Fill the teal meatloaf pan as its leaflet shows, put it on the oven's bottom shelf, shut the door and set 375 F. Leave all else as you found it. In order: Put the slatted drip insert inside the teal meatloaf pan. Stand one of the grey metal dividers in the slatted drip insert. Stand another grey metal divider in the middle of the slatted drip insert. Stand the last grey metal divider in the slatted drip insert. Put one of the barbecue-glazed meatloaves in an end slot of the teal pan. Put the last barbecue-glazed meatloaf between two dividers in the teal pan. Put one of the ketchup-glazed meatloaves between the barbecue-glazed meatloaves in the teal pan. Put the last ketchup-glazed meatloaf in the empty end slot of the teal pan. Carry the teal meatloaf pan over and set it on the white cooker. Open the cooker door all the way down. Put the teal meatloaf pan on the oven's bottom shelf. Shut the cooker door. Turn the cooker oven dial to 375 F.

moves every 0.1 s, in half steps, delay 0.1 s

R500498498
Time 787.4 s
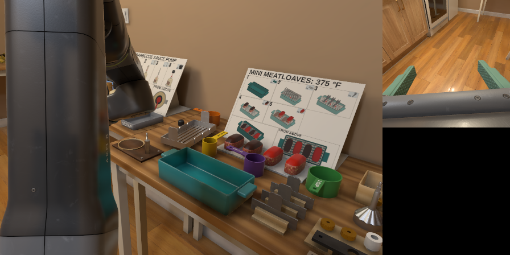C521 R414562414410538522522496597110e465478329

B501502499
B504507496
B508514492
B512521487
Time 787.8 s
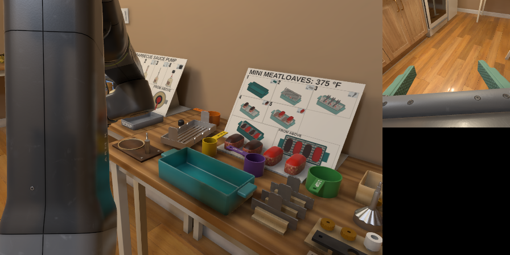C521 R413562415410538523523496597110e464478330

B516527483
B519533479
R500500500 B523539476
B526544472
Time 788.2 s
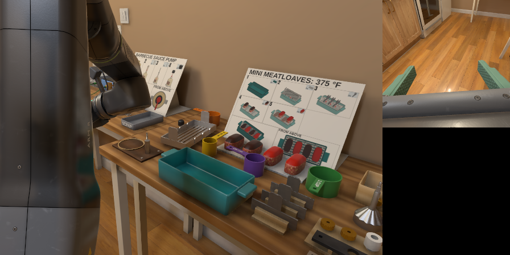C521 R411562426411538527528496596110e457478339

B529549469
B531553467
B534556465
B536558463
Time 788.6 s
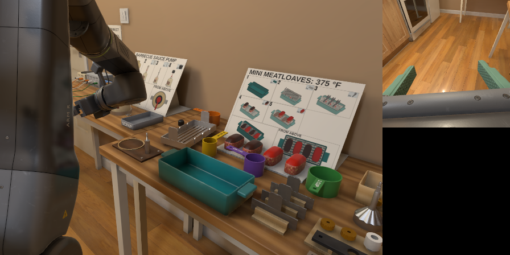C521 R407562450415538536537496593110e446478356

B537560462
B537562461
B537562461
B537562461
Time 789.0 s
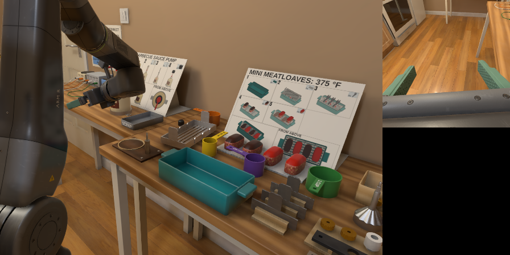C521 R406562477419538546548496588110e434478379

B537561462
B536559463
B534556465
B531552467
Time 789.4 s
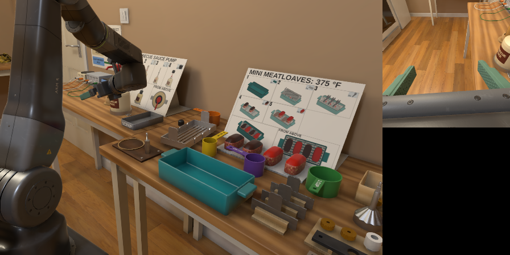C521 R408562504425538554557496582110e425478403

B529548469
B526544472
B523540475
B520534479
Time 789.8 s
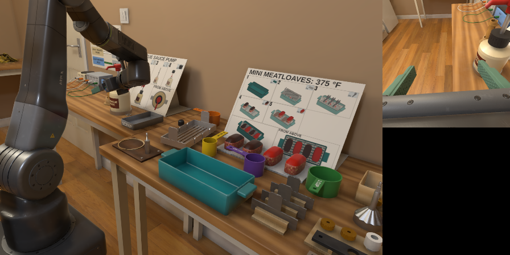C521 R412562525430538561564496576110e420478424

B516527483
B512520487
B508514491
B504508496
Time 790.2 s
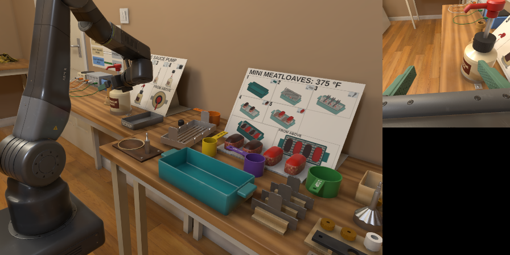C521 R415562535433538564568496573110e417478435

hold
hold
hold
hold
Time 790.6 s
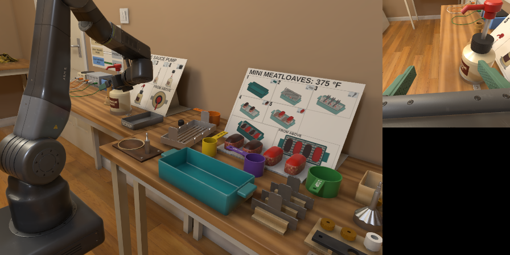C521 R415562536433538564568496573110e417478437

hold
R505498493502496493460
R510498488506492483460
R516496479512486472460
R522496474516480461500
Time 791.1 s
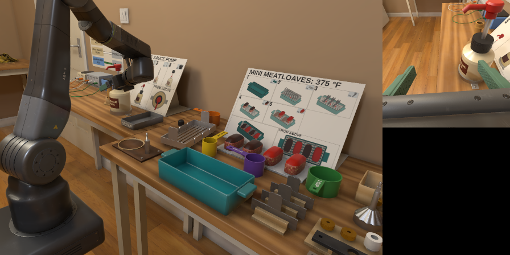C521 R416562536434540563566492574110e417477437

R528496469515476454461
R530496467515474451500
R531496466516472450500
R531496466516470450500
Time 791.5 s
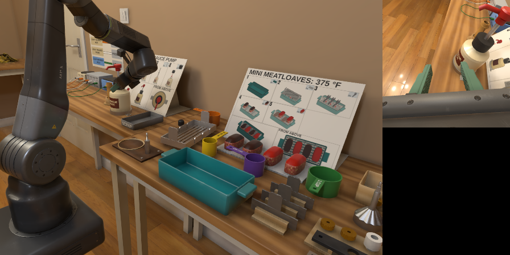C521 R422561529439554558545464582050e414475431

R534496466515470451500
R534496466512468454500
R534498466509466454500
R534502466508464452500
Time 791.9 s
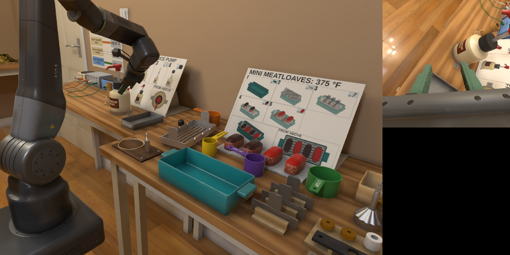C521 R429561523447567553514445583050e411474426

R534504463506464454500
R536504462502462455500
R537506463500460456500
R538506465499460457500
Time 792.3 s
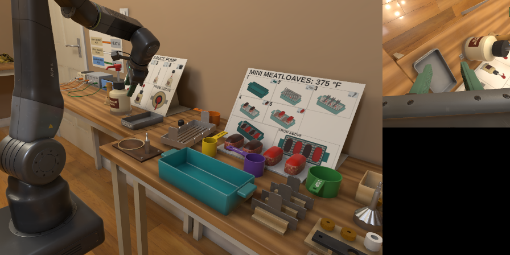C521 R436561516460580544472443578050e409473422

R537504463497460459500
R536504462495458459500
R538504462493456460500
R538504462490456463500
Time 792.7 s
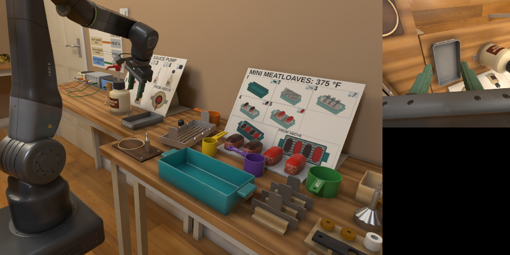C521 R444562508475591533435459563050e407472420

R538504462489456464500
R538504462486454464500
R538502462483454467500
R538502462481454468500
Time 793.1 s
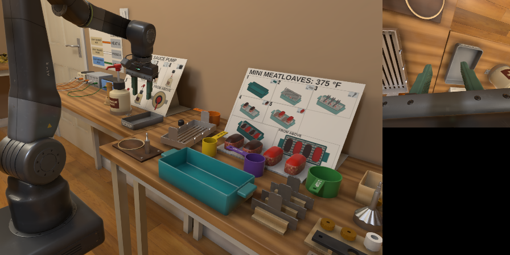C521 R454563499494598519407488535050e406472418

R538502462480454469500
R537502460477454472500
R536506462474454475500
R535508465473454476500
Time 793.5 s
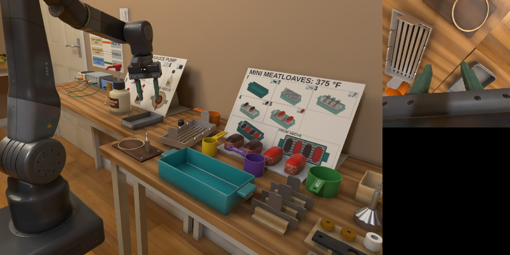C521 R462564491512599505401512500050e405471418

R534512466470454479500
R534514466467456482500
R533514465464456484500
R531514466462456486500
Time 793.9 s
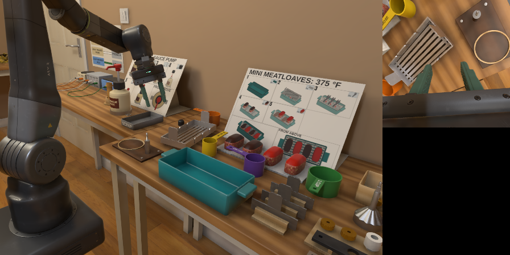C521 R469566484526596492408523468050e406472420

R531514466461458487500
R532512467459458488500
R531512469462460491500
R525512471463466493500
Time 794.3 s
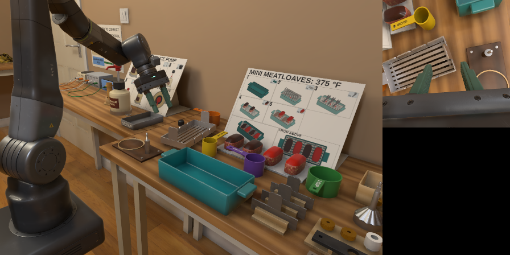C521 R477569477542587475429515431050e408473425

R519508480473474495500
R512504486483482496500
R507500490490492498500
hold
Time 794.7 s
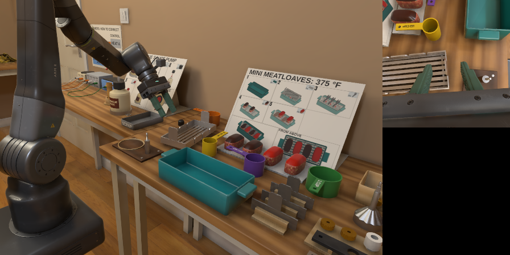C521 R481571472551579467445501416050e410474428

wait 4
R499498499
hold
hold
hold
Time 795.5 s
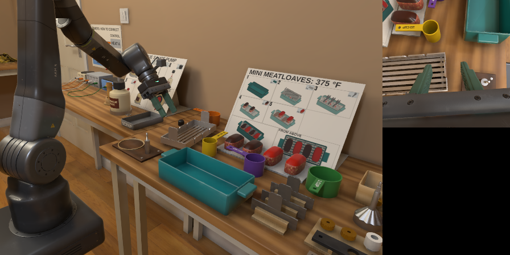C521 R481571472552579466446500416050e410474428

R503508497500500500480
R507516496
R513528496
R516538496
R514546495
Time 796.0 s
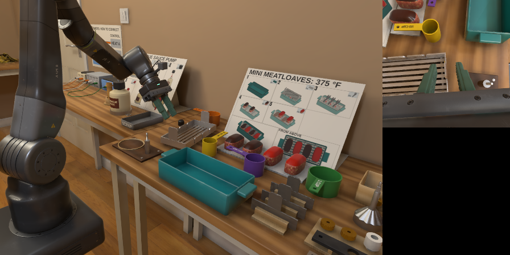C521 R483575471552579466446500416030e411475430

R512544495501500499500
R507538496
R504534496
R502524496
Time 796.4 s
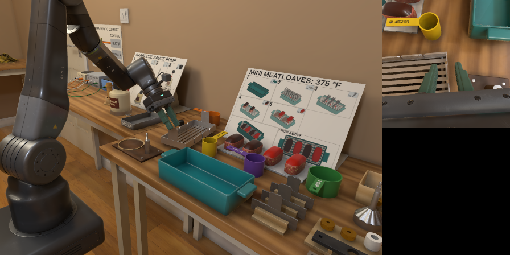C521 R486584471552578467446500416030e415477436

R500514497
R499506499
hold
hold
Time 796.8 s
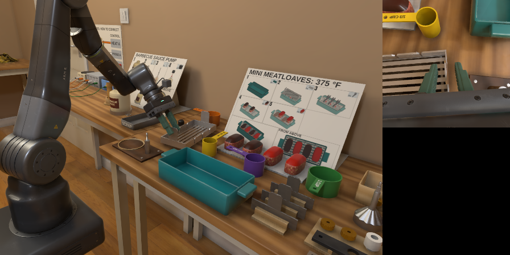C521 R486588470552578467446500416030e416478438

R500500500500500500470
hold
hold
R500498497
hold
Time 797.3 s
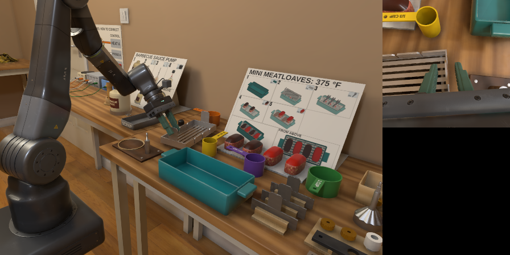C521 R486588470552578467446500416030e416478438

hold
hold
hold
R499486499
R499470499
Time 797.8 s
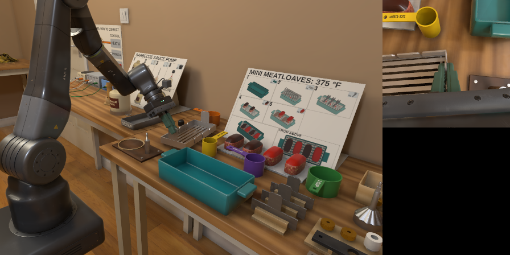C521 R486588470552578467446500416003e417478438

R500446500
R502426496503498497500
R508420485505490493500
R517424471508480488500
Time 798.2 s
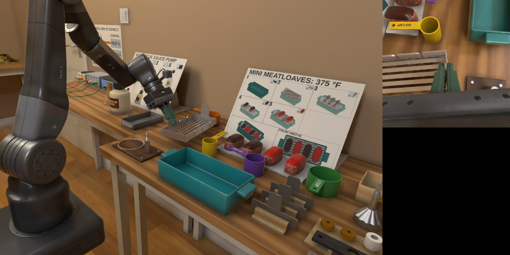C521 R486578470552579467446500416003e413475432

R532432452512466481500
R542440434514456476500
R546446423511454474500
R546452417507458475500
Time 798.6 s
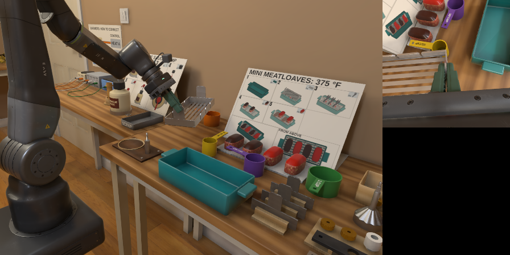C521 R493564461567573486468511406003e404471411

R546464411501462477500
R548478407495468480500
R548488404489474485500
R548494404484480488500
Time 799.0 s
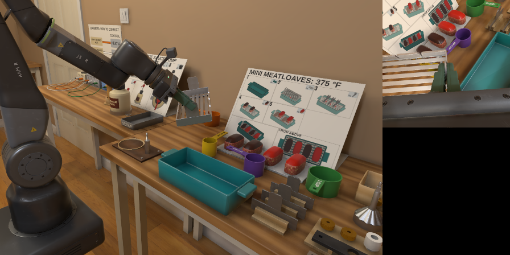C521 R501556445577563507497515401003e392470398

R543496408483478494500
R539498415486472497500
R540494420490470498500
R537498422493472504500
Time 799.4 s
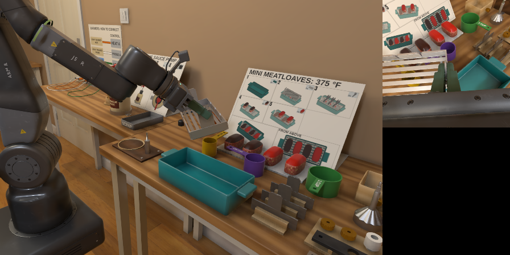C521 R512556423578560517520502402003e392470402

R534506422493472510500
R536520418489466515500
R537534417489458518500
R533542418491454519500
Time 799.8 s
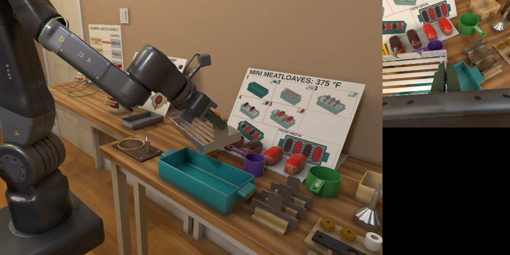C521 R520558406568566530543497410003e405470401

R528540428492456521500
R521530446494466517500
R513518467497478511500
R505508487498490504500
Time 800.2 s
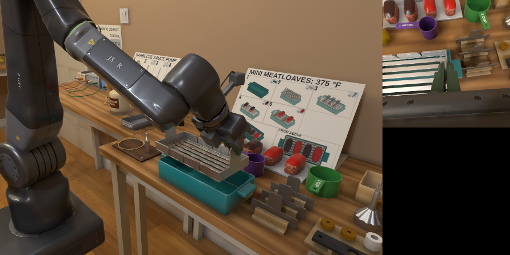C521 R526566389546577544570499428003e425474389

hold
R500498503503500500500
R499496501
R499498501503500503500
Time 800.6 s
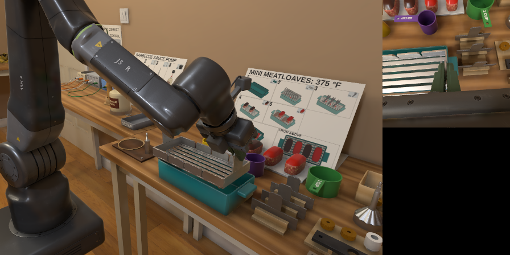C521 R527568388543578545573499432003e428475387

hold
hold
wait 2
R497498503
R498496504
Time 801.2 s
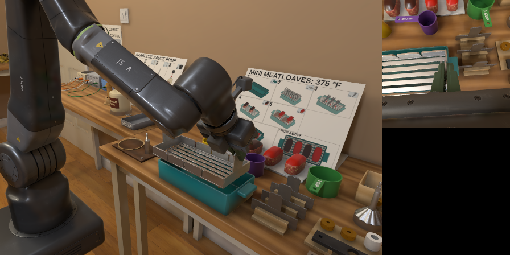C521 R527568388542578545573500432003e428475387

R498496504
hold
hold
R500500506
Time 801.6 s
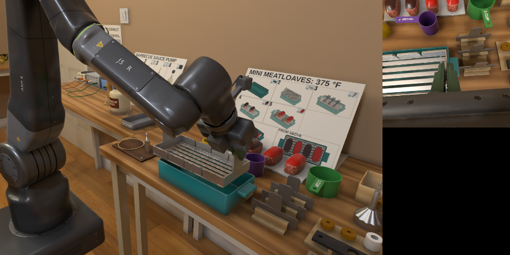C521 R527567388542578545573500432003e428475387

R504504510
R511508517
R515512522
R513518520
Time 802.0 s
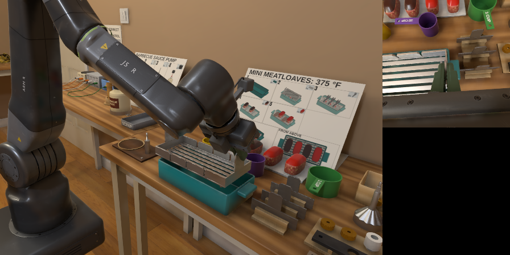C521 R528569390542578545573500432003e429476387

R509524516503502500500
R504532510
R500536503
R499540501
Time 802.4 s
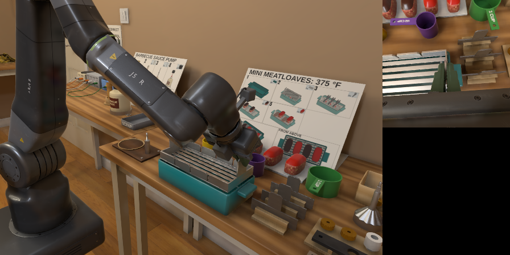C521 R531574393543578546572500431003e433477387

R499542501
R499540501
R496534501
R496520501
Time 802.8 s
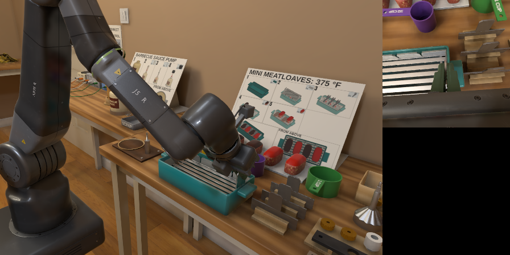C521 R531584393543578546572500431003e438479385

R499510501
R499504501
hold
hold
R499500501500500500525
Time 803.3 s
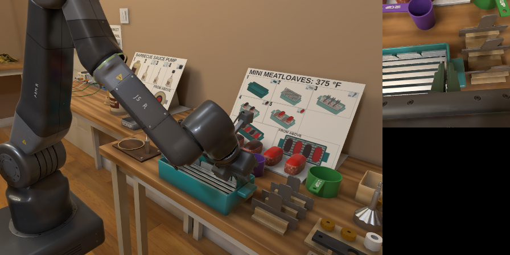C521 R531587393543578546572501431003e440480384

hold
hold
hold
hold
hold
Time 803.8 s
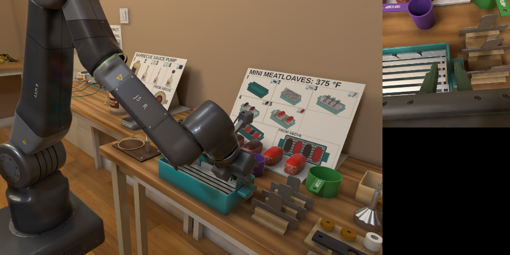C521 R531587393543578546572501431028e441480384

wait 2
R499486501
R500472500
R501460499500506497500
R506454497502516496500
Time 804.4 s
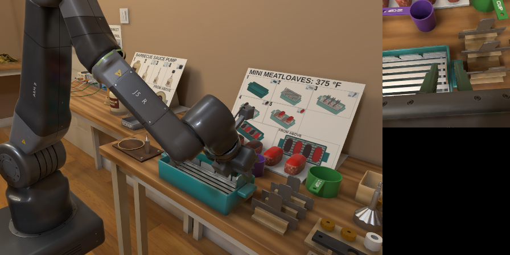C521 R531583393543578545572501431028e439480385

R512460492503530492500
R520472487503540489500
R523484484503550486500
R525490480502556487500
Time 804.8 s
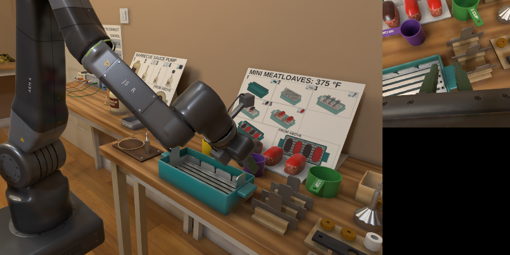C521 R535576391558574535553498415028e433477389

R522496477502558490500
R522496477500558492500
R519498477506554495500
R519500480511550498500
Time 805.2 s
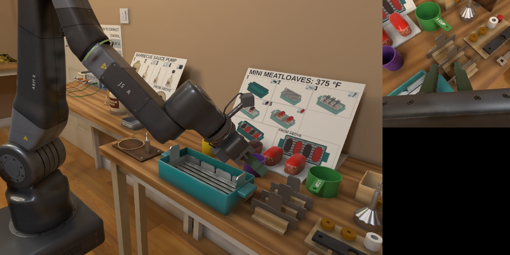C521 R539575386571569512519497402028e431475394

R519500477510556499500
R518500475504562502500
R514500479497556506500
R509502483495548510500
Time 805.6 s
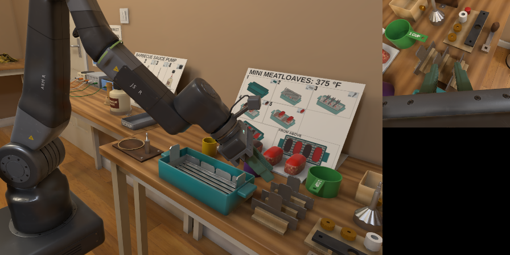C521 R544576380570569483473504404028e434476399

R506504486497544514500
R505504485502546514500
R505506487505546512500
R503506492505536509500
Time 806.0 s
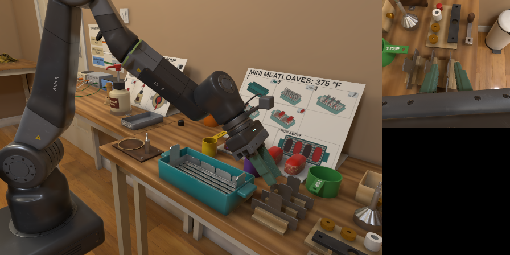C521 R546577377554575462443500418028e440478404

R503504494504522504500
R500500497501510501500
hold
R499496501500500500500
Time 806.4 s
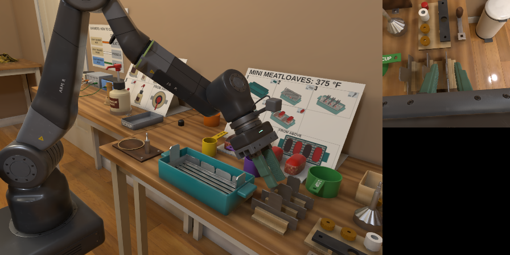C521 R546578376546578457431500427028e444480406

hold
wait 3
R497498497
hold
hold
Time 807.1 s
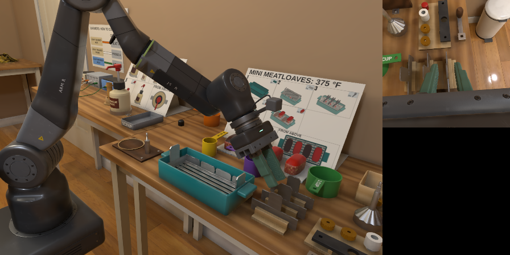C521 R546577376546578457432500427028e444480406

R497500500
R500506500
R503516497
R506528497
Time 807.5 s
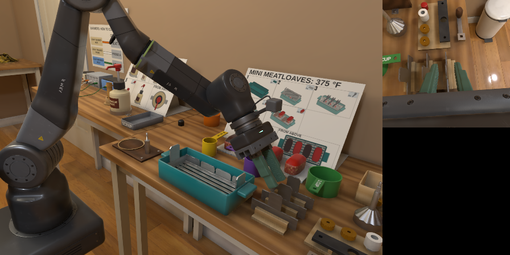C521 R546578376546578457432500427028e445481406

R506536497
R504540496
R502536496
R501528499
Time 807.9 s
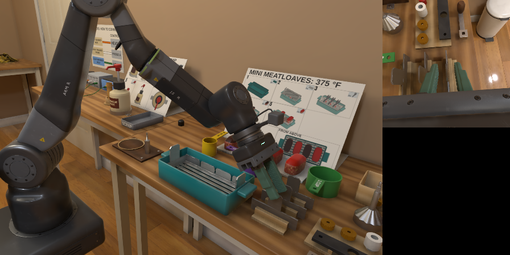C521 R548584375546578457431500427028e450483406

R500516500
R499506499
hold
hold
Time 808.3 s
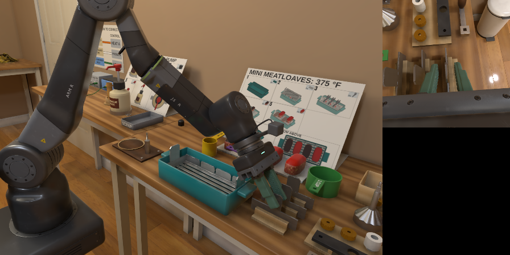C521 R548590374546578457432500427028e453485405

hold
R499498501500502500472
hold
hold
hold
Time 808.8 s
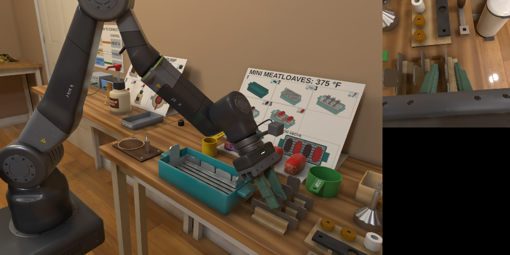C521 R548590374545578457431500428028e453485405

hold
hold
hold
hold
R499496499
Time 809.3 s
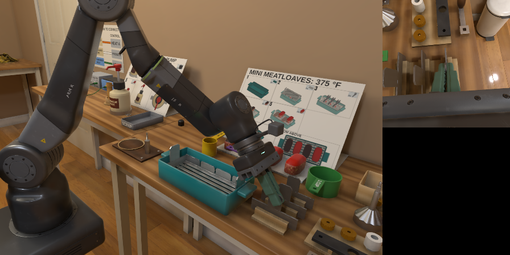C521 R548590374545578457431500428002e453485405

R502490496
R503476494
R502462496
R500444497
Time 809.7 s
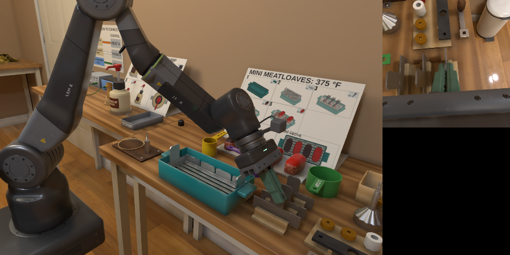C521 R549587374545578457431500428002e452485405

R500430500500498500500
R493424507497494497500
R487422512495486494500
R476428525491472487500
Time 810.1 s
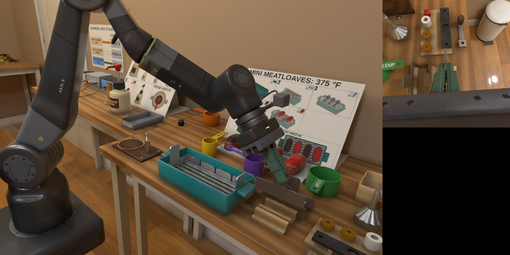C521 R549572374548577457433500425002e445481405

R466436537487460482500
R457444548485450481500
R451454553488446481500
R445466559491446484500
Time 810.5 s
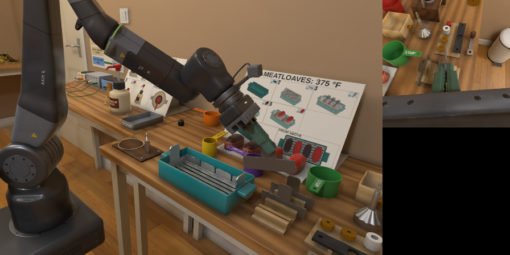C521 R542559382568566468459498409002e427474404

R441478566491444487500
R432492574493440493500
R425500578496434498500
R425500578496436501500
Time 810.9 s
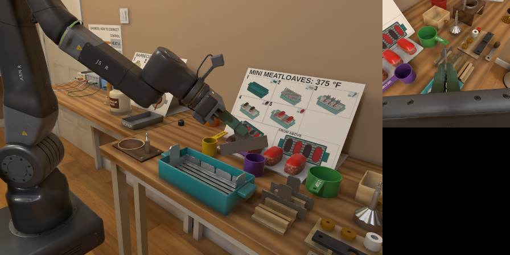C521 R528555397581559497500494400002e408471402

R425508575495440507500
R426520571495444515500
R428532566495444521500
R432540560495446524500
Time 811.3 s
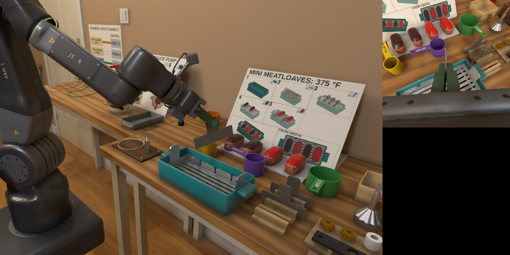C521 R512558412571565528543492410002e396470403

R438544551495450527500
R453536538495460524500
R469524523498474518500
R484512512498486510500
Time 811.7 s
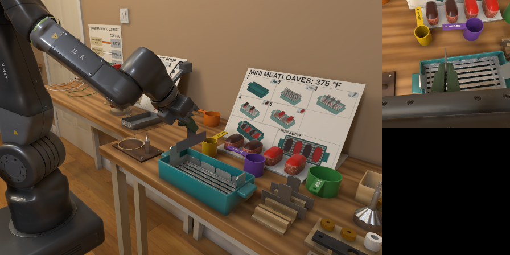C521 R500566422547576544570498429002e397470403

R494504505498494504500
hold
hold
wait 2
R501500501
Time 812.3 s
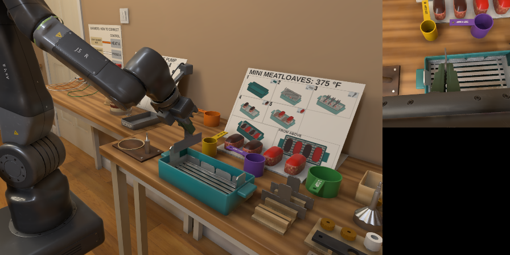C521 R499567423543578546573500432002e399470402

hold
R501500501
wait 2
R500508500
R500518500
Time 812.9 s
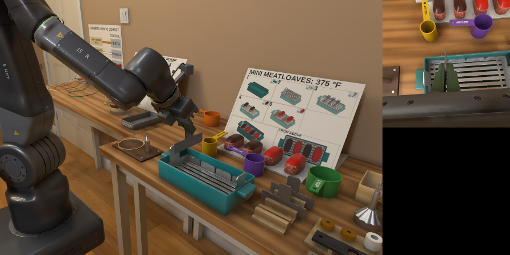C521 R499567423543578546573500432002e399470402

R499532501
R499542501
R500546500500502500500
R500546500
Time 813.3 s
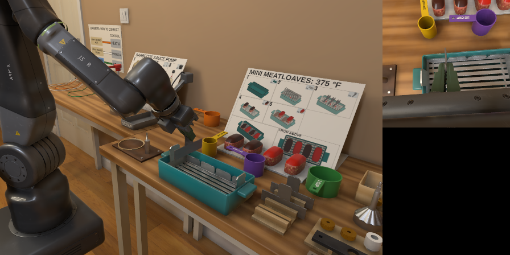C521 R499573423543578546573500432002e404470401

R499544501
R499542501
R499536501
R500530500
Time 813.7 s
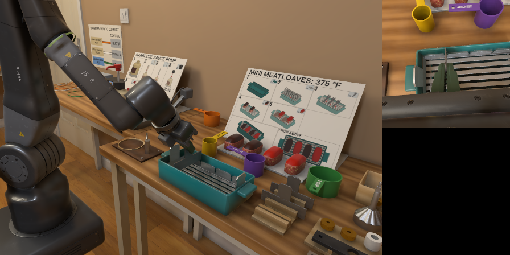C521 R500583423543578546573500431002e412471400

R500520500
R499512501
R499504501
hold
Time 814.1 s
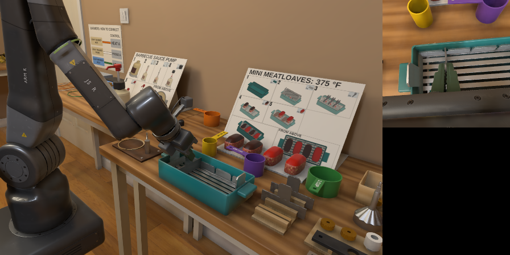C521 R500588423543578546572500431002e417472400

hold
R499500501500500500526
hold
hold
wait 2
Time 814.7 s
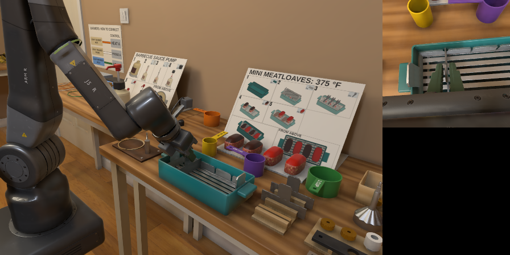C521 R500588424543578546573500431021e418472400

hold
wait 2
R500486500
R501472499
R507454496500506497500
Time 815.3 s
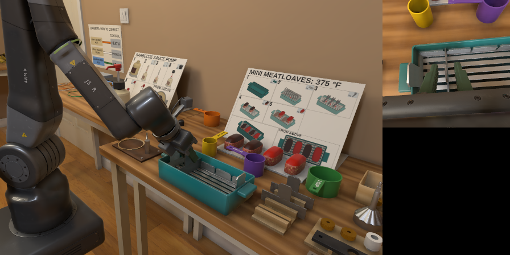C521 R500587424543578546573500431028e417472400

R516446491500512494500
R535450479500526492500
R557460467500540489500
R571472459501548486500
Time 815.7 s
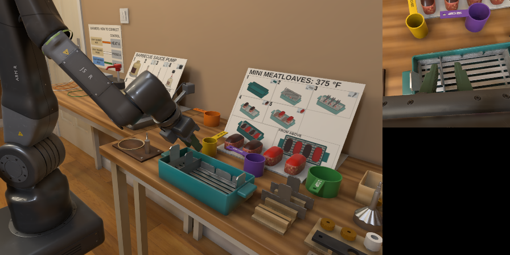C521 R504577421551576541565498424028e408471401

R578480452501554486500
R580490448505556490500
R580494448507556493500
R579498447503560497500
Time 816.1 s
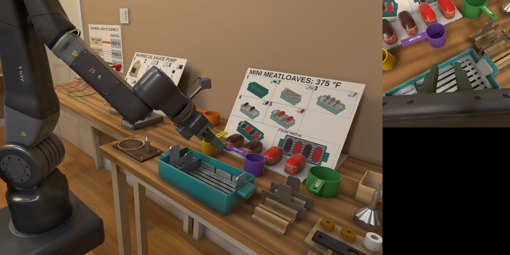C521 R520572411568570520532495405028e412471402

R576498446499564499500
R573498446497564500500
R567502449498562504500
R563508453501560507500
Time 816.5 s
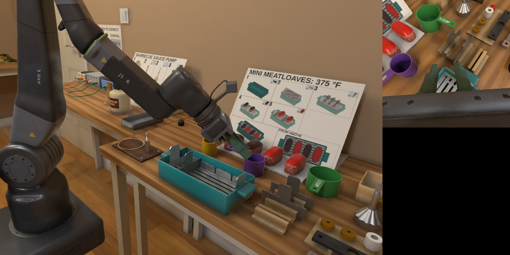C521 R537572399571569489488496401028e425474404

R560512456505558509500
R554516458508556509500
R545518464510550507500
R532516476508538506500
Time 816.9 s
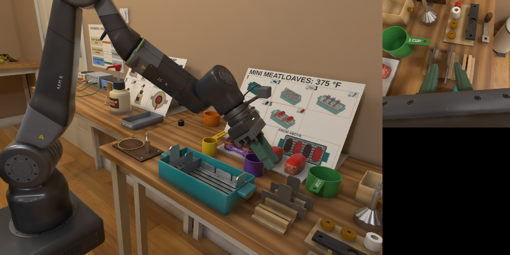C521 R550575390557574464448498415028e442479409

R519510485506526503500
R507502493501512501500
hold
R500498500500500500500
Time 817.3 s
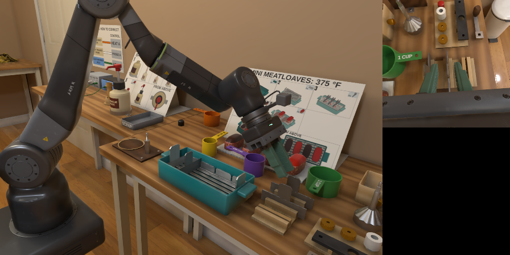C521 R555577386546578457432500427028e450484410

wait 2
R497498500
hold
R494496500
hold
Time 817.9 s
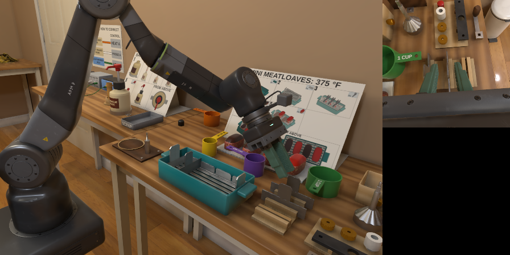C521 R555578386546578457432500427028e451484410

hold
hold
R500506497
R503516494
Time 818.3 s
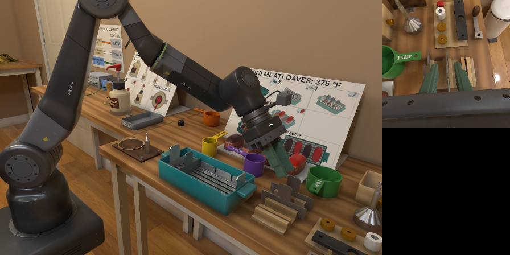C521 R555577386546578457432500427028e450484410

R505530493
R506538492500502500500
R505542493
R504536496
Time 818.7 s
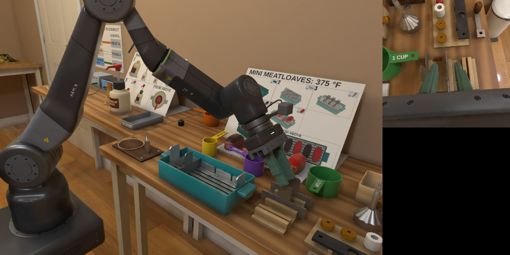C521 R556582384546578457432500427028e454486410

R500526497
R499516499
R497508500
hold
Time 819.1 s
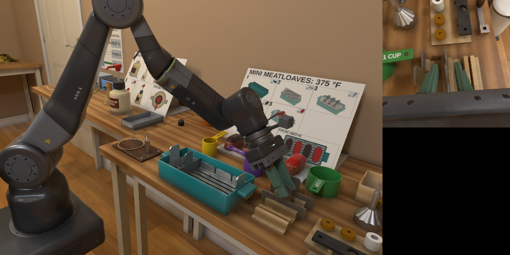C521 R557590383546578457431500428028e458488410

hold
hold
R499498501500500500472
hold
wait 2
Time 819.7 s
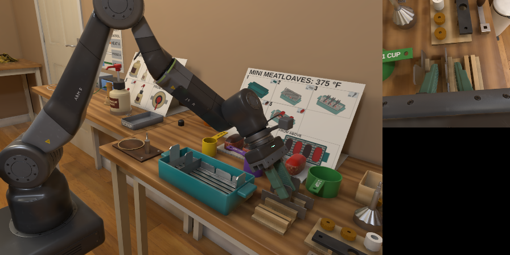C521 R557590384546578457431500427028e458489410

hold
hold
hold
hold
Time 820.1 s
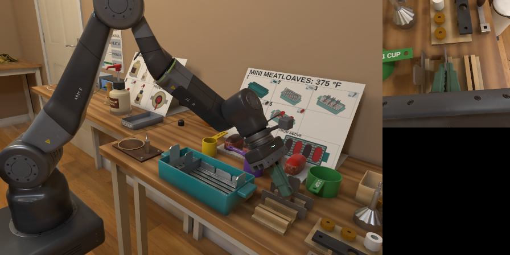C521 R557590384546578456431500427002e458489410

R499486499
R497472500
R497452500
R497436500
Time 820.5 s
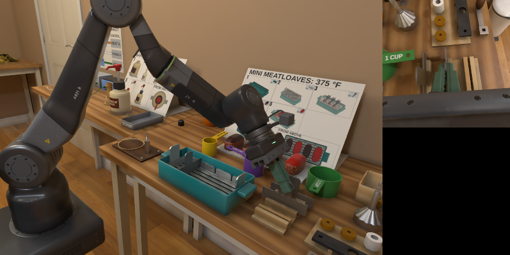C521 R557588383546578457431500427002e457488410

R496426501499498499500
R493424504497494497500
R486430508495482494500
R478436512491472490500
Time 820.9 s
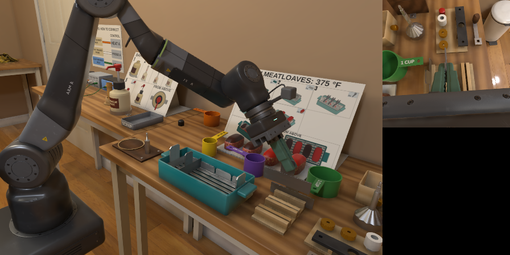C521 R556571384548576457434500425002e449483410

R471444519488462484500
R465452524485454481500
R459460529488448481500
R453468535489446485500
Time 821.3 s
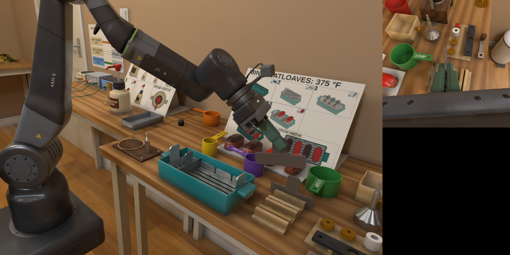C521 R550560388568566468459498409002e434476407

R445480537488448490500
R439488540486450494500
R433496543490446498500
R435498544494440500500
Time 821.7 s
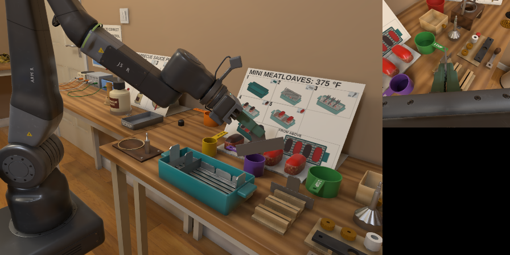C521 R538556397580559491496490401002e418472403

R439504543498444504500
R442510537501450510500
R442518534501454516500
R442526534499452520500
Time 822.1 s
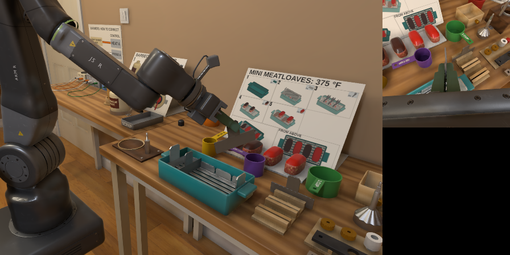C521 R527557404577561518530489405002e407471401

R442532534496450522500
R445536529496454525500
R455532522496462522500
R470522514499472517500
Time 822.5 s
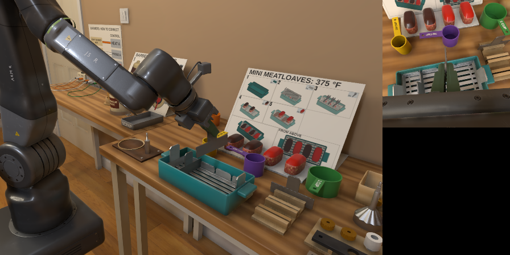C521 R513564412553574541565496424002e407471400

R483512508500484511500
hold
hold
hold
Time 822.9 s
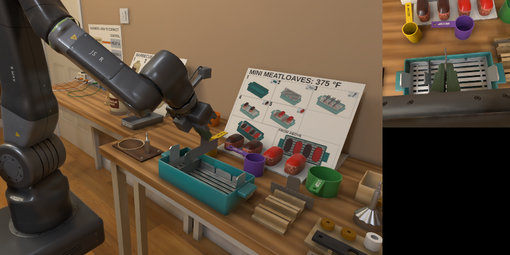C521 R510567413544577546572500431002e410471399

hold
R501500501500498500500
hold
R501500501
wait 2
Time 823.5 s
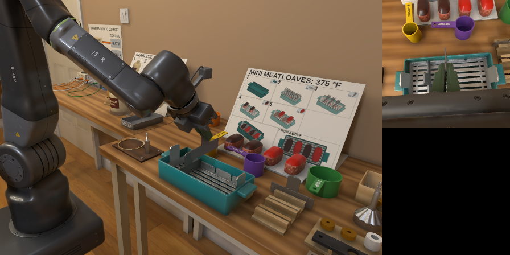C521 R510567413543577546573500432002e410471399

hold
R499508501
R499518501
R499532501
R499542501499502499500
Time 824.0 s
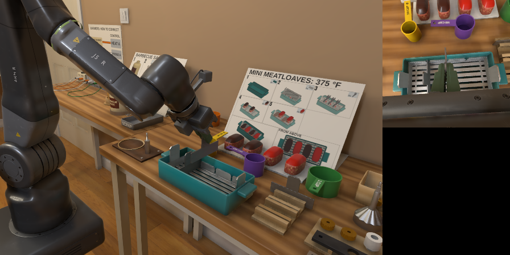C521 R510570413543577546573500432002e412471398

R499546501
R497546500
R497544500
R499542501
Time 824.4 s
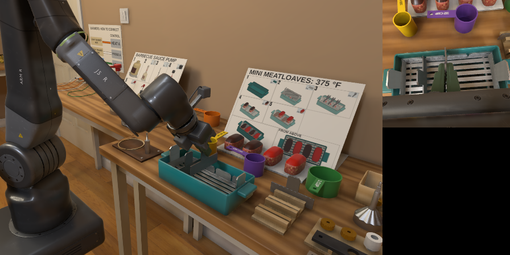C521 R510578413544577546572499431002e418472397

R500534503
R499530501
R497520500
R499512501
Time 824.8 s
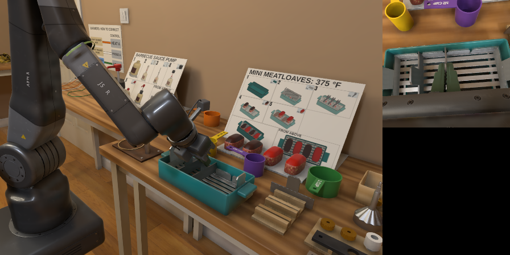C521 R510587413544577545572499431002e424474396

R499504501
hold
hold
hold
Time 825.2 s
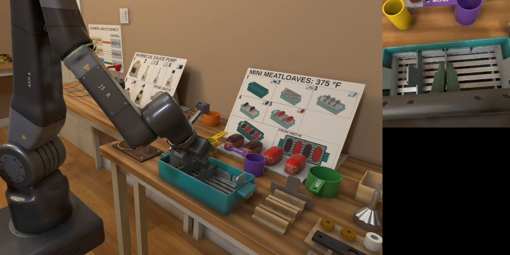C521 R510588413544578545572499431002e426474395

hold
R499500501500500500526
hold
hold
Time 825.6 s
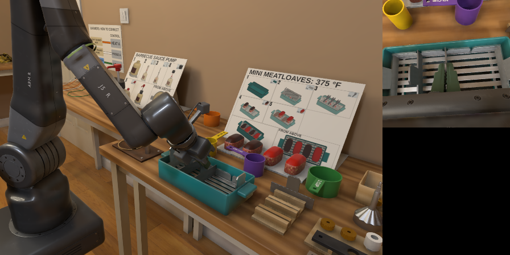C521 R510588413544578545572499431003e426474395

hold
hold
hold
hold
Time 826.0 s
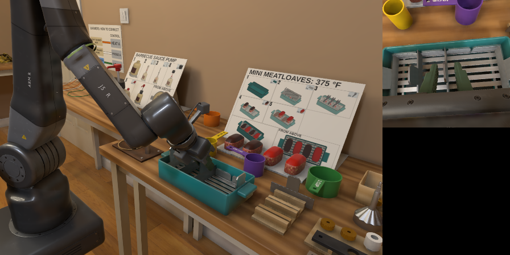C521 R510588413544578545572500431028e426474395

hold
hold
hold
hold
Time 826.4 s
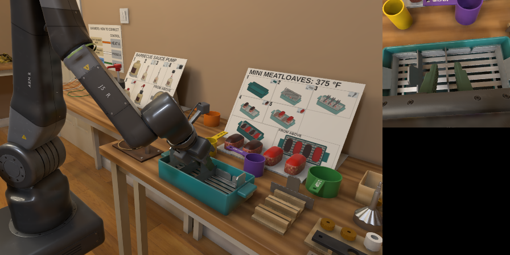C521 R510588413544578545572500431028e426474395

hold
hold
hold
hold
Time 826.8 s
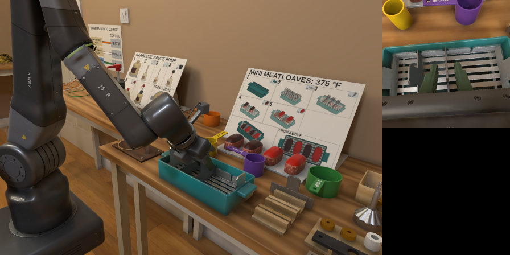C521 R510588413544578545572500431028e426474395

hold
hold
hold
hold
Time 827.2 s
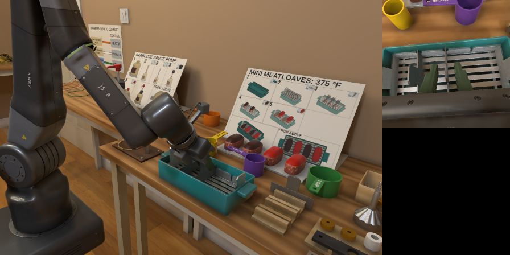C521 R510588413544578545572500431028e426474395

R499486501
R500470500
R507454499500504497500
R517446495500512494500
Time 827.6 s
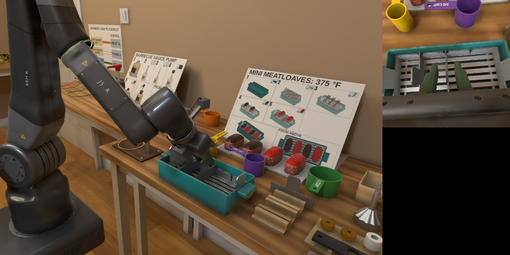C521 R510584413544577545572499431028e423473396

R536450489500526492500
R554462485499540487500
R570474482499550484500
R576482476501554486500
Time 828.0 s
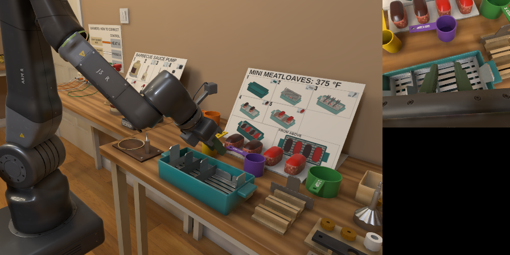C521 R520575411559574534555494416028e417472398

R579490473505554490500
R577496475507554493500
R576498473506560495500
R573498473502564496500
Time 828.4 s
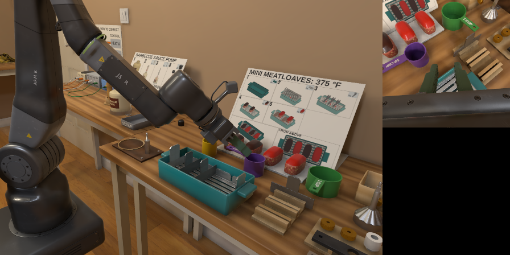C521 R534573406571569513523495403028e424473401

R566498474497562500500
R558500477497558506500
R553506478500556508500
R553510478504556507500
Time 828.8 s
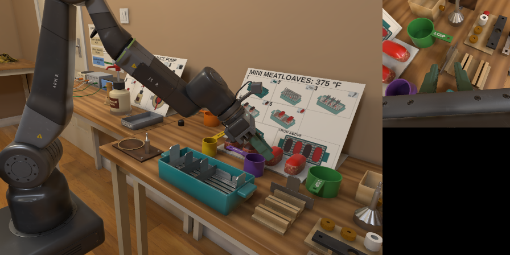C521 R549573400570569482479496402028e436477408

R550514481510556507500
R546516482511554509500
R534514487510542507500
R521510494507528505500
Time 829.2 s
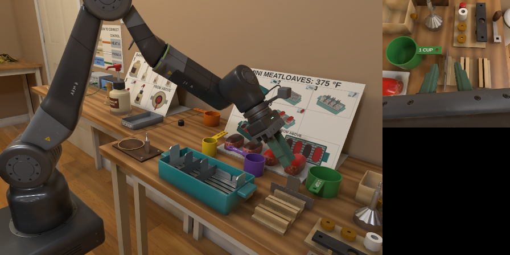C521 R561576396551576459439499421028e451485414

R509502498504516502500
R501500499
hold
hold
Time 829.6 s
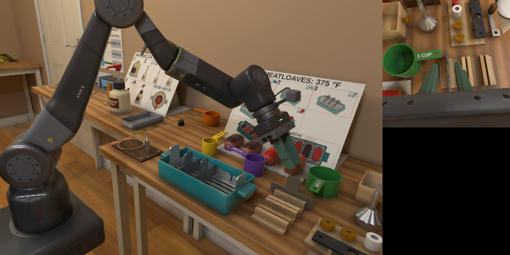C521 R563578395546578457431500427028e457488415

hold
hold
hold
R497496500
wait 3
R499506496
R502516493
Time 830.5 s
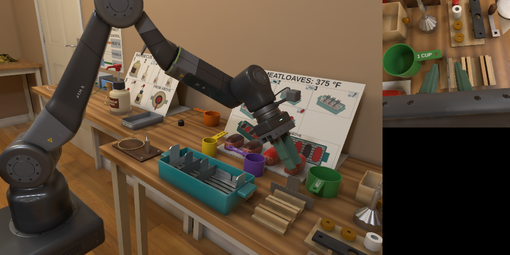C521 R563577395546578457431500427028e457488415

R503528492
R505536490
R503540492
R503536494
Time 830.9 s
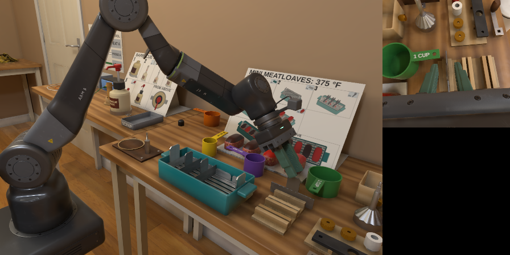C521 R565583393546578457431500427028e460490415

R501526499
R499516499
hold
hold
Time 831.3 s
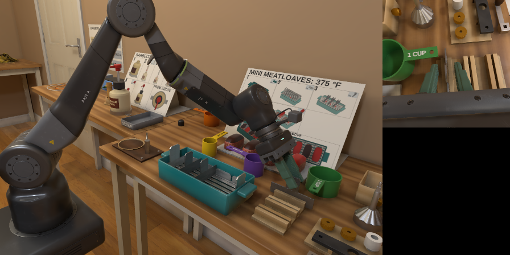C521 R565590392546577456431500427028e463493415

hold
R499498501499500499472
hold
hold
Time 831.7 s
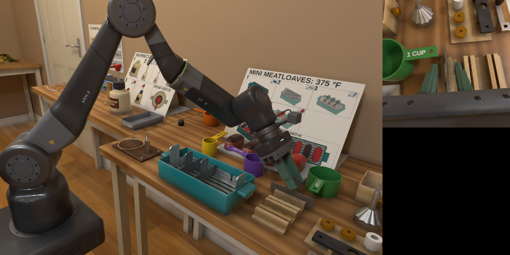C521 R565590393546577456431500427028e463493415

hold
hold
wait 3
R497486500
R497472500
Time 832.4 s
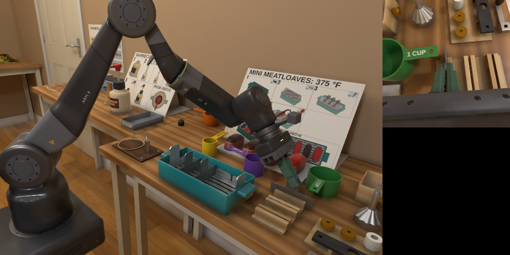C521 R565590393546577456431500427002e464493415

R497450500
R499434499
R497422500
R494420500500498500500
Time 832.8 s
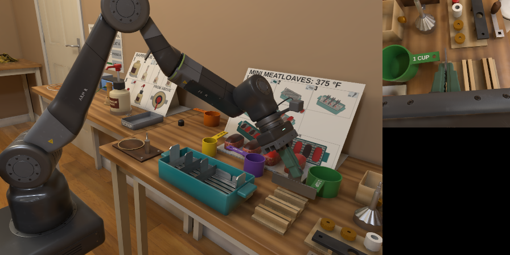C521 R565581392546577456431500427002e459490414

R489428500494488497500
R482442501490478493500
R472460504486466488500
R464472506485456487500
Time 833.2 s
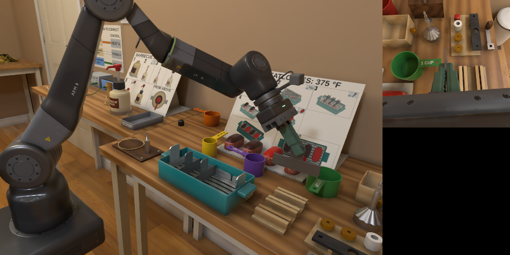C521 R564566393552574458438499422002e451484413

R457482510485448487500
R454488512488446487500
R450492514491448490500
R448494515495448491500
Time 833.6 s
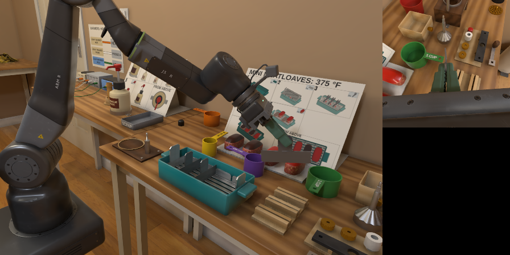C521 R556562394571564472469494405002e436477408

R443500517496442496500
R438502519497436500500
R438502519500438503500
R434506517500442511500
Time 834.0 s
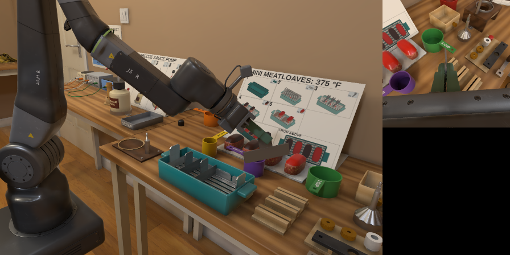C521 R544561398579561502510490401002e424473401

R433512516499444517500
R434514514499446520500
R441516513498450521500
R446516509496454522500
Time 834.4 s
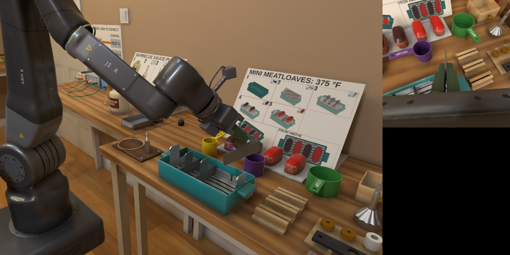C521 R530564402565568532550493414002e418472397

R460512504498464518500
R474508502499476514500
R489504502498488507500
R496500501
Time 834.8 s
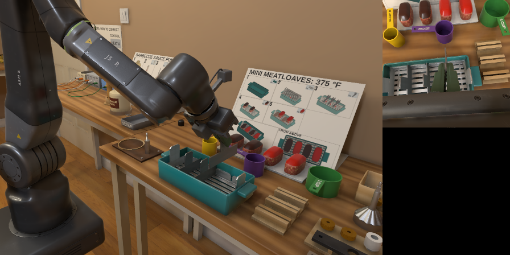C521 R521566403545577546572500430002e420473394

R500498500500500500500
R500498500
hold
R499506501
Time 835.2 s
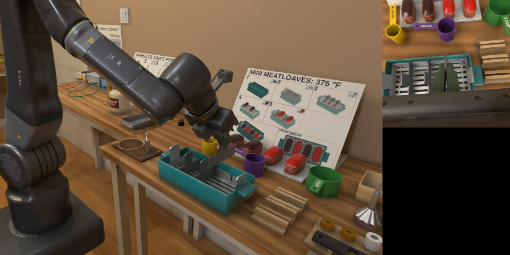C521 R520567403543577546573500431002e420473394

R500516503
R500530503
R500540503
R500546500
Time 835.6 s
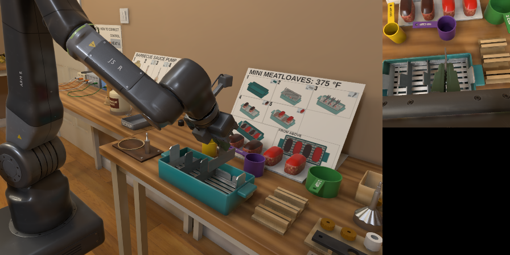C521 R521569403543577546573500431002e422473393

R500546500
R499544501
R499542501
R499536501
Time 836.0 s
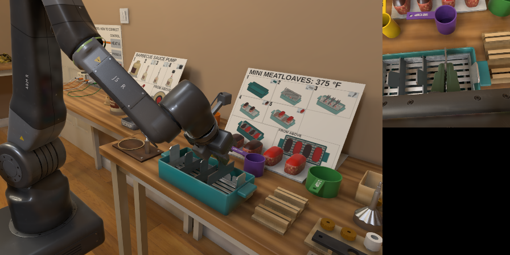C521 R521579403543577547573500431002e429475391

R499530501
R499520501
R497512500
R499504501
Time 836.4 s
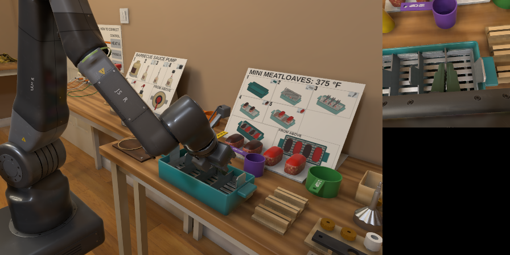C521 R521587403543577546573500431002e433477390

hold
hold
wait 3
R497500503
hold
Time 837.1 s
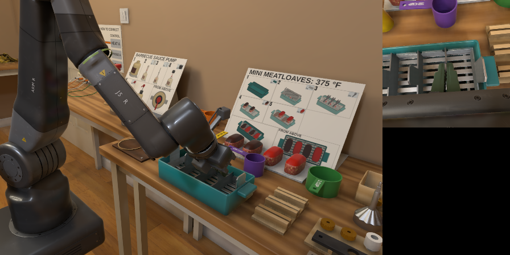C521 R521588403543577546573500431002e434477390

hold
hold
R499498501500500500526
hold
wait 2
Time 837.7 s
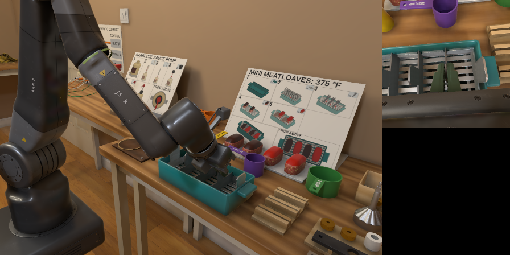C521 R521588404543577546573500431015e434477390

hold
hold
R499494501
R499484501
R499470501
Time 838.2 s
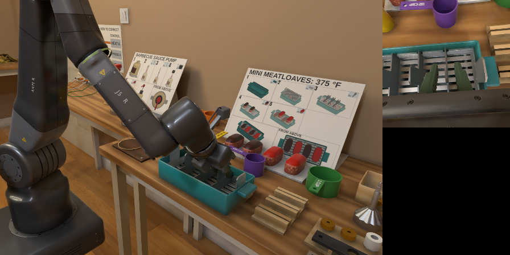C521 R521587404543577546573500431028e434477390

R499458501
R499456501
R499462501
R499474501
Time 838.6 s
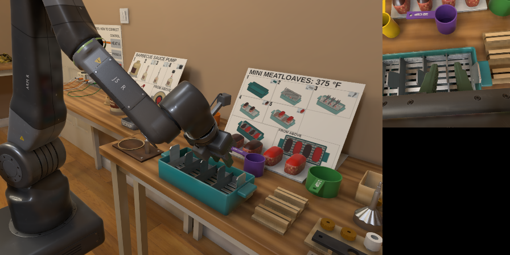C521 R521580404544577546573500431028e428475391

hold
hold
hold
hold
R505496514500508497540
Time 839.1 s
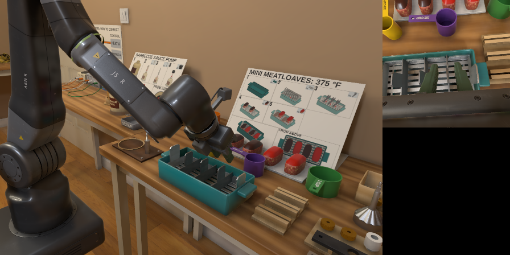C521 R521577404543577546573500431028e426474392

R511490533500518492540
R520482560502532487540
R528478580502542485540
R530482592503546486540
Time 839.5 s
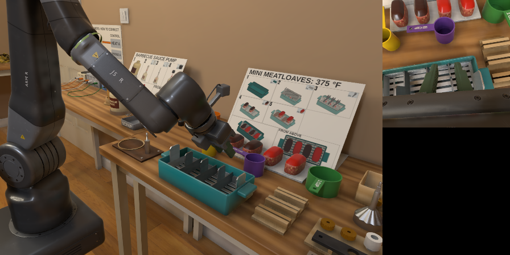C521 R524575410553574541563498422028e423473396

R529484596506548486540
R526492593505550493540
R523500590504554499540
R528498589503556500540
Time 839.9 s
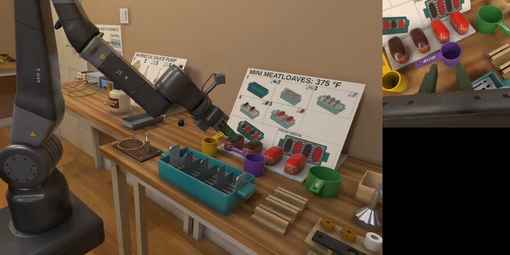C521 R530572430570569521532496405041e422473406

R525498589503554503536
R518504587502554509500
R516508583505556512500
R515514578508556514500
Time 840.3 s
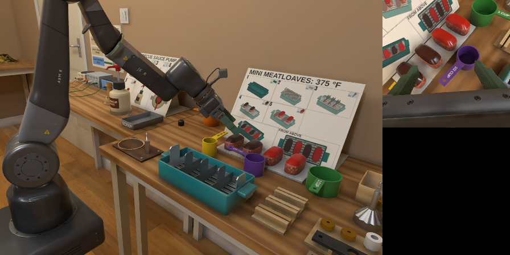C521 R535572446572570497497499400098e429476421

R513522573509556516500
R509524568509556519500
R507524564510552520500
R504522551510542520500
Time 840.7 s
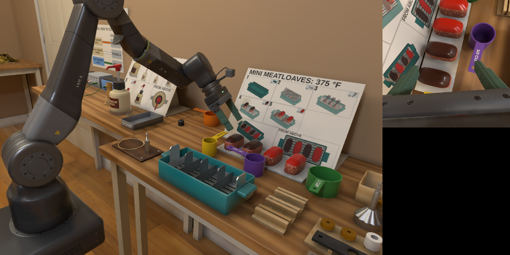C521 R538577465554579472452501412098e440485439

R501516534508530514500
R501506518504516507500
R500500508503506503500
hold
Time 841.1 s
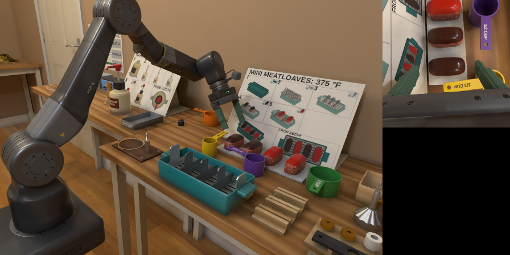C521 R539581474537586466433500426098e447493448

hold
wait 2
R500498497
R500498494
hold
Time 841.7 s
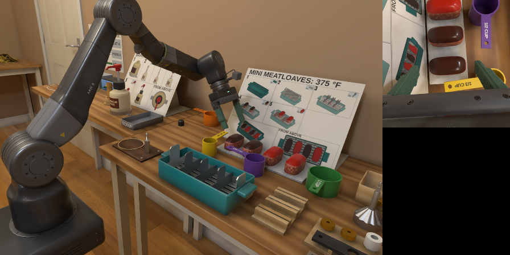C521 R539581474537587466432500426098e447493448

hold
hold
R500508497
R502520496500502500500
R506534495
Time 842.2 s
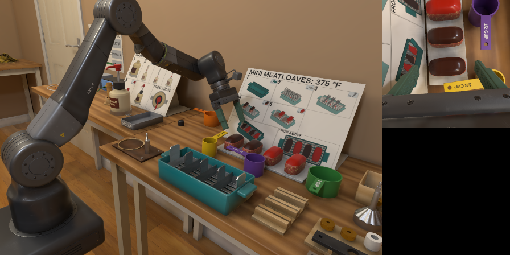C521 R539581473537587466432500426098e448493448

R507542493
R505546493
R503540494
R502528496
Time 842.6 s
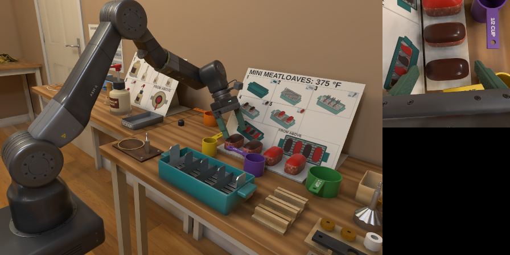C521 R541590472536587466432500427098e451496449

R500518497
R499508499
hold
hold
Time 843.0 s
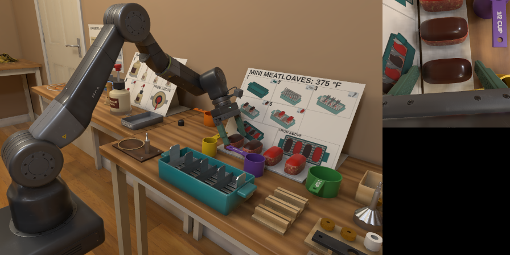C521 R541595472537586466432500427098e453498450

hold
hold
hold
R499498501
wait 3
R497498500500500500497
hold
R499498499
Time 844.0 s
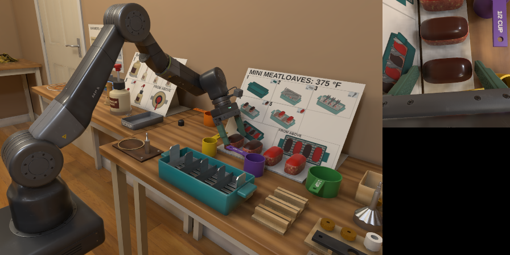C521 R541595472536587466432500427098e452498451

R499498499500500500497
hold
R499498499500500500497
hold
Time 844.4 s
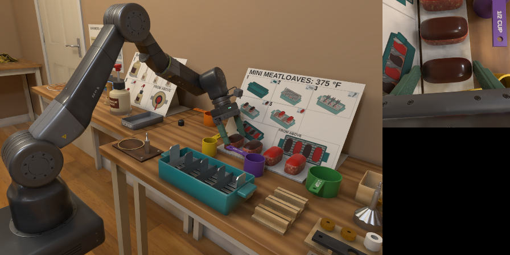C521 R541595472536587466432500427092e452498451

R499500499500500500497
hold
R497500500500500500497
hold
hold
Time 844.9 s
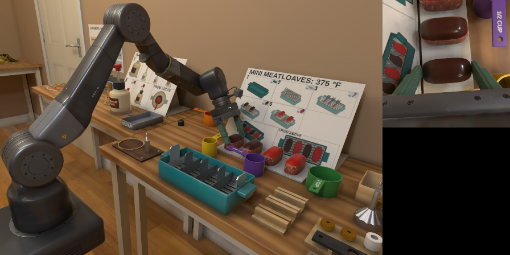C521 R541595472536587465432499427086e453498451

hold
R500498500500500500497
R500498500500500500496
R499498499500500500508
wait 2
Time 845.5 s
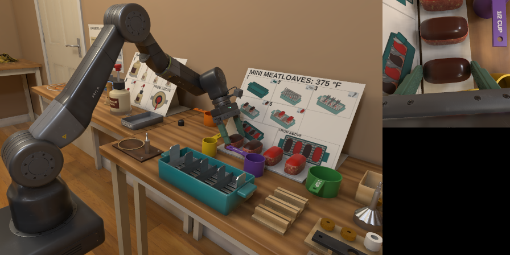C521 R541595472536586465432499427084e453498451

R499498499501500499508
hold
hold
R500488500
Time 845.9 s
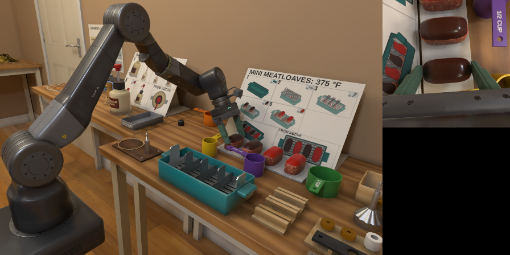C521 R541595472537587466432500427084e452498450

R499472499
R497448500
R497430500
R497418500
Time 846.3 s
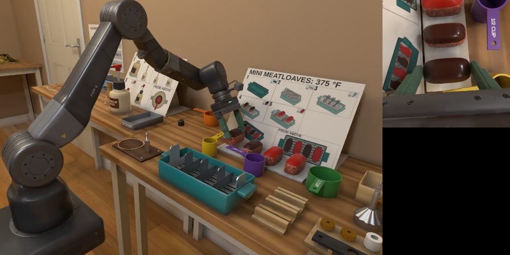C521 R541589472537587466432500427084e451496449

R493418495
R480428481
R465440465
R446456447
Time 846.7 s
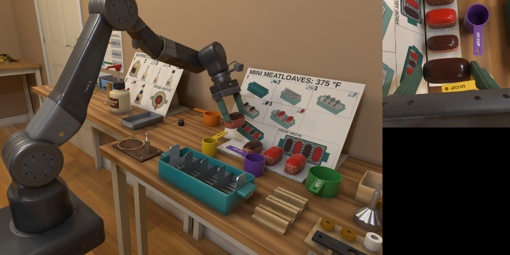C521 R538572469537587466432500427084e445490444

R430472436
R422484427
R420492425499502501500
R420496425
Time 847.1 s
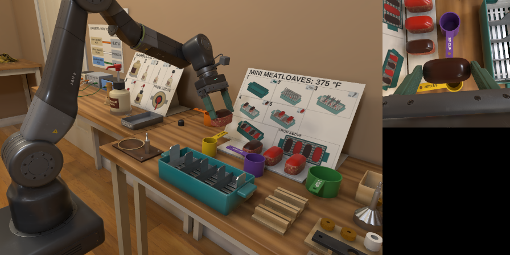C521 R526567458537586466432500427084e433480433

R420500425
R420504425
R420508425
R426514429
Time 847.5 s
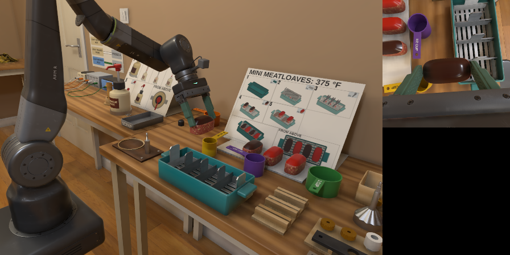C521 R509567441536586465431500427084e418473420

R433518436
R448516453
R466510469
R484506485
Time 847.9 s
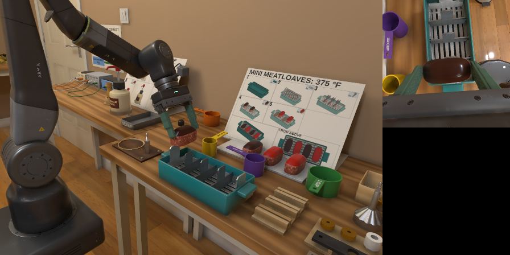C521 R494571427536586465431500427084e407471410

hold
hold
R500498500
R500500500
R501506499
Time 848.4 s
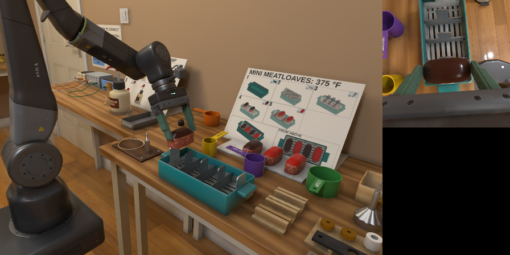C521 R493572426536587465431499428084e406471409

R501516499
R501534499500500497500
R503548500
R501558501
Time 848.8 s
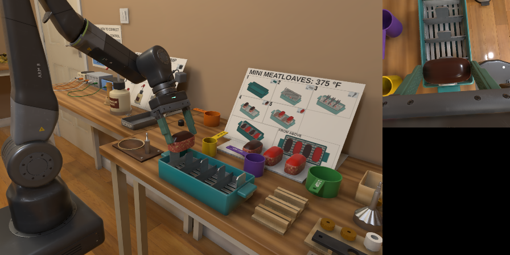C521 R494576426537586465431500428084e408471410

R500560500
R497554500
R497544500
R500528500
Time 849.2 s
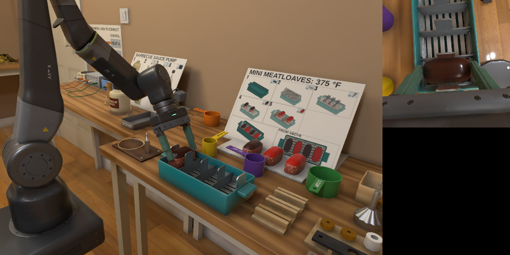C521 R494588426537586465431500428084e416473417

R500516500
hold
hold
hold
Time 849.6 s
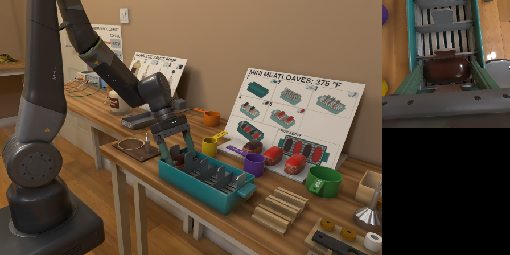C521 R494593426537586465431500428084e419473419

R499500499500500500510
R499500499500500500508
hold
hold
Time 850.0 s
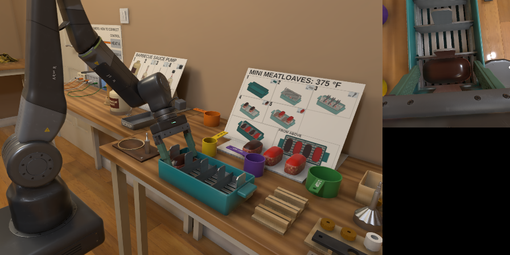C521 R494593426537586465431500428094e419473419

hold
hold
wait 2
R500486500
R500470500
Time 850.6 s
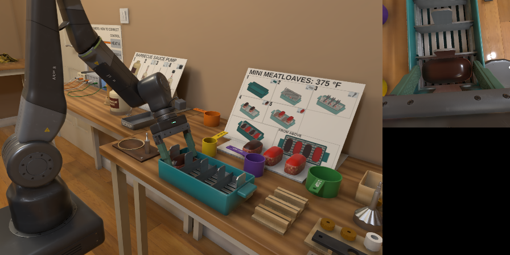C521 R494593426537586465431500427092e419473419

R501450501
R508436506
R528436518
R548446529
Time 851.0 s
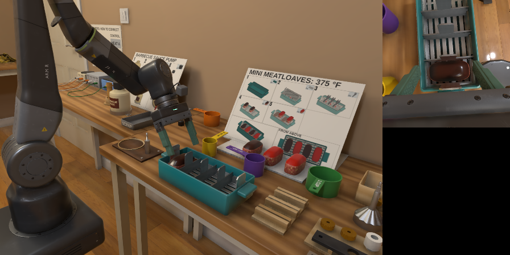C521 R495581427537586465431501427092e413472414

R571464541
R586478549
R593490553
R594496555
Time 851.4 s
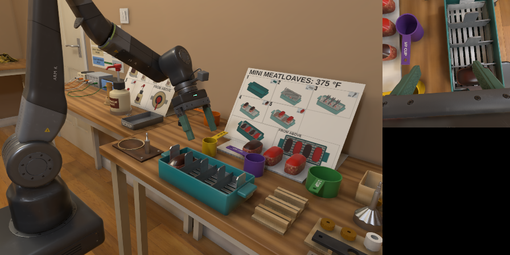C521 R511574436537586465431500428092e420474419

R594500555
R594502555
R593506553
R590512553
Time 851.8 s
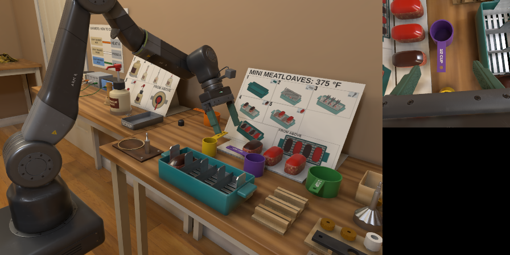C521 R529574447536586465431500428092e436481431

R584518550
R577522546
R558520534
R536514521
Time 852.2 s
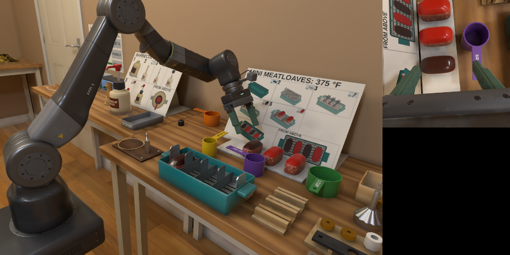C521 R550579459536586465431500428092e451492441

R515504511
hold
hold
R499498499
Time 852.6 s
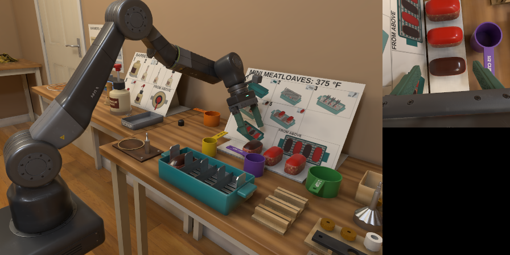C521 R553581461537586465431500428092e455496443

R499500499500500500506
R500508497
R502520496
R505534493
R506544492500498500500
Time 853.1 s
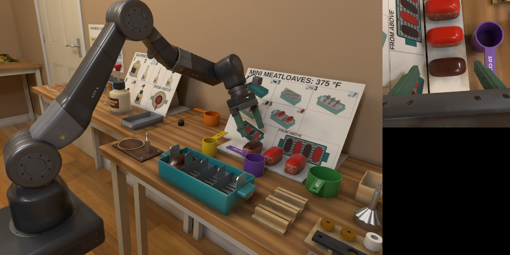C521 R553582460537586465431500428097e456496444

R505544493
R503538494
R502530496
R500520497
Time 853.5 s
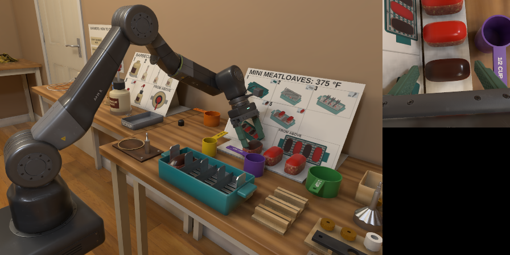C521 R555592459537586465432500427098e459499445

hold
R497500500
hold
hold
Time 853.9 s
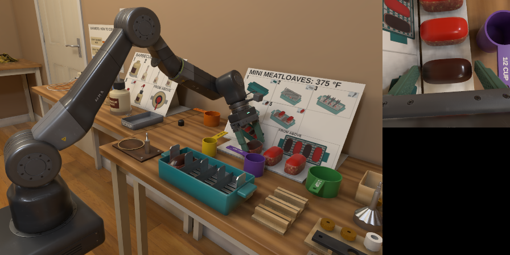C521 R555595459537586465432500427098e460500445

R500498500500500500497
R500498500500500500496
R497498500
hold
R497498500500500500497
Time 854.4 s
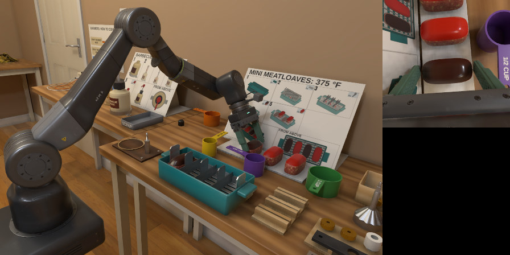C521 R555595459537586465432500427094e460501445

hold
R499498499500500500497
hold
R499498499501500499497
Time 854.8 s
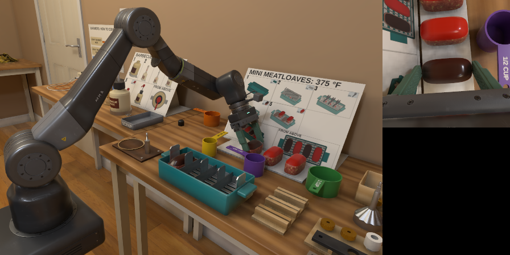C521 R555595459537586465432500427088e460501445

hold
R499498499500500500500
R497498500500500500497
hold
hold
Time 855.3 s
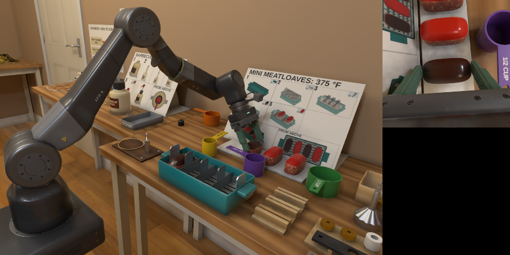C521 R555595459537586466432500427085e460500445

R500486500
R500470500
R499444499
R494428497
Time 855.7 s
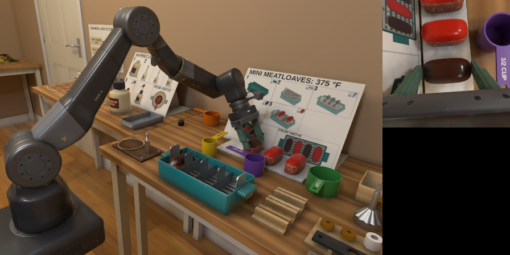C521 R555593459537586466432500427085e460500445

R485422484
R474426469
R458438446
R443452430
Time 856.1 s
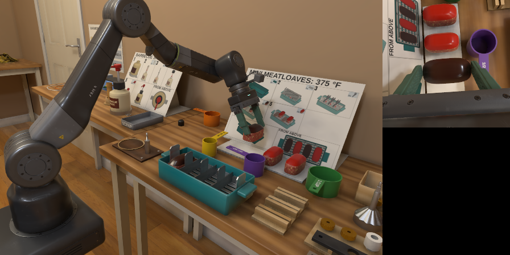C521 R553577455537586466432500427085e453493440

R435466418
R433476415
R430486412
R430492409
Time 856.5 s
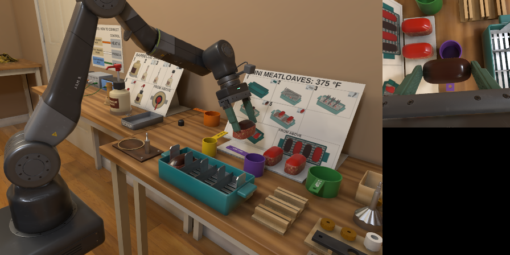C521 R540570439537586466432501427085e440482428

R430496409
R431498411
R434504417499502501500
R438510424
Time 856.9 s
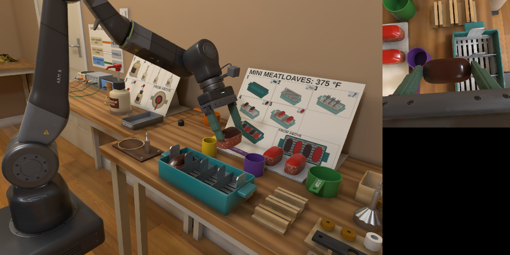C521 R525569420537586466432501427085e426475416

R451512441
R468508462
R485502484
R495498494
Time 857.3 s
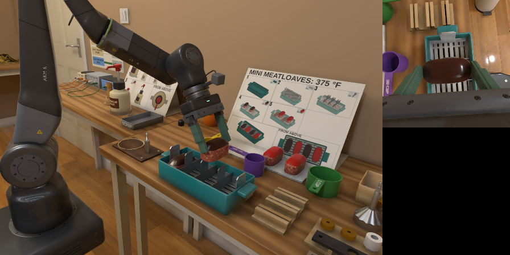C521 R516571407537586466431500427085e418472411

hold
hold
R500508500499500499500
R500518500
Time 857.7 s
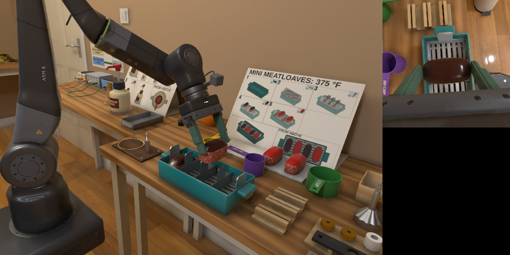C521 R515571406537586465431500427085e418472410

R500534500
R500548500
R499560501
R499560501
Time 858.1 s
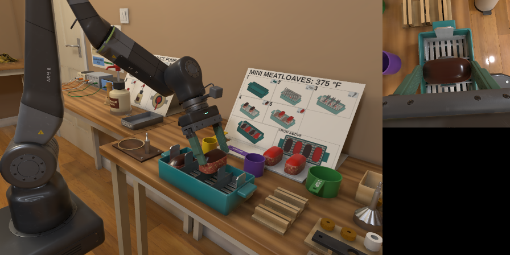C521 R515580406537586465431500427085e422473412

R497554500
R497544500
R500528500
R500514500
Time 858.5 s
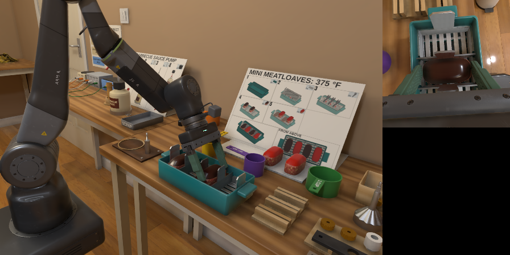C521 R515592406537586465431500427085e430476415

R497504500
hold
hold
hold
R500500500500500500507
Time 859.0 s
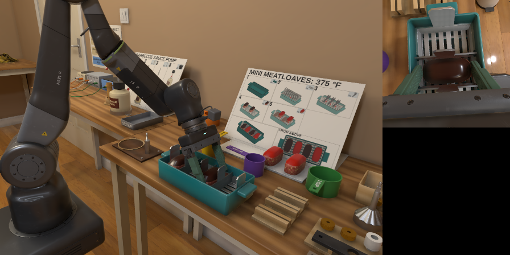C521 R515593406537586465431500427085e432476415

hold
hold
hold
hold
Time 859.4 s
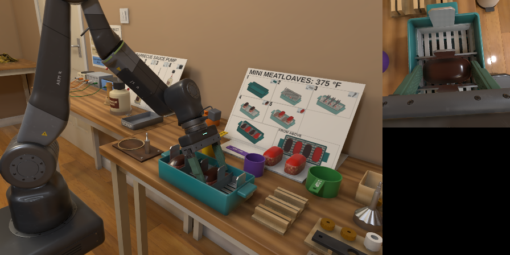C521 R515593406537586465431500427085e432476415

hold
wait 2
R497486500
R497470500
R500450503
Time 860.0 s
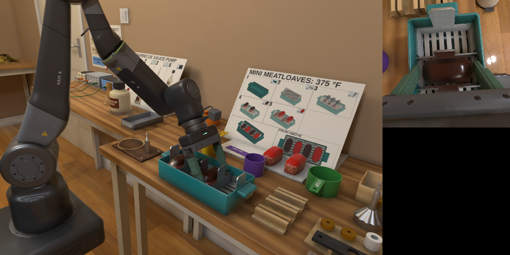C521 R515592406537586465431500427092e431476415

R505436506
R520436519
R538446533500502500500
R560462548
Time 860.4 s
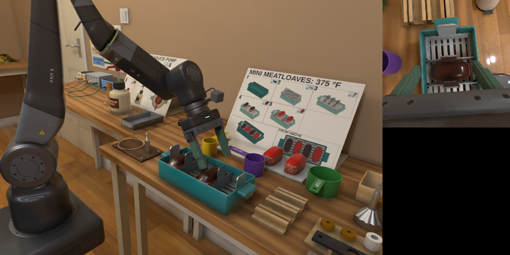C521 R517580408537586465431500427092e425474413

R575476561
R584488567
R584496567
R584500567
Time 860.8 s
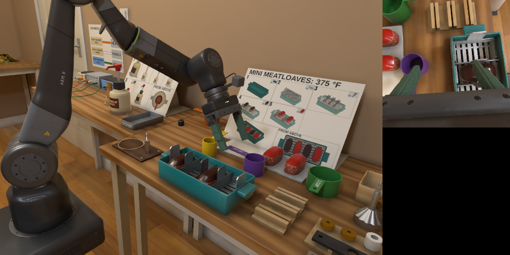C521 R532574420536586465431500428092e435478420

R582500566
R582506566500502497500
R579512566
R575518561
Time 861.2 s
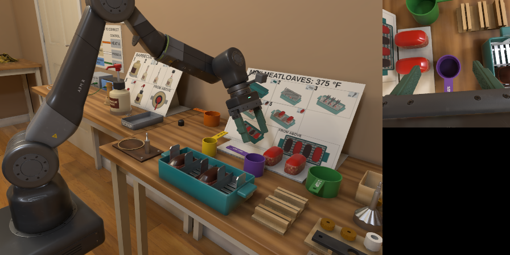C521 R550575434536586464430500429092e450487429

R569520554
R551518540
R531512528
R514504515
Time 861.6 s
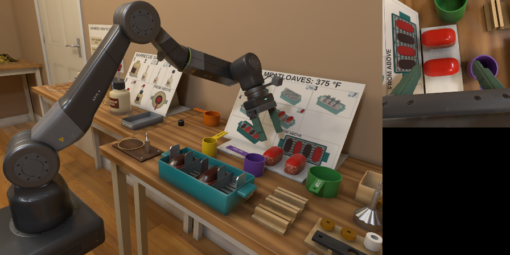C521 R565580446536586464430500429092e462498438

hold
hold
hold
R500504497500500500506
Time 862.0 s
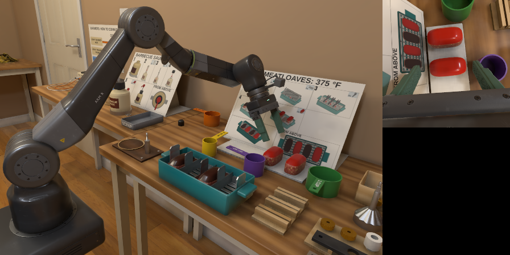C521 R567580448537586464430500429092e464500439

R502514496500498500500
R502524493
R502532493500498500500
R503536494500498500500
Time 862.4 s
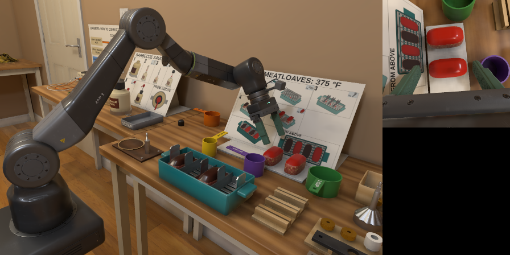C521 R568583447537586464430500428097e465501439

R502538496500498500500
R502534496500498500500
R500526497
R500518497
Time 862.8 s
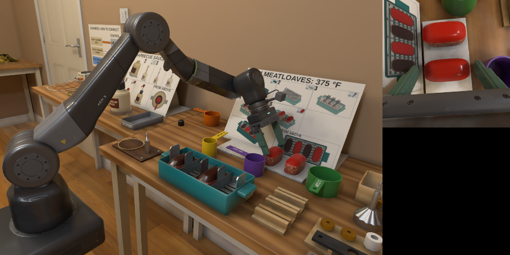C521 R569592446537586465432500427098e468504440

R499512499
hold
hold
hold
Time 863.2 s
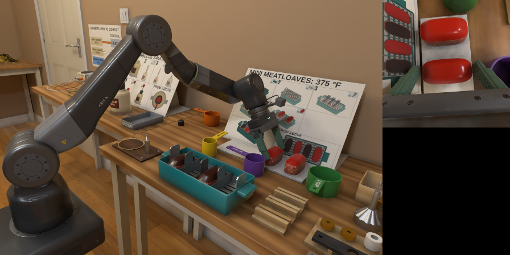C521 R569595446537586465432500427098e469505440

R497498500500500500497
R499498499500500500496
hold
hold
R497498500500500500497
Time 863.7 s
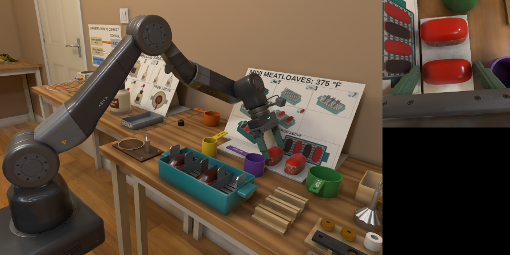C521 R569595445537586465432500427094e469505440

hold
R497498500500500500497
hold
R497498500500500500497
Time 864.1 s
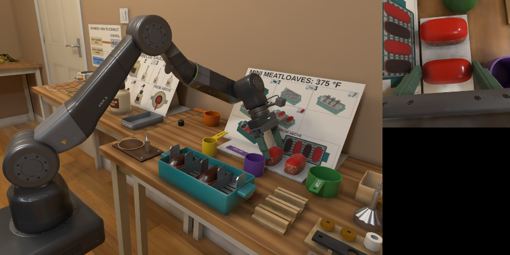C521 R569595445537586465432500427088e469505440

hold
hold
R497498500501500499497
hold
hold
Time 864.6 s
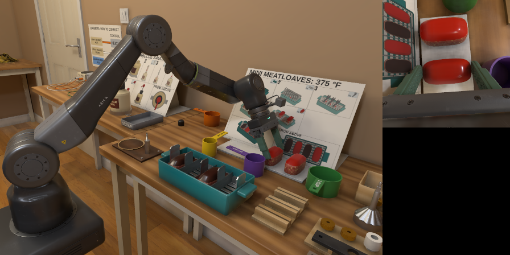C521 R569595445537586465432500427086e469505440

hold
R500484500
R499468501
R497444500499500499500
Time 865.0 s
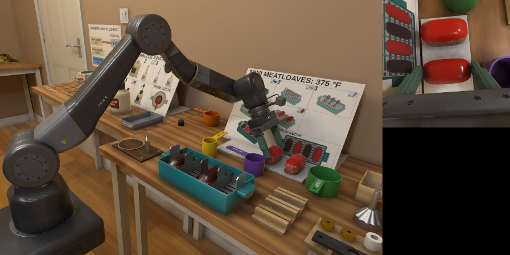C521 R569593446537586465432500427085e468505440

R497426500
R494414500
R489416497
R469428487
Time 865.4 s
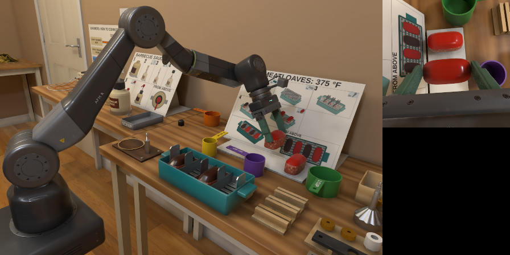C521 R568578445538586465432500427085e464500438

R446442477
R422458466
R406472457
R397484453
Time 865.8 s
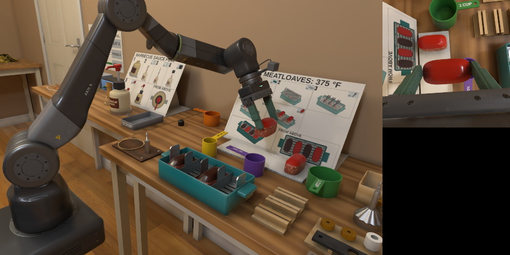C521 R558568441538586465432500427085e454490432

R394492453
R394498453
R394498453
R394502453499502501500
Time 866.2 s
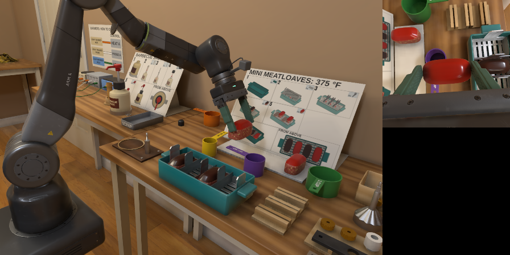C521 R534566429538586465432500427085e435479423

R397510453
R401516455
R410520458
R432518470
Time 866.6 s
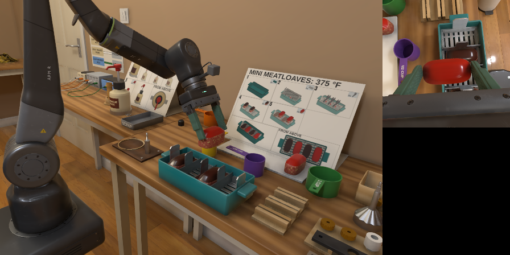C521 R515568421538585464431500427085e419473414

R455512481
R478504491
hold
hold
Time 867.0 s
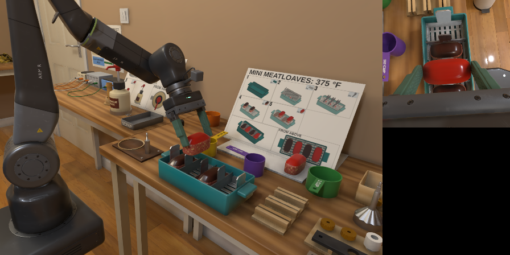C521 R504571416538585464431500427085e411471410

hold
hold
hold
R500508500
R500518500
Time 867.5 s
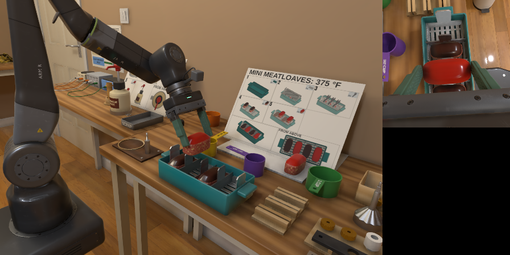C521 R504571416537586464431500427085e411471410

R500536500501500499500
R497550500
R497560500
R499560501
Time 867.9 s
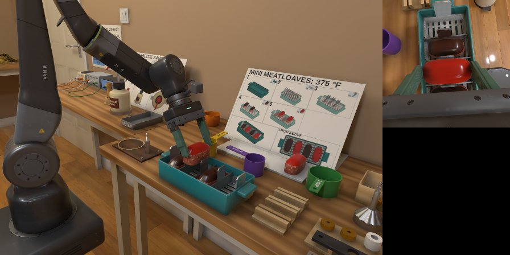C521 R504580416538586465431500428085e415472412

R500554500
R499544499
R497530500
R499514501
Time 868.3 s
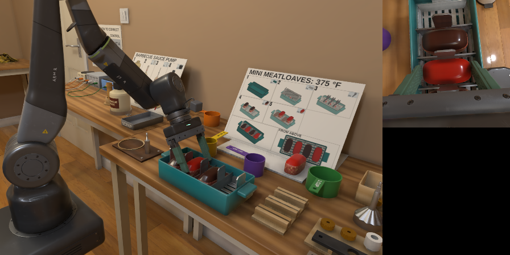C521 R504591416538586465431500427085e423474417

R497504500
R499500499
hold
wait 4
R500500500
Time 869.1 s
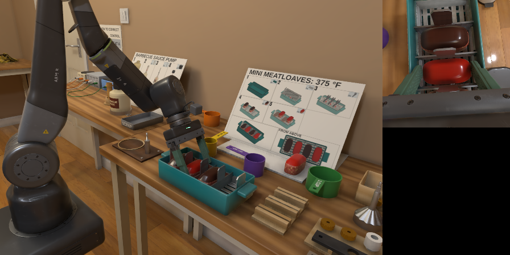C521 R504593416538586465431500427085e425475417

hold
hold
R500500500500500500507
hold
hold
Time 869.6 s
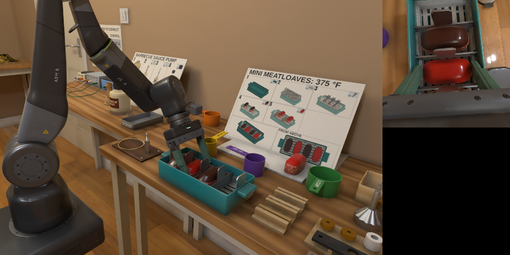C521 R505593416537586464431500428085e425475418

hold
hold
hold
R500488500
R500472500
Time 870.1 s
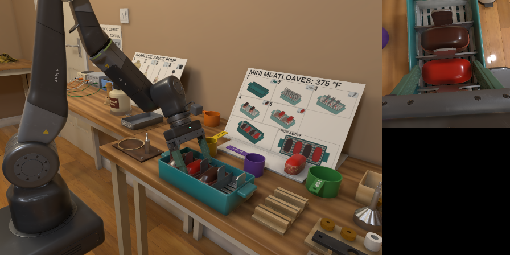C521 R505593416537586465431500427092e425475418

R501450501
R507434502
R528434507
R550446513
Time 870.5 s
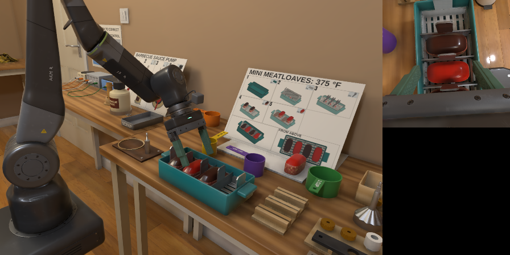C521 R505585416537586464431500427092e419473414

R577462519
R594474522
R601486524
R602492525
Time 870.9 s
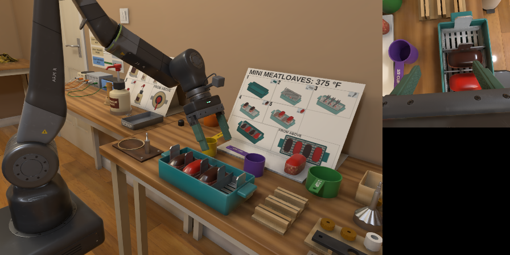C521 R521575420537586465431500428092e426475417

R605496526
R605500526
R604502524
R602502525
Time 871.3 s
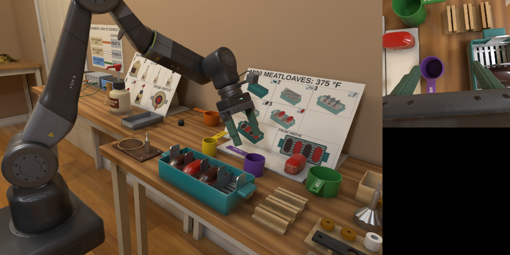C521 R543574425537586464431500428092e443482424

R601508527
R599514525
R594520522
R586522519
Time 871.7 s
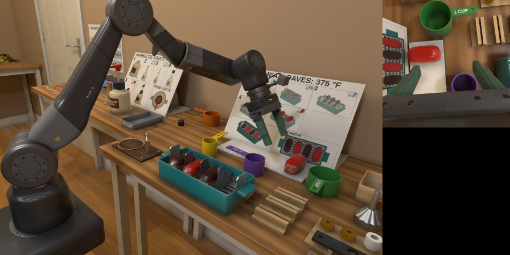C521 R566576431537586464431499428092e461494430

R563520515
R539512510
R517502506
hold
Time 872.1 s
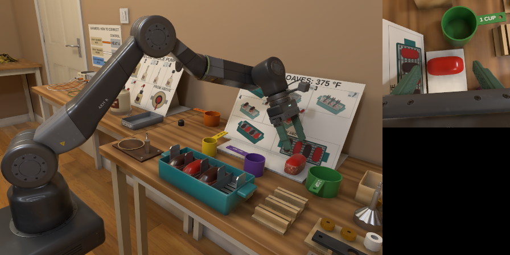C521 R580581434537586464431500428092e472506434

R497498500
hold
hold
hold
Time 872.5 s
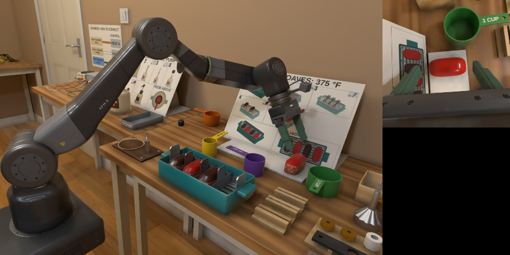C521 R581581434537586464431500428092e473506434

hold
R496496501
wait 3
R500508497500500500506
R502520496
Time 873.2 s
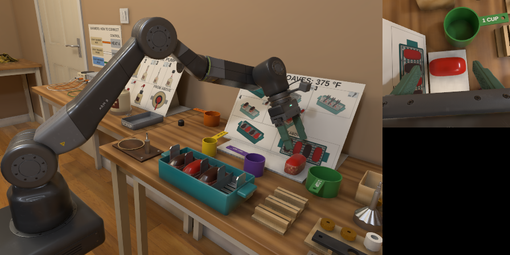C521 R581580435537586465431500428092e473506434

R505534493
R505542493
R505544493
R502540496
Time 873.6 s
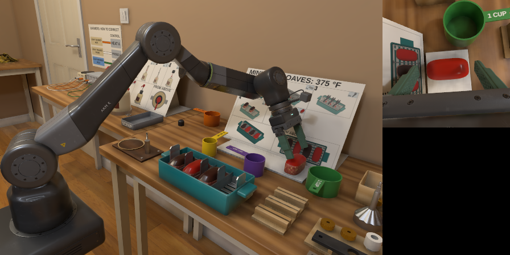C521 R582587433537586465431500428098e475509434

R500528497
R500516497
R499508499
hold
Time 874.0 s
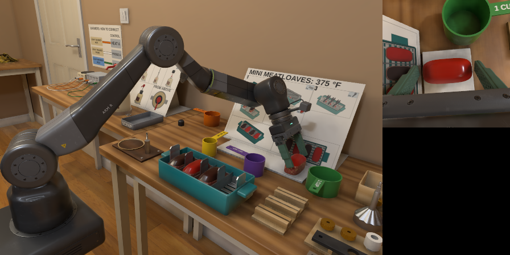C521 R583594433537586464431500428098e477511435

hold
hold
R497496500499500499497
R497496500499500499496
R497498500
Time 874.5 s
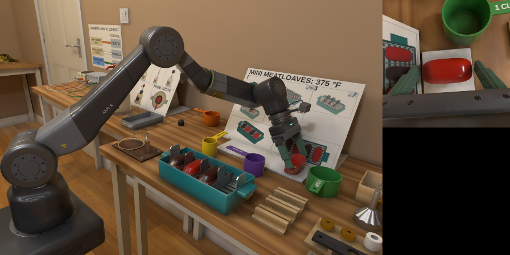C521 R583595433538585464431500428098e477511435

hold
R499498499500500500497
hold
R497498500500500500497
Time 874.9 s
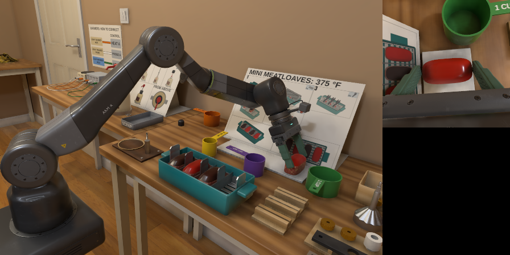C521 R583595433538585464431500428091e477511435

hold
R497498500501500499497
hold
hold
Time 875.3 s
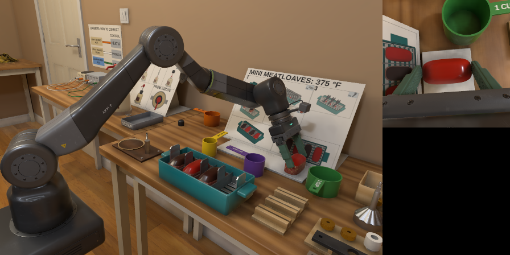C521 R583595433538585464431500427087e477511435

R497498500500500500497
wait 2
R497486500
R497470500
R499446501
R499426501
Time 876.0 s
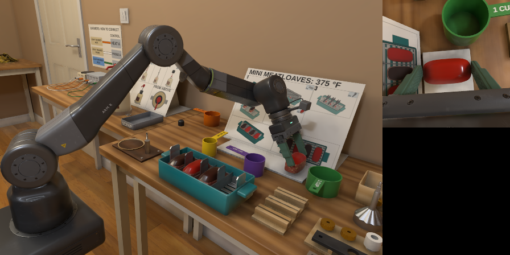C521 R583592433538585464431500427085e476510434

R496416498
R490416495
R475426485
R456440473
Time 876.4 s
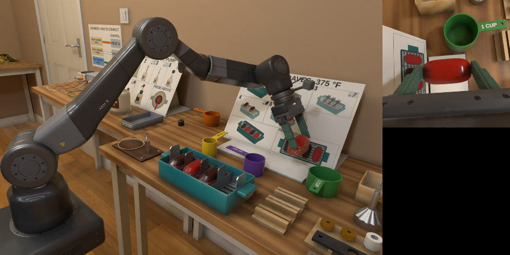C521 R582576432538585465431500427085e473506433

R434456458
R416470447
R406484442
R403492442
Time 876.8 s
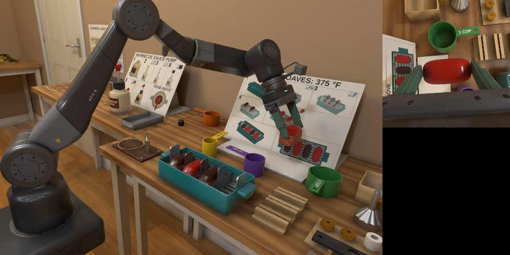C521 R569567424538585465431501427085e460493426

R405496441
R405498441
R405504441
R406508442500500503500
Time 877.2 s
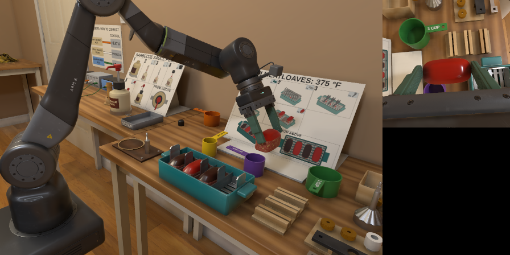C521 R549566411538585465431501427085e443481418

R410514444
R419518450
R438516462
R459510476
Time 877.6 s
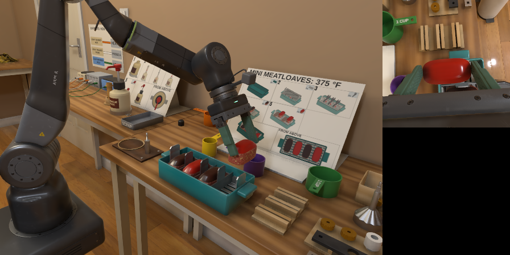C521 R531570399538586465431500427085e429475411

R481504488
hold
hold
hold
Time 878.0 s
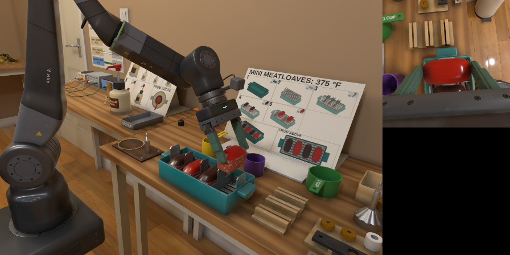C521 R526571396537586465431500427085e426474410

R496506501
R496518501499500499500
R497534500
R497548500
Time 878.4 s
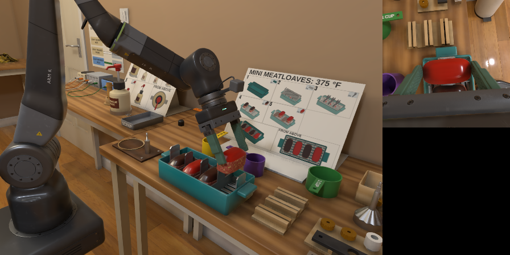C521 R525573396537586464431500427085e426474410

R497560500
R497560500
R497554500
R497544500
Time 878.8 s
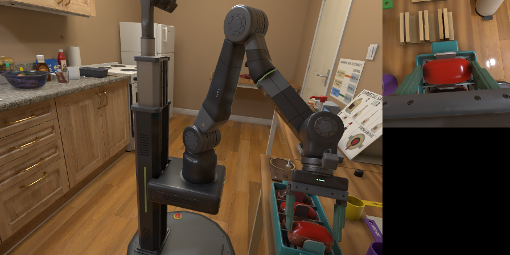C521 R573593341487585450403500525085e542484429

R500528502
R500514502
R499504502
hold
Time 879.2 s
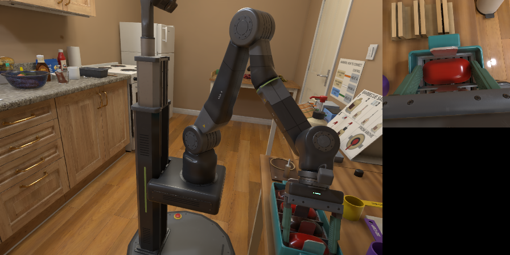C521 R573600341487585450403500525085e545486425

hold
R500498500500500500507
hold
hold
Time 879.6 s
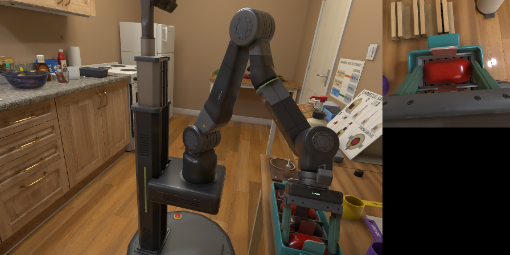C521 R573600341487585450403500525085e545486425

hold
hold
R499500502
R499492502
R499478502
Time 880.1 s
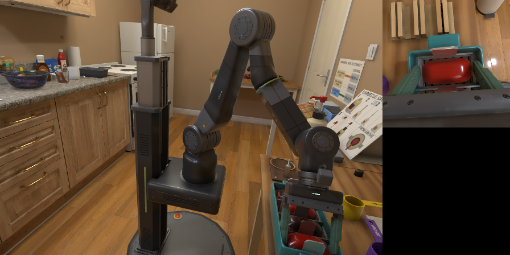C521 R573600341487585450403500525092e545486425

R500458502
R500440502
R499438502
R499450502
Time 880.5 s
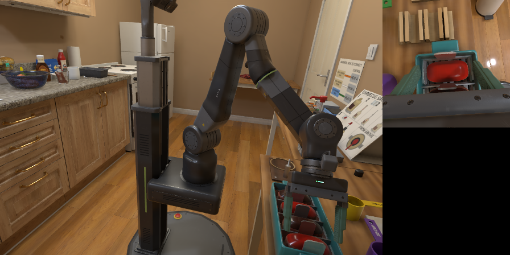C521 R573591341487585450403500525092e542484429

R500470502
R500488500
hold
hold
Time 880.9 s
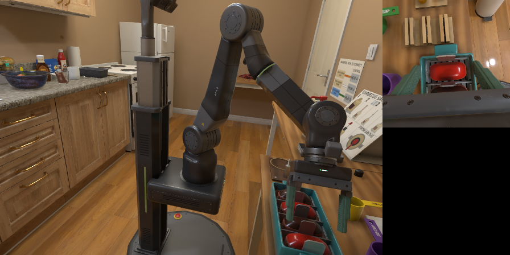C521 R573585341487585450403500525092e539482432

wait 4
R500500502
hold
hold
hold
R493496514500500500460
R487494532500500500460
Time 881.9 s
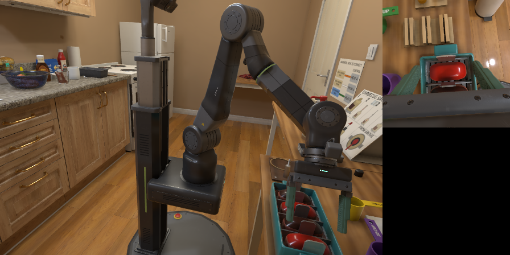C521 R573586341487585450403500525092e539483432

R479492557500502500460
R473492576502502500500
R469498586502500500460
R469504584504500499460
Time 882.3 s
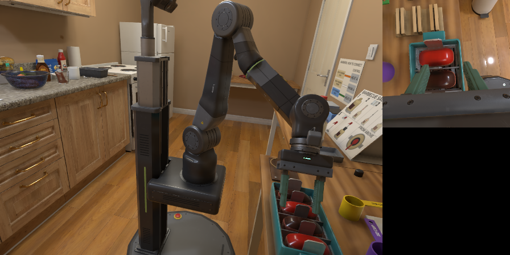C521 R568584354487586450403500525052e533480440

R476508563504500499461
R485508541
R493506520
hold
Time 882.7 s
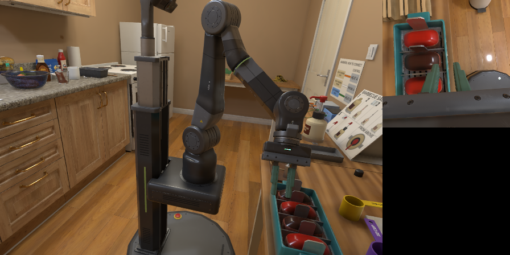C521 R564586366487586451403500525014e525478448

hold
hold
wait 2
R500508500
R500520502
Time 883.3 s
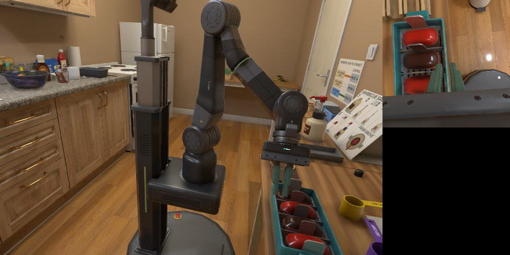C521 R564586366487587452403500525013e525478449

R500534502
R500540500
R500540500
R500534500
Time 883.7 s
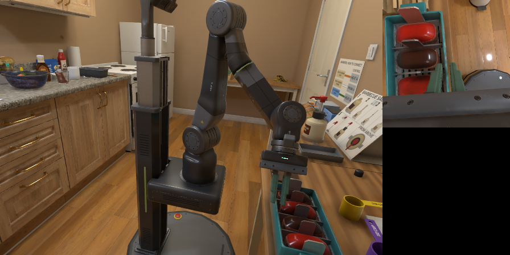C521 R564593366487587452403500525013e529479445

R499526502
R499514502
R500506500
hold
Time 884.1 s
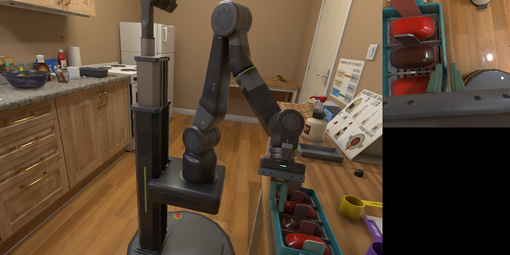C521 R564598366487587452403500525013e533480442

hold
hold
R499498502500500500487
hold
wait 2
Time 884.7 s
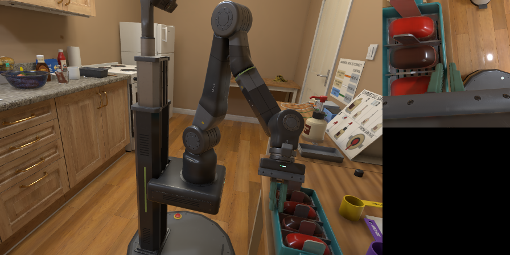C521 R564598366487587452403500525004e533480442

hold
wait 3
R492500502
R484500504
R471500507
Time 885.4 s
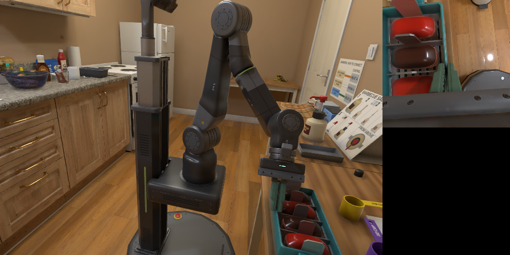C521 R563598366488587452403500525005e533480442

R460500512
R454500513
R452500514
R459500510
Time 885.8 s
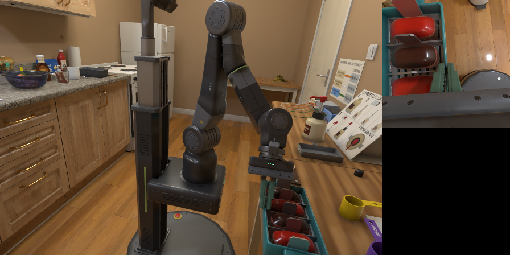C521 R557598368488587452403500525005e528479444

R467500508500500500500
R477500508
R485500506
hold
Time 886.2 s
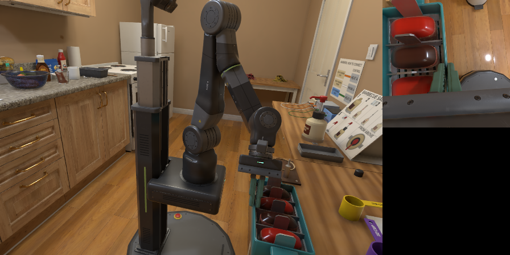C521 R550598370488587451403501525005e525478447

hold
R496500501500500502510
R496500501500500502509
hold
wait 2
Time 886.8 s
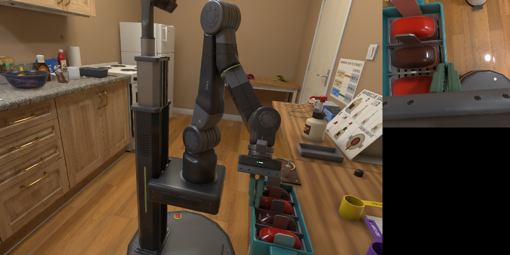C521 R549598370488587452403500524014e524478447

hold
R500498502
R500488502
R500478500
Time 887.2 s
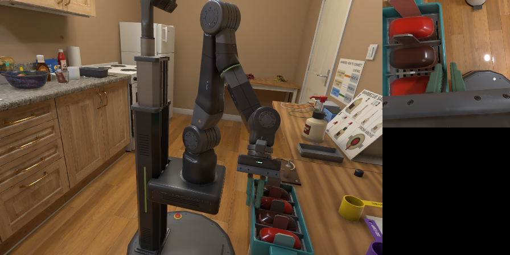C521 R549598370488587452403500525014e524478447

R500464500
R502456500
R500460502
R500472502
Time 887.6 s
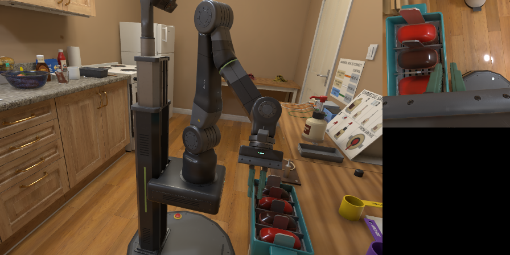C521 R549590370488587452403500524014e520478453

R500486502
hold
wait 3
R500500498
R501500498
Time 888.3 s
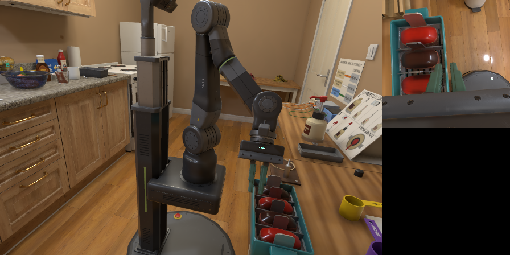C521 R549588370488587452403500524014e517478455

hold
hold
hold
R493498496495496495540
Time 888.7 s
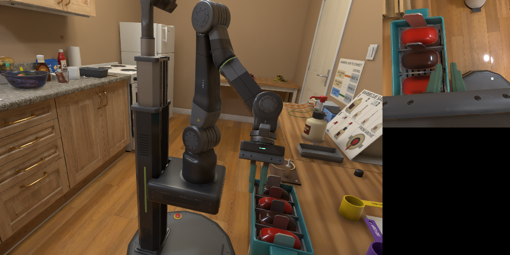C521 R550588370488587452403500524014e517478455

R487494489488492486540
R477490481481488474540
R471488474473484463540
R467494475474480459536
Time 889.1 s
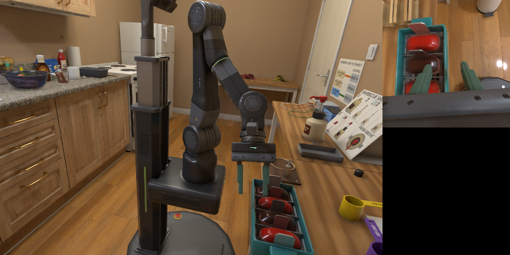C521 R547587367499583445402511519050e514478459

R471504482482476461500
R470510485488476466500
R470524485495478470500
R473542492503480470500
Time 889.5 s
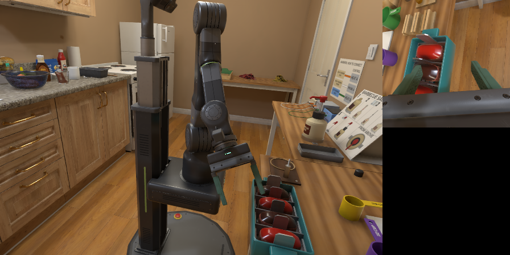C521 R539588362534569436409542498086e516478459

R485550499509480461500
R496544507513480452500
R505534513515480449500
R513526520512482448500
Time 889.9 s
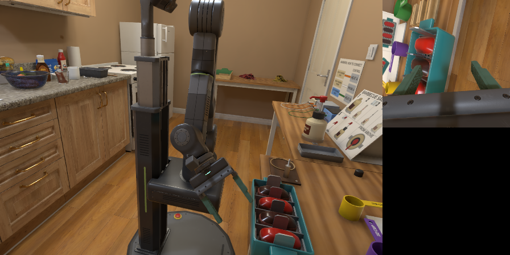C521 R536598362562559449427568490086e513480433

R520520524512482448500
R523516525514482447500
R523512525514484447500
R521510526514484447500
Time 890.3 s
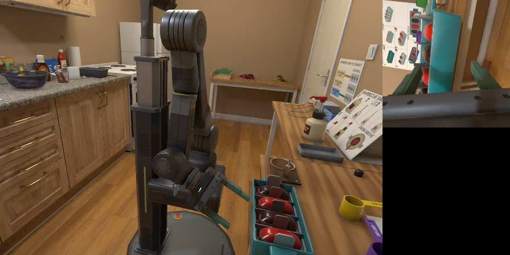C521 R540602367586534463460591491086e497491407

R518508522513486452500
R513508520512488456500
R510504514509492467500
R506502509506494480500
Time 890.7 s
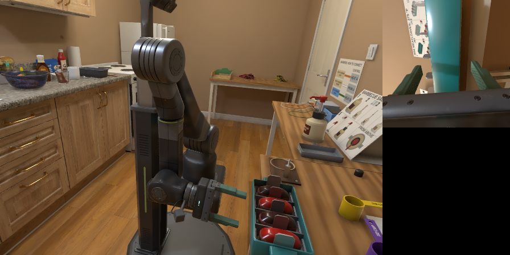C521 R543604371596505473494600498086e484509387

R505500505504496491500
hold
R502500501500500500500
hold
R504500501
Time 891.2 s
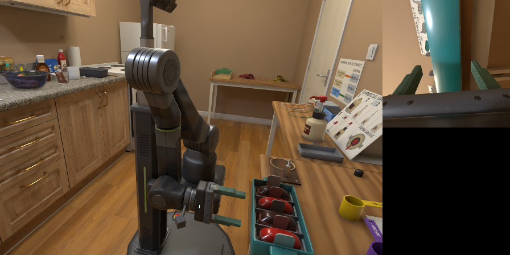C521 R544604372597500475500600500086e481514382

R512500499
R524502496
R541502492
R553500491
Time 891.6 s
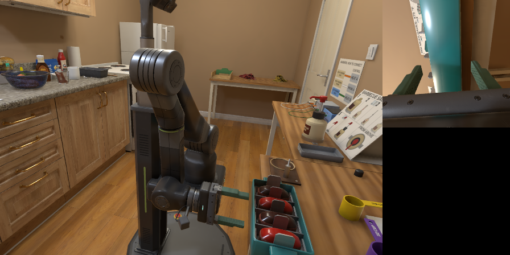C521 R547604371597500475500600500086e484514381

R553500491
R545500491
R529500493
R516500498
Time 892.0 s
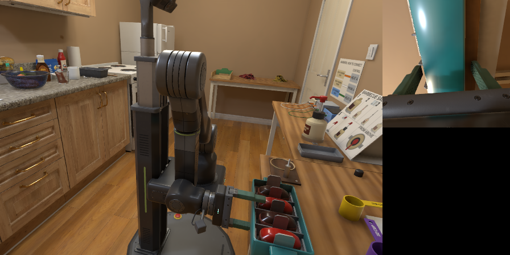C521 R557604369597500475500600500086e498515376

R506500501
hold
hold
R502498500500500500460
R502498501500500500460
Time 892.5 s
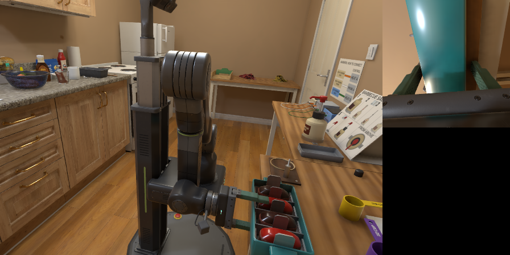C521 R559604369597500475500600500086e501515375

R500500502499500502460
hold
R500500502500500500460
R502502501500500500460
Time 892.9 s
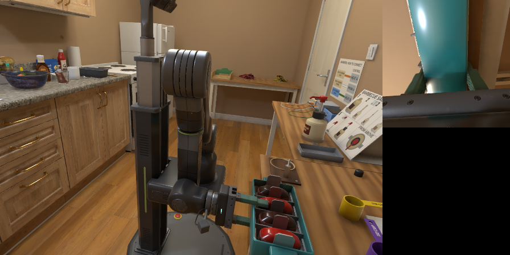C521 R559604369597500475499600499060e501514376

R502502501500500500490
R502502501500500500490
R502502501500500500490
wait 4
R502496501
R502488501
R500474502
R500458502
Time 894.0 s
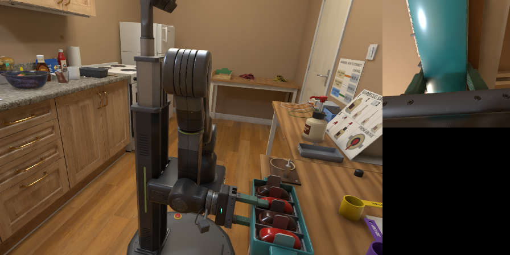C521 R559604369597501475499600500060e502513377

R500438502498500492500
R500418502
R500408502
R499408502
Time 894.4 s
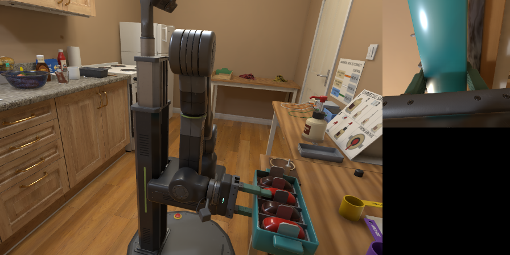C521 R559593369597504475496600502060e504501389

R498408500
R498408500
R500418502
R500432502
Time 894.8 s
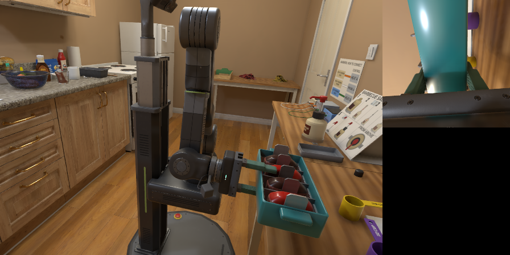C521 R559578369597504475497600502060e508488411

R500448500
R498464500
R498478500
hold
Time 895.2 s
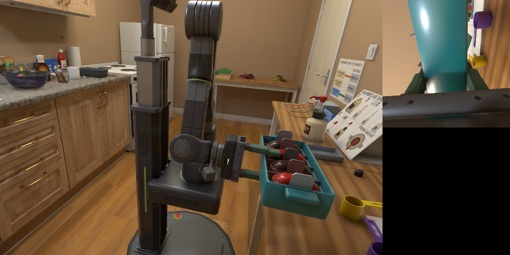C521 R559566369597503475497600501060e511483423

hold
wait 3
R501490504
hold
hold
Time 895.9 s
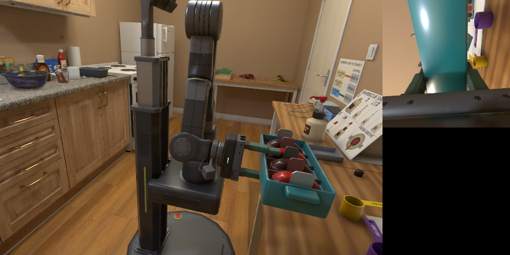C521 R559565368597503475497600501060e511483424

hold
hold
B499502506
B497505515
B494508526
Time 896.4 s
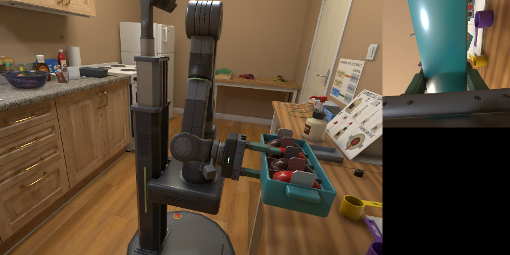C521 R560565370597503476497600501060e511483424

B492511537
R499492504 B490514547
R499492504496500490500 B488517556
B486519564
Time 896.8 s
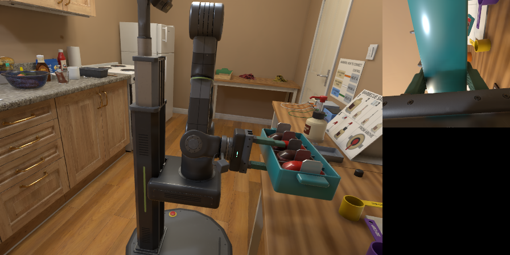C521 R567565383599503488497600500060e512483430

B484521570
R500490502500498492500 B483523575
R500490502500498490500 B482523578
B482524580
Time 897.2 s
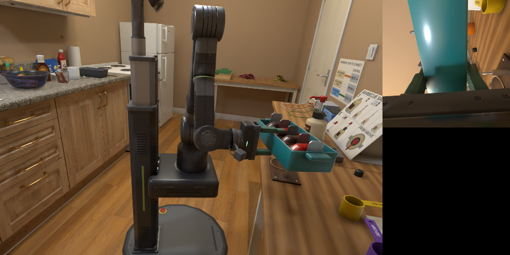C521 R576565405600502507498600499060e513483441

R498492500499502492500 B482524580
R497490504 B482523579
B482522576
B484521571
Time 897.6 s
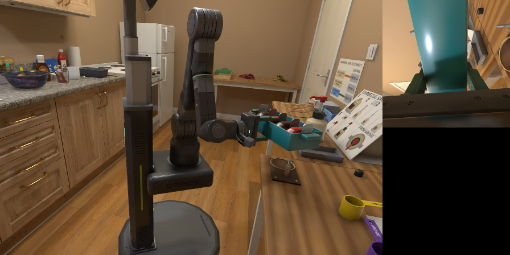C521 R581565436596501529500600499060e512483455

B486520565
B487517558
B489515549
B491512539
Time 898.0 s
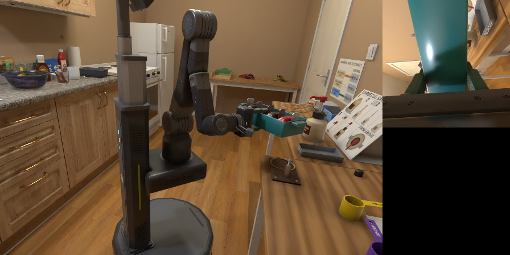C521 R579565464587501550500600499060e508483467

B494509529
B496505519
B499502509
B501501506
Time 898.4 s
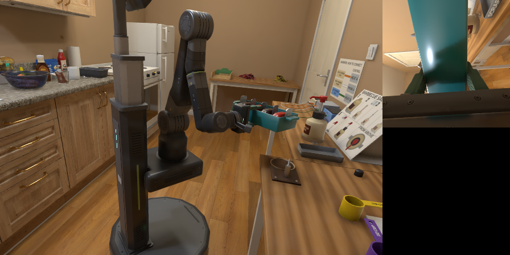C521 R577565473583501556500600499060e505483472

B504503511
B508505521
B511508531
B514510540
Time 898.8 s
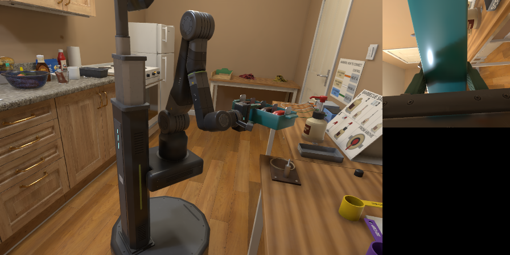C521 R578565480580501560500600499060e506483475

B516512547
B518513555
B520515562
B522516568
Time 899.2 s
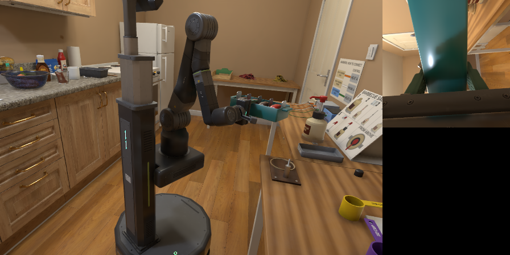C521 R581565501572501569500600499060e511483488

B524518572
B526519576
B527520580
B527521582
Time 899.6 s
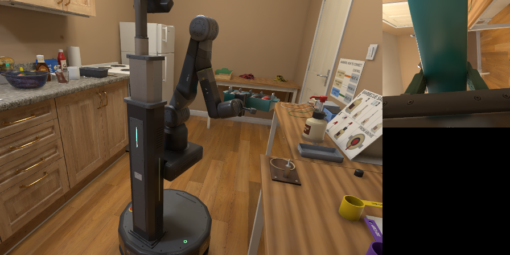C521 R580565541553501585500600499060e514483508

B527521583
R497490499 B527521583
B526521582
B526520580
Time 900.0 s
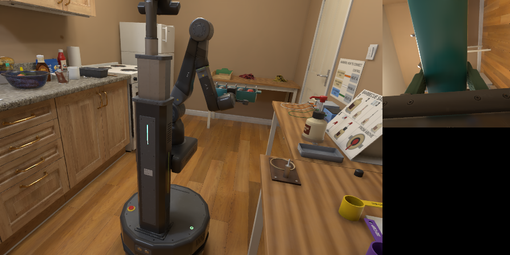C521 R568565580531501595501600499060e512483532

R496490499507500496500 B525519577
B524518573
B522517568
B521515562
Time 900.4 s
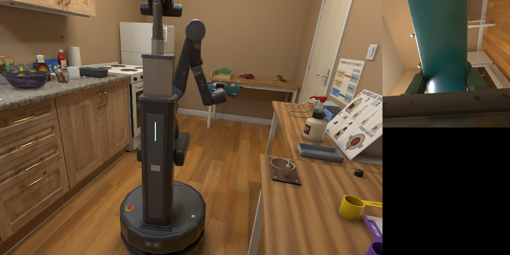C521 R549565612508501600501600499060e506483553

B519513555
R500490498506500498500 B516512548
B513510540
B510507531
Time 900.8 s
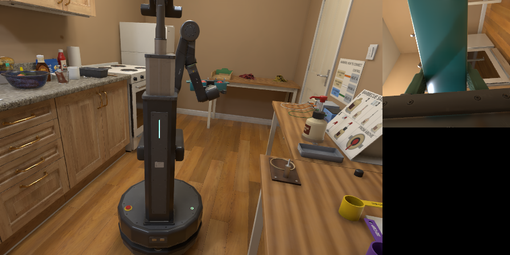C521 R531565632492501600502600499060e497483567

B508505522
B505503513
hold
hold
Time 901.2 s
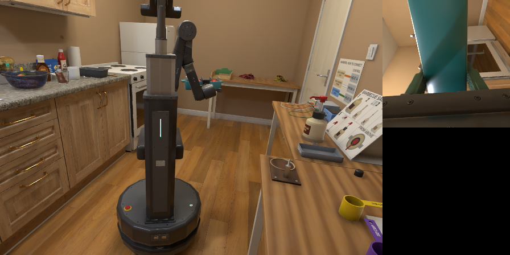C521 R524565638487501599502600499060e493483573

hold
hold
R496490499508500501500
R498490500508500503500
hold
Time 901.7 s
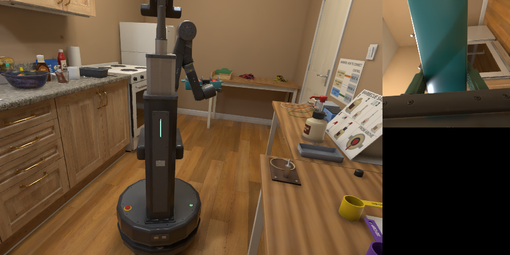C521 R524565638487501599502600499060e493483573

hold
R496492497508500501500
hold
R498492500 B501500501
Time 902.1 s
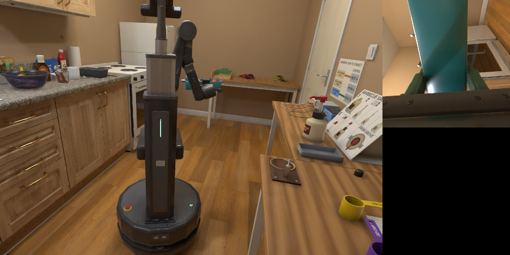C521 R524565638487501599501600500060e493483573

R500492500506500499500 B504498503
B509494507
B516490512
B523486518
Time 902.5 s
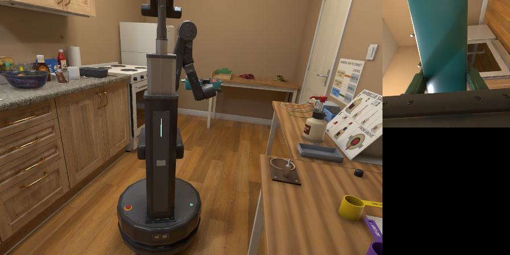C521 R524565640486501599501600499060e494483575

B529483522
B534480526
B539477530
B544474535
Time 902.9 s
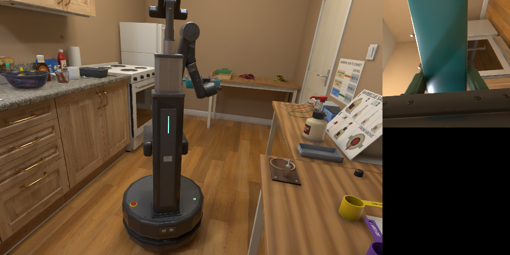C521 R524565653481501598501600499060e498483590

B548472538
B552470541
R496490501 B556468543
B559467545
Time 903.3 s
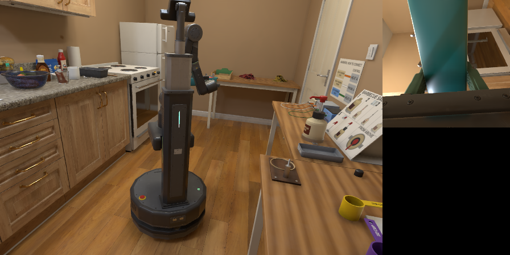C521 R521565680471501596501600499060e502483615

B561466547
B562465549
B563464549
B564464549
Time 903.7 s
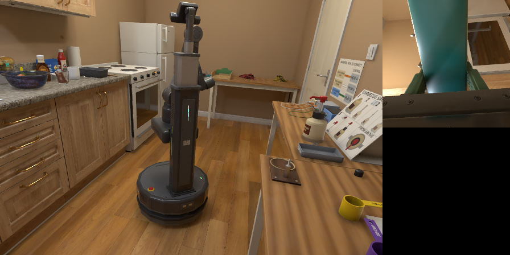C521 R511565719456501590501600500060e503483648

B564464549
B563465549
B561466547
B558467545
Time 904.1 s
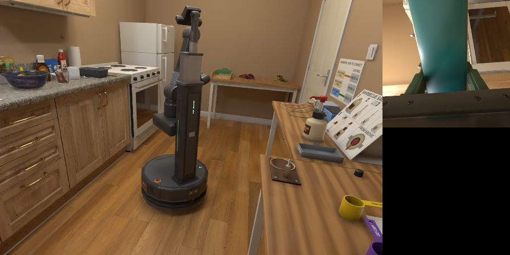C521 R497565754443501582502600500060e499483683

B555468543
B552470541
B549472537
B544475534
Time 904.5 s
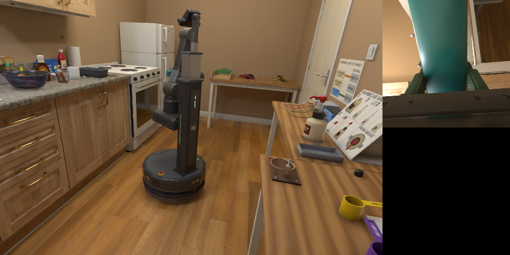C521 R480565783433501574502600500060e491483712

B539477530
B533480526
B527483522
B522487517
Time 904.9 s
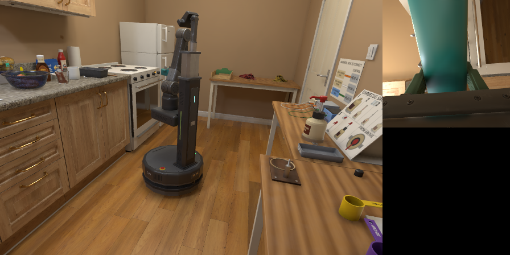C521 R465565803427501568502600500060e483483733

B516491512
B510495508
hold
hold
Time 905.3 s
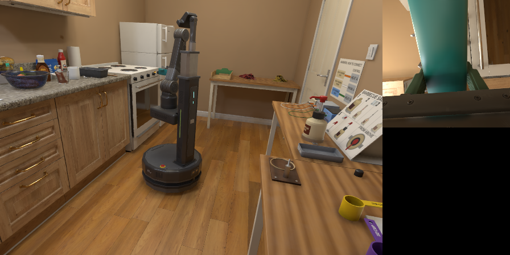C521 R459566810424501565502600500060e479483741

hold
hold
hold
R491492505
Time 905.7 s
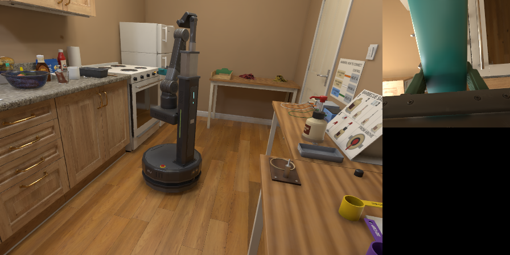C521 R459565810424501565502600500060e479483741

R480492514505496506500
R465490526505494506500
R452486537505492503500
R436484548505490503500
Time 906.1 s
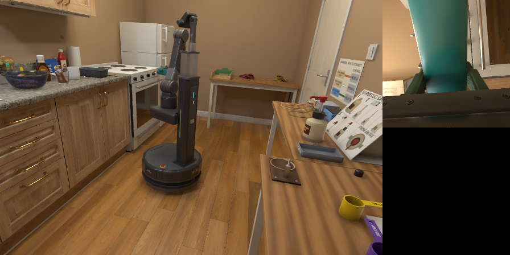C521 R455566813423501563501600500060e477484744

R426484558505486506500
R420484563505484506500
R420484563505486506500
R420482563505486506500
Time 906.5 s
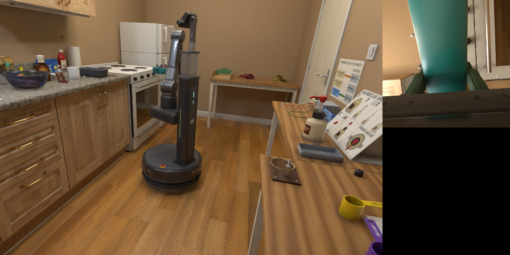C521 R440564826418501557501600500060e470485751

R421482565504486505500
R421480565507486505500
R420480563505486506500
R420482563505486506500
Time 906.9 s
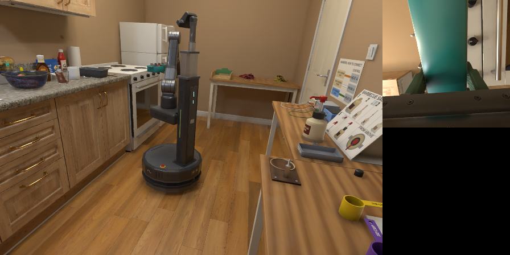C521 R422563841413501548501600501060e463488761

R421480565505486506500
R423480564505488506500
R423480561505488506500
R422480554504488507500
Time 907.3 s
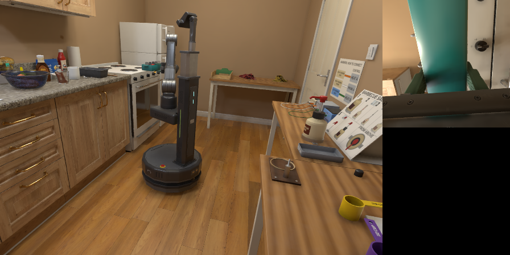C521 R405562855408501539501600500060e456494771

R422482546504490507500
R423484535505492506500
R424486527505492506500
R426486520504492507500
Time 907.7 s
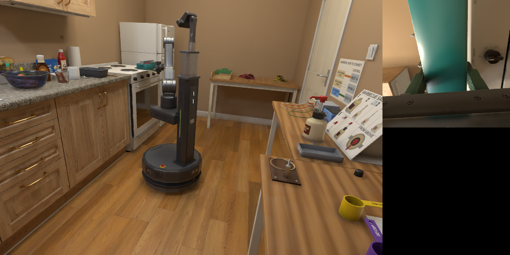C521 R388561866405501532501600501060e448500779

R429488517504494507500
R439488514504496507500
R451486509504496507500
R467486507504496507500
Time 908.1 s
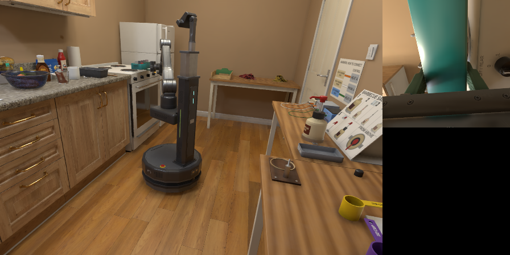C521 R372562870404501528501600501060e441505783

R478484505
hold
R497484497
hold
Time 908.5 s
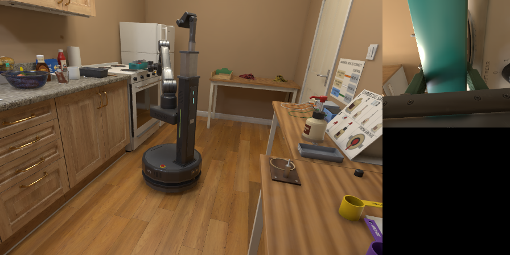C521 R367562871403501526501600501060e438507785

hold
R500488497501500507500
hold
R500490497502500509500
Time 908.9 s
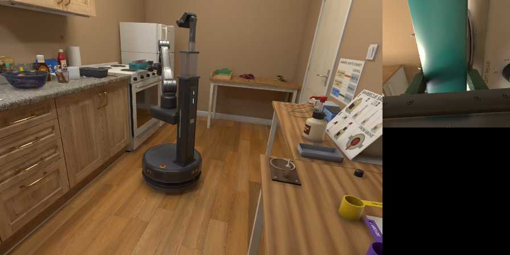C521 R367562871403501526501600501060e438506785

R502496496503500513500
R505508496504500517500
R506520495504500520500
R505524493504500520500
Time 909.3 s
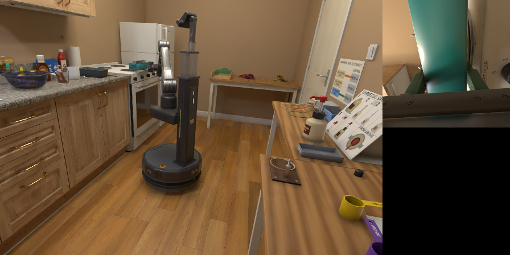C521 R367563871403497526498600501060e437508786

R504522492504498517500
R503512495503498513500
R503504497
R500496497
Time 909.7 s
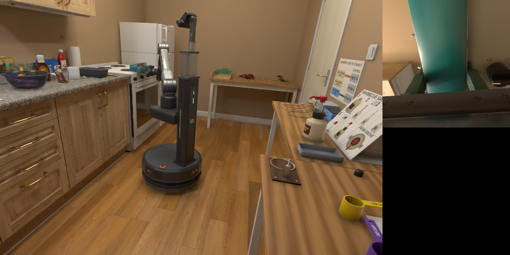C521 R368571870404488525488599502060e436514791

hold
R499492496499500508500
hold
hold
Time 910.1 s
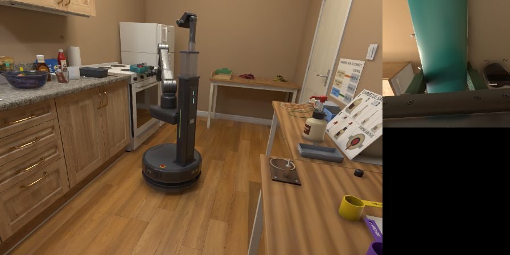C521 R368571870404487525488599503060e435514792

R500496497497500500518
hold
R500496497
hold
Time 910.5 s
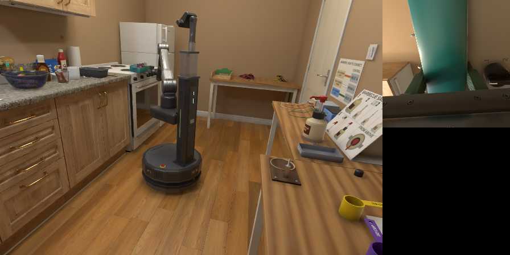C521 R368571870404489526489599503060e435514791

hold
hold
hold
hold
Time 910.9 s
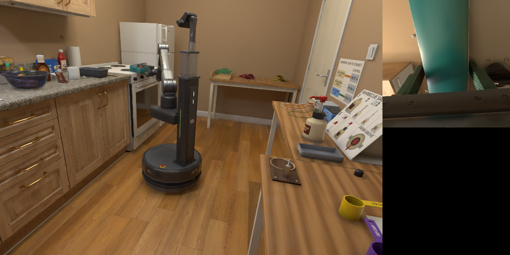C521 R368571870404487525487599502078e435514792

hold
hold
hold
hold
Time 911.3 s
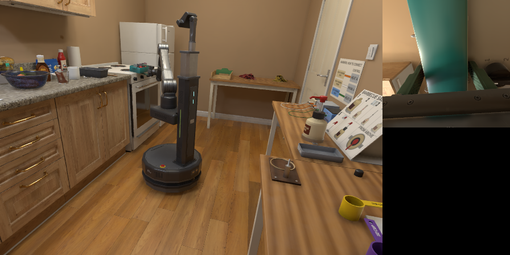C521 R368571870404487526487599502078e435514792

R502496496
hold
hold
hold
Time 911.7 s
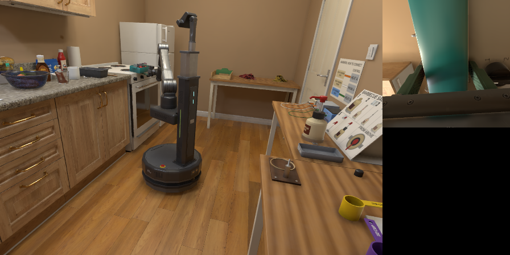C521 R368571870404487526487599502078e435514792

hold
hold
hold
R511500494
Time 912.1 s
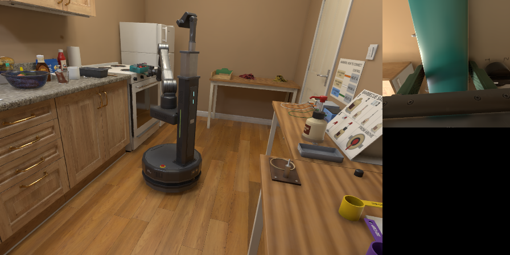C521 R368571870404487526487599502078e435514792

R524502491
R544502487
R558506483500500497500
R570512478498504488500
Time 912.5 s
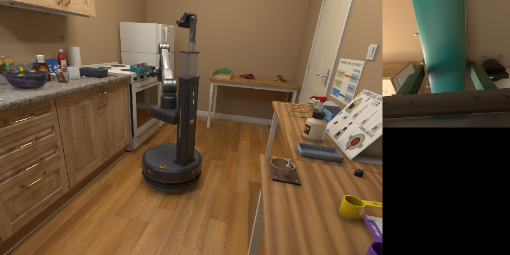C521 R372571869404487526487599502078e438513792

R575516477498506481500
R574522480497508471500
R571528486495512463500
R557534494494514458500
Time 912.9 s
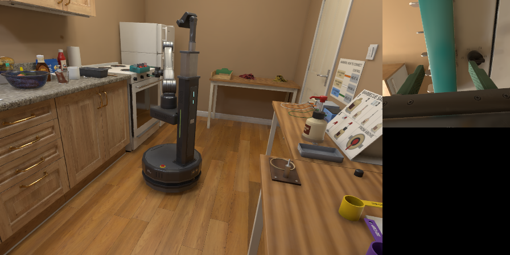C521 R387575865404497529497600501078e448507788

R539542507494514455500
R516552526494514455500
R501558538494514455500
R488562546494514455500
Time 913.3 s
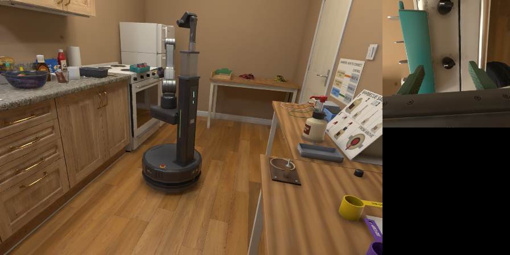C521 R398585867413531539532595495078e452501781

R485560548494514458500
R486556545495514460500
R487550541496512464500
R490538529496510473500
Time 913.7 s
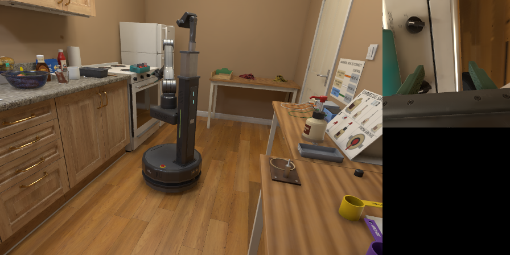C521 R395598878431557545558580487078e447504784

R495524519498508481500
hold
R500500500
hold
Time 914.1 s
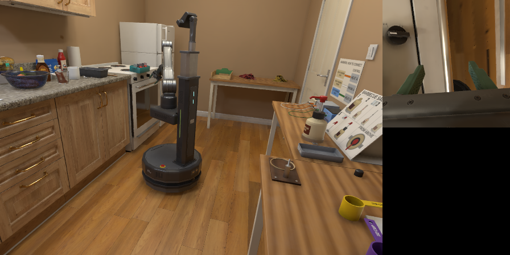C521 R394604883443567547569571482078e444507787

hold
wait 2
R500496497e502504496
Re503506495
Re503508495
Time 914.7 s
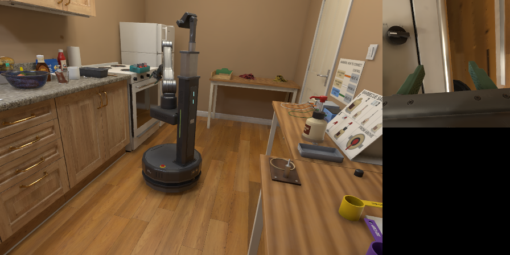C521 R394604883443567547568571482078e445507787

Re504510492
Re504512492
Re505514491
Re505516488
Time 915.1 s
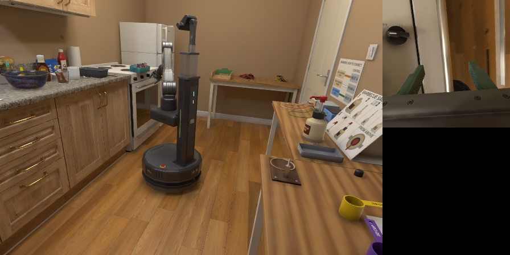C521 R394604883443567547568571482078e445510785

Re505518488
Re505520488
Re506522485
R500496497e506524485
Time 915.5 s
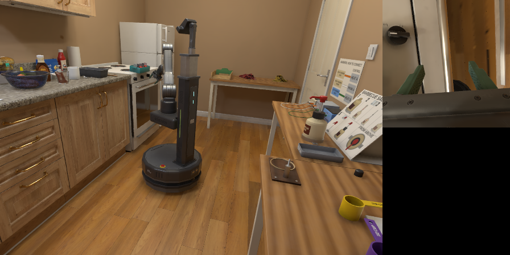C521 R394604883443567547568571482078e446513783

Re506526485
Re506528485
Re506530485
Re506530485
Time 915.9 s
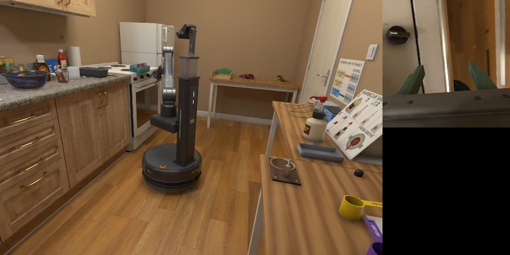C521 R394604882443567547568571482078e448519779

Re506530485
Re506530485
Re504532486
Re504532486
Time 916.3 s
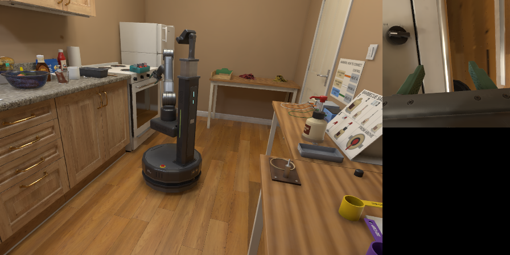C521 R394604882443567547568571482078e449525776

Re504532486
Re503532487
Re504534489
Re504534489
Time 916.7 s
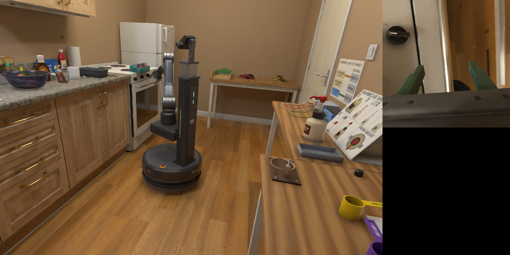C521 R394604882443567547568571482078e450532773

Re504534489
Re502534490
Re502536490
Re502538490
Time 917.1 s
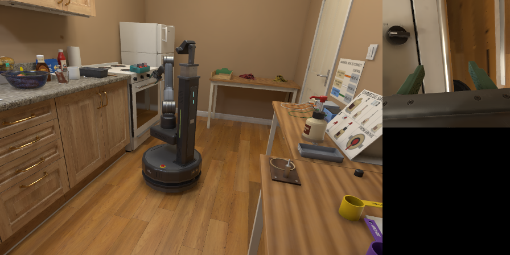C521 R394604882443567547568571482078e451539770

Re504538492
Re502538493
Re502538493
Re501540494
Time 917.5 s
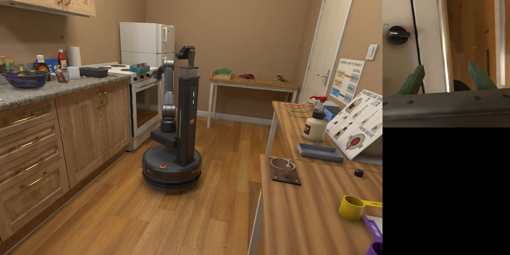C521 R394604882443567547568571482078e451547768

Re502536496
Re500530497
R500500497e500524497
R500500497e502522499
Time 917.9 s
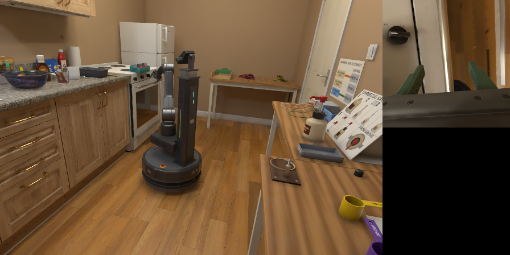C521 R394604882443567547568571482078e451555767

Re500520500
Re500518500
hold
Re500510500
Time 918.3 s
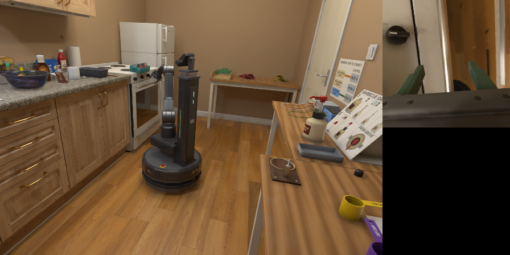C521 R394604882443567547568571482078e452559767

hold
hold
hold
hold
R493510504500500500460
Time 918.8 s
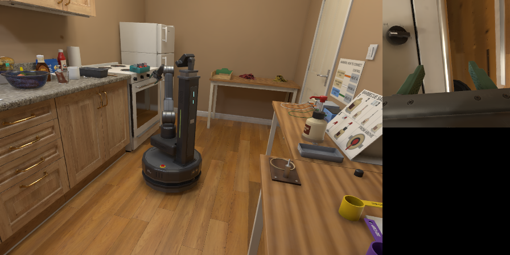C521 R394604882443567547568571482078e452560767

R483520511
R469534523
R462544529
R459548529
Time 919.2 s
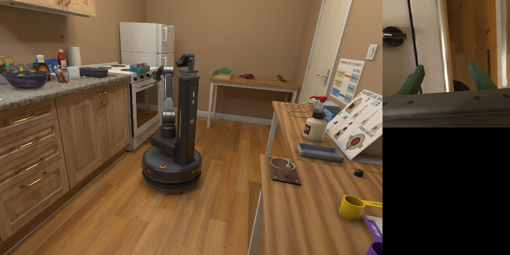C521 R390608885443567547568571482078e450562770

R465540526
R476528518
R485514510
R494504502
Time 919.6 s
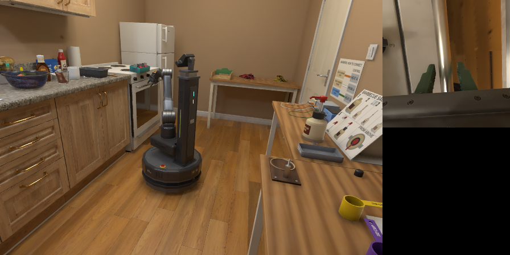C521 R383617891443568547569570482038e446568778

hold
hold
hold
R513498494500500500489
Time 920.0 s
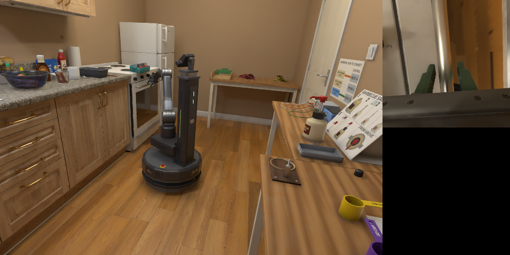C521 R382618892443567547568571482038e446568778

R529500491
R553502485501500502500
R574510480503500503500
R602522470
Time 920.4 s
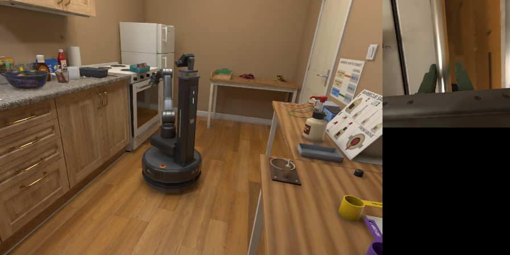C521 R387618890442566547567572483031e448567777

R617528466498500501500
R617536466498500501500
R610540470500500500500
R605546470500500500500
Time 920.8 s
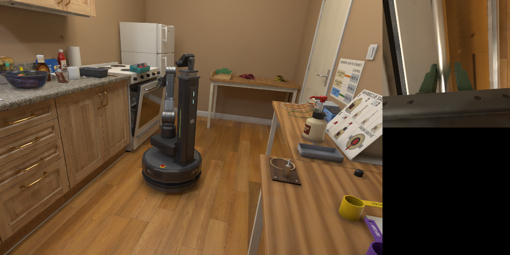C521 R408622885440564548565574483029e456562770

R602550473498500501500
R601556471498500501500
R596560472498500501500
R592566473498500501500
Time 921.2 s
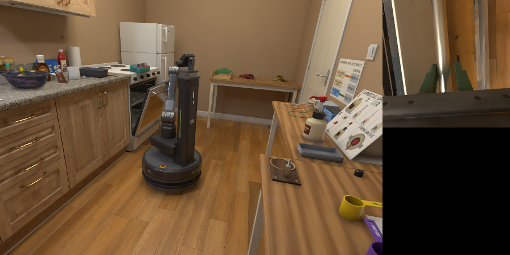C521 R432631879438562549563576484028e465560767

R591568475500500503500
R588572474500500503500
R585574477501500504500
R580574478502500509500
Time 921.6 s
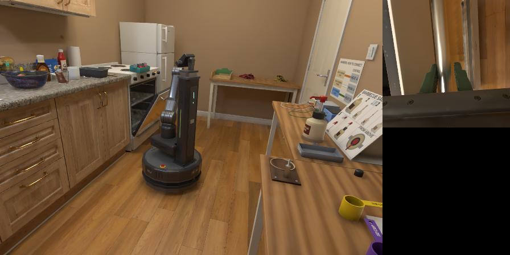C521 R451645874436559549561578485027e473562768

R577574478503500510500
R574576480503500510500
R572578480502500509500
R570580481502500512500
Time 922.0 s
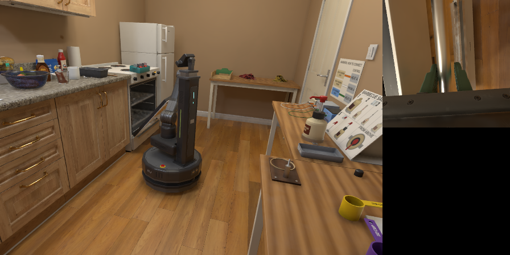C521 R468661869431553550554583486027e484569775

R566582482502500512500
R561584483503502510500
R558586483503500510500
R554588484505500512500
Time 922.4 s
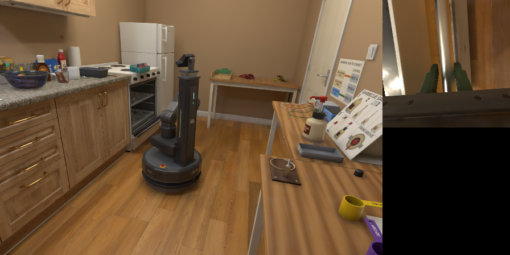C521 R482679866428546551547587488027e497580783

R551590486503500510500
R547592487503500510500
R544594487502500512500
R541598490502500512500
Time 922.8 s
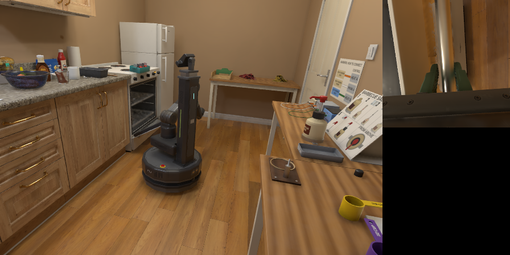C521 R493699863424538552539591490027e511597790

R536600491503500510500
R531600493505502512500
R528600493505502512500
R522602492503500510500
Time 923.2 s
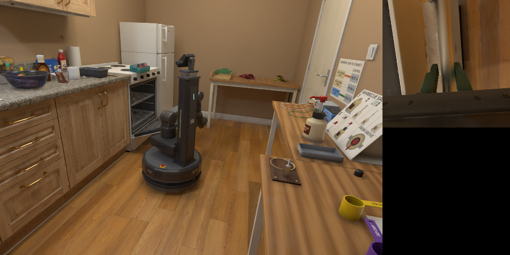C521 R500718861421531553532594492027e522620795

R518602493503500510500
R515598496503500510500
R510590497502500509500
R506578498501500507500
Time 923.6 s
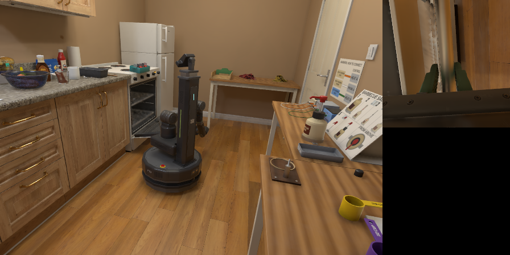C521 R504742860418522553523597495027e528645796

R503568497501500507500
R502558499502500506500
R500550500502502506500
R500540500
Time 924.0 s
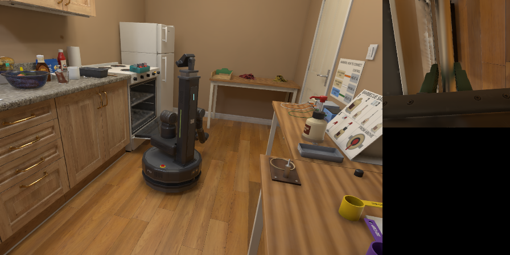C521 R505757860417518553518598496027e529664796

R500534500500500503500
R498524501501500502500
R497518500501500502500
hold
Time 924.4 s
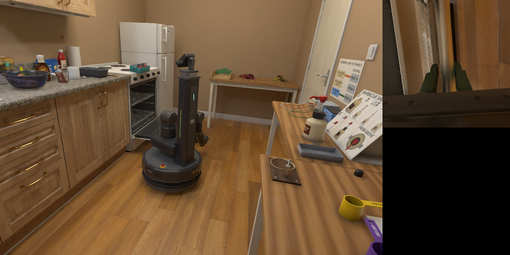C521 R504763860417515554516599496027e528674795

hold
hold
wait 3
R501500502
R500500503
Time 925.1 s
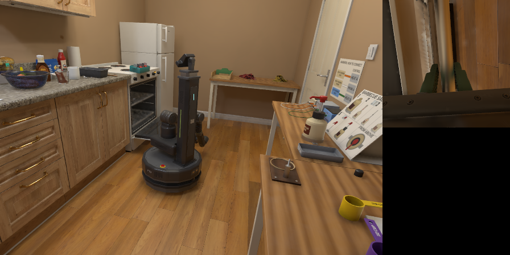C521 R504764860417515554515599496027e528675795

hold
hold
hold
R512498493500500500539
R527498483
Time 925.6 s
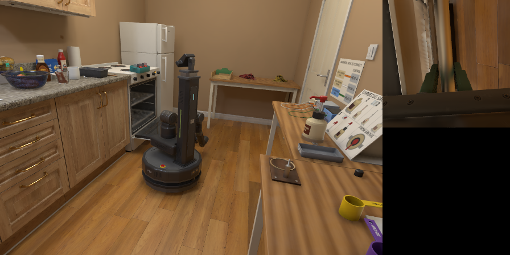C521 R504764860417515554515599496027e528676795

R547498469
R561496460
R573482466
R572464480501498502500
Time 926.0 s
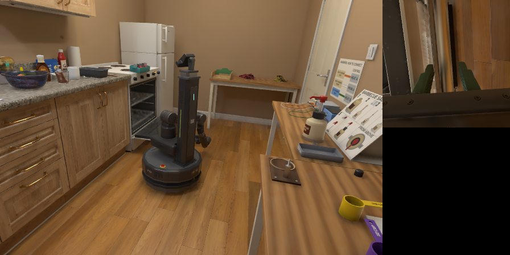C521 R514764854417515554515599496055e534676789

R560434497
R540408508500496503500
R515388511501494504500
R490380510501494504500
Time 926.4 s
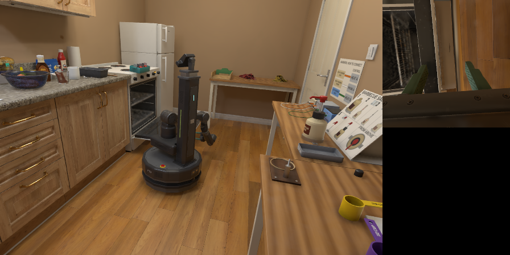C521 R526751853416514553514599497066e540669784

R468378508501496504500
R453382505501496504500
R439390504501494504500
R426394504501494504500
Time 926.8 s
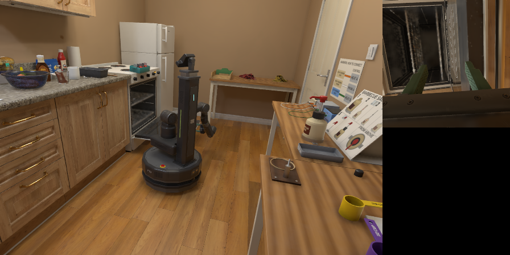C521 R521726855414511550511599498066e538644787

R419398505501494504500
R417398503503494503500
R417400503501494504500
R417398503501496504500
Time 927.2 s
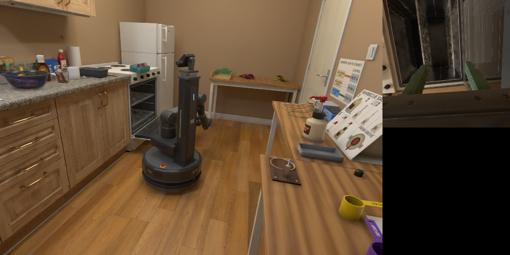C521 R504703856412508547508600499066e528621791

R417398503501496504500
R419398505501494504500
R419400505501494504500
R417400503501494504500
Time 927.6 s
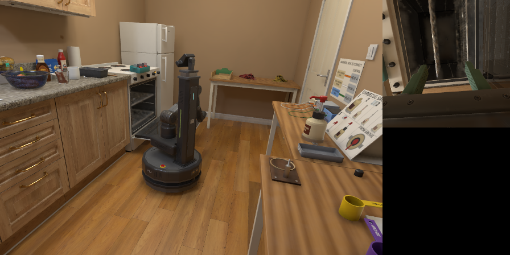C521 R489684856411505544506600499066e514602791

R417398503501494504500
R417398503501496504500
R419398502502496506500
R419398502502494506500
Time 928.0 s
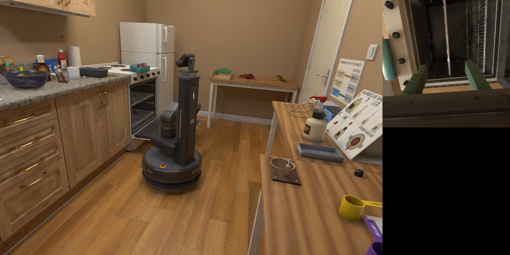C521 R471663857409503541503600500066e499585787

R417398503
R417398503503496503500
R419400502501496504500
R420400504501494504500
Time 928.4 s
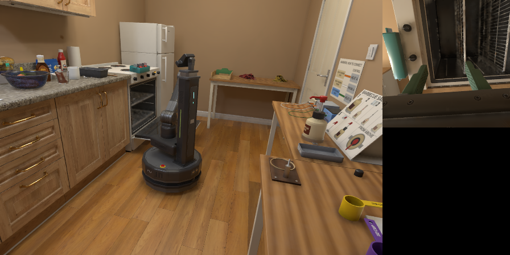C521 R451638858407499537500600501066e484572780

R417398503501494504500
R417398503501496504500
R419398502502496506500
R420398504502496506500
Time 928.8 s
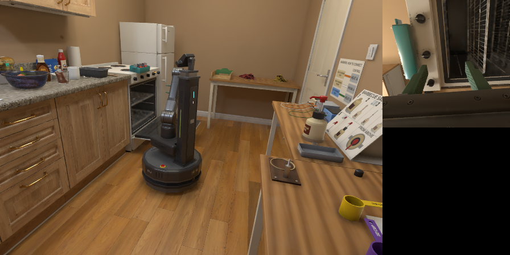C521 R434617859406496534497600501066e471563771

R419398502501496504500
R419400502501496504500
R417406503501496504500
R415414507501496504500
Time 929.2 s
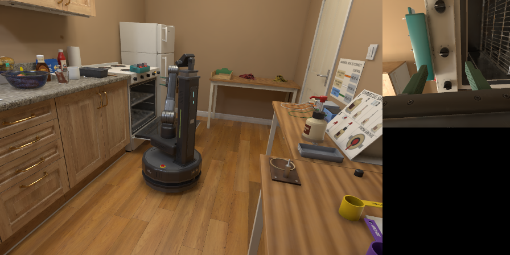C521 R416595860405493530493600502066e462558763

R412426513503496503500
R407440517503498503500
R410454520501498504500
R417462519501498504500
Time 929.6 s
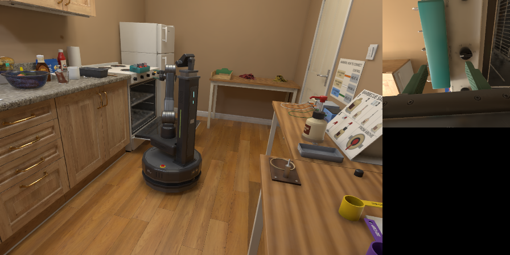C521 R400581863404491527491600503066e455557761

R437474515500498503500
R458482509501498502500
R481490502
hold
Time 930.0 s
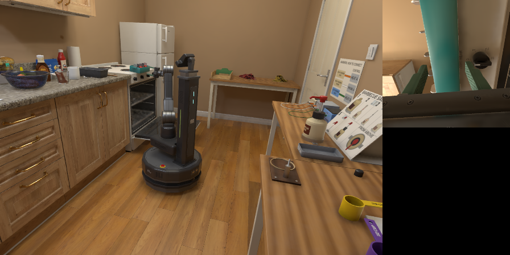C521 R383573867404488525489599503066e450559764

hold
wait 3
R501498494
hold
hold
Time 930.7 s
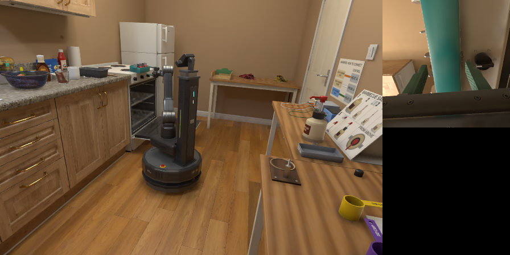C521 R383573867404488525489599503066e450559764

hold
R490498500500500500512
R478496505
R462494508
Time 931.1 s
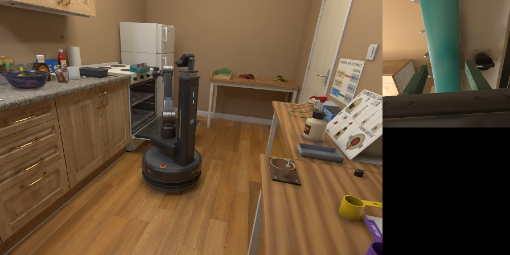C521 R381573867404488525489599503066e450559765

R451490509
R449490511
R456492510
R471494506
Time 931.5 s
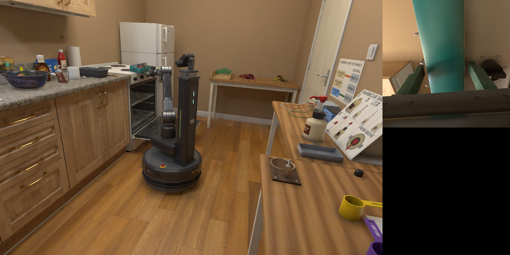C521 R373572869404488525489599503078e446561767

R484494500
hold
R499498498
hold
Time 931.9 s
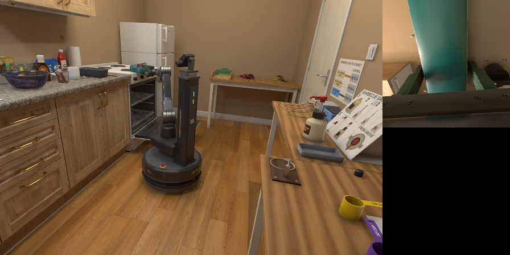C521 R368571871404488525489599503078e444562769

hold
R502496496500500500460
R502496496500500500460
R500498497501500502460
R500498497501500502460
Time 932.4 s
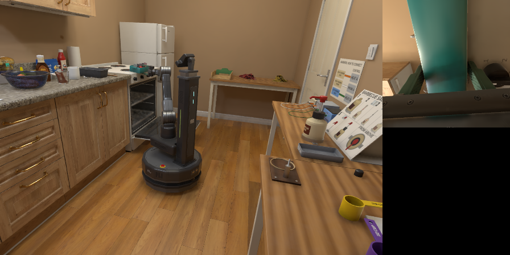C521 R368571871404488525489599503063e444562769

R500498497500500500490
R500498497500500500490
R500498497501500502490
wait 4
R500492497
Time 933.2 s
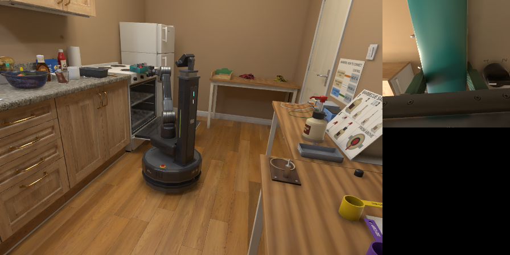C521 R368571871404488525489599503060e444562769

R503488497
R511480494500502500500
R524472491
R544464484502500499500
R560460479503500500500
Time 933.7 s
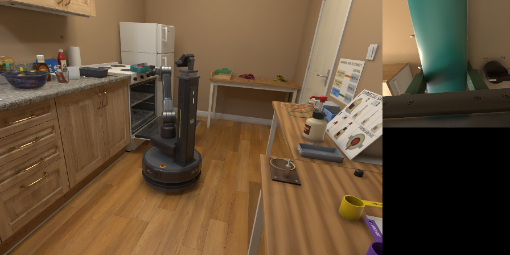C521 R371570870404492526492600501060e445561767

R575456475503500500500
R584466473501500502500
R591478475501500502500
R589494476501502502500
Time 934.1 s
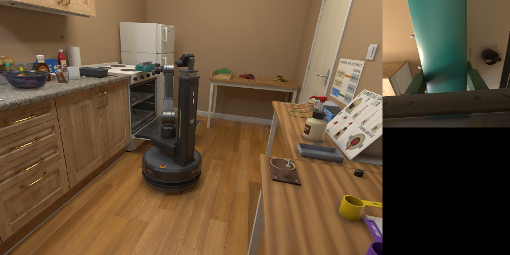C521 R388566865403498525498600500060e452557761

R580510481503502503500
R569530487503500503500
R557552494
R548568499502500506500
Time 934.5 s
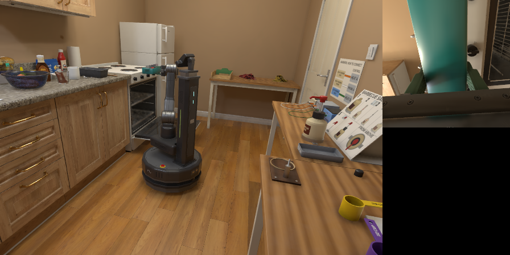C521 R405573862403503525503600499060e459555758

R534584503
R525592505
R517598504
R510600502
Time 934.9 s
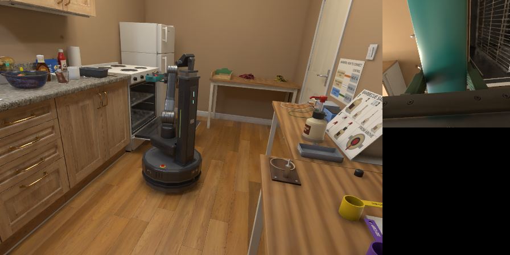C521 R412594863403503526503600500060e462558763

R500602500
R497602500
R496602498
R496602498
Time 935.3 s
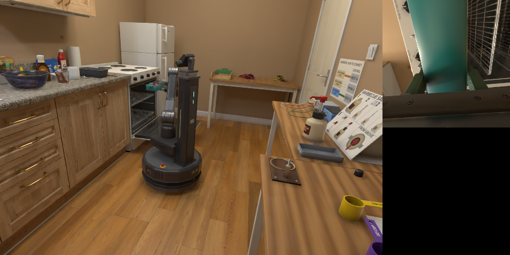C521 R413615864403503526503600500060e463564773

R496602498
R494602499
R494602499
R496602498
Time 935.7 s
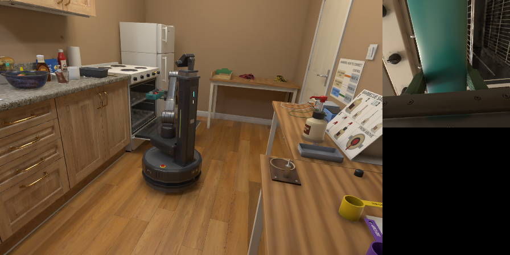C521 R411642864403503526503600500060e463573785

R496604498
R496602498
R494602499
R492600499
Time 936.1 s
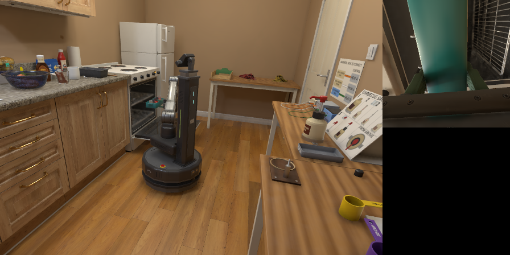C521 R411666865403503526503600500060e462587799

R486598501
R478590505
R468586508
R458578509
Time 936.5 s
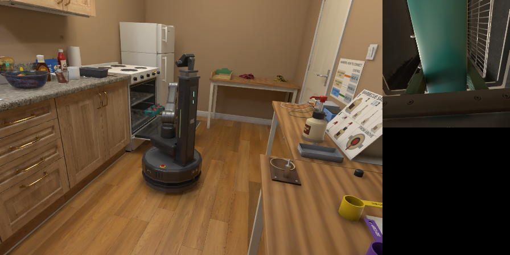C521 R407689866403503526503600500060e460604810

R446568510
R441554513
R435540515
R429526517
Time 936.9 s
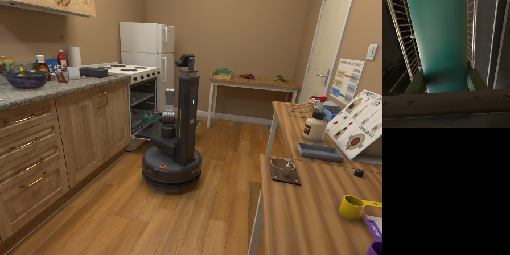C521 R397704868404503526503600499060e451619816

R424512518
R423502519
R421496521
R420494519
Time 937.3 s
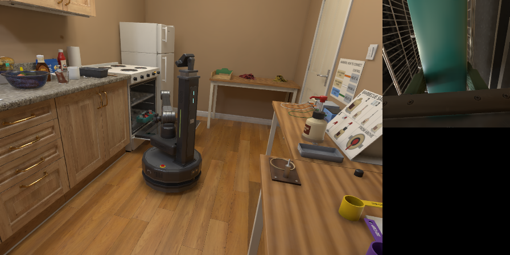C521 R379711873404503526503600499060e439627817

R423492519
R427492518
R437492515
R450488512
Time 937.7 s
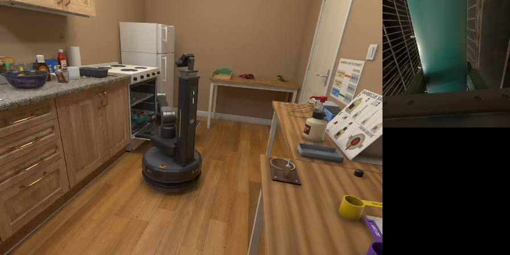C521 R363713877404503526503600499060e427633815

R466486510
R478486508
R488484505
hold
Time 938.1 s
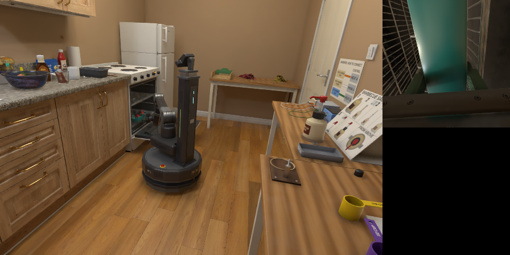C521 R356714879403503526503600499060e422636814

hold
R502486499503500510500
hold
R499488498503500510500
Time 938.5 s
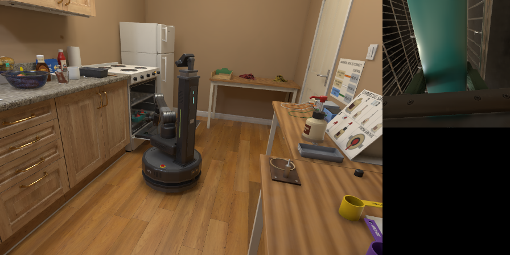C521 R356713879403502526502600500060e422636814

hold
hold
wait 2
R500486500
R501484502502500509500
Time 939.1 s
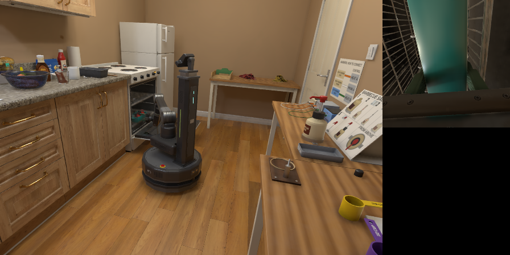C521 R356713879403501526501600500060e422637814

hold
R500488500
hold
hold
R499496498
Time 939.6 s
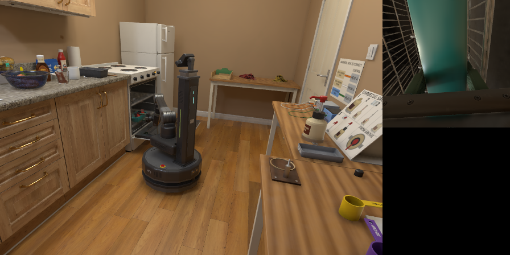C521 R356713880403500526500600500060e422637815

R500504497
R500514497
R500516497
R500516497
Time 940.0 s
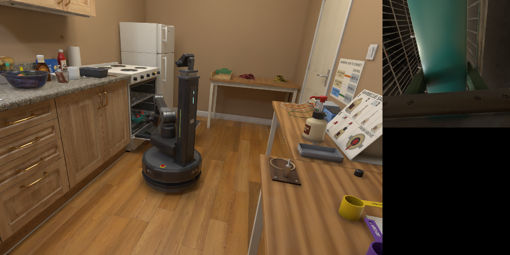C521 R356716879403500526500600500060e422640815

R499514498
R499504498
R499498498
R500492500504500507500
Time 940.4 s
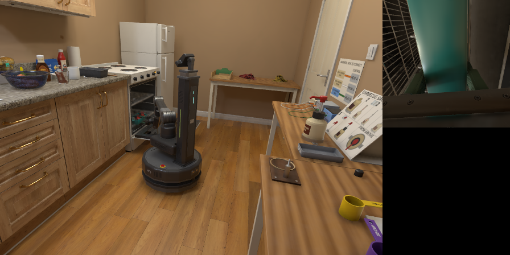C521 R356721879403500526500600500060e421644815

hold
hold
R502496499502500499518
hold
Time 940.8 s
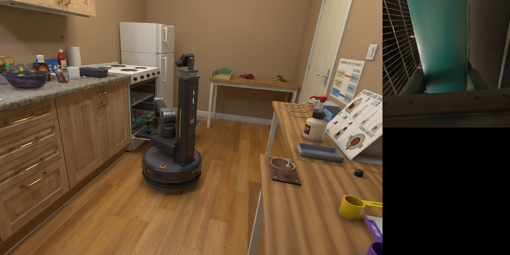C521 R355721879403499526499600500060e421645815

hold
R500500497
hold
hold
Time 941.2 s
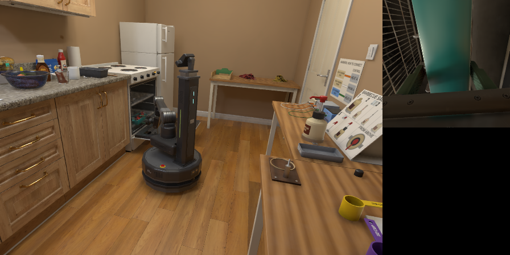C521 R356720879403500526500600501078e421644815

hold
hold
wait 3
R500500497
hold
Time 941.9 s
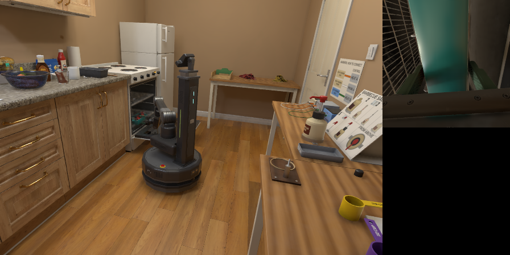C521 R356721879403500526500600501078e421645815

R500500500
R500498500
hold
R503496497
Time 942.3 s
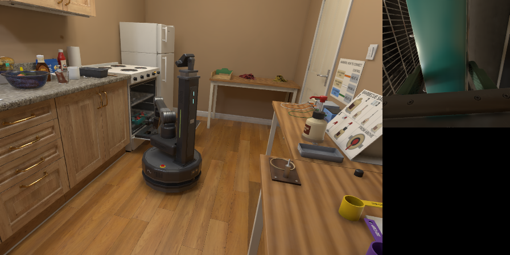C521 R355721879403500526500600501078e421645815

R515496496
R529496491
R547490487
R554482484499500498500
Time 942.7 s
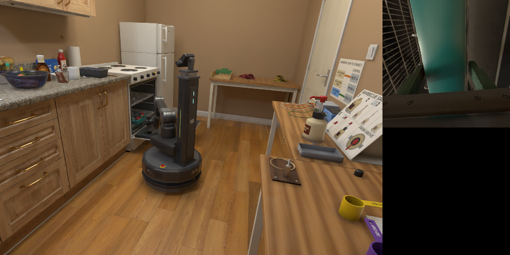C521 R359721878403500526500600501078e423644816

R544466487
R522452492500500500500
R500458500
R480472504
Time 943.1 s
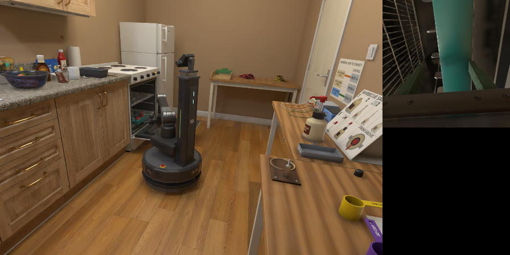C521 R367715876403500526500600500078e429635816

R461486509
R450492512
R442496514
R439496514
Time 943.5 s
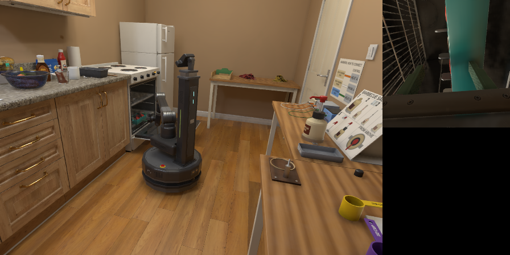C521 R362712877403501526501600500078e425634815

R439496514
R442496514
R454496510
R468496505
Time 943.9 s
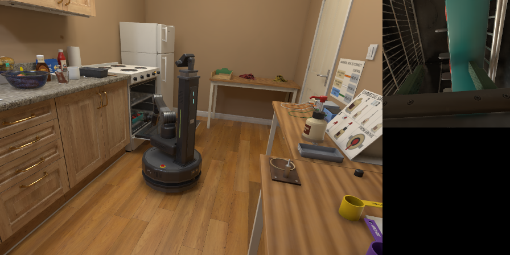C521 R350711881403501526501600500078e418638813

R481496502
hold
hold
hold
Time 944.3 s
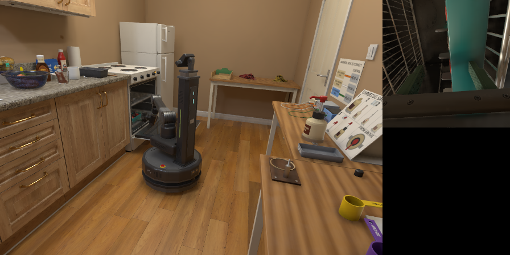C521 R345711882403501526501600500078e415639812

R516498494500500503468
R537498488
R568498483
R593498475
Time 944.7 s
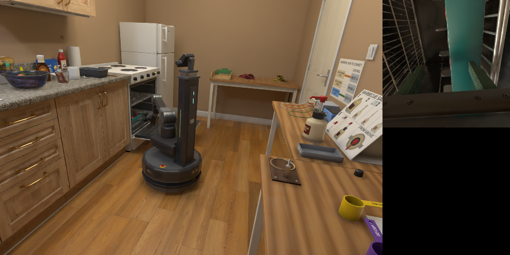C521 R348712881404500526500600500078e417638813

R616500472502500499500
R627500468
R634500470500502497500
R633500473499504498500
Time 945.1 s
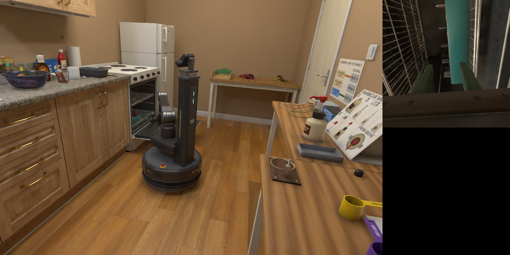C521 R375712875404500527500600500046e431632816

R635500475499504498500
R636502476500504497500
R636502476500504497500
R634502478500506497500
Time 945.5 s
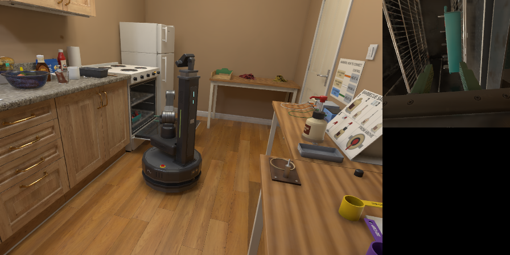C521 R404712870405502531502600500046e452627819

R634500478500506497500
R634500478499504496500
R634500478499504496500
R634502478500506497500
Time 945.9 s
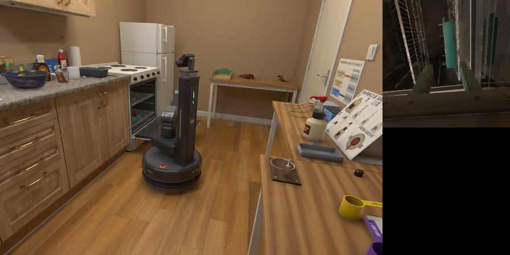C521 R432713865407505535505600499046e476624817

R634502478500506497500
R632502477500506497500
R632500477500506497500
R633502479499506496500
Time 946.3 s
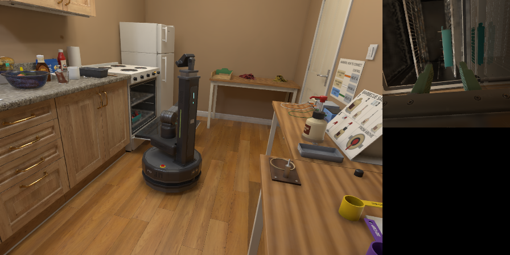C521 R461713860409507540507600499046e499624810

R633504479499506496500
R632508477500506497500
R627518475500506497500
R623532474500506497500
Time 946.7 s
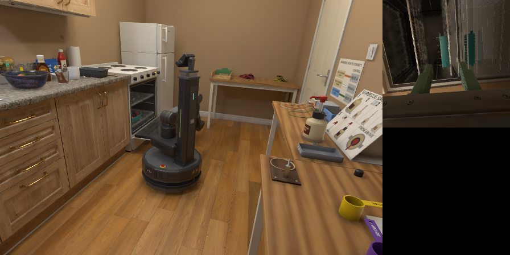C521 R490715856411509544509600498046e520627799

R618546473500506497500
R611560474499506496500
R596576475499506496500
R577590481500506497500
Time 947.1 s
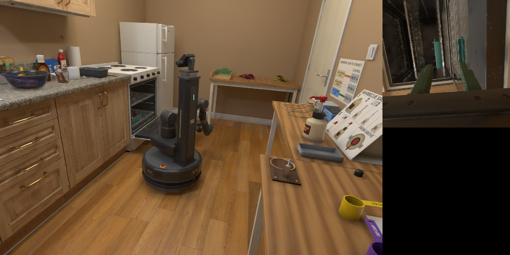C521 R515726850413511548511599497046e535638789

R552604488499506498500
R527612496499506496500
R497610503499506496500
R475598510500506497500
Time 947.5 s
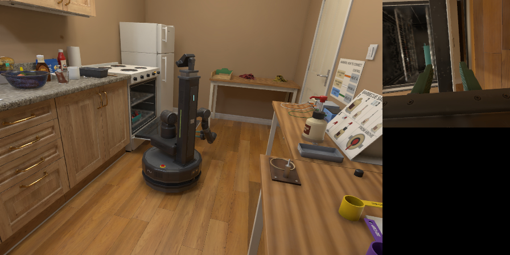C521 R524749848415513551513599496046e542661783

R454574520500506497500
R440550528
R440528534
R444516533
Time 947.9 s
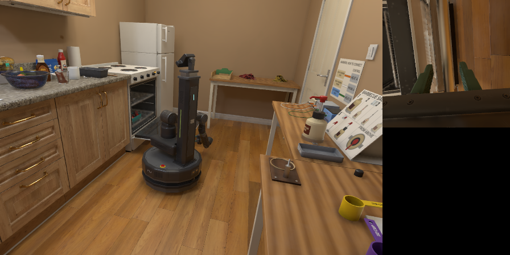C521 R516762851417514554514599496046e536675787

R453508531
R461504525
R473502517
R485502510
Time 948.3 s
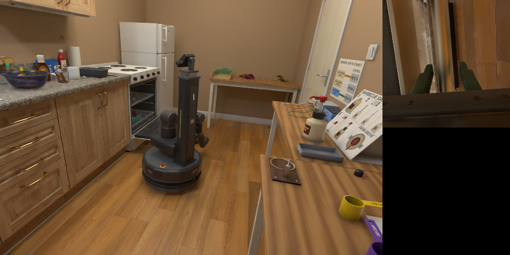C521 R505765858417514554514599496046e529676793

R494500505
hold
hold
hold
R502486499499500498481
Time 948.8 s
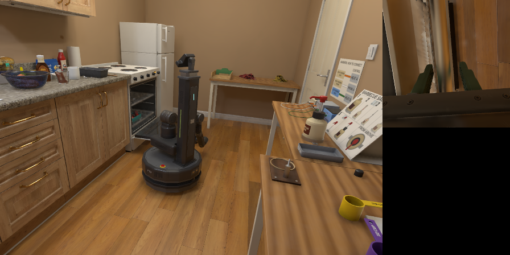C521 R503765859417514554514599496046e527677794

R502470499499500496500
R503446500499500493500
R500424500498500491500
R500398500498502488500
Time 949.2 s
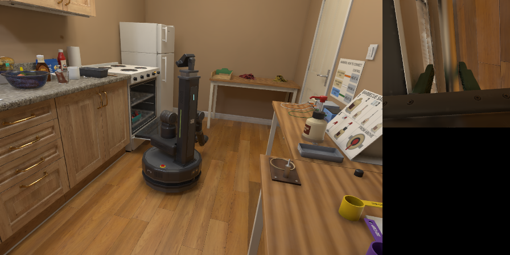C521 R504762859417516554516599495043e528670795

R494386502498500488500
R488384505497500490500
R484380506497500490500
R478380508498498488500
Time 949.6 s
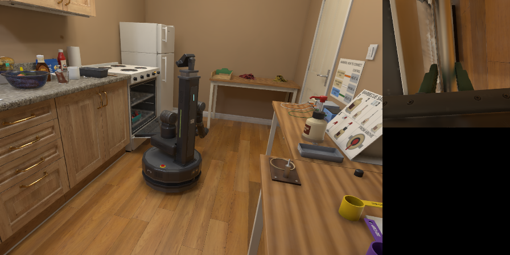C521 R503740859420525554525597493030e528643796

R472382507498498488500
R466382510498500491500
R462384511498500491500
R456386513498498491500
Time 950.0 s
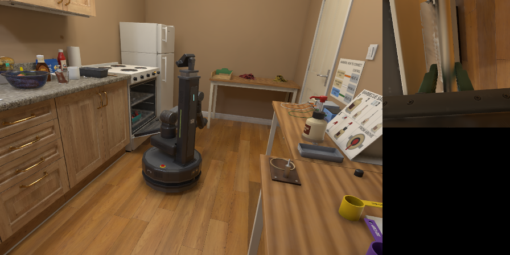C521 R499717860422534553534594491030e521617794

R450388515498498491500
R446390516498500491500
R442392517498500491500
R436394519498500491500
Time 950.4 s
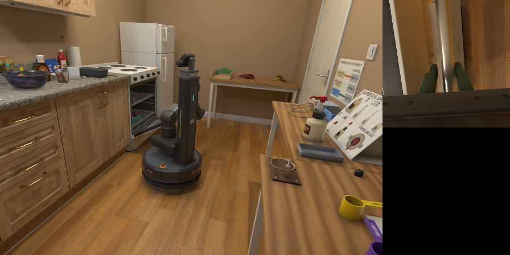C521 R492696862426541552542590488030e510595789

R431398520498500491500
R428400523498498491500
R424404524498498491500
R418408526498500491500
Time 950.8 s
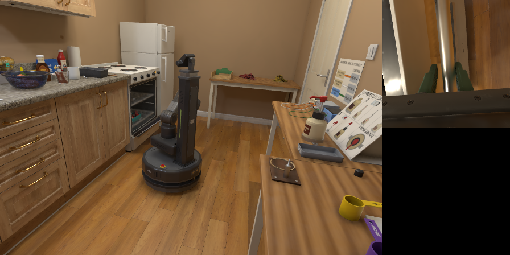C521 R480675865429549551550586486030e496578781

R415410526498500491500
R412414526498500491500
R411418527498500491500
R406422528498500491500
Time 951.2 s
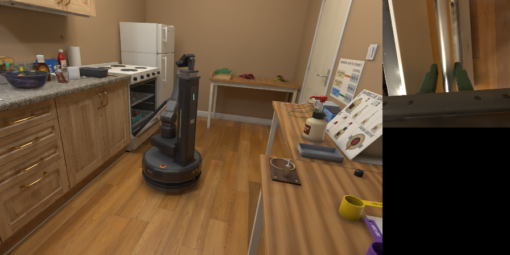C521 R465658869434556550557581484029e483567773

R405426529499500493500
R400430530501500494500
R398434530501500494500
R395436530
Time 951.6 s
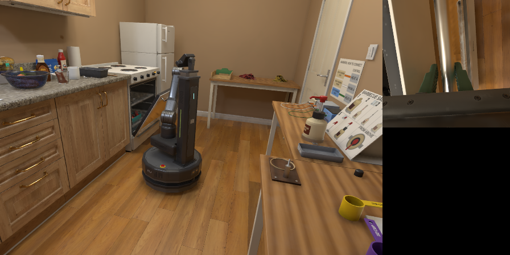C521 R448643874438562548563576483029e472562768

R395440530500500500500
R395446530500500500500
R393450531500500497500
R392456529500500497500
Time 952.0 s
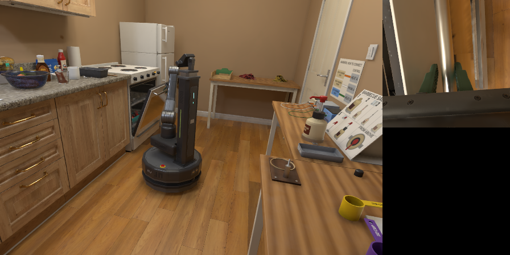C521 R427631880440564548565574482028e463560767

R392460529500500497500
R398466527
R405470526502502499500
R415476523500502497500
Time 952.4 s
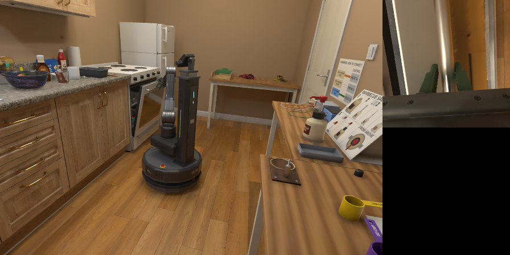C521 R406623886441566547567572482028e455562771

R424482521
R439486517
R450490512500500500500
R464492509
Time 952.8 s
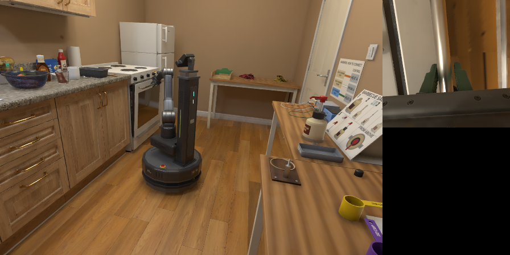C521 R389619890443567547568571482028e449566776

R472494507
R483496504
R487496503500500500500
R493498501
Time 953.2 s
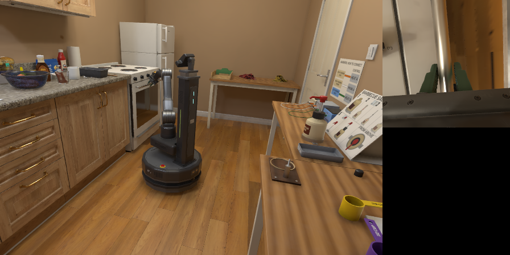C521 R382618892443567547568571481027e446569779

hold
hold
R508488491500500500505
R517476483
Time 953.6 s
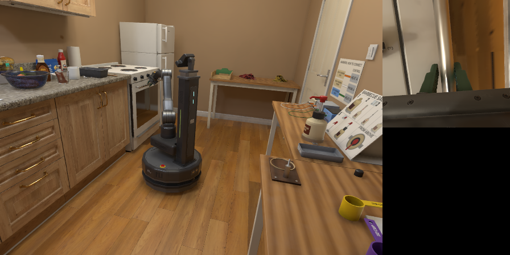C521 R381618893443567547568571481027e445569779

R531458472
R542448463502498499500
R544446462504492499500
R537454470507486499500
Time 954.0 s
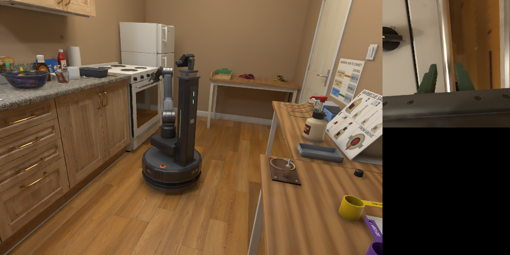C521 R388609886443567547569571483032e448564773

R526466481514476499500
R518476490523468499500
R510484497526462500500
R507486499528462503500
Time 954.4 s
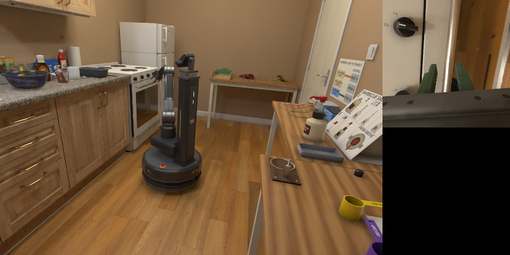C521 R394603883434562543570571505032e452561769

R507486499531464503500
R509486498532464505500
R507486499535466505500
R508488501536470506500
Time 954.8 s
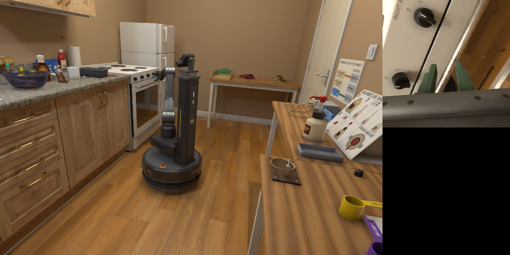C521 R395601883423552537564568535032e455563772

R507486499539472507500
R507486499540472508500
R507484499542476510500
R509484498542478510500
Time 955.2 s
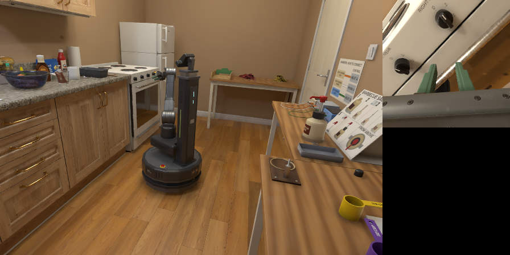C521 R397598884412536532548554569032e456565775

R509484498543480511500
R508486501543482511500
R508486501546486512500
R508484501546490512500
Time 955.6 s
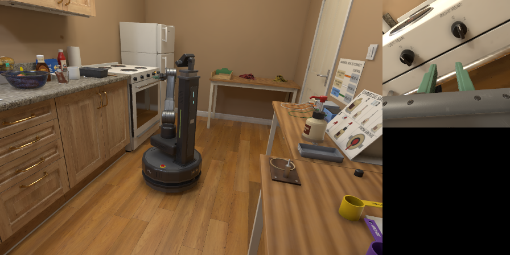C521 R399595884406520528533532589032e457567778

R508486501543492511500
R507488499540494511500
R507490499530496509500
R504492499521498506500
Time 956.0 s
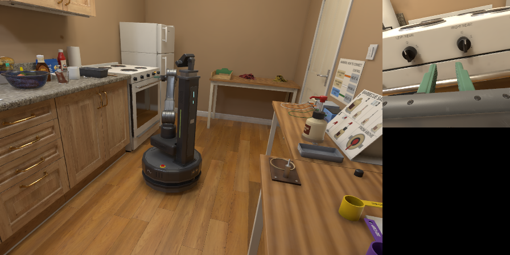C521 R400593885404505527527508596032e458569781

R503494497
R500496497503500500500
hold
hold
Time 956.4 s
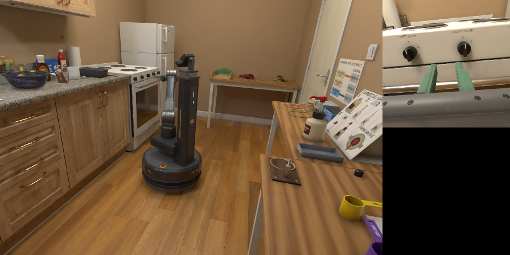C521 R401592885403500526526500597032e458570782

hold
B502495500
B506486500
B511476500
B515467500
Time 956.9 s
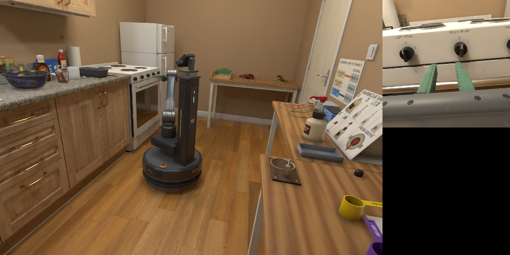C521 R402592889403500526526500597032e458570784

B518459499
B521452499
B524446500
B526442500
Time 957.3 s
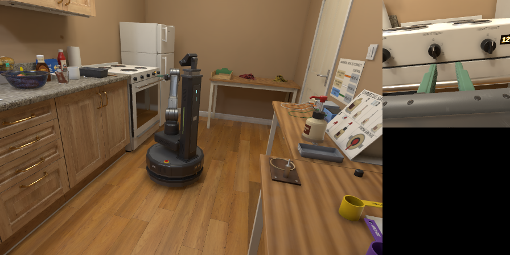C521 R408592908404500526526500596032e464570802

B527439499
B528438499
B528438500
B526440500
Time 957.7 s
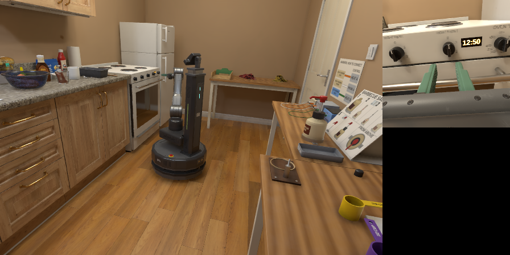C521 R416592936404500526526500596032e471570829

B525443499
B523448499
B520455499
B516463500
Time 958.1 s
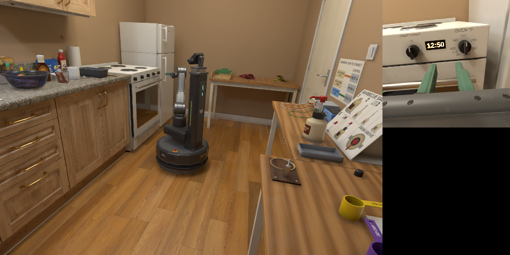C521 R424592961404501527527500596032e479570855

B512472500
B508481500
B504491500
hold
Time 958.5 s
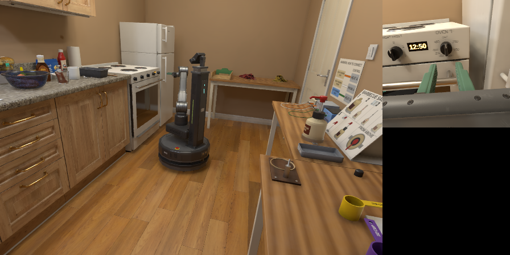C521 R427592972404500527527500596032e483570868

hold
hold
hold
R490498500500500500494
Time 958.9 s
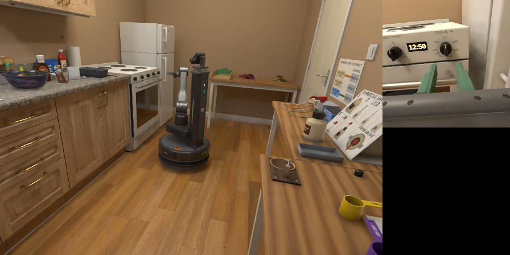C521 R427592972404501527527500596032e483570869

R477498504
R457500507
R442500512
R432500515
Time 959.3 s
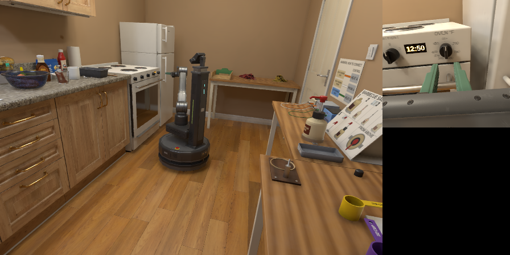C521 R420592974404501526526500596026e481571870

R429500518501498502500
R435500515
R445500512
R460496508
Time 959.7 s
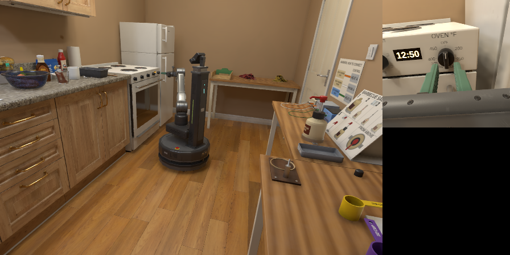C521 R406593978403500525525500597026e474575874

R471498503
R483496501
R490496500
R494498499
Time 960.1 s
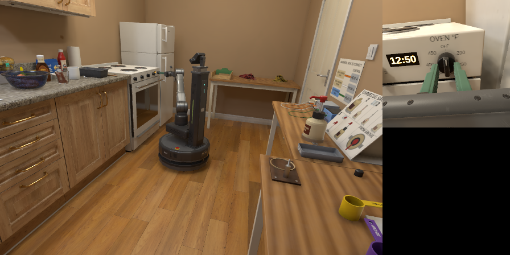C521 R400592979403500525525500597026e471577876

hold
hold
hold
R500498497500500500495
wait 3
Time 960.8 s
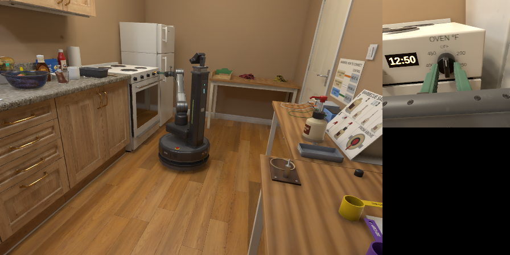C521 R400593979403500525525500597026e471577876

R502498499500500500495
hold
R500498497500500500495
hold
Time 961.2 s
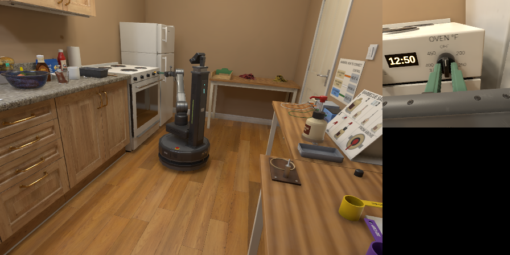C521 R400593979403500526526500597016e471577876

R500496497500500500497
hold
R500498497500500500497
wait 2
R500498497502500499504
hold
R500498497500500500500
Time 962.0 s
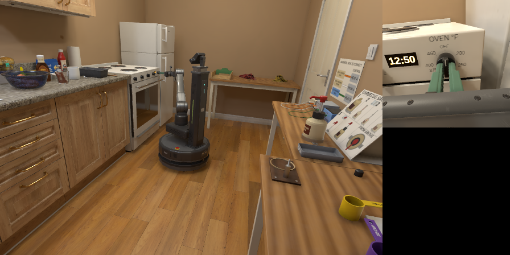C521 R400593979403500525525500597009e471577876

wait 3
R500498497477500506500
R500498497449500514500
R500498497427500519500
R500498497413500523500
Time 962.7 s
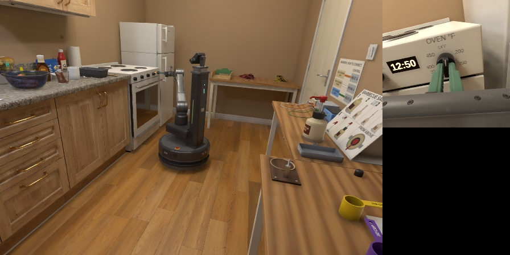C521 R400593979403500525525519595009e471577876

R500498497404502525500
R500498497404502525500
R502498499404502525500
R500498500402502526500
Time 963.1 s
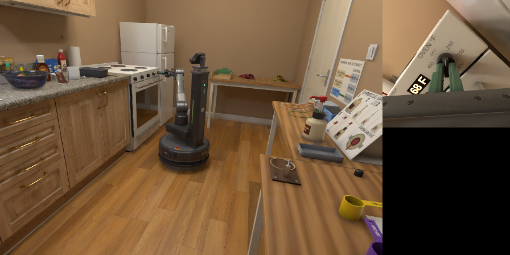C521 R400592979403500525516578561009e471577876

R500498500402502526500
R500500500404502525500
R500500500404502525500
R500500500404502525500
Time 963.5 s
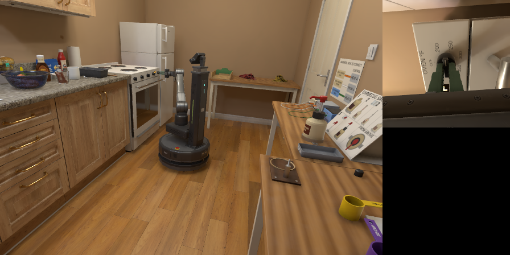C521 R400592979403500525498600494009e471577876

R500502500402502526500
R500502500402502526500
R500502500403500524500
R502502499403500524500
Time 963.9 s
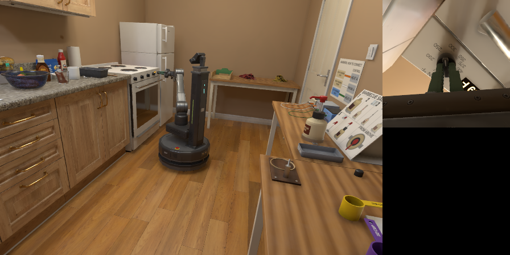C521 R400592979403500526481569430009e471577876

R502504499402500526500
R500504497402500526500
R500504497404500525500
R500504497403500524500
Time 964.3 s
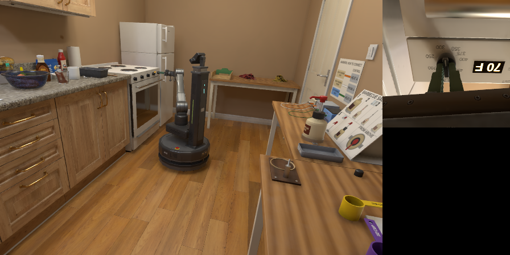C521 R400592979403500525475511404009e471578876

R500504497401500525500
R500504497405500524500
R499504496427500519500
R499502496452500511500
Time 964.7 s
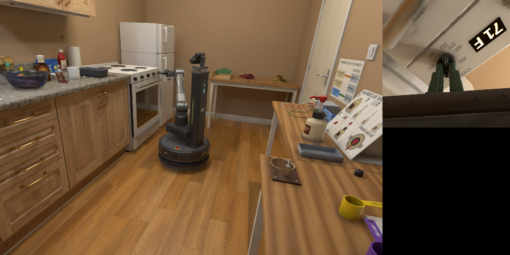C521 R400592980403500525480440422009e471578876

R501502494475500505500
hold
hold
R501502494500500500531
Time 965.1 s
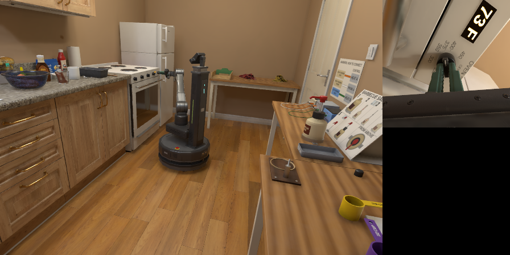C521 R400592980403500526486418445009e471578876

hold
hold
hold
R500496497502500499500
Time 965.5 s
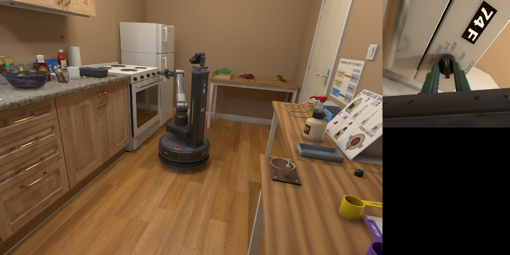C521 R400593979403500526486418445024e471577876

hold
R502498496
R513498494
R528496490
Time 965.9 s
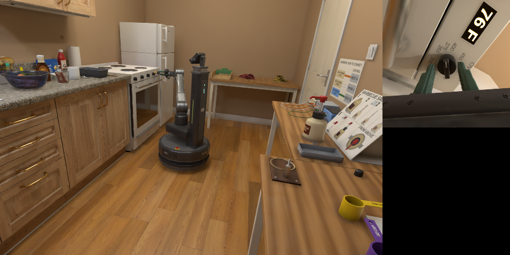C521 R400593979403500526485418445040e471577876

R553496485
R571496480
R580498478
R577498477
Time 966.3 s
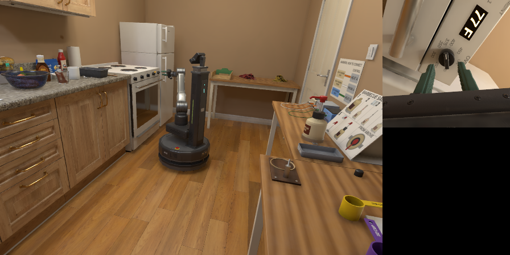C521 R410592977403500526485418445040e476574873

R560498481
R538498486
R518498493
hold
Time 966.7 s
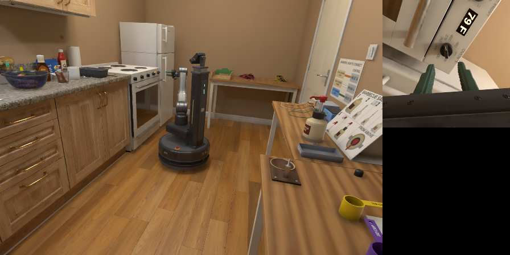C521 R423592973403500526485418445040e481571870

R500498497
hold
hold
hold
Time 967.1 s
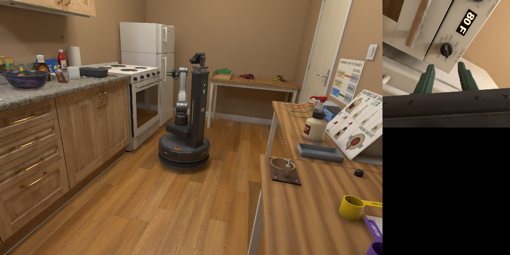C521 R424592973403500526485418445040e482571870

hold
hold
hold
hold
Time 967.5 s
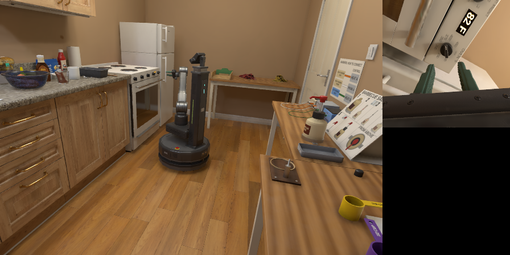C521 R424592973403500526485418445040e482571870

hold
hold
hold
hold
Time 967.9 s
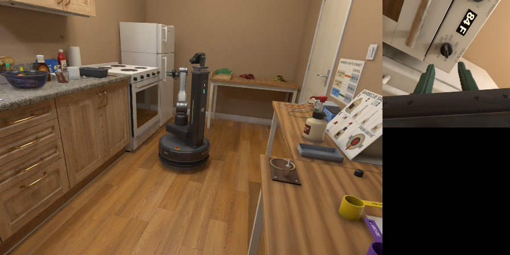C521 R424592973403500526485418445040e482571870

hold
hold
hold
hold
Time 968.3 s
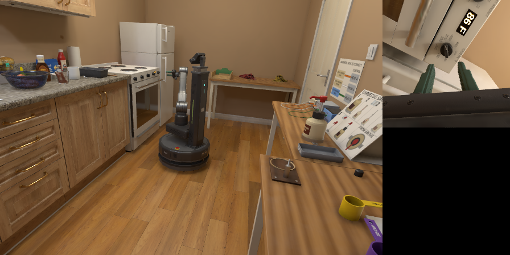C521 R424592973403500526485418445040e482571870

done
